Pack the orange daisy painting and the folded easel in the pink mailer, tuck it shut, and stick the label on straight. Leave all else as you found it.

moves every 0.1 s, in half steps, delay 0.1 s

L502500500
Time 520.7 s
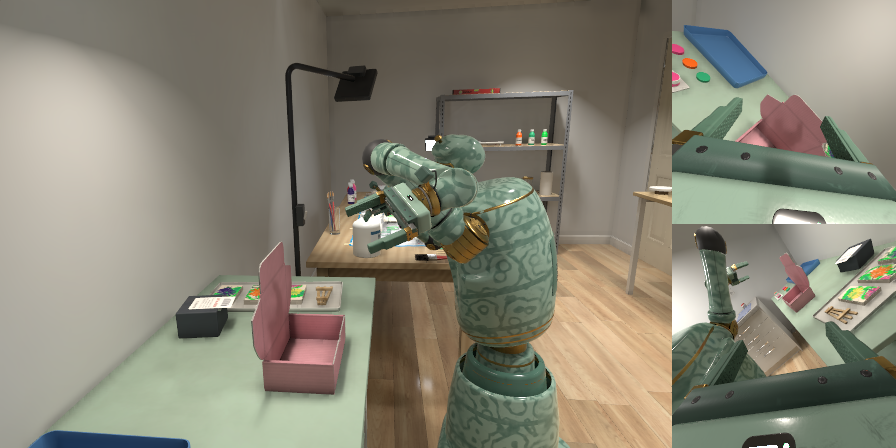C513 R536580626469515406417543534110e602624689 L509550448407532481468459586110e527521523

R502492500e507484509 L504492499
R506476497e519456521 L506478497e516472502
R508458497500500502500e526430525 L506460497500500502500e523456505
R506448499e525420521 L506450499e521454507
R500448500e520422515 L502450500e515458508
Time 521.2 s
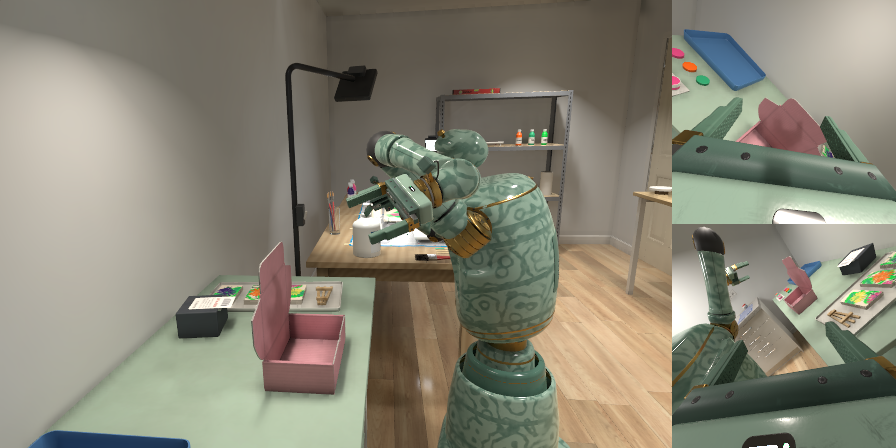C513 R537573625469515406416543534110e605615692 L509544448407531481468459585110e530516523

R498456500e518428512 L498454500e509464509
R498468502e521438507 L496466501e505470507
R498488502500500498500e517458506 L496484503500500498500e499484506
Re509482505
hold
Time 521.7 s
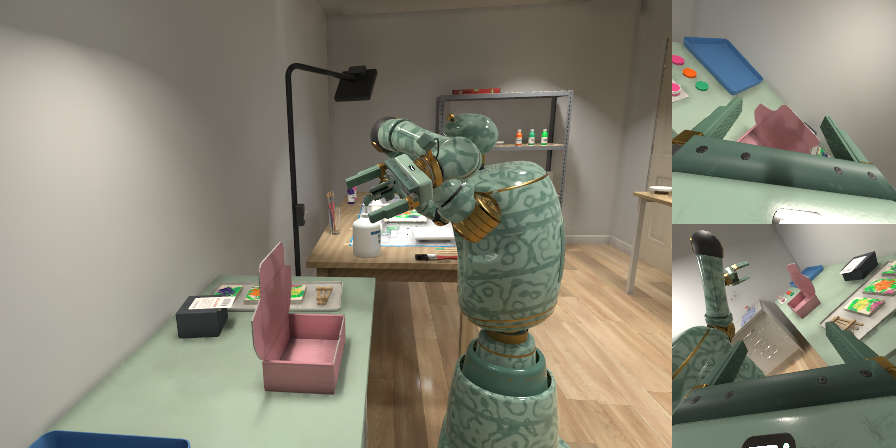C513 R537565626469515406416543534110e610598695 L509536448407532481468459585110e533507525

hold
hold
hold
R500498500 B501502505
B504505516
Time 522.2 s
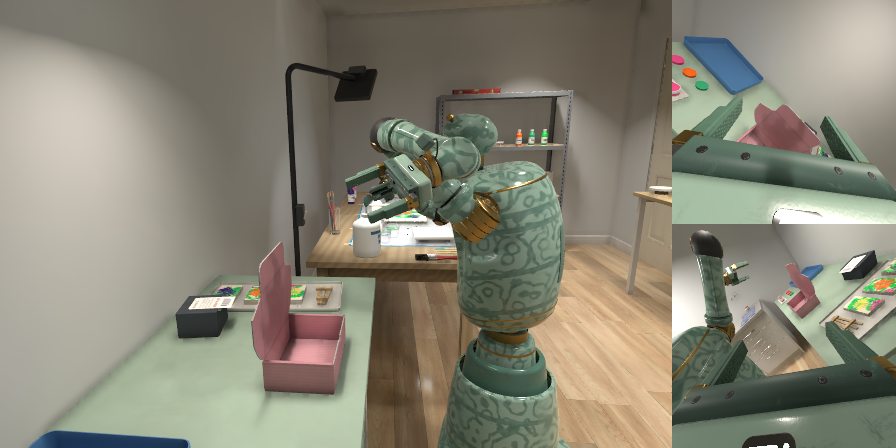C513 R536565626469515406417543534110e610598695 L509536448407532481468459585110e532507525

B508510529
B512514542
L497502496 B515518553
B517522563
B519525570
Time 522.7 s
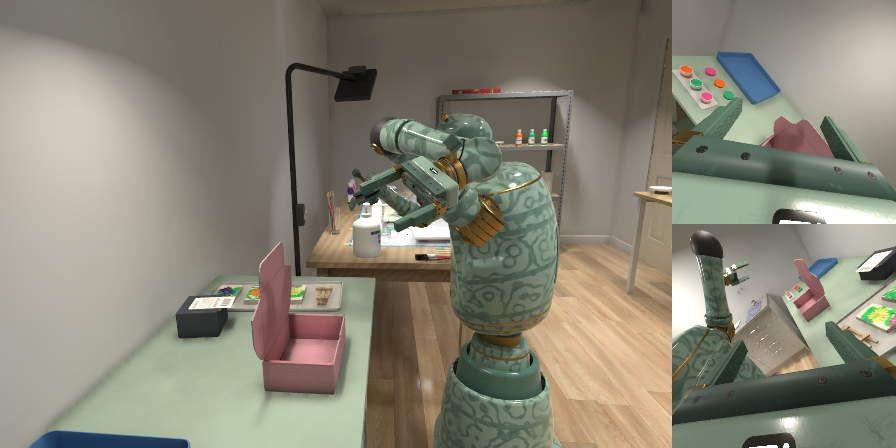C513 R521565607483514403413543522110e588598688 L519536427411532468456459580110e531507510

B520526575
B520527577
B520527577
B519526574
B518524569
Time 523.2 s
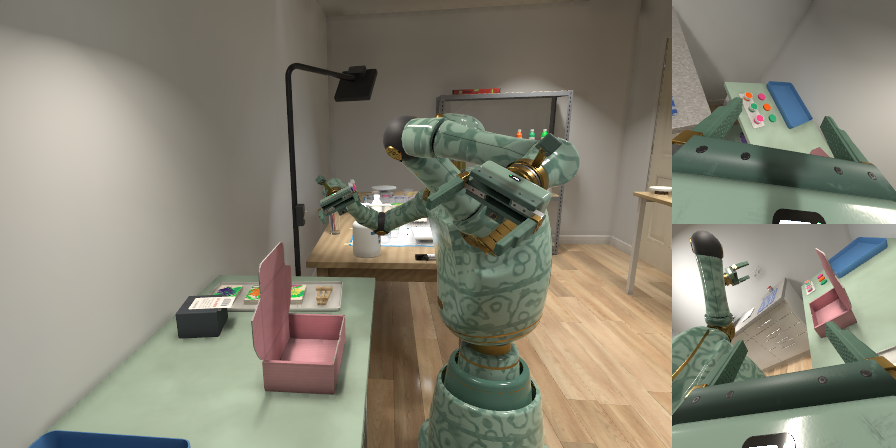C513 R499565564511515402410543497110e543598661 L547536390423532444436459565110e536507474

B517521561
B514517552
B511514541
B508510528
B504505514
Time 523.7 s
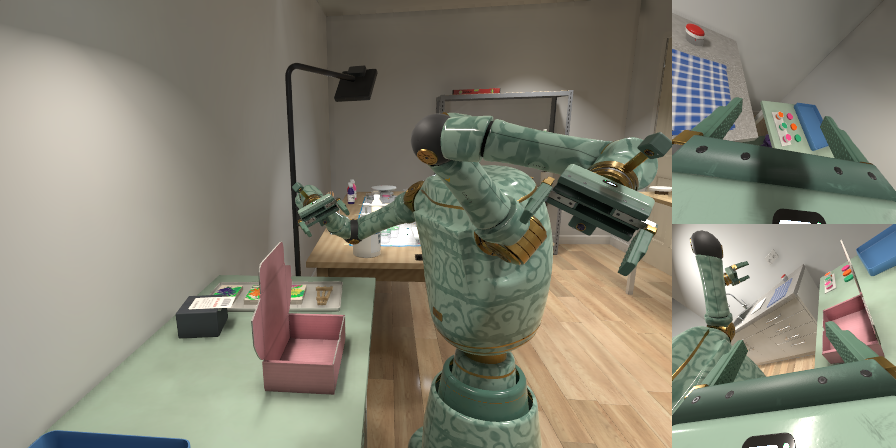C513 R492565529530515406412543479110e511598629 L573536369436532430424459551110e547507446

hold
hold
hold
hold
hold
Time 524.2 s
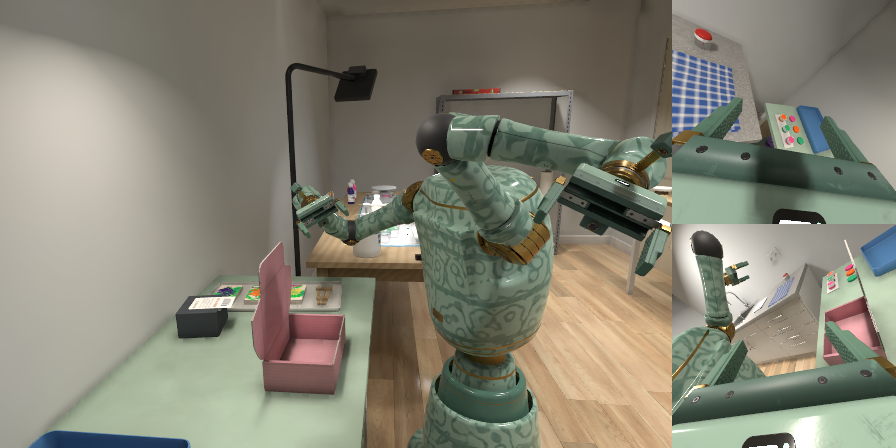C513 R491565529531515406413543478110e510598628 L574536369437532430424459550110e548507445

hold
R500498502
R492492501499502494500 L495496497497498494500
R480484503498504484500 L487490492492494489496
R461474508494506473500 L472482488487490480500
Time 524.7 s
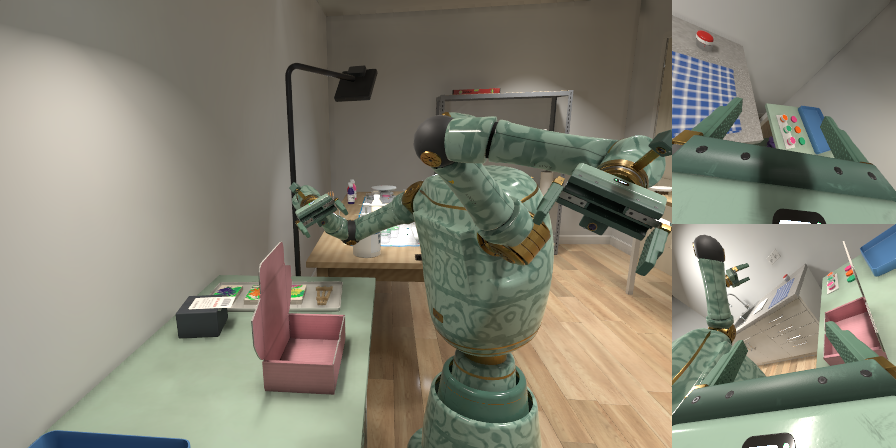C513 R490564529530513406414546479110e510598628 L573535368438533428422462550110e547508445

R443462510490508461500 L459474482480486471493
R423446513484510448500 L443462472472482462500
R407432513479512438497 L428454466465480454493
R395424513473514435500 L416450462457478454500e438660507
R391420514469518436500 L407444459453480454493
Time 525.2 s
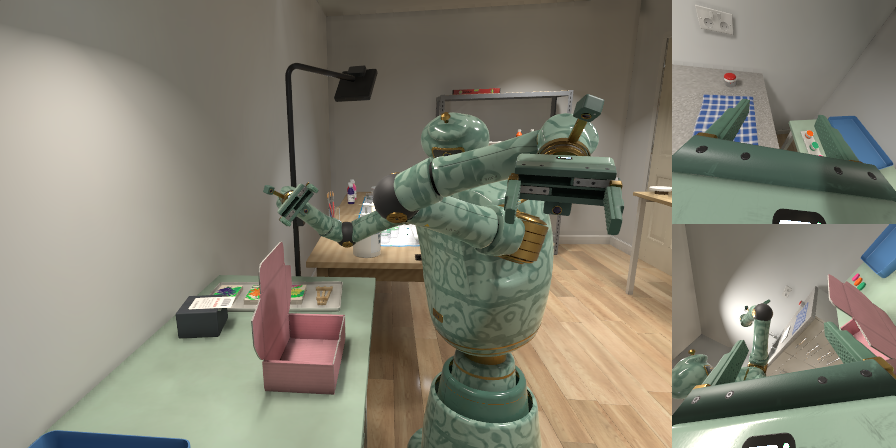C513 R471551532523488403439576476107e507598623 L559526361461531413409501541092e528534447

R387418514463520439500 L401440460449482457500
R387418512459524441497 L400438462446484461494
R386426508458528445500 L398438464443486466500e511610478
R388434508458532449500 L399436470441488468493e520590473
R396446509461534455500 L400438478439492470500e525576466
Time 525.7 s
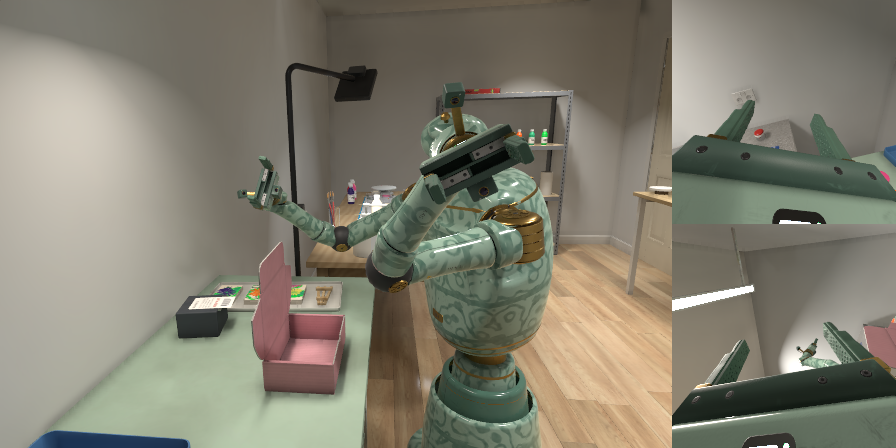C513 R441531535488452413477586455104e501598610 L533511351482497402414548515072e524568445

R408456509466536458497 L403440484437494473494e531564461
R423472509471536464500 L410446491438496477500e532550457
R435484509477534467500 L415450498438498477495e534538457
R449494507484530470500 L420456505438500477500e534530457
R459500508488528475500 L427462512438500479495e533520459
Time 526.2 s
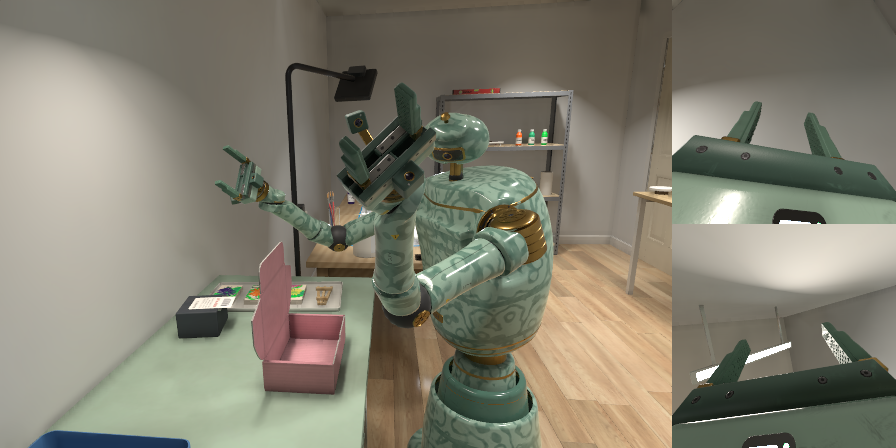C513 R419523537447443437490577437101e498596604 L508497348480451415428566479061e531583435

R463512511490528475500 L434472518441502480500
R464520515494528475500 L439480523442504478495
R466530517498528472500 L445488528442506476500
R468538517500528470496 L450496533440508476494
R472548518503528465500 L453506541440508476500
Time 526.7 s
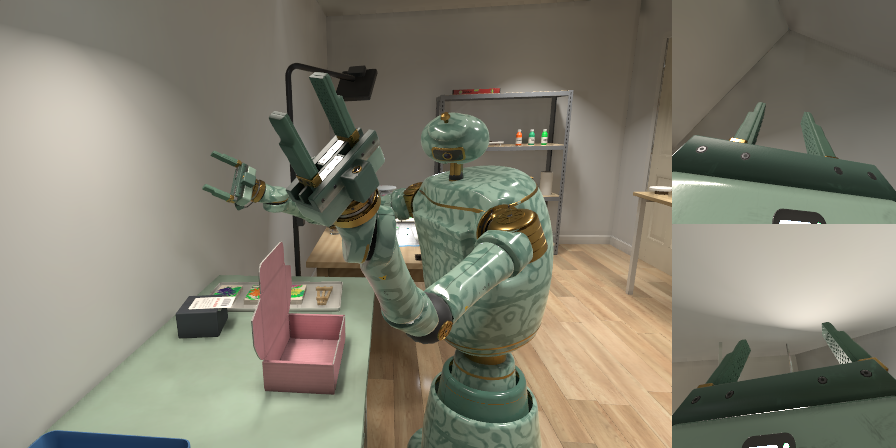C513 R409528541422454458492575434101e496579616 L491492354465420450439559447045e538586426

R475558520506530461500 L454516549438510475494
R481570525512530456500e496470503 L460528556435512471500e547492449
R488584526515528451500e496474503 L466542559435514469497e547490451
R497596533521526447500e498480502 L471556565435516467500
R503606538524524442497e498486500 L474568570435518467500e532482469
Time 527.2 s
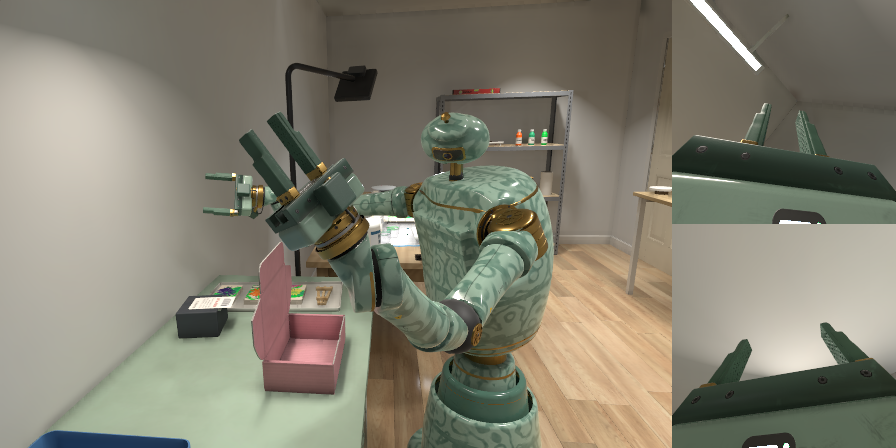C513 R404546547403491479506582442097e495571617 L479500368442418502444537426036e548585415

R512614543528520439500e500486502 L480582574434520465500e525482474
R522620543531514435500e501488504 L484594575434520465500
R531622548531506433500e504490512 L492602574434522465500
R540622553531500431500 L498610573434524465500
R546618556526492430500 L504616570434524465500
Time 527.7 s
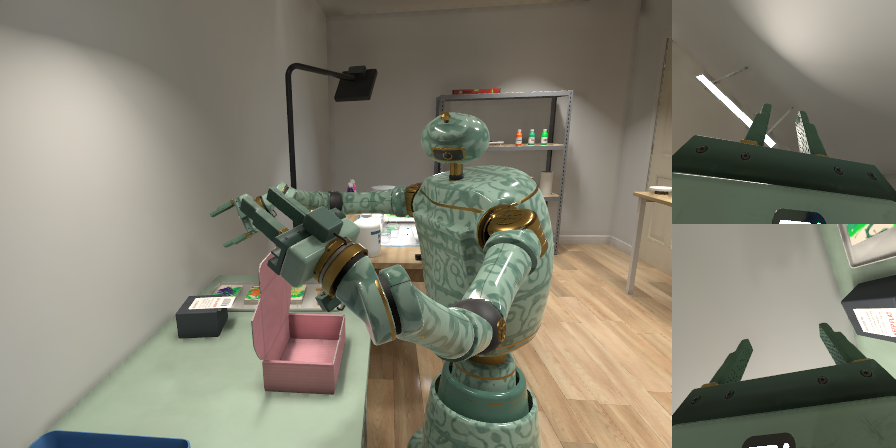C513 R409578559413549496547580462094e495568619 L474525387427456552438511423036e555582409

R550616555520486428500 L510620567435526467500
R556612553510480430500 L513622563435526469500
R558608550500476431500 L516620558435528469500
R559596544487474435500 L518616554437528471500
R556584538479474440500 L519612548440530474500
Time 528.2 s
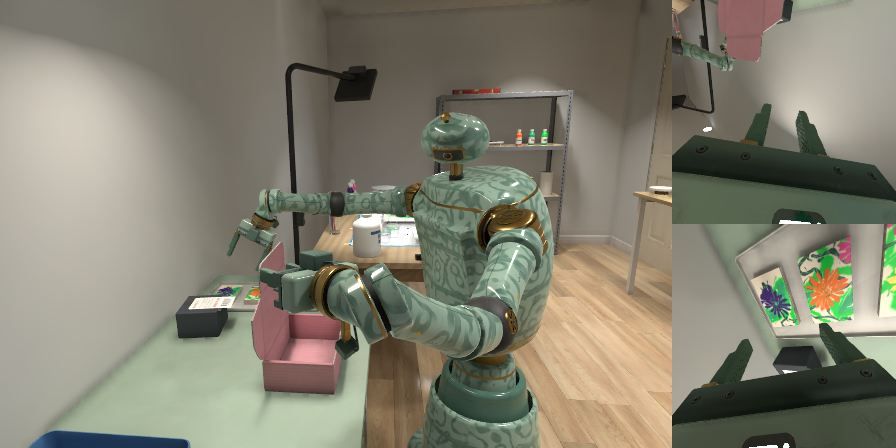C513 R425610573465593489593533484094e498571625 L476560405441521578420490441036e558580406

R549564529475478451500 L518606542440530478500
R539548521476484461500 L518598538443530482500
R528530514480490475500 L513586533445528484500
R517518508486494486500 L510578529448528487500
R508508503493498493500 L506568527450528491500
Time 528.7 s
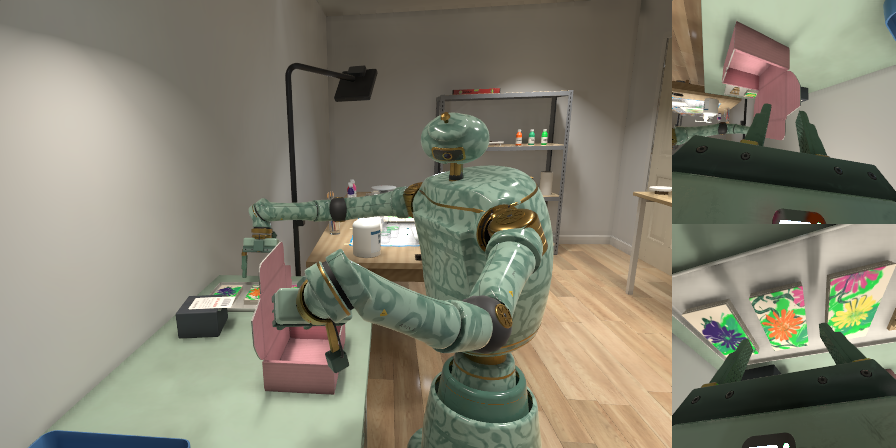C513 R433622578496595469600502494094e500575627 L480583414465563569407482469036e557580407

L502560528453528495500
L496550527457526498500
L494542525462524499500
L493530523468522501500
L494522517476516501500
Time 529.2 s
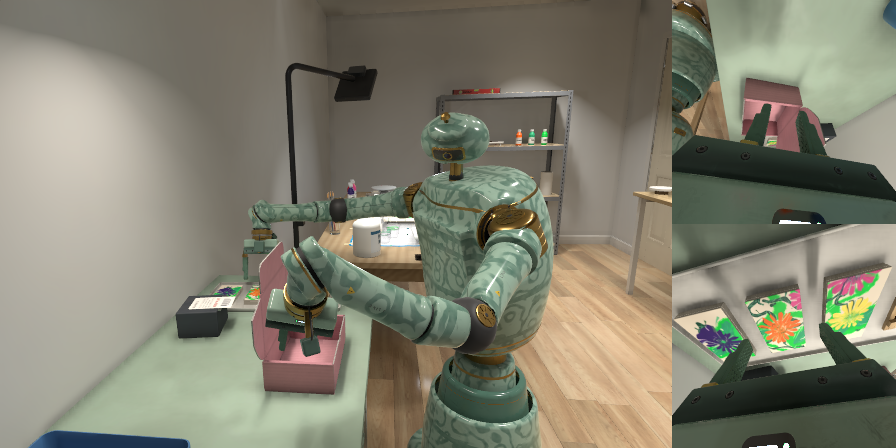C513 R434622578498595467600500495094e500576627 L479598421481587545402479500036e552582411

L496514513484512500500
L499508508490508499500
L499502504494504501500
hold
hold
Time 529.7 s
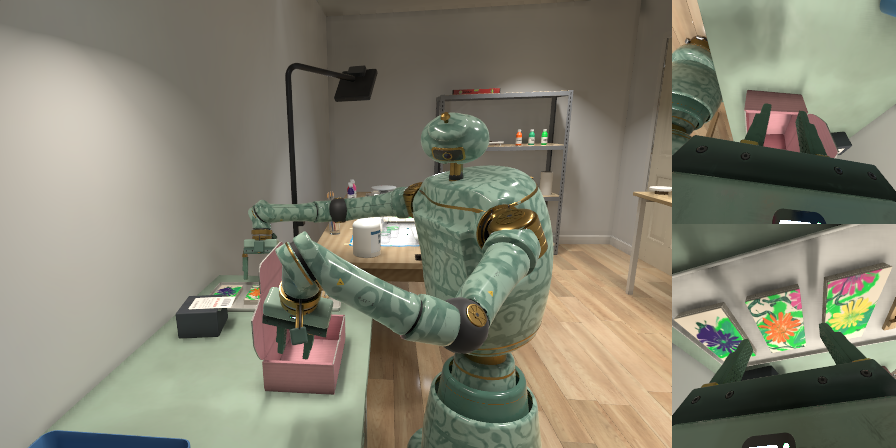C513 R434622578498595467600500495094e500576627 L478601424484592536403479511036e550583413

hold
hold
hold
L504498499
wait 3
R500508498
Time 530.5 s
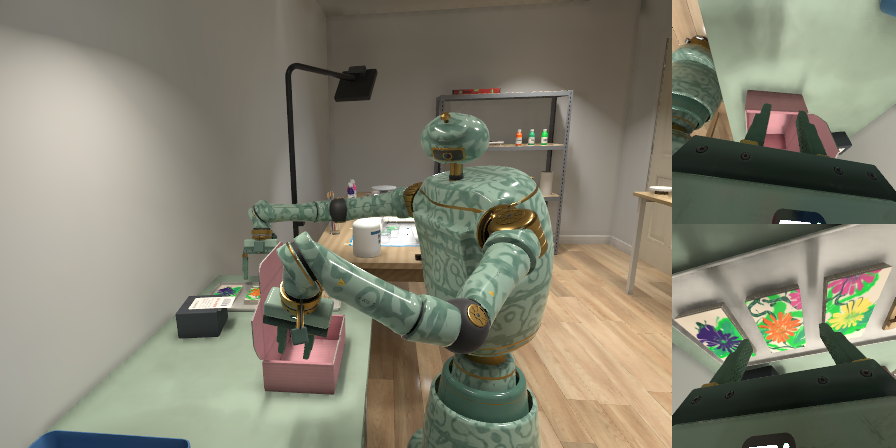C513 R434622578498595467600500495094e500576627 L478601424484592536403479511036e550583413

R499518494
R496532488
R494540485
R495540482
R496534488500502500500
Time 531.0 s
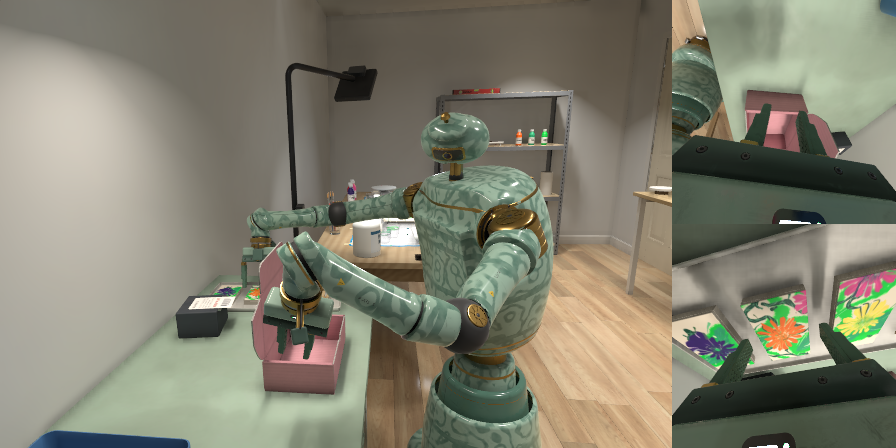C513 R433630576498595467600500495094e499579624 L478601424484592536403479511036e550583413

R499524492
R499512496
hold
R502500500
R502500500500500500477
hold
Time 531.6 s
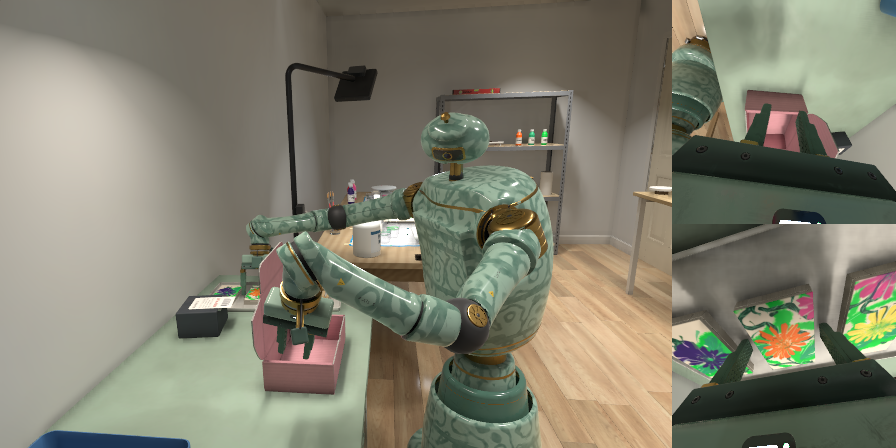C513 R432634574498595467600500494094e499582622 L478601424484592536403479511036e550583413

hold
hold
hold
R502498500500500500495
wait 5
R502496502
hold
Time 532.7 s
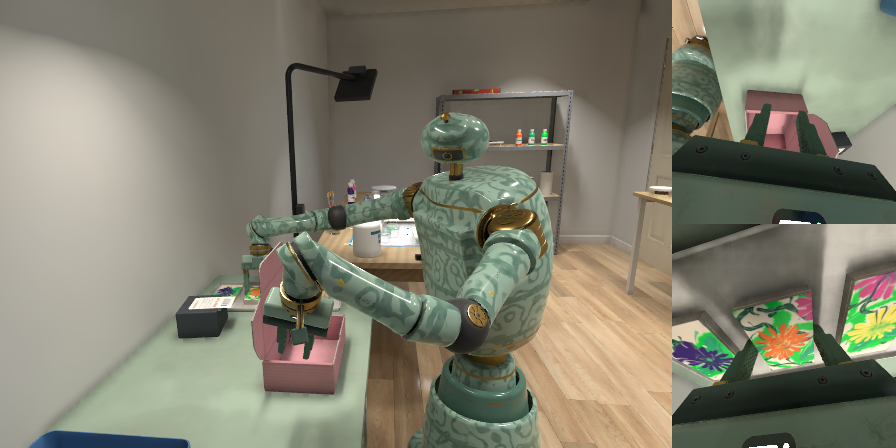C513 R432634574498595467600500494075e499582622 L478601424484592536403479511036e550583413

hold
hold
R500488500
R502474500
R506452499
R515434494
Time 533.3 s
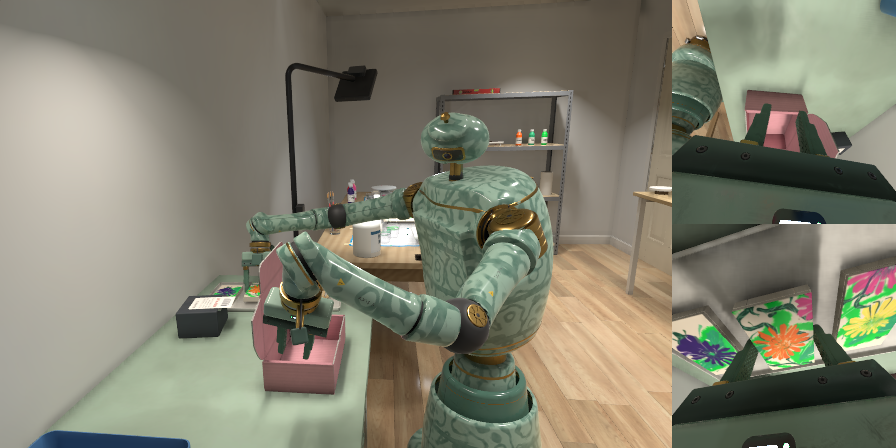C513 R433631574498595467600500494075e499581622 L478601424484592536403479511036e550583413

R532422483
R549418473
R567426460500500500500e510464531
R584438450
R597456442500502498500
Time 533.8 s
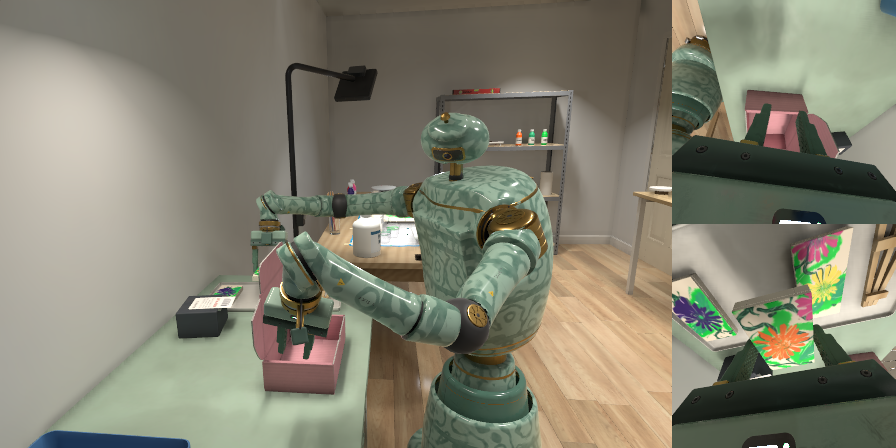C513 R447610565497595468600501493075e501571630 L478601424484592536403479511036e550583413

R604468437
R606478434
R605484432
R603488427498502498500
R596490420
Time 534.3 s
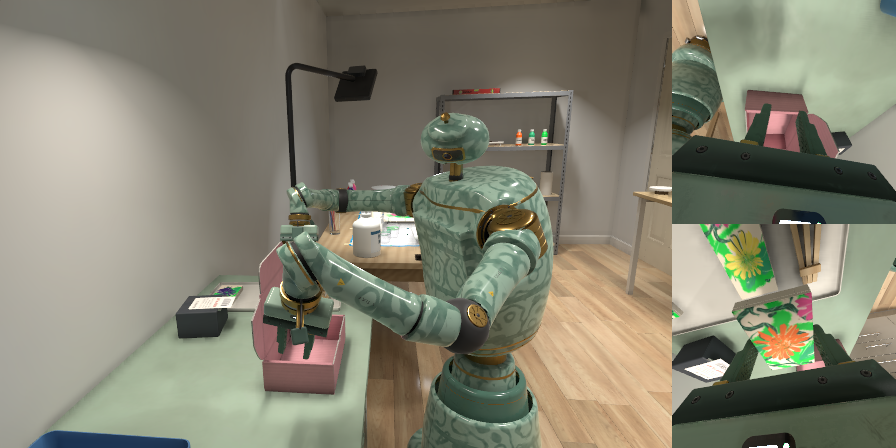C513 R471605550497595468600501492075e502568632 L478601424484592536403479511036e550583413

R586492411
R577496404500500498500
R562500396500502500500
R547504388
R526510383
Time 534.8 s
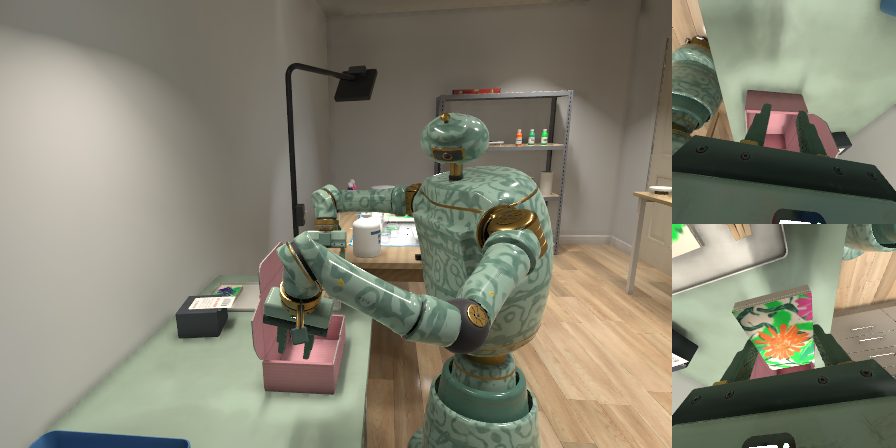C513 R490604525496595468599500490075e494565616 L478601424484592536403479511036e550583413

R508516384
R493518394498502500500
R487518409
R487514435
R488510459
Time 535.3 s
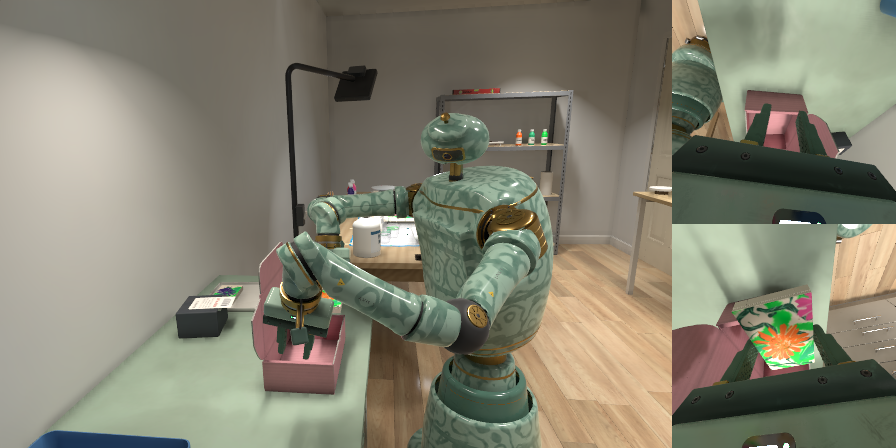C513 R490608498497595468599500489075e489566588 L478601424484592536403479511036e550583413

R491504481
R497500494
hold
hold
R497500490
R492502475
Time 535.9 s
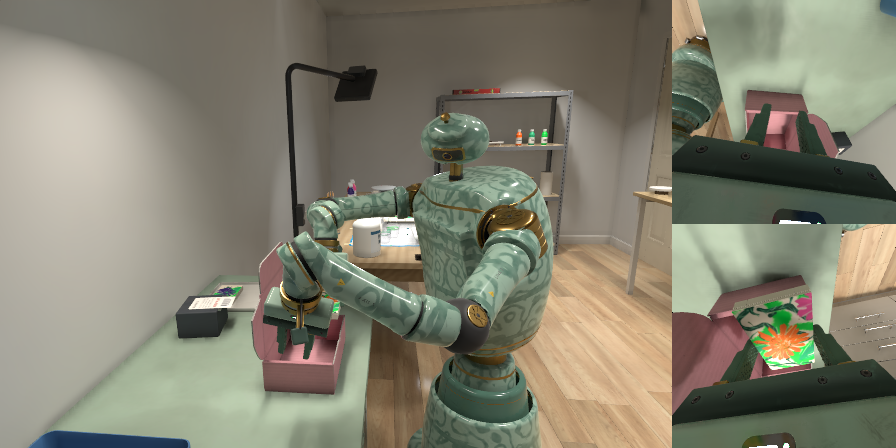C513 R489609494496595468599500489075e489567583 L478601424484592536403479511036e550583413

R487504453
R481508438
R481520436
R482536446
R489552465
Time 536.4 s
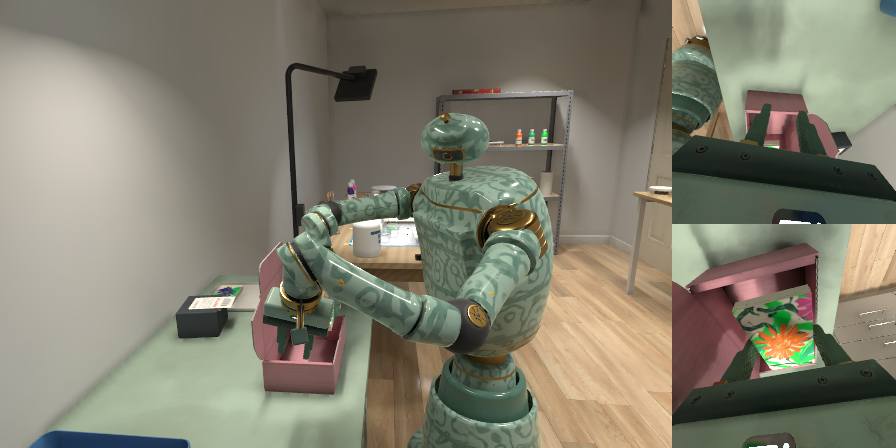C513 R485612482497595468599500489075e491569571 L478601424484592536403479511036e550583413

R493564483
R499568494
R500562500
R502548502
R502536502
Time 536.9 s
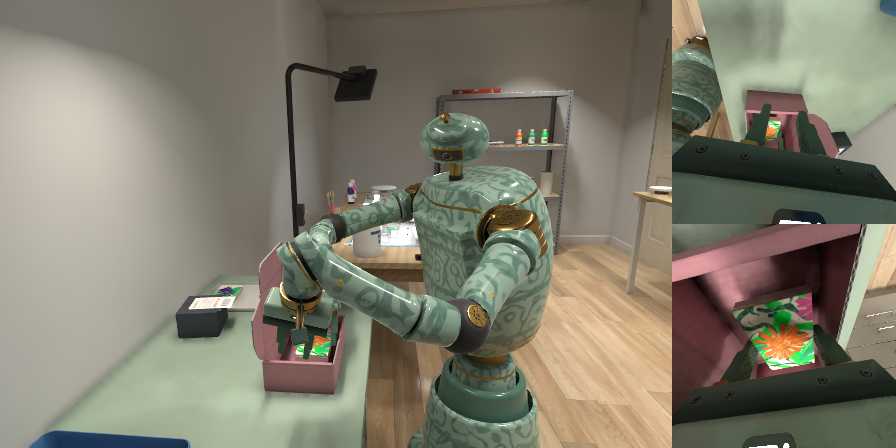C513 R483628477496595468599500489075e494579566 L478601424484592536403479511036e550583413

R500520500
R500510500500500500510
hold
hold
hold
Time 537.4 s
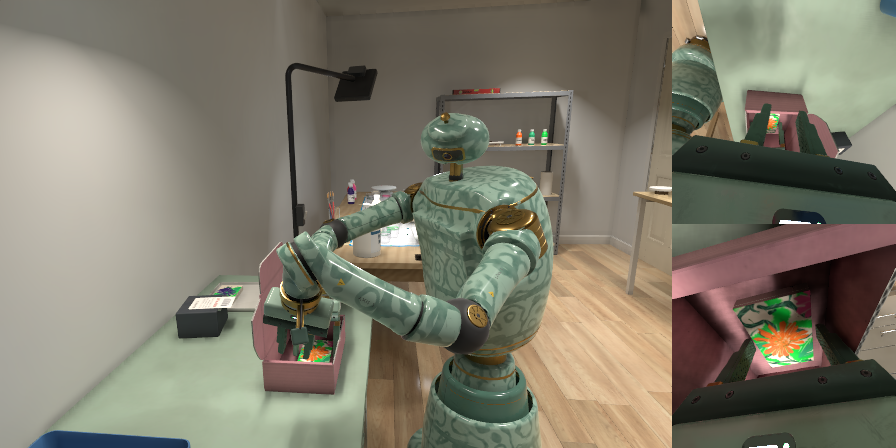C513 R483634477496595468599500489085e495582566 L478601424484592536403479511036e550583413

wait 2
R503488504
R503476508
R504456514
R507440521
R512426531
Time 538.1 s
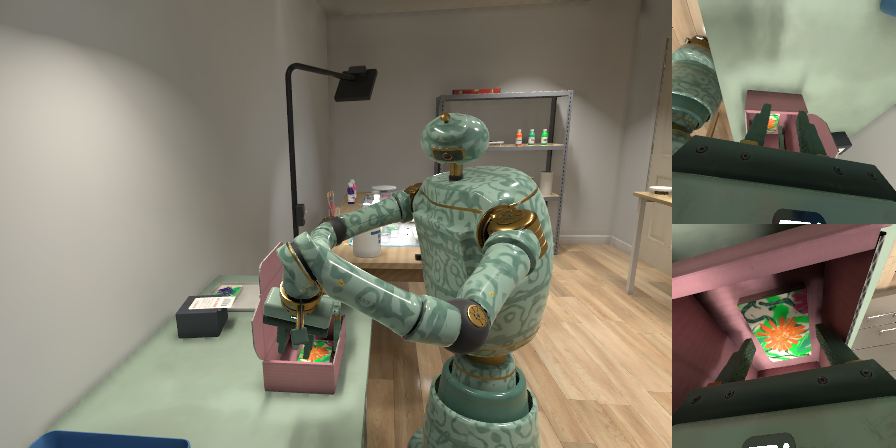C513 R483629478496595468599500489085e494579567 L478601424484592536403479511036e550583413

R518420542500498500494
R525426559
R531440574502498500496
R535462590
R537482602502498498497
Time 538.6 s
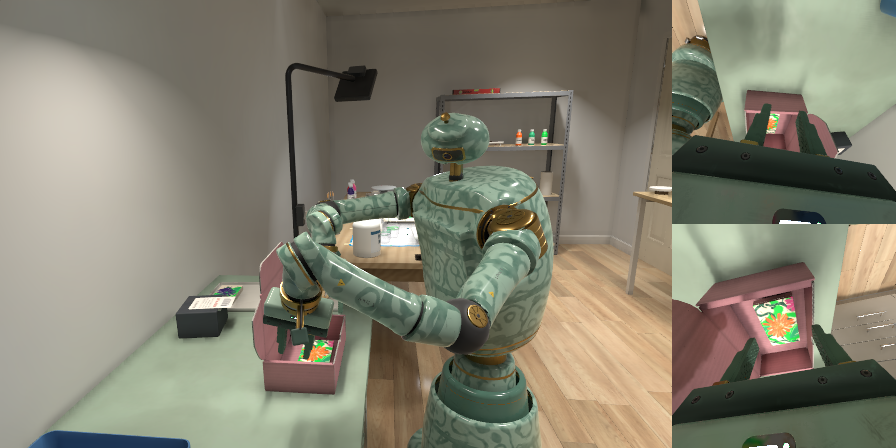C513 R489610491496594467599501490075e489568580 L478601424484592536403479511036e550583413

R530500611e505506604
R523510616502498498500
R511518616
R500522615502496498500
R492526616
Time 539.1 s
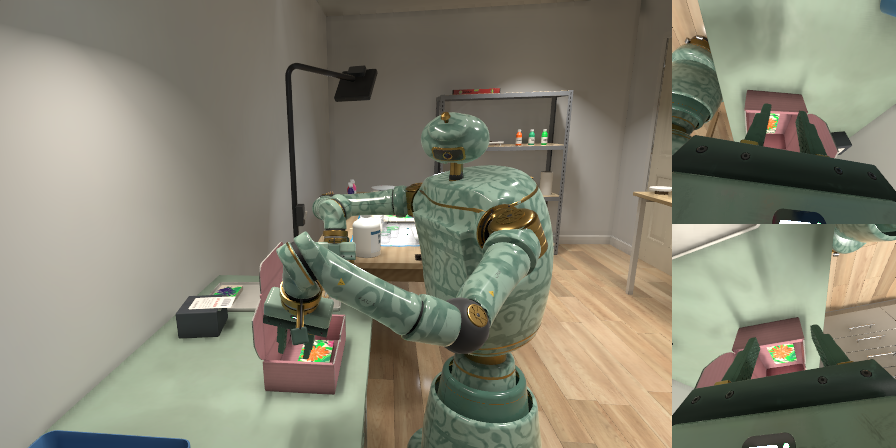C513 R495610519497594467600501491072e492568608 L478601424484592536403479511036e550583413

R488526615502496500500
R484528615
R480528614504498499500
R478528614
R477528610502498500500
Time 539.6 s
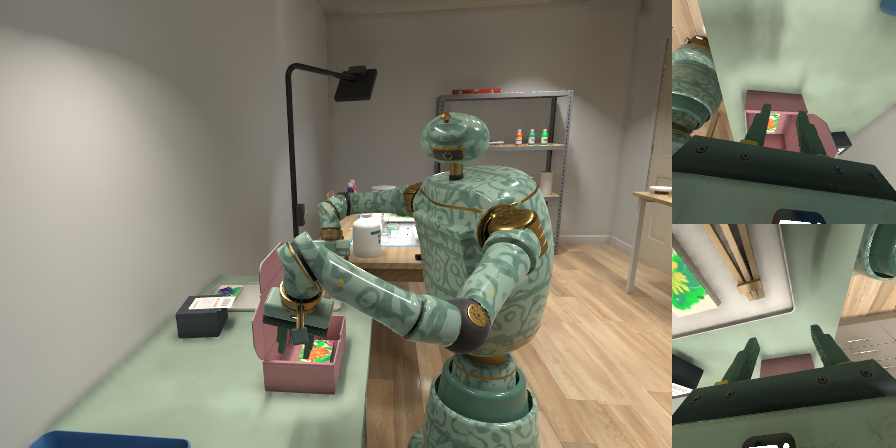C513 R492617549498595468600500494072e507572637 L478601424484592536403479511036e550583413

R480524598
R481520581
R484514559
R489508538
R494504517
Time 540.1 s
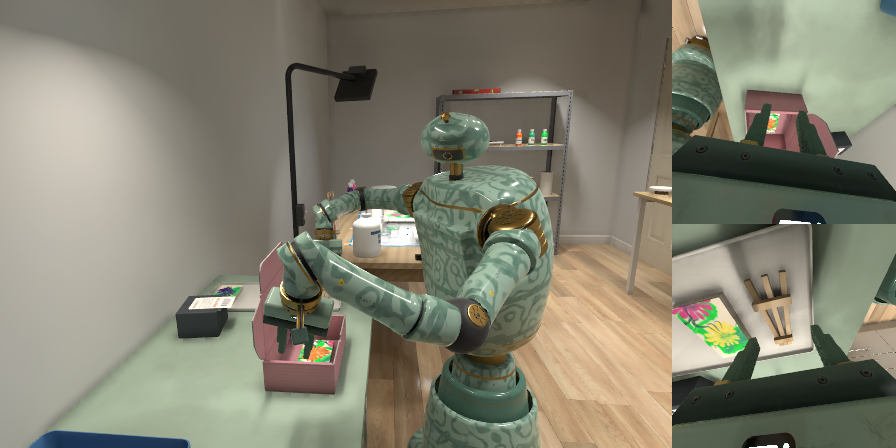C513 R486623573498595469600500495072e523570653 L478601424484592536403479511036e550583413

hold
R502500500
hold
R502500500
R500506498
R499516494
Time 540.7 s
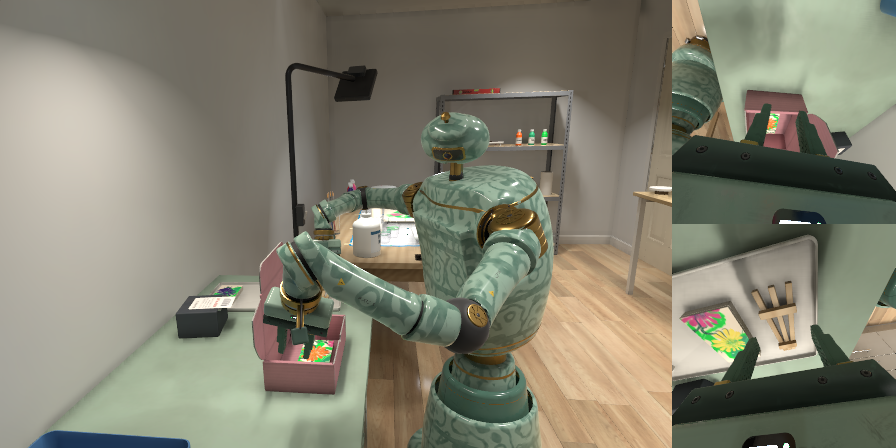C513 R486623575498595469600500495072e525570654 L478601424484592536403479511036e550583413

R497530490
R496540488
R496540488
R499534490500502500500
R499522492
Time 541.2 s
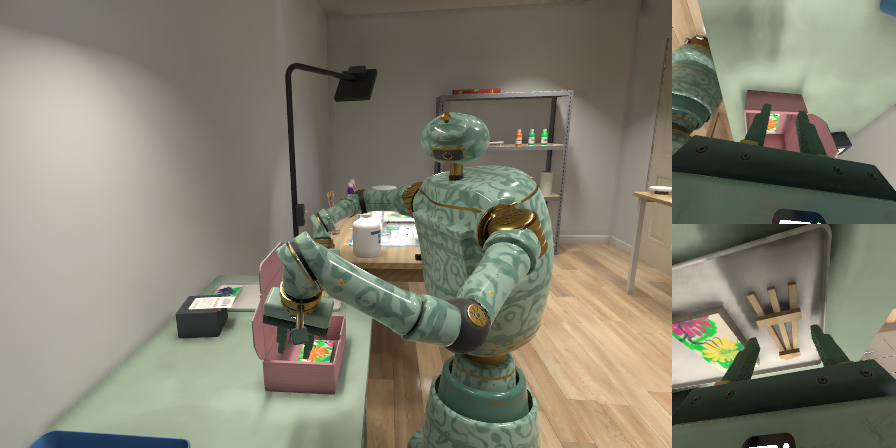C513 R485632573498595469600500495072e522574651 L478601424484592536403479511036e550583413

R501512496
hold
hold
R500498500
R500498500500500500467
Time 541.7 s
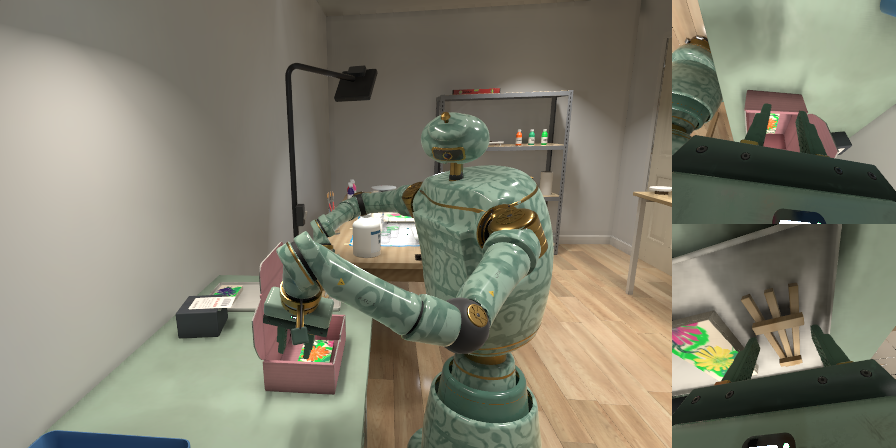C513 R485635572498595469600500494072e521575651 L478601424484592536403479511036e550583413

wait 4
R500498500500500500496
hold
hold
R502500500
R502494500
R502484500
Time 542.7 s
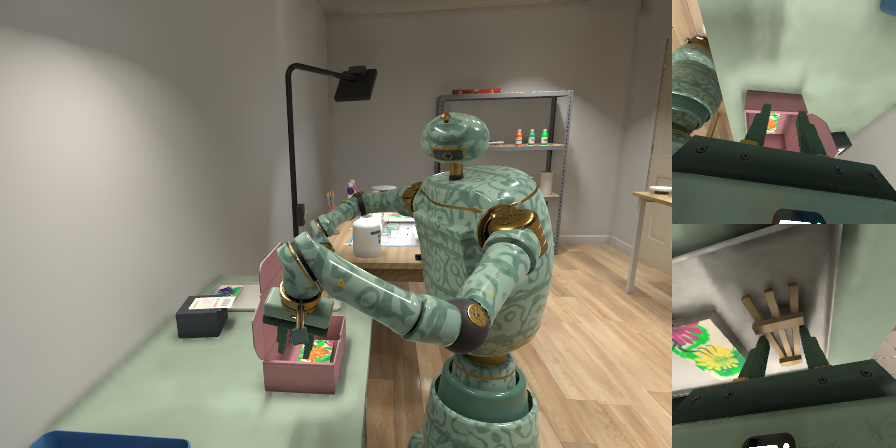C513 R485635572498595469600500494043e521575651 L478601424484592536403479511036e550583413

R502468500
R503452495
R508436483
R511426466
R518428445
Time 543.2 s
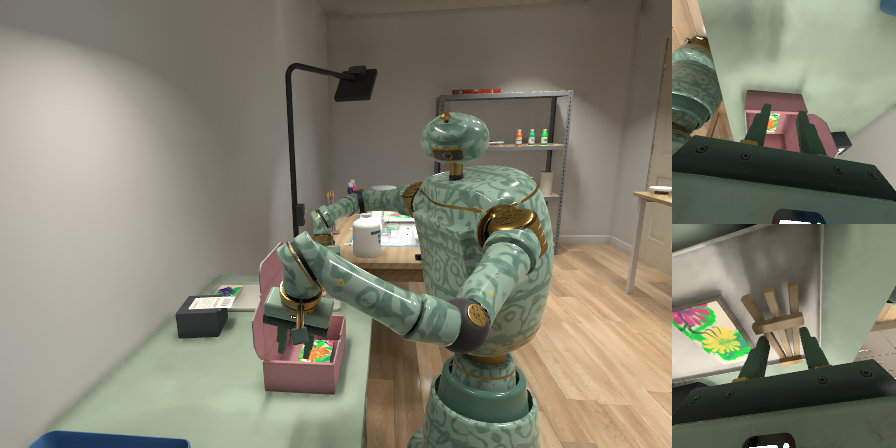C513 R485625570498595469600500494043e520572651 L478601424484592536403479511036e550583413

R524440426500502500500
R527454409
R530466397500502500500
R529476391
R525482389498502500500
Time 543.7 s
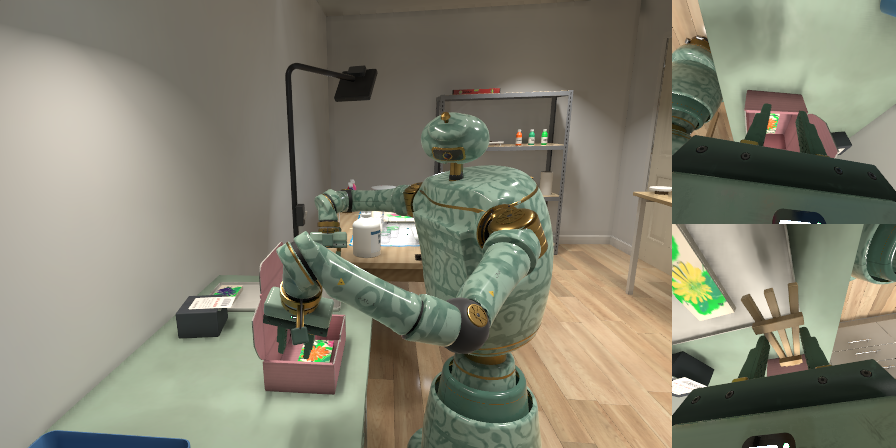C513 R491611550498595470600500493043e505569636 L478601424484592536403479511036e550583413

R518488388498502500500
R512490387498502500500
R504494386498502500500
R492498388498504500500
R485500395
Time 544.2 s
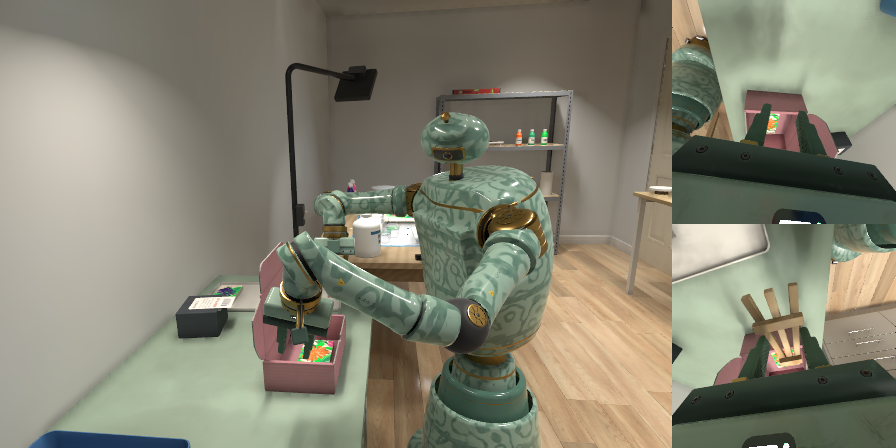C513 R495608520497595470600500491043e491567607 L478601424484592536403479511036e550583413

R479502410
R480504432
R483504454
R488502475
hold
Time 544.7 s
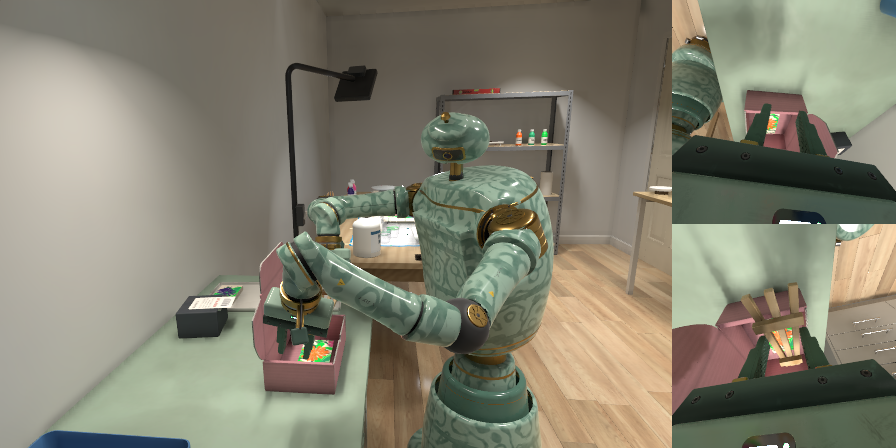C513 R491608498497595470599500490043e489567586 L478601424484592536403479511036e550583413

R498498500
hold
hold
R496502488
R492504475
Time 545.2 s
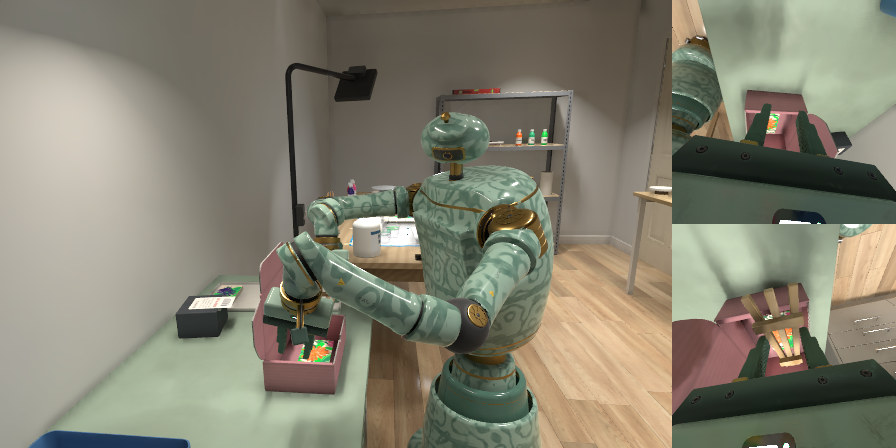C513 R490608497497595469599500490043e489567585 L478601424484592536403479511036e550583413

R487508453
R483512438
R482522430
R480530434
R485544452
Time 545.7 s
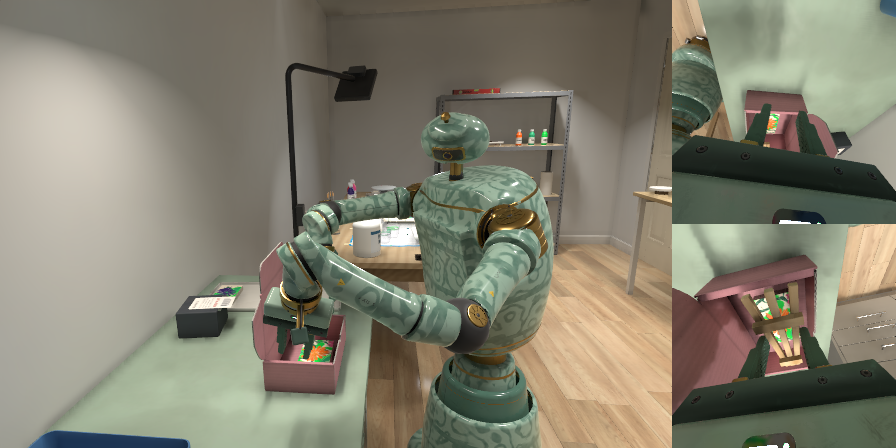C513 R486612484498595469599499490043e491569573 L478601424484592536403479511036e550583413

R490556469
R496562484
R499560494
R500548500
R500532502
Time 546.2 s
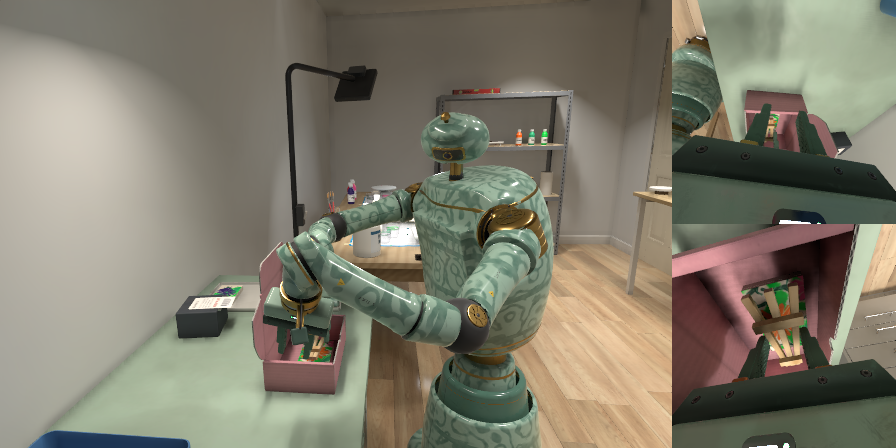C513 R483626477497595469599500490043e494578565 L478601424484592536403479511036e550583413

R502518502
R502510500500500500510
hold
hold
hold
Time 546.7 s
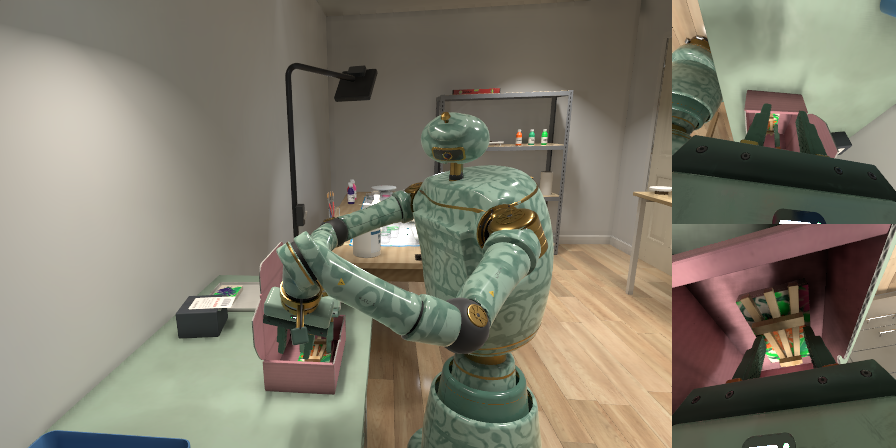C513 R483631477497595469599500490053e495581565 L478601424484592536403479511036e550583413

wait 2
R503490506 L502502514500498498500
R503476510 L504504526500496498500
R505454518 L503508534499494496500
R512438527500500500484 L501512536501494496500
R522426537 L499514535501494496500
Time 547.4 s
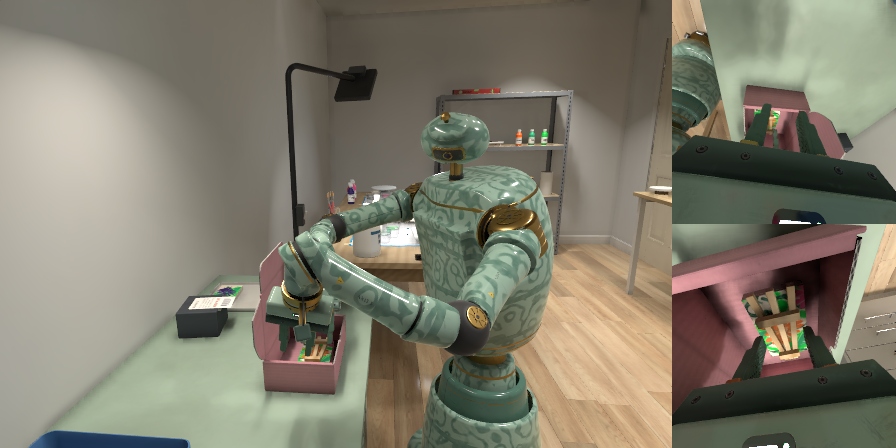C513 R484625479497595469599500490051e494578567 L478603429485592535402482508036e551584413

R533422546 L500512528
R542430551 L500506516500498498500
R546448550
R538468539
R526484529502500500497
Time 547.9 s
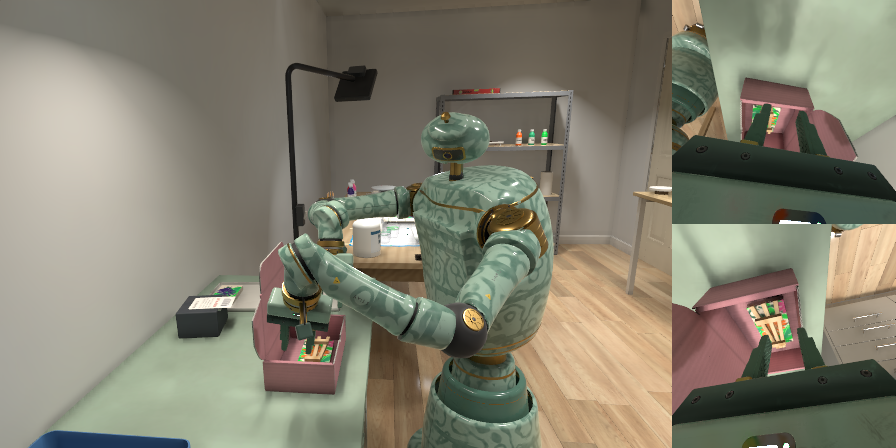C513 R493608491497595469599500489037e490567578 L478605434486593535402483505036e550586414

R516494514502500500497
hold
hold
hold
hold
hold
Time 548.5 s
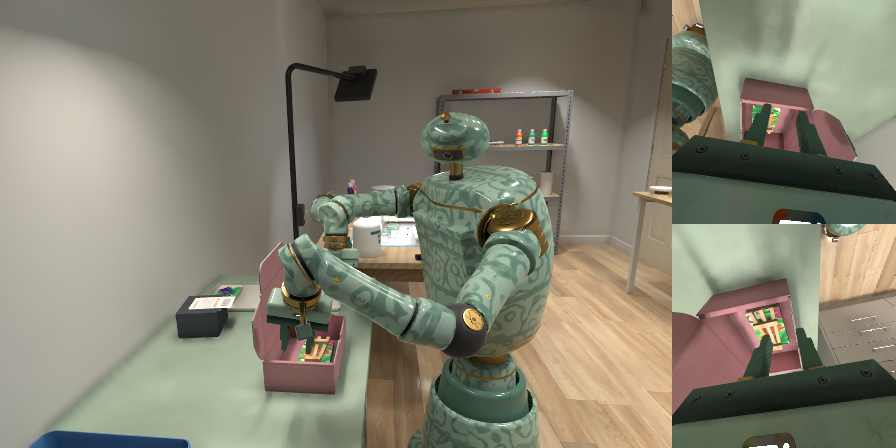C513 R496607493497595469599500489034e489565581 L478605434486593535402483505036e550586414

R500496502 L502494502
R502486502e505480503 L502484502e509474493
R502472502e509460505 L502472502500500502500e513452490
R504458501e513446504 L502458500e514438496
R504452501e515440504 L504450499e510434501
R500444500e517434504 L502442500e507430503
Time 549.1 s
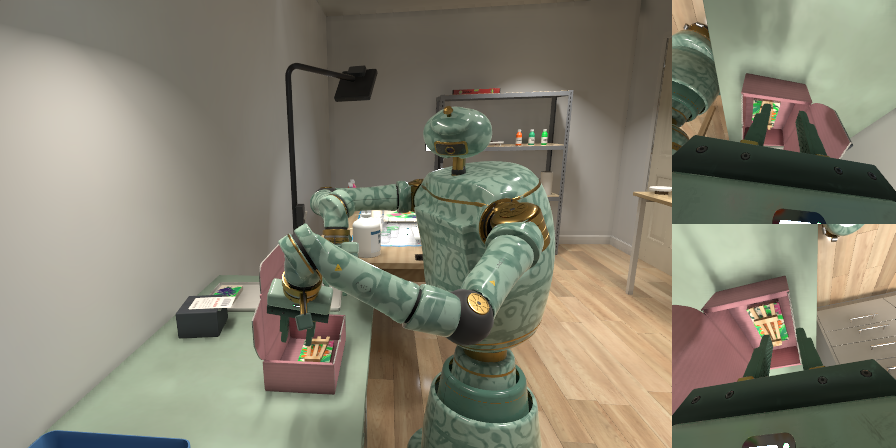C513 R496601494497595469599500490034e491557582 L478599434486592535402483505036e552578413

R500448500e516442502 L500448502e505438505
R502454500500500502500e514450502 L500456502e505446507
R502460502e514454502 L500458500e505450507
R500460500e513456504 L502460500e505452509
R500460500e514456502 L502458502e503452510
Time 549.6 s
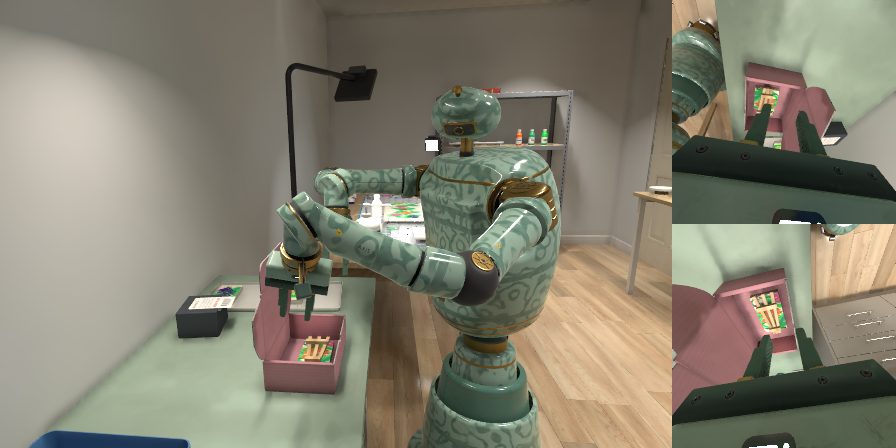C513 R496588494496595469599501490034e495542582 L478586434486592536402483505036e553561414

R502458500e512456502 L502458502498500500500e503450510
R502460502e512460502 L500460500e503452510
R500462502e512460502 L500462500e502454512
R500456500e512454502 L500456500e502450512
R500454500e512452500 L500454500e502448512
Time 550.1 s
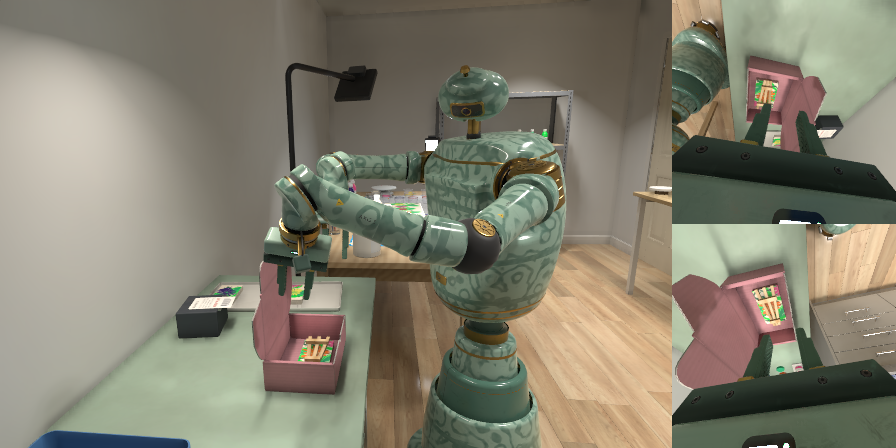C513 R496578494496595469599501490034e498531582 L478576434486593535402483505036e554549417

R500458500e512456500 L500458502e502450512
R500460500500500498500e512456500 L500460502e502450512
R500464500e510458501 L500464500e502454512
R500472500e508468501 L500472500e502462512
R500486500e505484503
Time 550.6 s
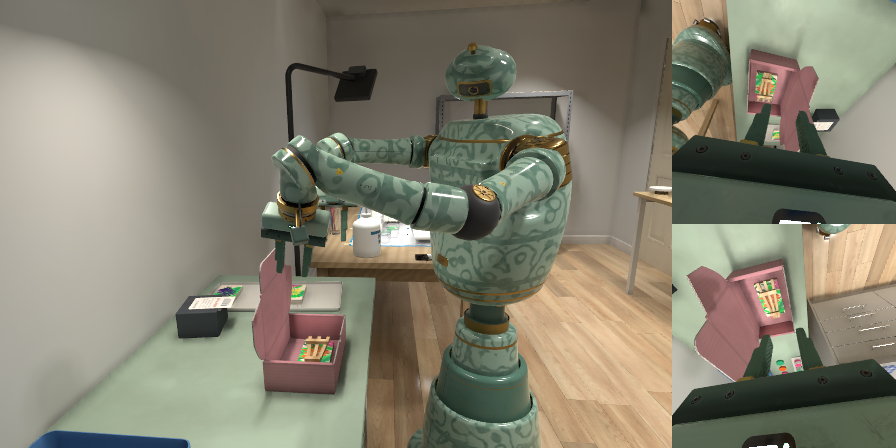C513 R496567494497595469599500490034e502519582 L478565434486593535402483505036e555535420

L500498500500500498500
hold
L500494500
hold
hold
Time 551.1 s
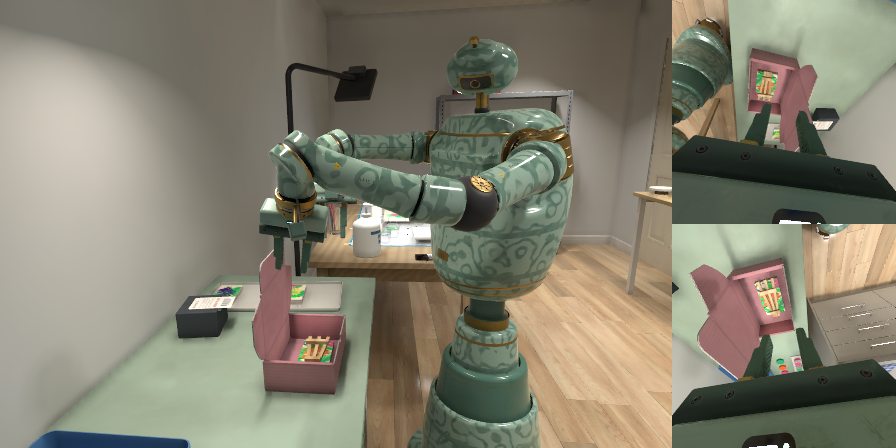C513 R495565493497595469599500490034e502517582 L478563434487593535402484506036e554533421

B500502499
B502509495
B504519490
B507529485
B509538481
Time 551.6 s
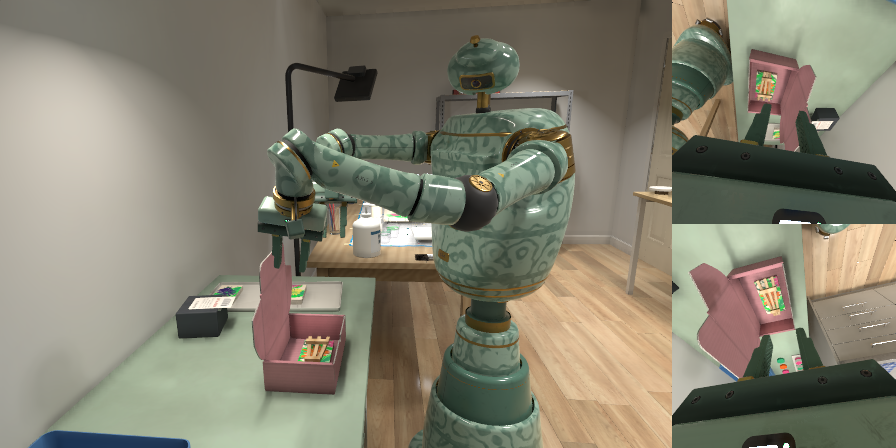C513 R495565492496595469599500488034e503517580 L477563433487593535402483507036e553533418

B511547477
B512553473
B513557470
B514560469
B515561469
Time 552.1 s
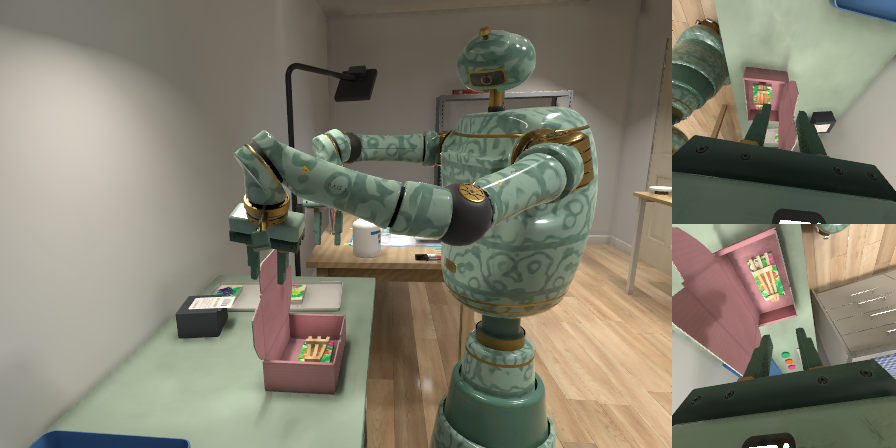C513 R492565476494595470598500479034e507517563 L468563418490593536403483516036e543533398

B515561469
B514558470
B512554472
B511548475
B509541479
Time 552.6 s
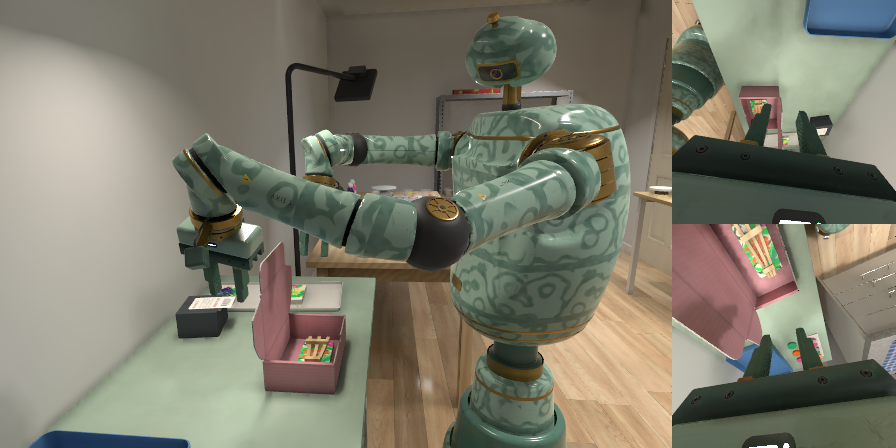C513 R485565456490595471595500469034e511517542 L455563402494593537405484526036e527533374

B507533483
B505523488
B503513493
hold
hold
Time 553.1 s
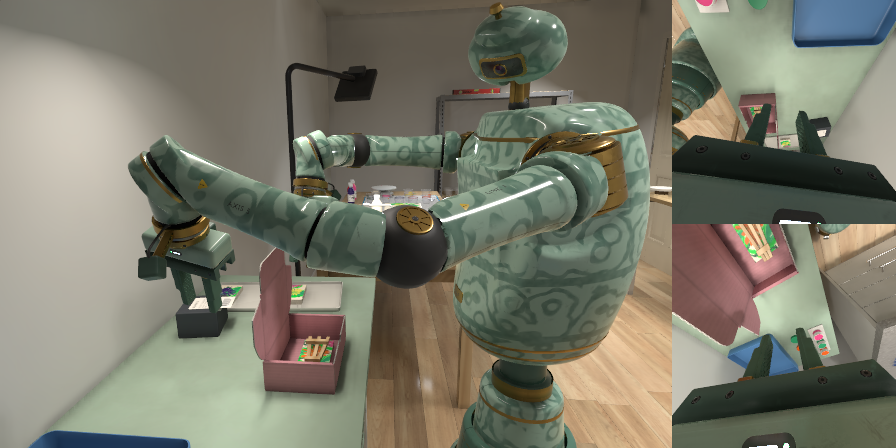C513 R481565447489595472593500463034e511517531 L448563394496593538407483532036e518533362

hold
hold
hold
R502500514 L503502510500498498500
R503498534 L508506525500496498500
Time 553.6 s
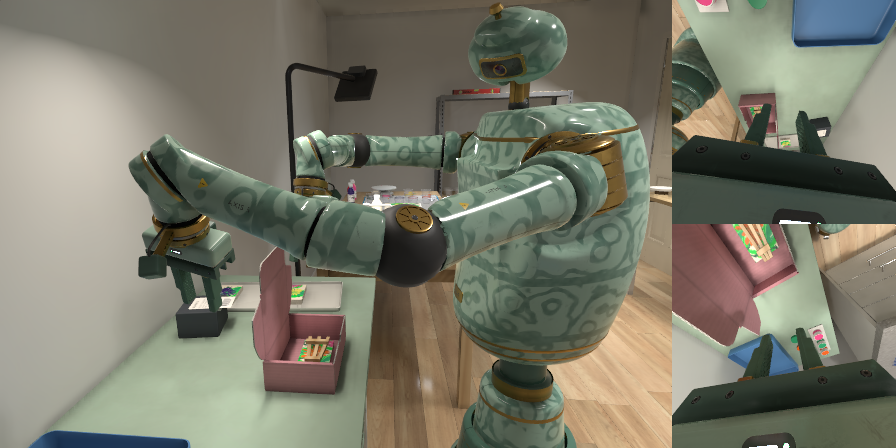C513 R481565448489595471593500463034e511517531 L448563395496593537407483532036e518533362

R504498558496498501500 L512514545499494496500
R505500580494494501500 L516520558499490492500
R504502600490492501500 L521526576497486490500
R506502614488490502500 L523532592496484488500
R505504620484488502500 L526536595498484488500
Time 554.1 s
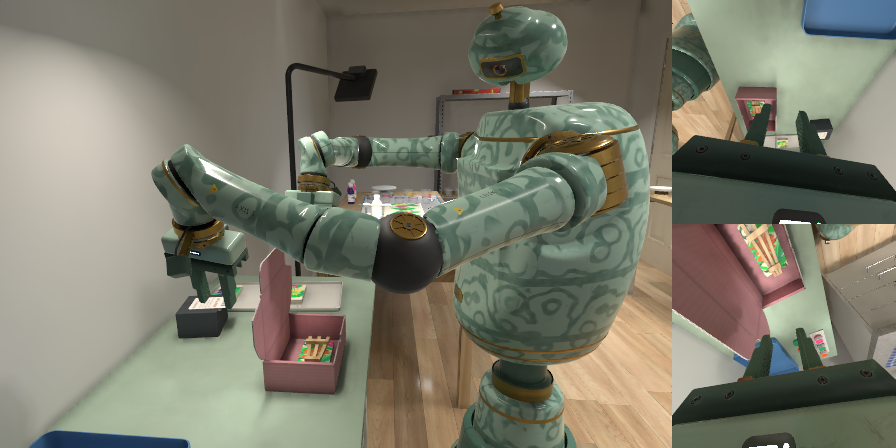C513 R482565464489594467594500466034e516519549 L451568407498593536404489525036e518536365

R505508619484488504500 L526536593498484488500
R499514617484488504500 L524534579499486490500
R492518614484486502500 L520528566499490492500
R479526610484486502500 L513518547499494496500
R468536602484486504500 L508512529500496498500
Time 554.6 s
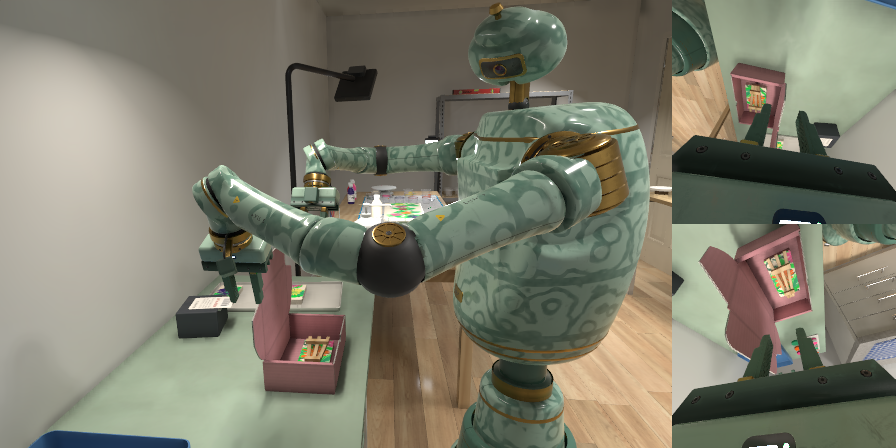C513 R482568496490587452597499478034e535528576 L457577430503594534401499512036e515541374

R456548589484488504500 L504506514
R450558576486490504500
R451566555490492503500
R458564534492494503500 L502498498
R472552516496496503500
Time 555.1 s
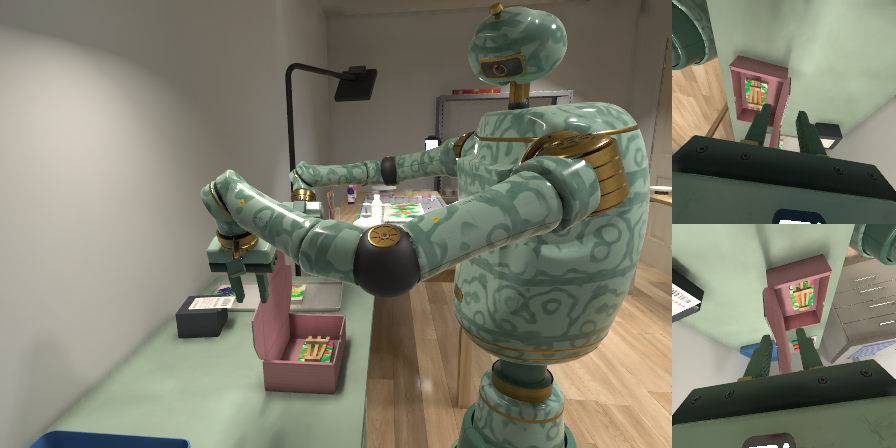C513 R471581518493580440599500488034e541537580 L458579434503594534400500510036e515542376

R485536506
R494518499
hold
hold
hold
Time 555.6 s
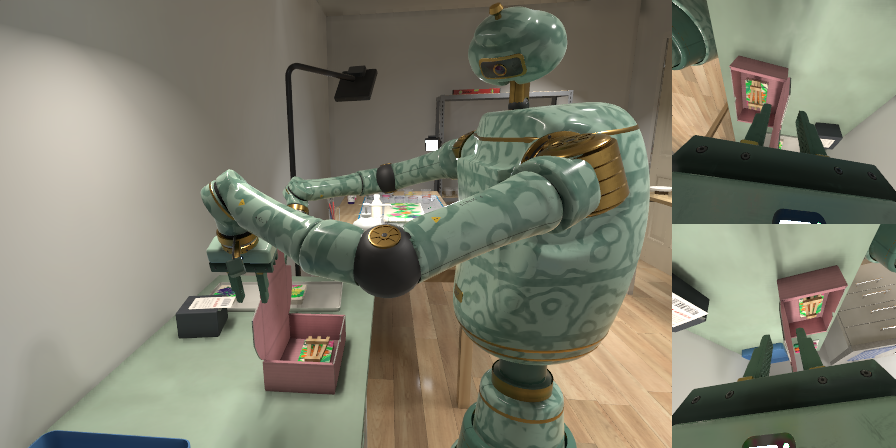C513 R467590521493579439599500490034e539542577 L458579434503594534400500510036e515542376

R501504496 L501508504
R499514492 L501518508
R498526486 L500534514500502500500
R497534480500502500500 L499544518
R497538478 L499550522500502502500
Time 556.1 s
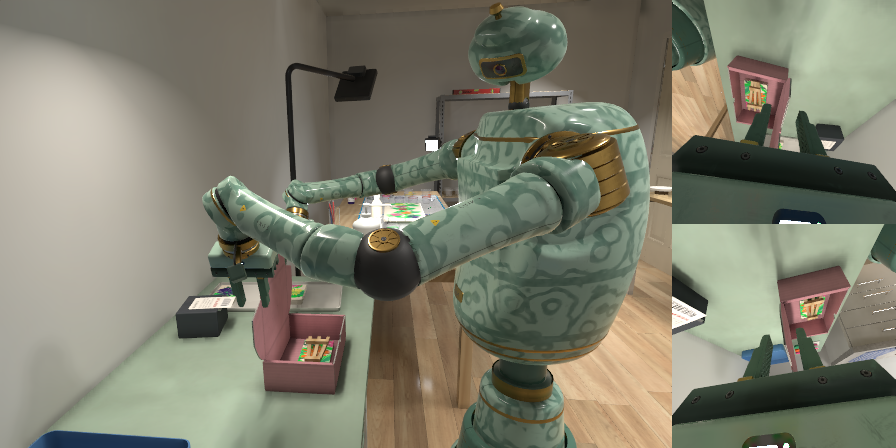C513 R467593519493579439599500489034e539543575 L458583435504594534401500511036e515544377

R499538478 L501550522500502502500
R498530484 L500538516
R500518488500502502466 L502524512500500500464
R499508496 L501510504
hold
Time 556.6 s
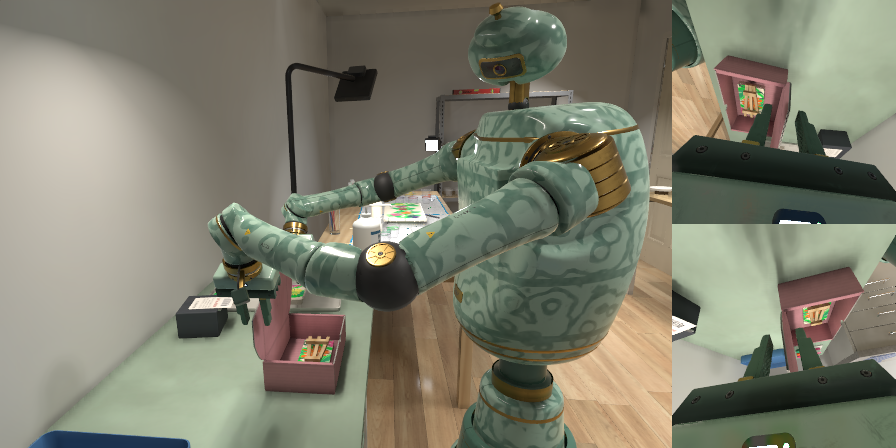C513 R466601514492579439599501488020e537548572 L458594440504594534401500512019e516549382

hold
R502498500
R504498499500506500500 L504500499500494500500
R506498497500514500500e510492515 L506500501500486500500
R510500497500524500500 L510500501500474500500
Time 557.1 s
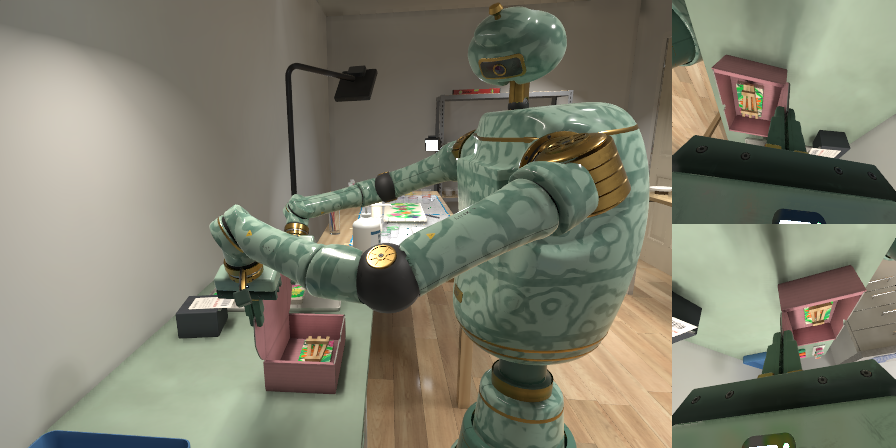C513 R466602514490579439599501485002e538548573 L458594440502594534400499509002e516549382

R514500496500534500500 L514500502502462500500
R517500493500542500500 L517500504502452500500
R519500491500550498500 L519500505502446500500
R519500489500552498500 L519498507502444498500
R518500487500554498500 L517498508502442498500
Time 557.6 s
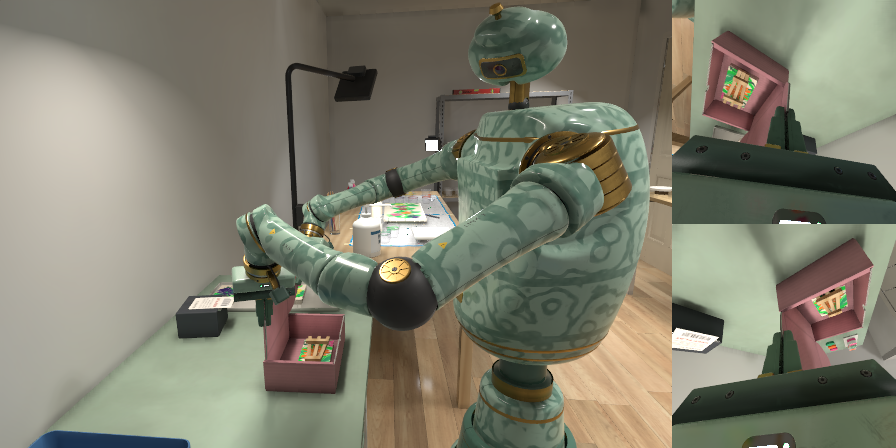C513 R470602513468579447587501450002e546545580 L462594441488594532405499469002e519552374

R516500484500554498500 L516498510502442500500
R516500482500554500500 L516500512500442500500
R514500482500552500500 L514498514502444500500
R512500482500552498500 L512498514502444500500
R509500480498552498500 L510500517502444500500
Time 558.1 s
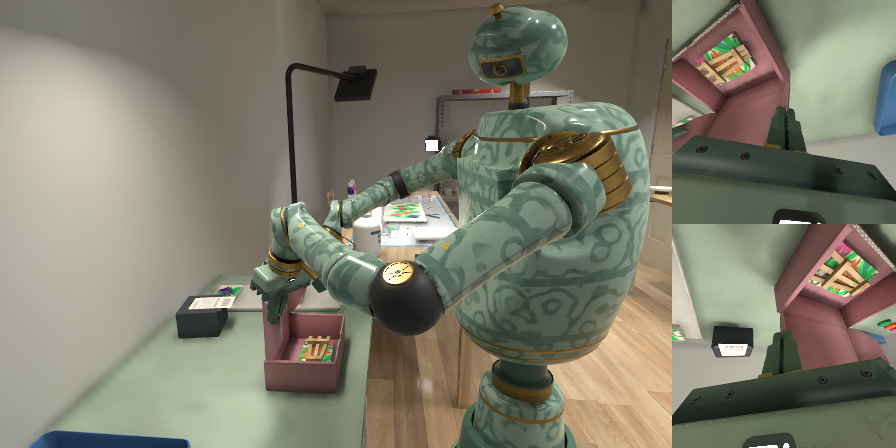C513 R474602509447579468552501415002e549547582 L466594443474594522434499425002e521553372

R505500481500554500500 L508500517502444500500
R503500479500552500500 L508500517502446502500e494506527
R503500479498550502500 L510500515503448506500
R505500481499548506500 L514502514504452512500
R505502481499546508500 L516506512507460517500
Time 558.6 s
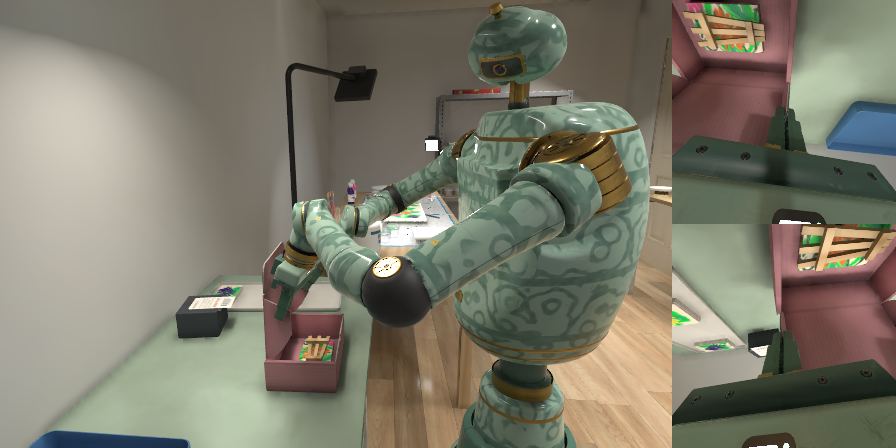C513 R475602504437577496506500400002e543557572 L468595447464593507479499402002e519553378

R508506483498538514500e489540451 L522512509508468525500
R512510486499530520500e503540461 L527518504507478535500
R515516490500522528500e516540473 L532524499508488541500
R517518493501514534500e523538480 L534530497506496544500
R518522497503506538500e527532492 L531534493504502544500
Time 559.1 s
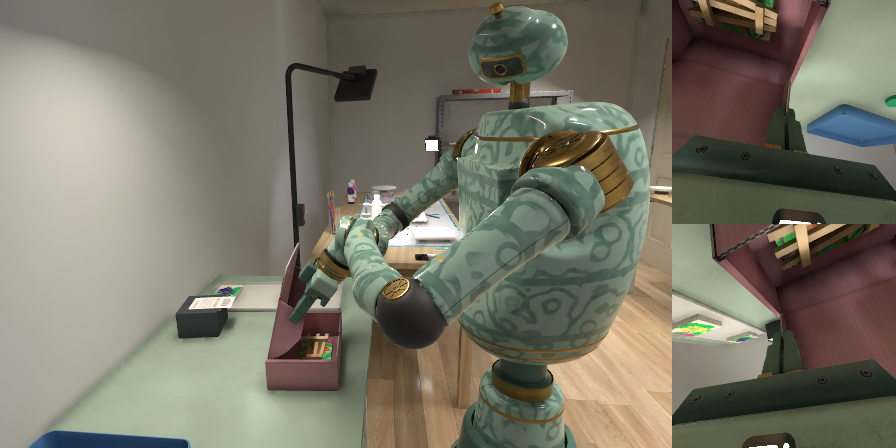C513 R478604501423562516477497403002e543568560 L475598448437577503500504400002e523560377

R518524499506500540500e526524496 L527536494502508542500
R516526502510494539500e522516499 L523536493499510538500
R514524502511492537500e516512500 L519532493497510533500
R511522505511490533500 L515524494497508523500
R509518505512490529500 L510516497498506512500
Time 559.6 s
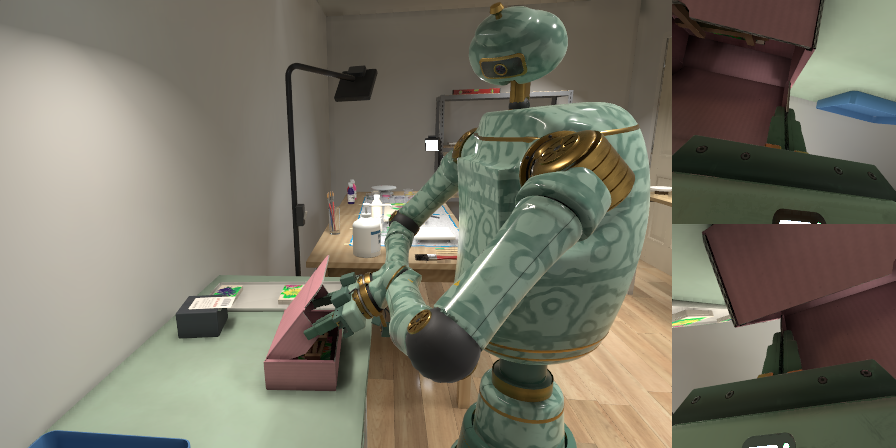C513 R482611501406530515483496402002e549574560 L481605447413549509491502400002e532569371

R507512505511492521500
R503506504508494513500
R500502502
hold
hold
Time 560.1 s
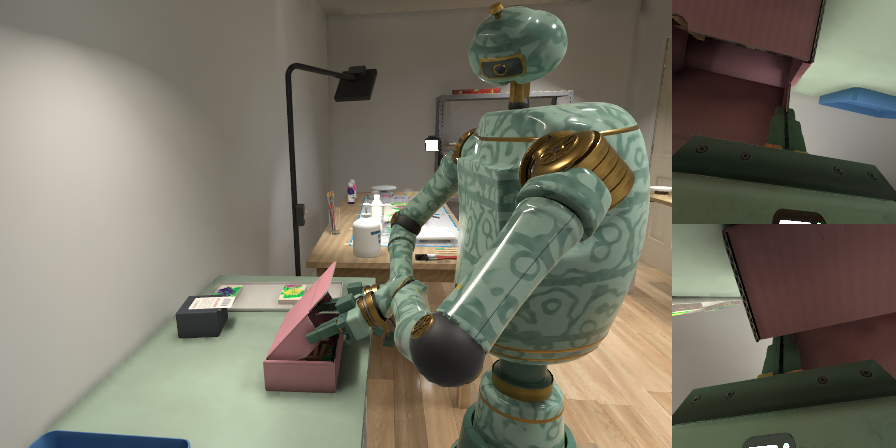C513 R484613501402517510490501401002e550575560 L482607447411545509489500401002e533570371

hold
L502500500502500498511
hold
hold
R500500498500500502500
L506496499
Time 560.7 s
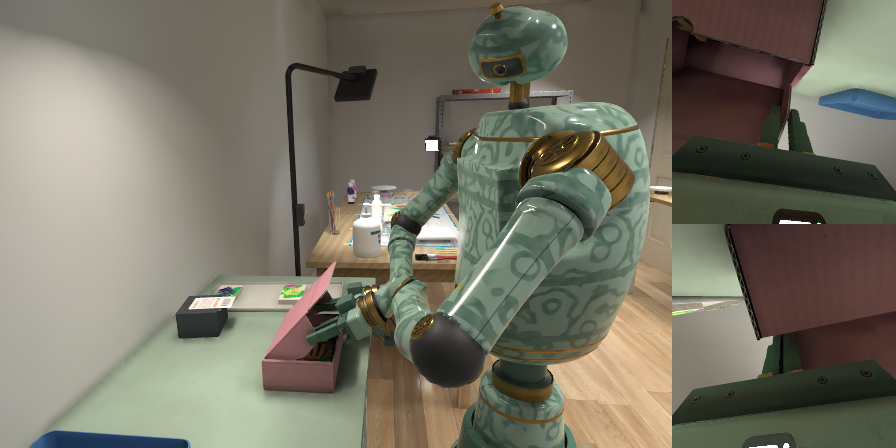C513 R484613501402517511489501401002e550575560 L482607447412546510490501401013e533570371

R500498500 L514492498
L529484494
L543476492500502500500
L546476483496506499500e510494474
L536484469487514494500
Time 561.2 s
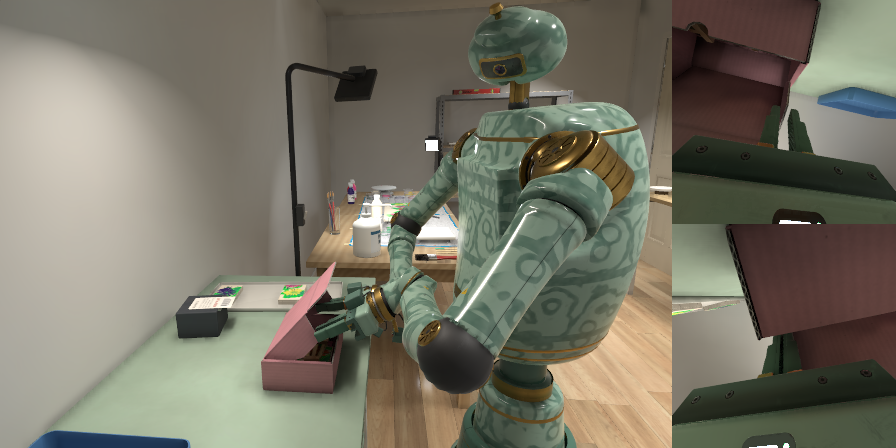C513 R483613501402517511489501401002e551575560 L488604446412547510489501401013e536571368

R500500500 L517494449478524491500
L497504434470536486500
L484506432464542485500
L481498440461542483500
L482484460463542481500e484400458
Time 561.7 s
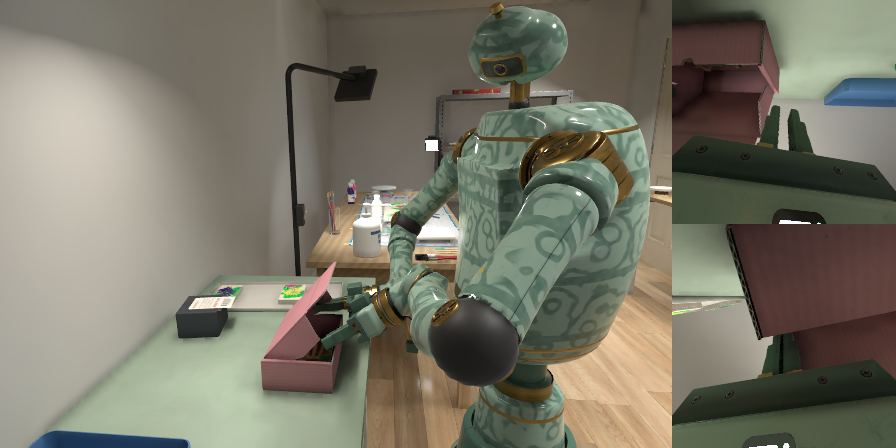C513 R483613501402517511489501401002e551575560 L491602432421558520464482408013e535555351

L481468482463544481500
L479456497461544483500
L480450503461542483500
L483448508461542483500
L484446518461544481500
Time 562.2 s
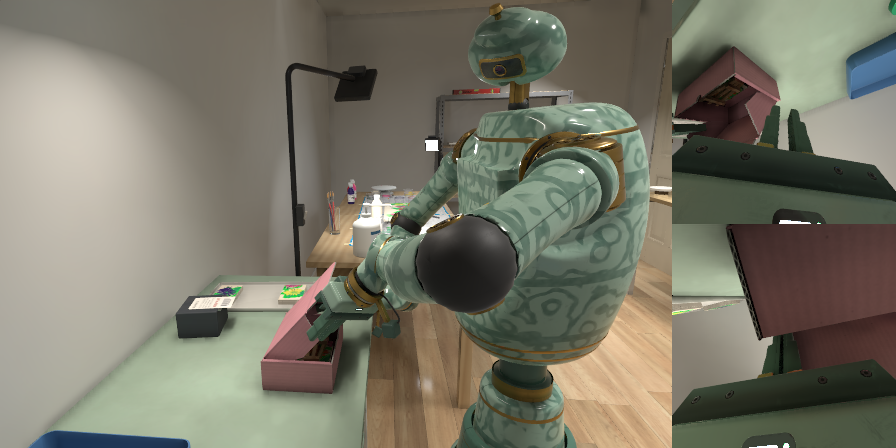C513 R483613501402517511489501401002e550575560 L486594427441577524429464439013e529531346

L490446532461544481521
L499446547461542481500
L504444558463542483523
L506444568463542483500
L507454576467536484507
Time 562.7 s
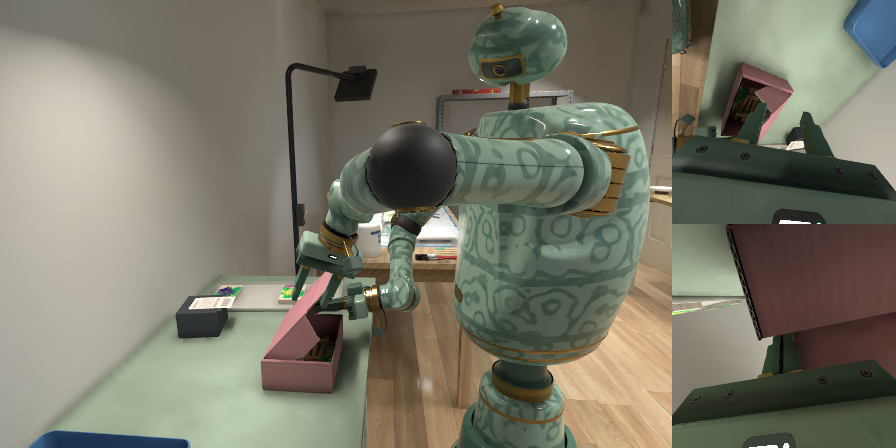C513 R483613501402517511489501401002e550575560 L484578439464592513407465490053e516506367

L504470586476526489500
L503488594487516494500
L504504600493508497500
L503512589
L501512564
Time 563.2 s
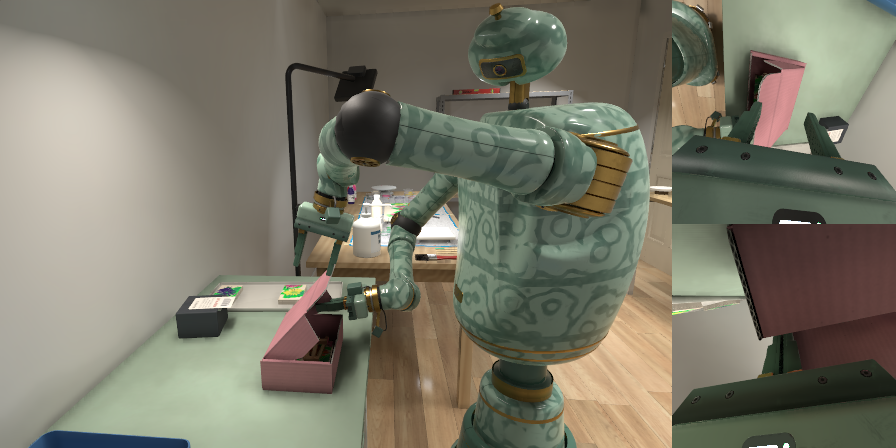C513 R483613501402517511489501401002e551575560 L485573461473596503405472512060e511501390

L501506534
L502502512
L500500502
hold
hold
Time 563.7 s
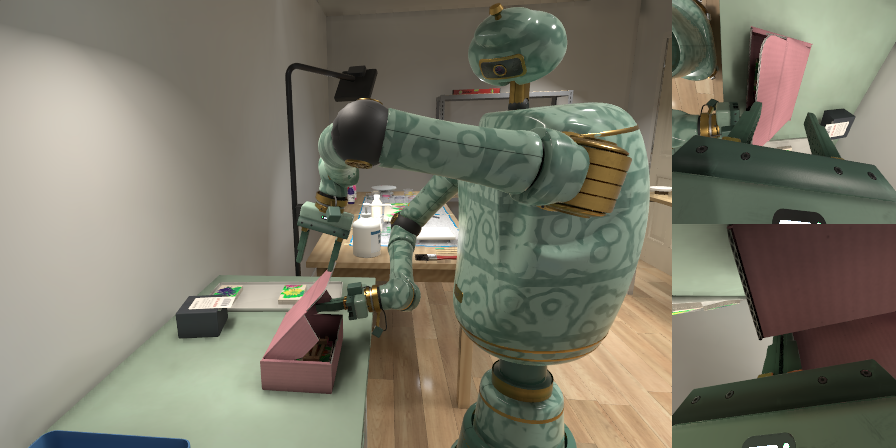C513 R483613501402517511489501401002e551575560 L485575470472596503405472512060e510503400

hold
L498504500
L494510501500498500500
L488520502
L486528504500498500500
L492532503500498500500
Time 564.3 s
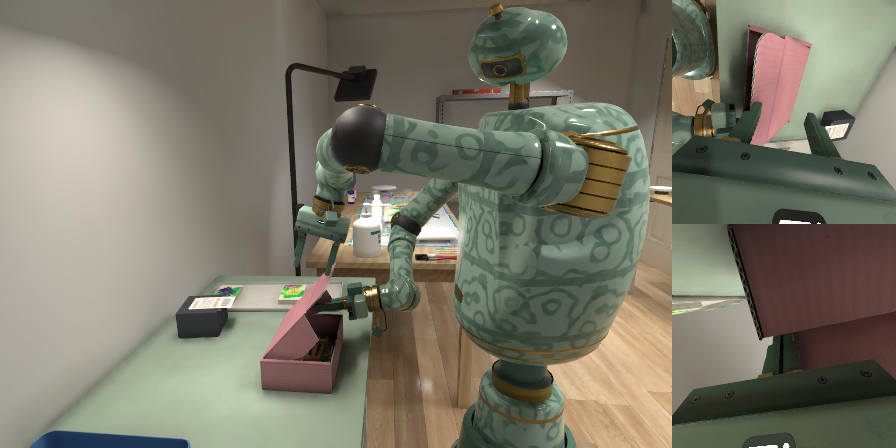C513 R483613501402517511489501401002e551575560 L483578470473596503404472511060e509505400

L502534502
L510536499
L516538498
L512544498
L504548499500498502492
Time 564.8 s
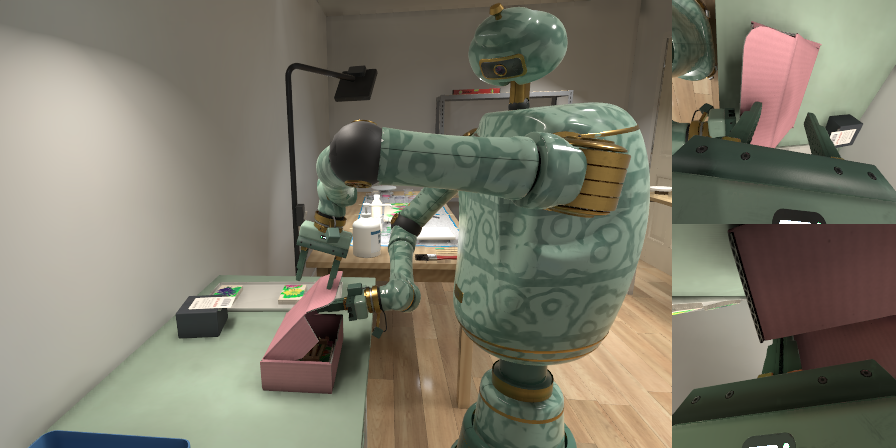C513 R483614502402516511489502401002e551575560 L484587470473596503404473510060e509510401

L494546501500498500500
L488540502500500500493
L486536500501500496500
L484530500501500496492
L486520500500500502500
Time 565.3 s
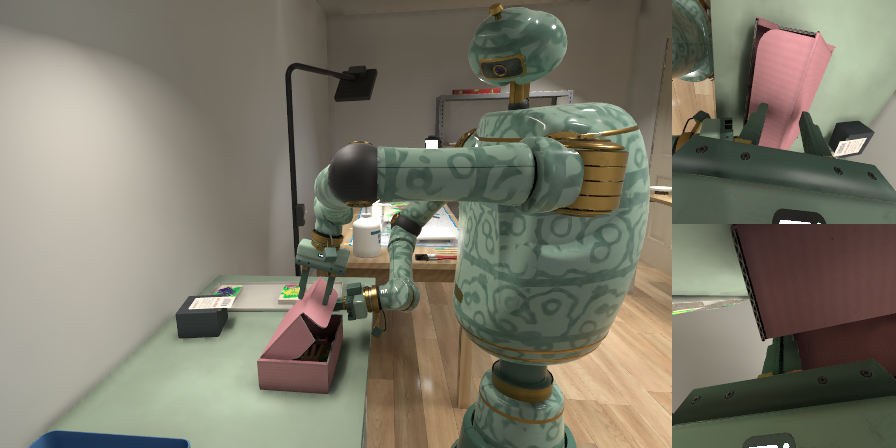C513 R483614502402517512488502401002e551575560 L483597471476597503403476510039e508518403

L488512502501500510490
L492508501503500518500
L494508501503500522494e501492504
L494508501501498518500e501494506
L498508500502498512500e501500504
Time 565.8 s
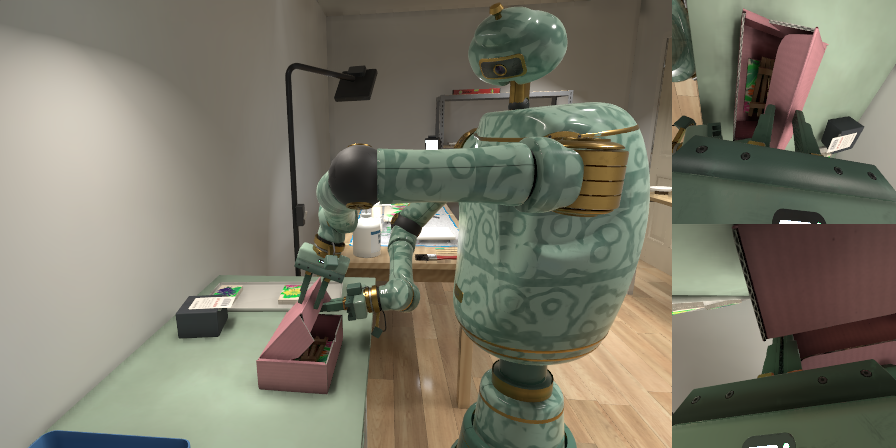C513 R483614502402517512488502401002e551575560 L480598471464593504407464510026e508518403

L498508500501500506500
hold
L500506498500500500496
L500506498500500500490
hold
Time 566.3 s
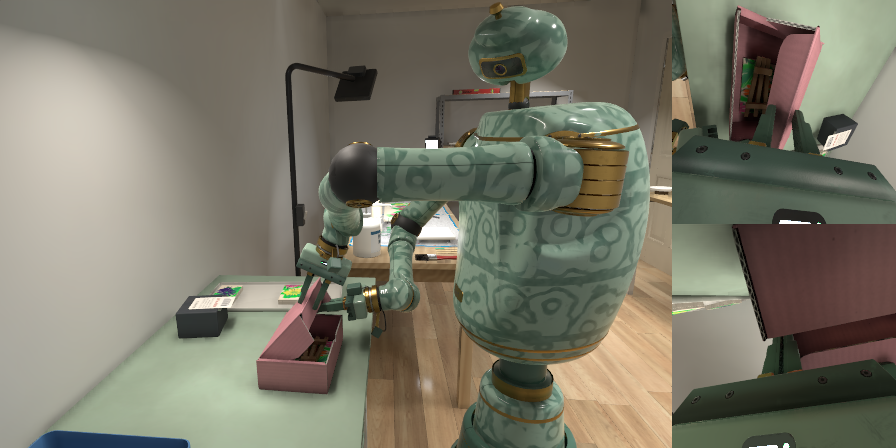C513 R483614502402517512488502401002e551575560 L480599471460591504409460510019e508518404

L502506500500500498506
hold
hold
R502498498498498502511
hold
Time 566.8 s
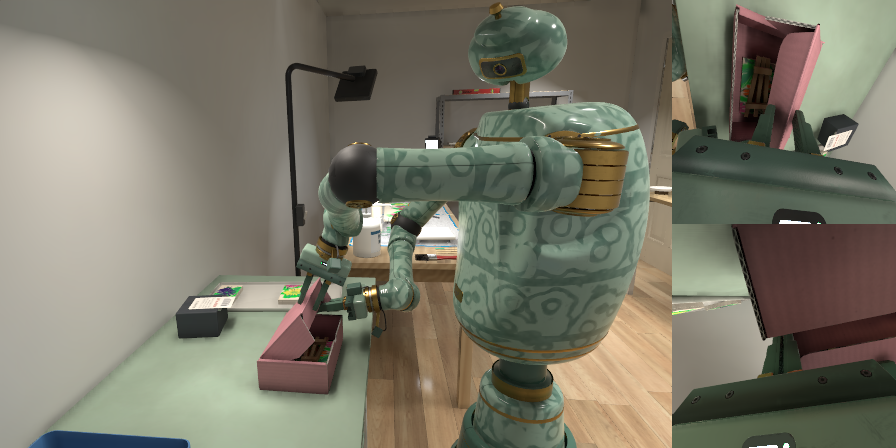C513 R483613501402517512488502401012e550575560 L480599471460592504409460510026e508518404

hold
R508500501
R516496500
R532494497
R548492495
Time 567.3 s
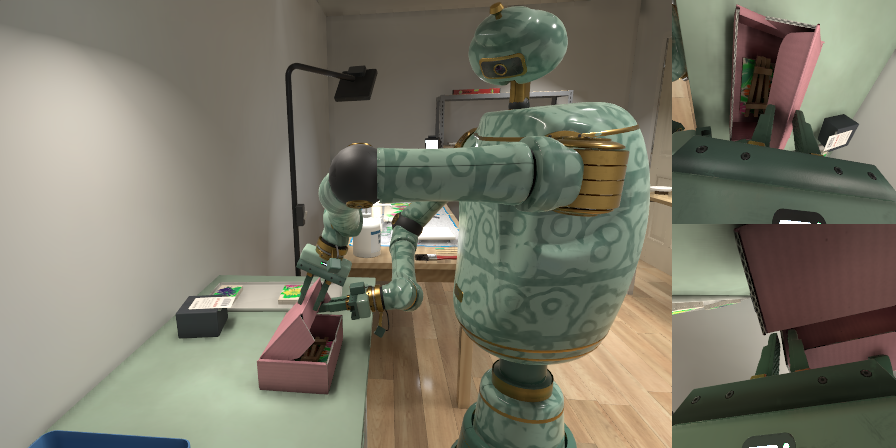C513 R486613501402516511489501401013e551575560 L480599471461592504409460510026e508518404

R559490502e524506513 L502504498500498502500
R563486513502500500500 L504506497501498506500
R551482535508498499500 L508512499502500512500
R534480556516494498509 L512516498503500518500
R509478577530490496500e506436572 L514520498503500522500
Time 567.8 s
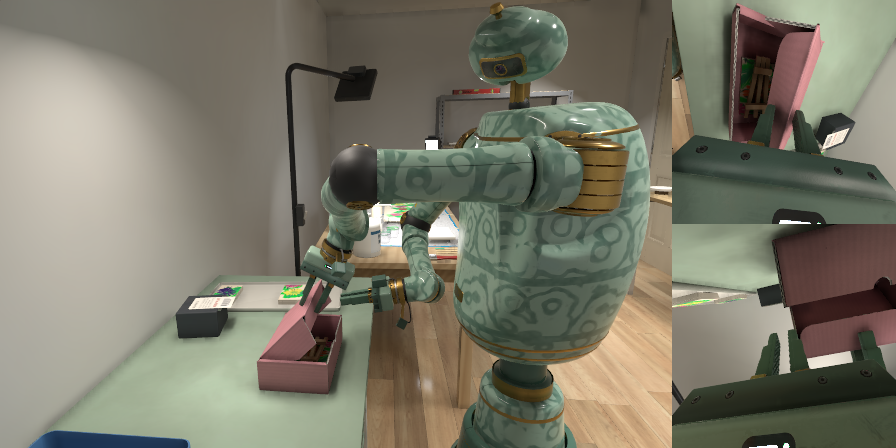C513 R500609506402517510491505401015e559576566 L481601471455589505411455509027e508519404

R485476591542486496507e497414577 L514522498503500524500
R460474591548482495500e492402570 L514524498504500526500
R441474583553480492504e492402558 L514524498504500526500
R425478567555480492500e485414538 L512524498504500526500
R410480551557480492500e477430522 L512524498502500526500
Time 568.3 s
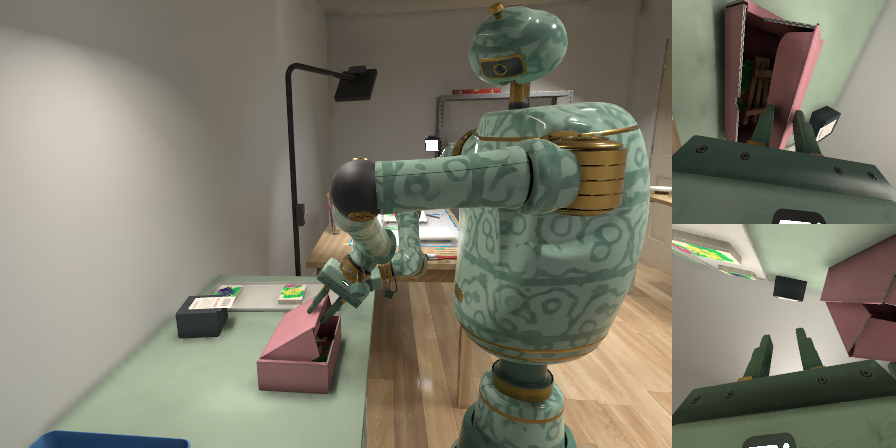C513 R492603528402520503507545411034e559554584 L484606470436576507424435508027e508524407

R398484533557480492500e464444505 L512524498503500524500
R391490516555480492500e452458489 L510522499503500522500e508544511
R391496499555480492500e440468474 L506516499503500518500e508546501
R391504487557480492500e428474460 L506512499502500512500e507540495
R393510475557480492500e420476447 L504506499501500506500e505524495
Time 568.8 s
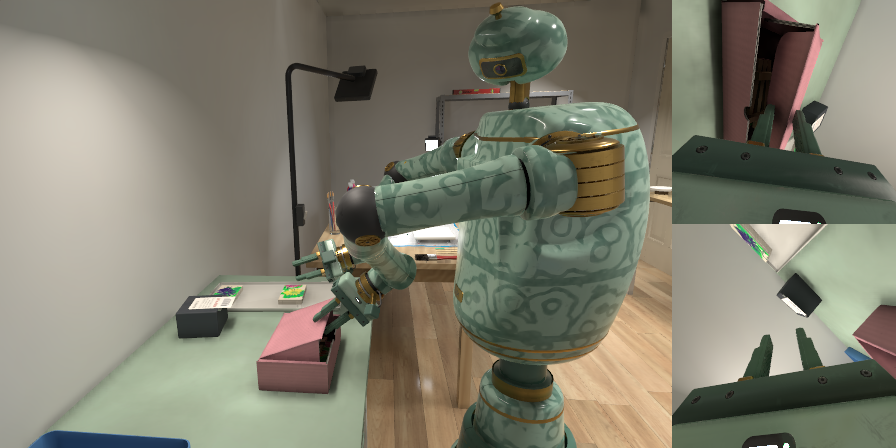C513 R464600534404527497525581447034e548540584 L486612470422562508438422506027e510534411

R396512464555480492500e418476435
R407514459551482493500e428488432
R421514459546484493500e445496437
R443512466535488493500e458500447
R464508475523492495500e475502463
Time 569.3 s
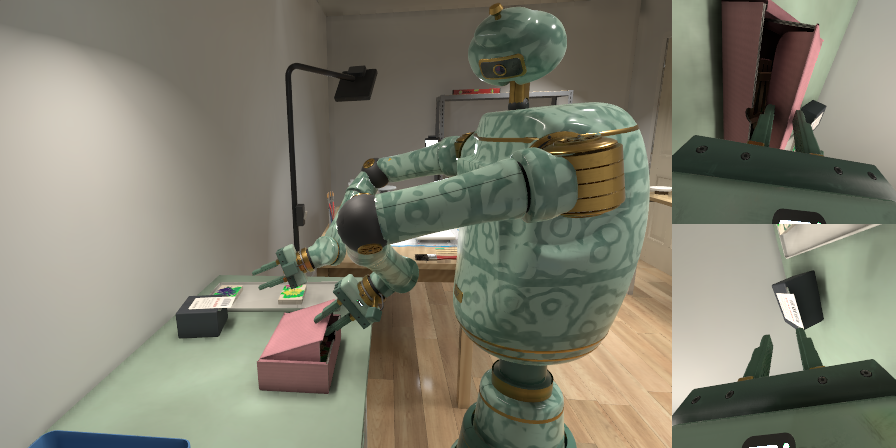C513 R439603525407535495536593494034e529536568 L487612470421561508439421506027e511538410

R484506486512496498500
R495502495
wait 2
R502500498
hold
R502500498
R502502498
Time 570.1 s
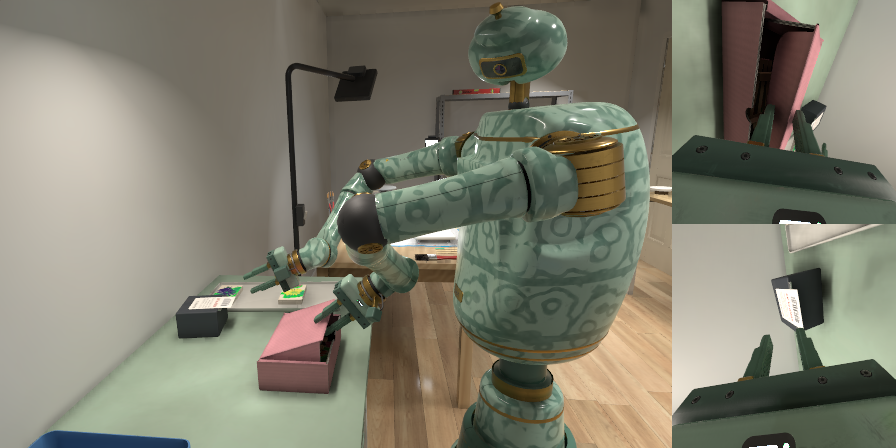C513 R435604522407537496537593502034e525537563 L487612470421561508439421506027e511537410

hold
hold
R494508503500500502500 L502500500499500494496
R486518504501500504500 L502502500498500484510
R479534505499500508500 L504502499496500472503
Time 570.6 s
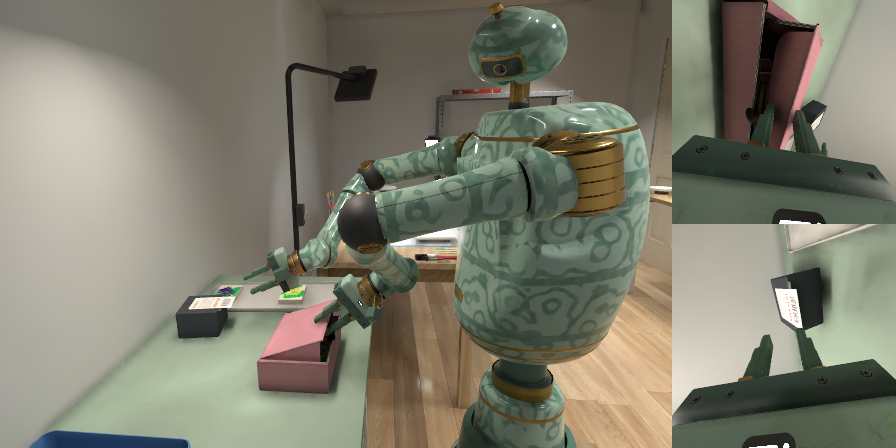C513 R435605522407537496537593502034e525538562 L487612470422562508438422506027e511537410

R471544508499502510500 L506502499495500462509
R465544507499502508500 L508502501495500454500
R460534504499502506500 L510502499495500452521
R462520501 L514502498495500452500
R466508501500500502500 L518504497495500454518
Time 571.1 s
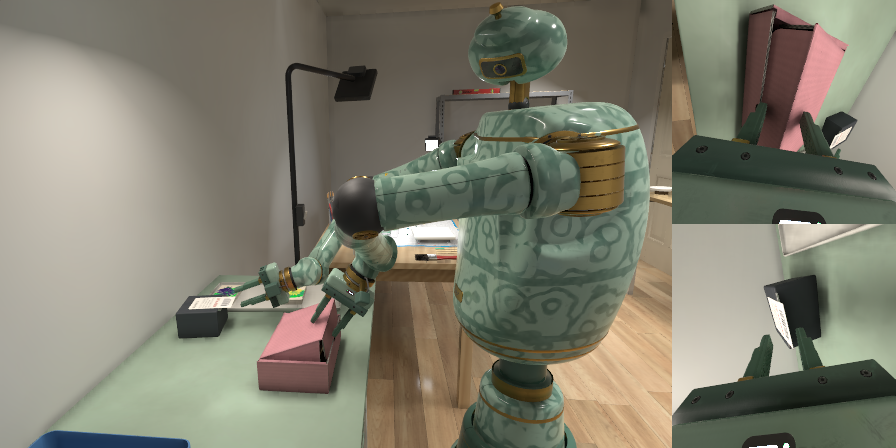C513 R427615524405530497530595501034e524549553 L489613470448585505415447509049e509530406

R474502500 L522512499497500462500
R482502499500500500466 L524520499498502474500
L522532499498502484500
L514536498
L508532499
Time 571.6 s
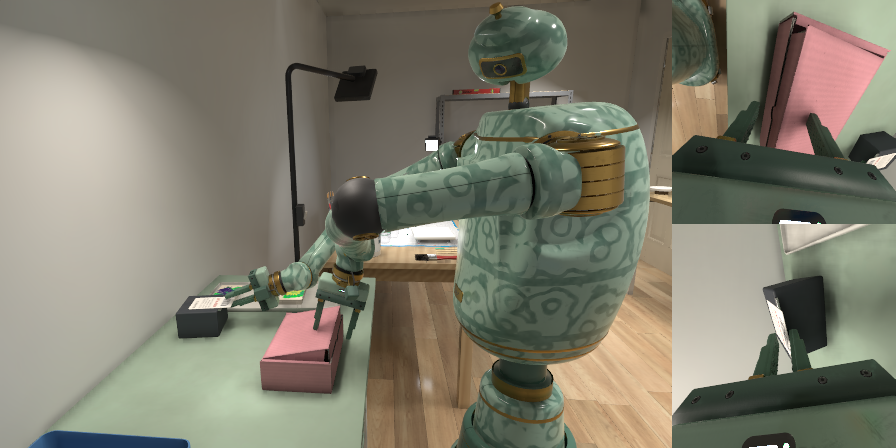C513 R420617524404529497529596501002e523552546 L494617470475597503404475511067e509531404

L504524499
L502518500
L502510500
L500506500500500498500
hold
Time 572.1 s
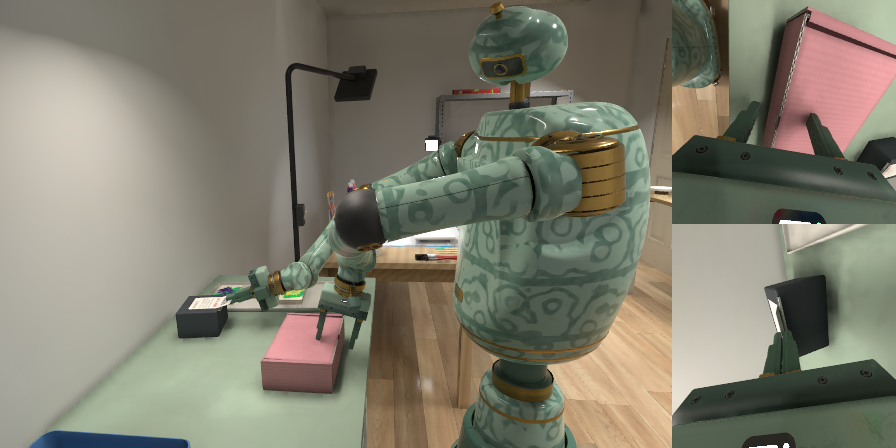C513 R420616524404529497529596501000e523552546 L495622470475597503404475511067e510535405

hold
R504496501 L500498500
R508486501 L500486500
R514470500e496468529 L496468499
R524454499e497458539 L490454497500500500485
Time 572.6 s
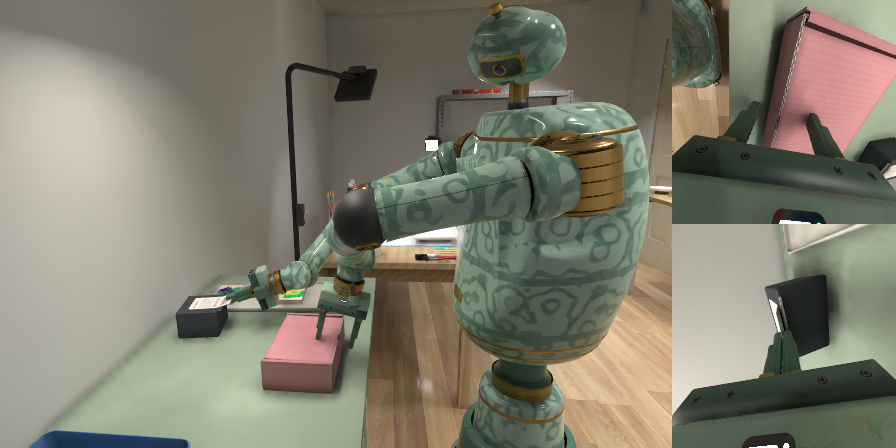C513 R420615524404529497529596501000e523551547 L494621470476597503404476511067e509534405

R534442497500502502500e505452550 L477446497500500498500
R546436493501502504500 L465442497500500498485
R563436489501504504500 L455444496500500498500
R578440483501504506500 L449446497500500498484
R589454475499506508500e526490543 L447450497
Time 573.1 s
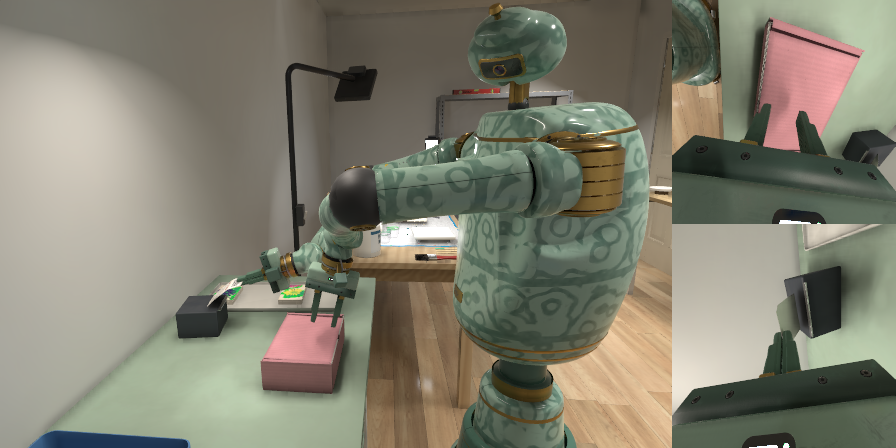C513 R431601523404528499528596501000e525540561 L487608469477597503403477511037e508526402

R597470470499506508500e525506531 L445450498500500498500
R600486465501506508500e525524521 L451456497
R600496463501506508500e524538511 L459460496500500498487
R599506458499506508500e520550497 L471472498
R596512452499506508500e518562487 L482482499
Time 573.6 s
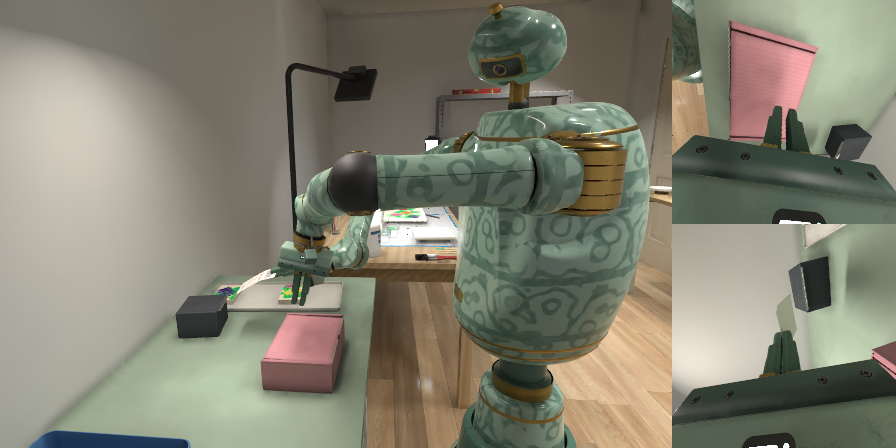C513 R456594515403522504522598500000e532543568 L474595468479598503403479511005e508520402

R593518446499506508500e517572475 L490492499
R588520439499506508500e517578463
R579518430499506508500e517582447
R568518422501506508500e517582435 L502498500
R552518412501504506500e513578421
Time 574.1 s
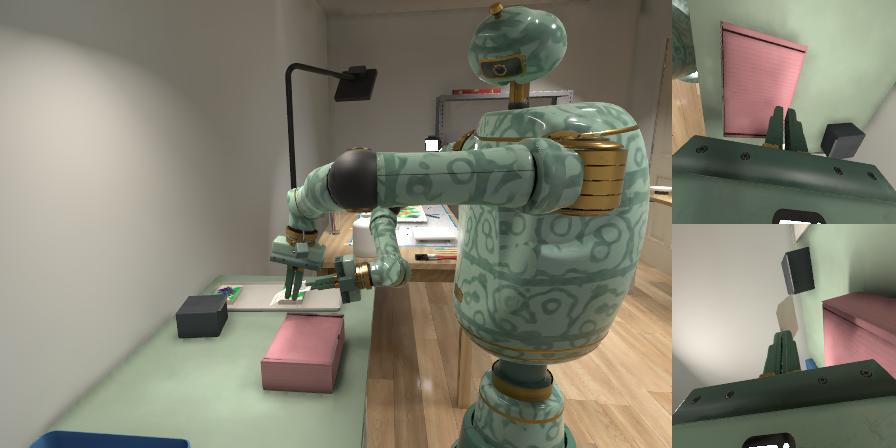C513 R479599500402516508516599499000e536561561 L471593468479598503403479511005e508520402

R537518408499504506500e510566414
R524518412e508550414
R511516424500502502500e505534424
R504510445e500520445
R501506464
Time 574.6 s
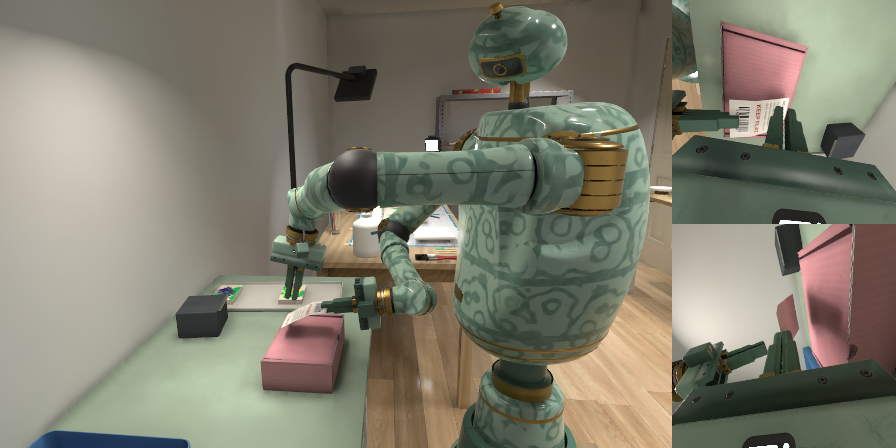C513 R488604477401512512512599498000e539577539 L471593468479598503403479511005e508519402

hold
R501500494
R502500500
hold
hold
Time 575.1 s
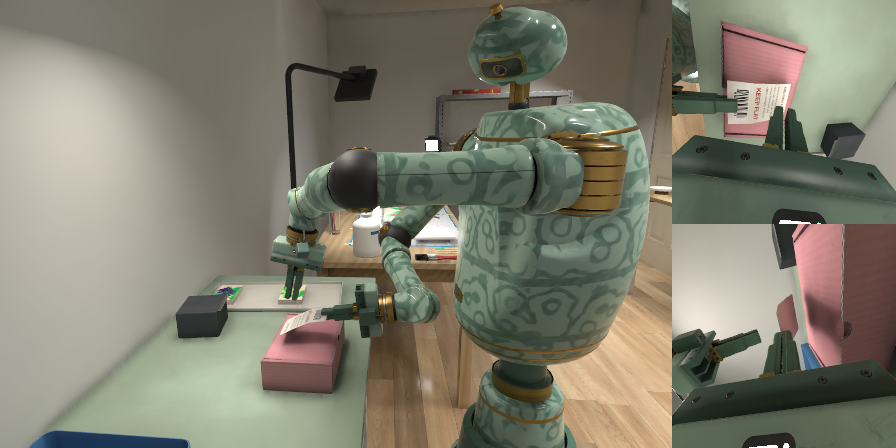C513 R488605472401512512512599499000e539578535 L471593468479598503403479511005e508520402

hold
R500498502
R498498502
hold
hold
hold
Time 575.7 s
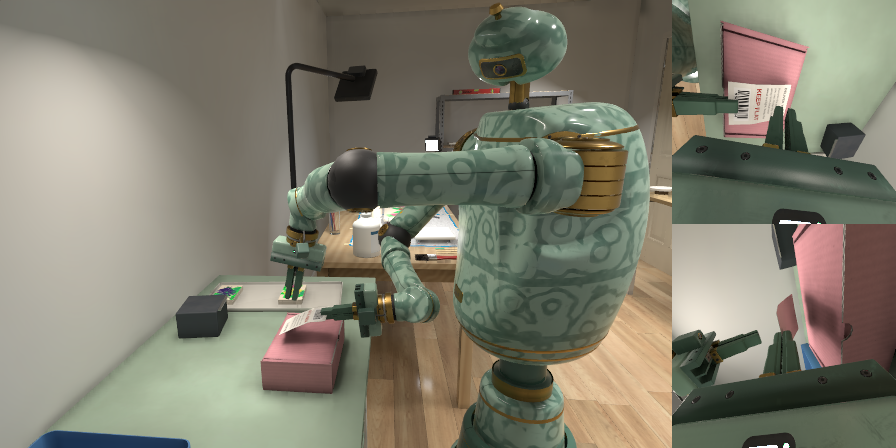C513 R488605472401512512512599499000e539578535 L471593468479598503403479511005e508520402

R502506502 L499510504
R502512502 L493522507
R505522503 L488540514
R507530503 L482556519
R507534505500502500500 L481566523
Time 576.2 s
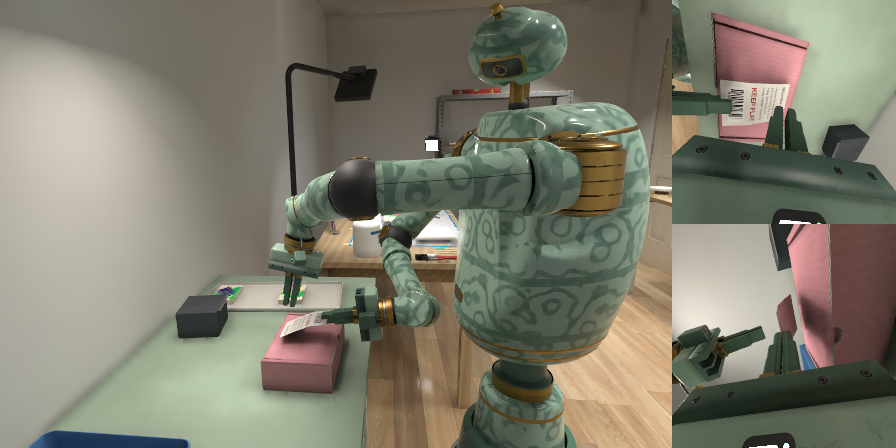C513 R488608473401512512512599499000e539579535 L469599470480598502403479511005e508523405

R505532505 L481566523
R505524503 L483562521e514542544
R504516501 L486554516
L491540509
L497530505
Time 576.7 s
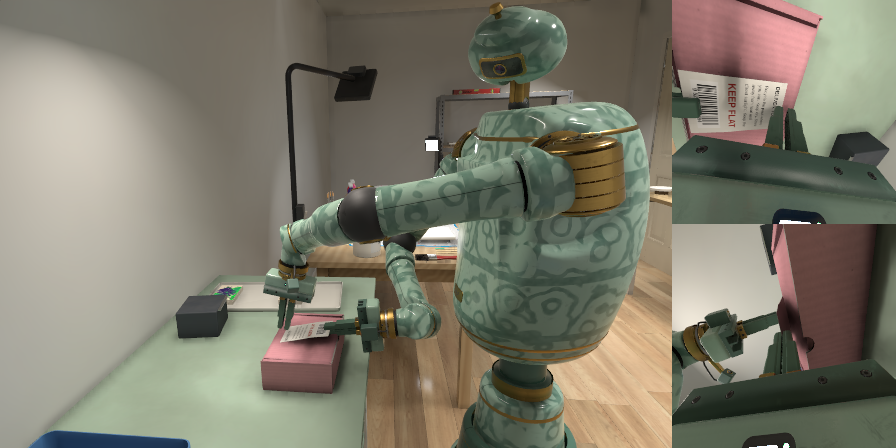C513 R489615474402512513512599498000e542581533 L465616475480598502403480511005e511535416

L500518502
R500500500 L500510502
R502498500 L500506500
R504496499500500500510
R512494498500500500509
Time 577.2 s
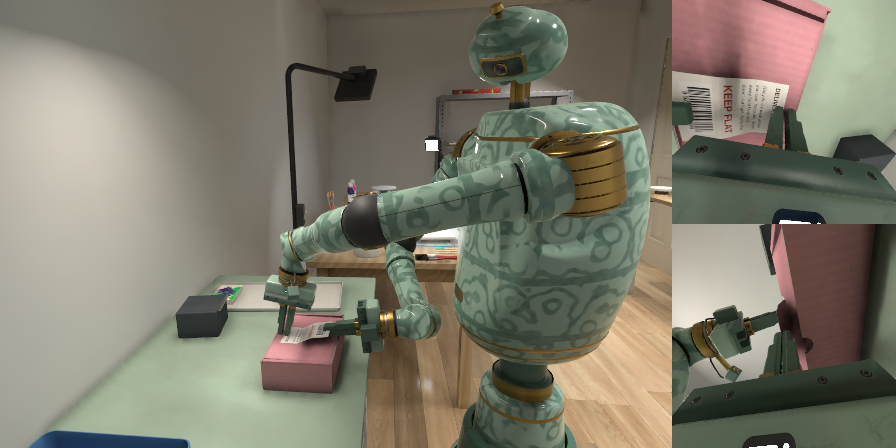C513 R489615474402512513512599499001e542581533 L465619476480598502403479511005e513539418

R524492497
R540490496e514512502
R550492499500500500516
R543498506
R528506514500500500527
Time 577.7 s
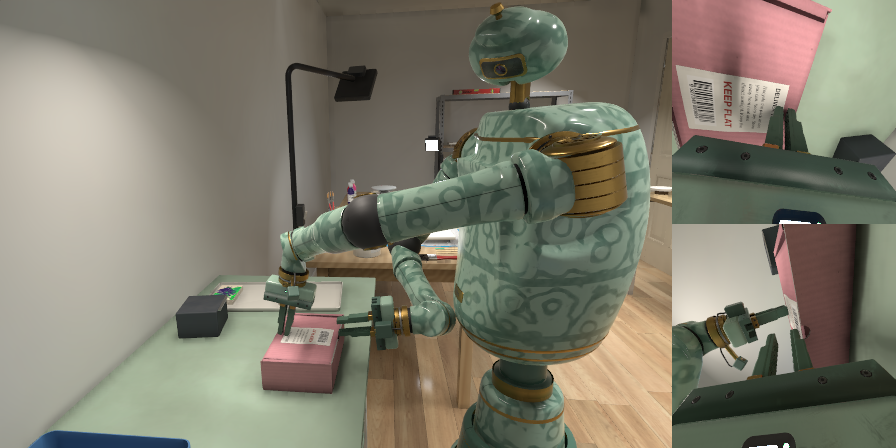C513 R498613473402513513513599499024e545583534 L465619476479598502403479511005e513539418

R511512523
R499516524500498502504
R489516520
R484512514
R487508508
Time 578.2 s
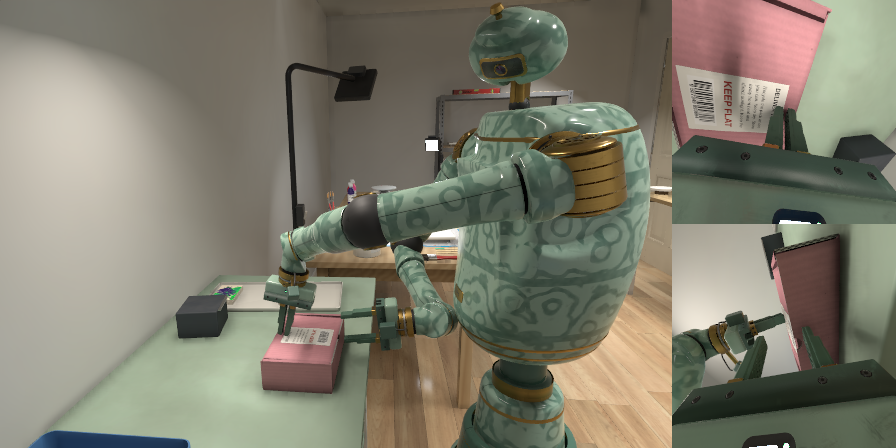C513 R499617479401511512511599499050e547584538 L465619476479598502403479511005e513539418

R490506503
R494502501
hold
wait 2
L502504500
L508502499
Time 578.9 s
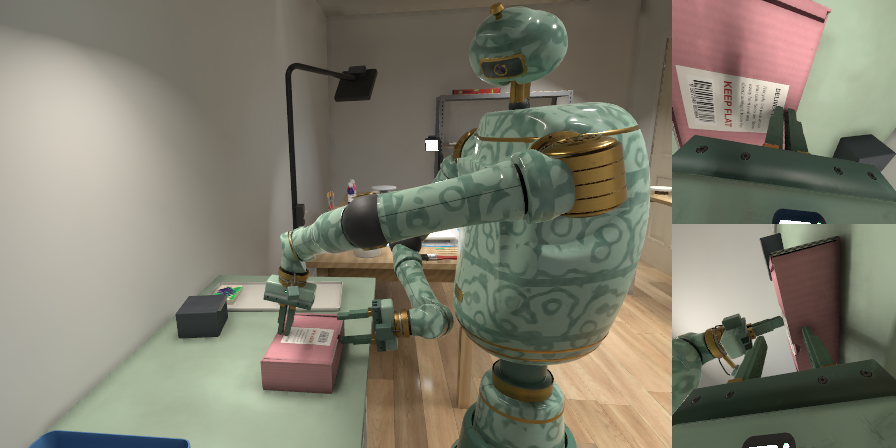C513 R498618479401512512512599499050e546583539 L465619476479598502403479511005e513539418

L518502497
L530502496
L536504495
L540504494
L542506496
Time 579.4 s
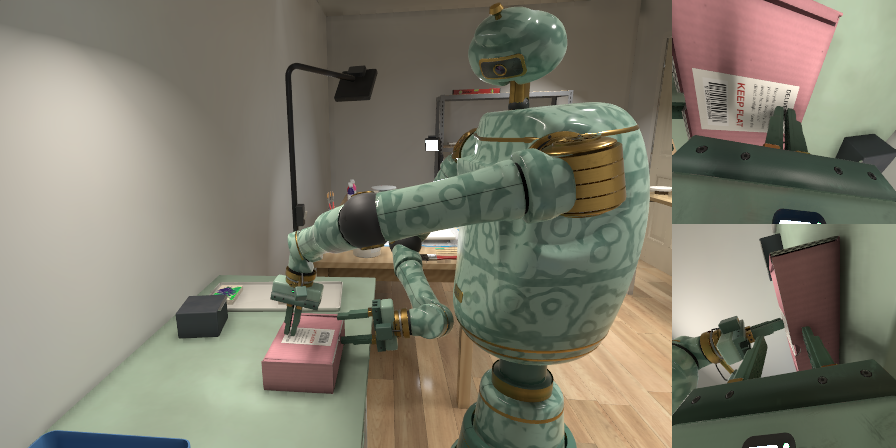C513 R498618479401512512512599499050e547583539 L469619475479598503403478511004e511537414

L544506496
L544506494
L546506493
L544508494
R498498500500500500500 L544508496
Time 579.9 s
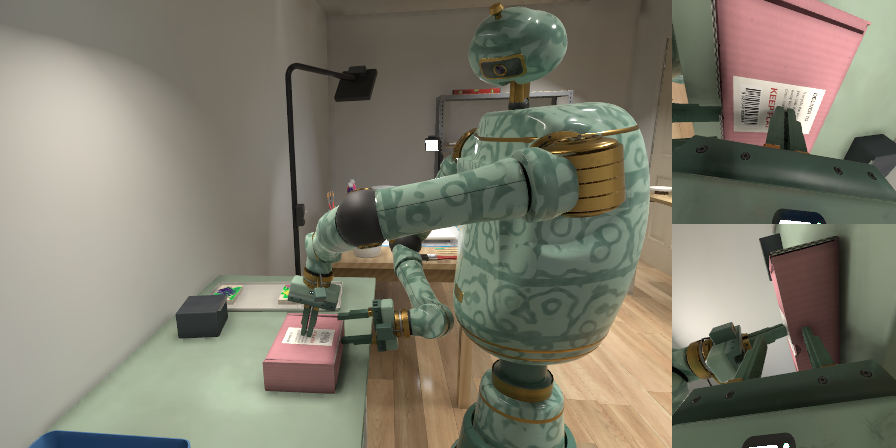C513 R498618479401512512512599499050e547583539 L479619474478598502403478511004e510535410

L544508496
L544508494
L538508495
L530508496
L520508499
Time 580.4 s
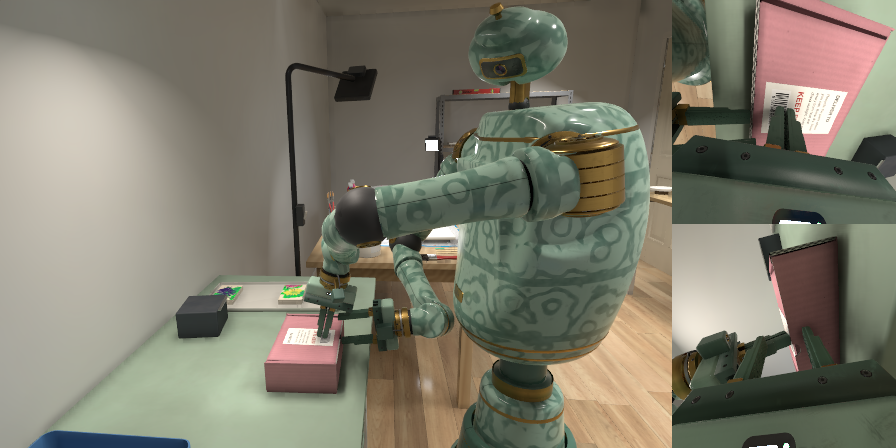C513 R498618479401513512513599499050e547583539 L488619473478597503403478511003e510534407

hold
L510506499
hold
hold
hold
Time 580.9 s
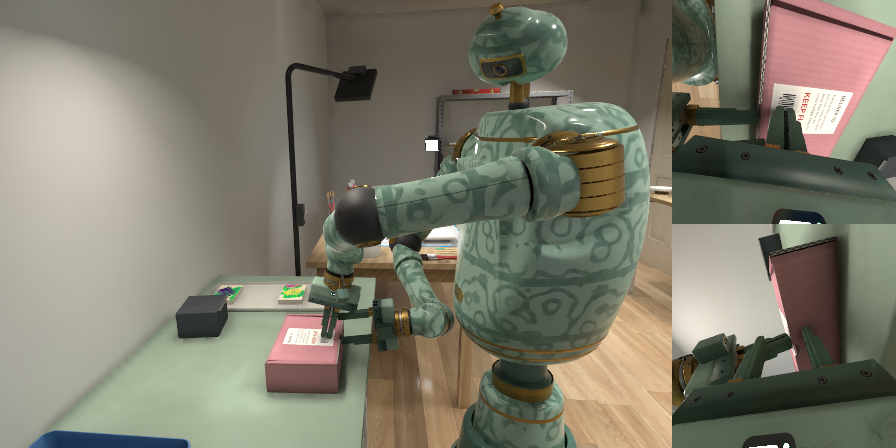C513 R498618479401513512513599499050e547583539 L490619473478598503403478511004e510534407

R502500500 L506496499
R510498501 L506484497500500498506
R521496505 L501462490
R532492512e512502514 L497440482500500500521
R538484525 L494420471
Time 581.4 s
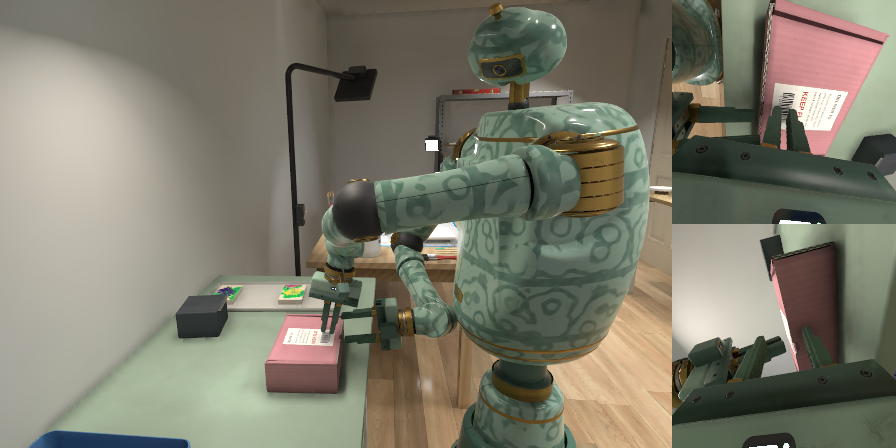C513 R501617480401512512512599499050e548584540 L490614471479598503403479511023e509532406

R540478539 L493410463500500498520
R533476548 L494416460
R527476549 L495428462
R518480538 L496448470498500500500
R510484527 L497464480
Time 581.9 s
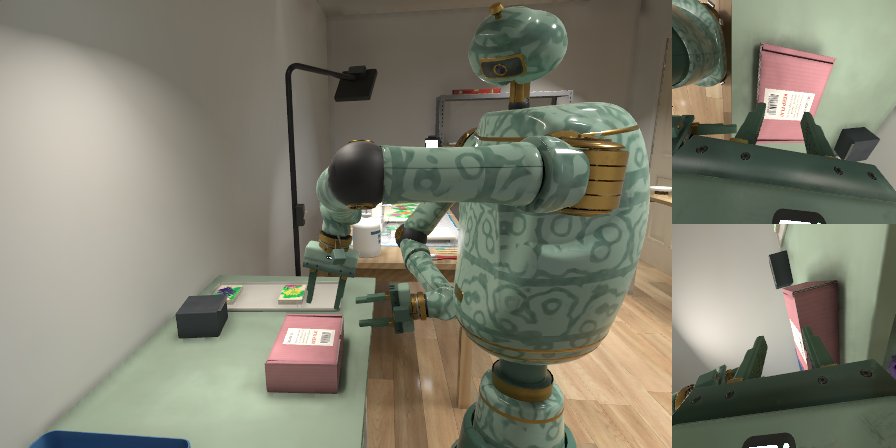C513 R510612491401513511513599499050e553582550 L489593462479598503403479511050e508517394

R504492514 L499484490
L499494496
hold
hold
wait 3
L500502502
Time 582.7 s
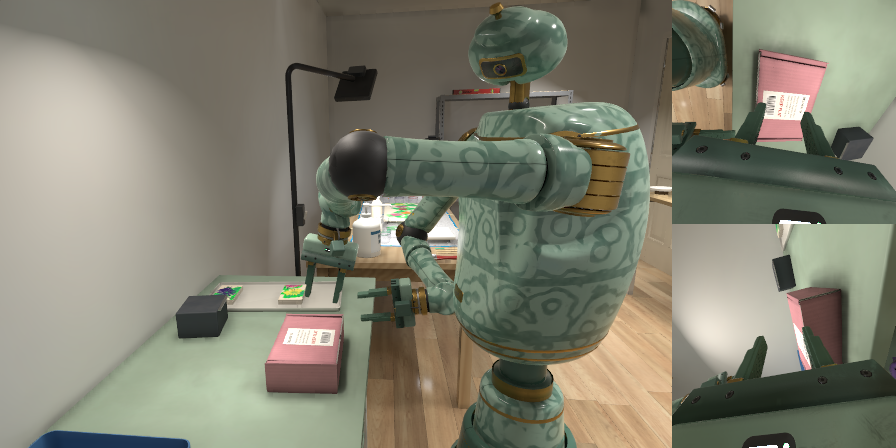C513 R511610493401512512512599499050e554581554 L489590460479598502403479511050e509513391

hold
L500500500
hold
hold
hold
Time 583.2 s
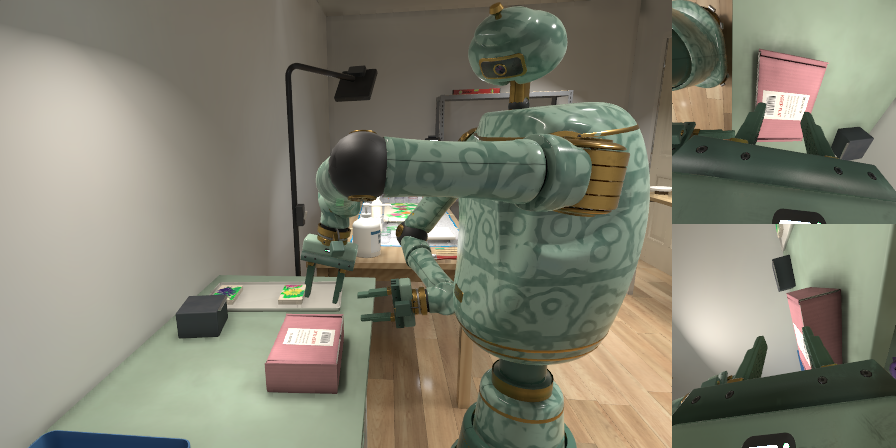C513 R511610493401512512512599499050e554581554 L489590460479598502403479511050e509513392

hold
hold
hold
hold
hold
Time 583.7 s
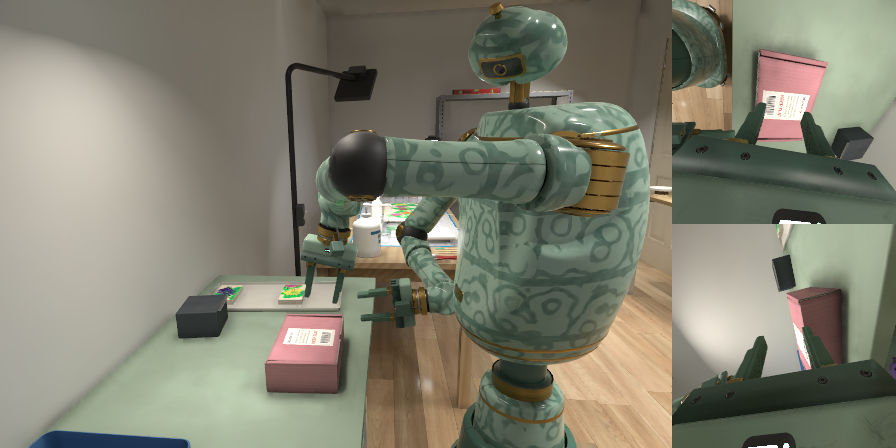C513 R511610493401512512512599499050e554581554 L489590460479598502403479511050e509513392

done
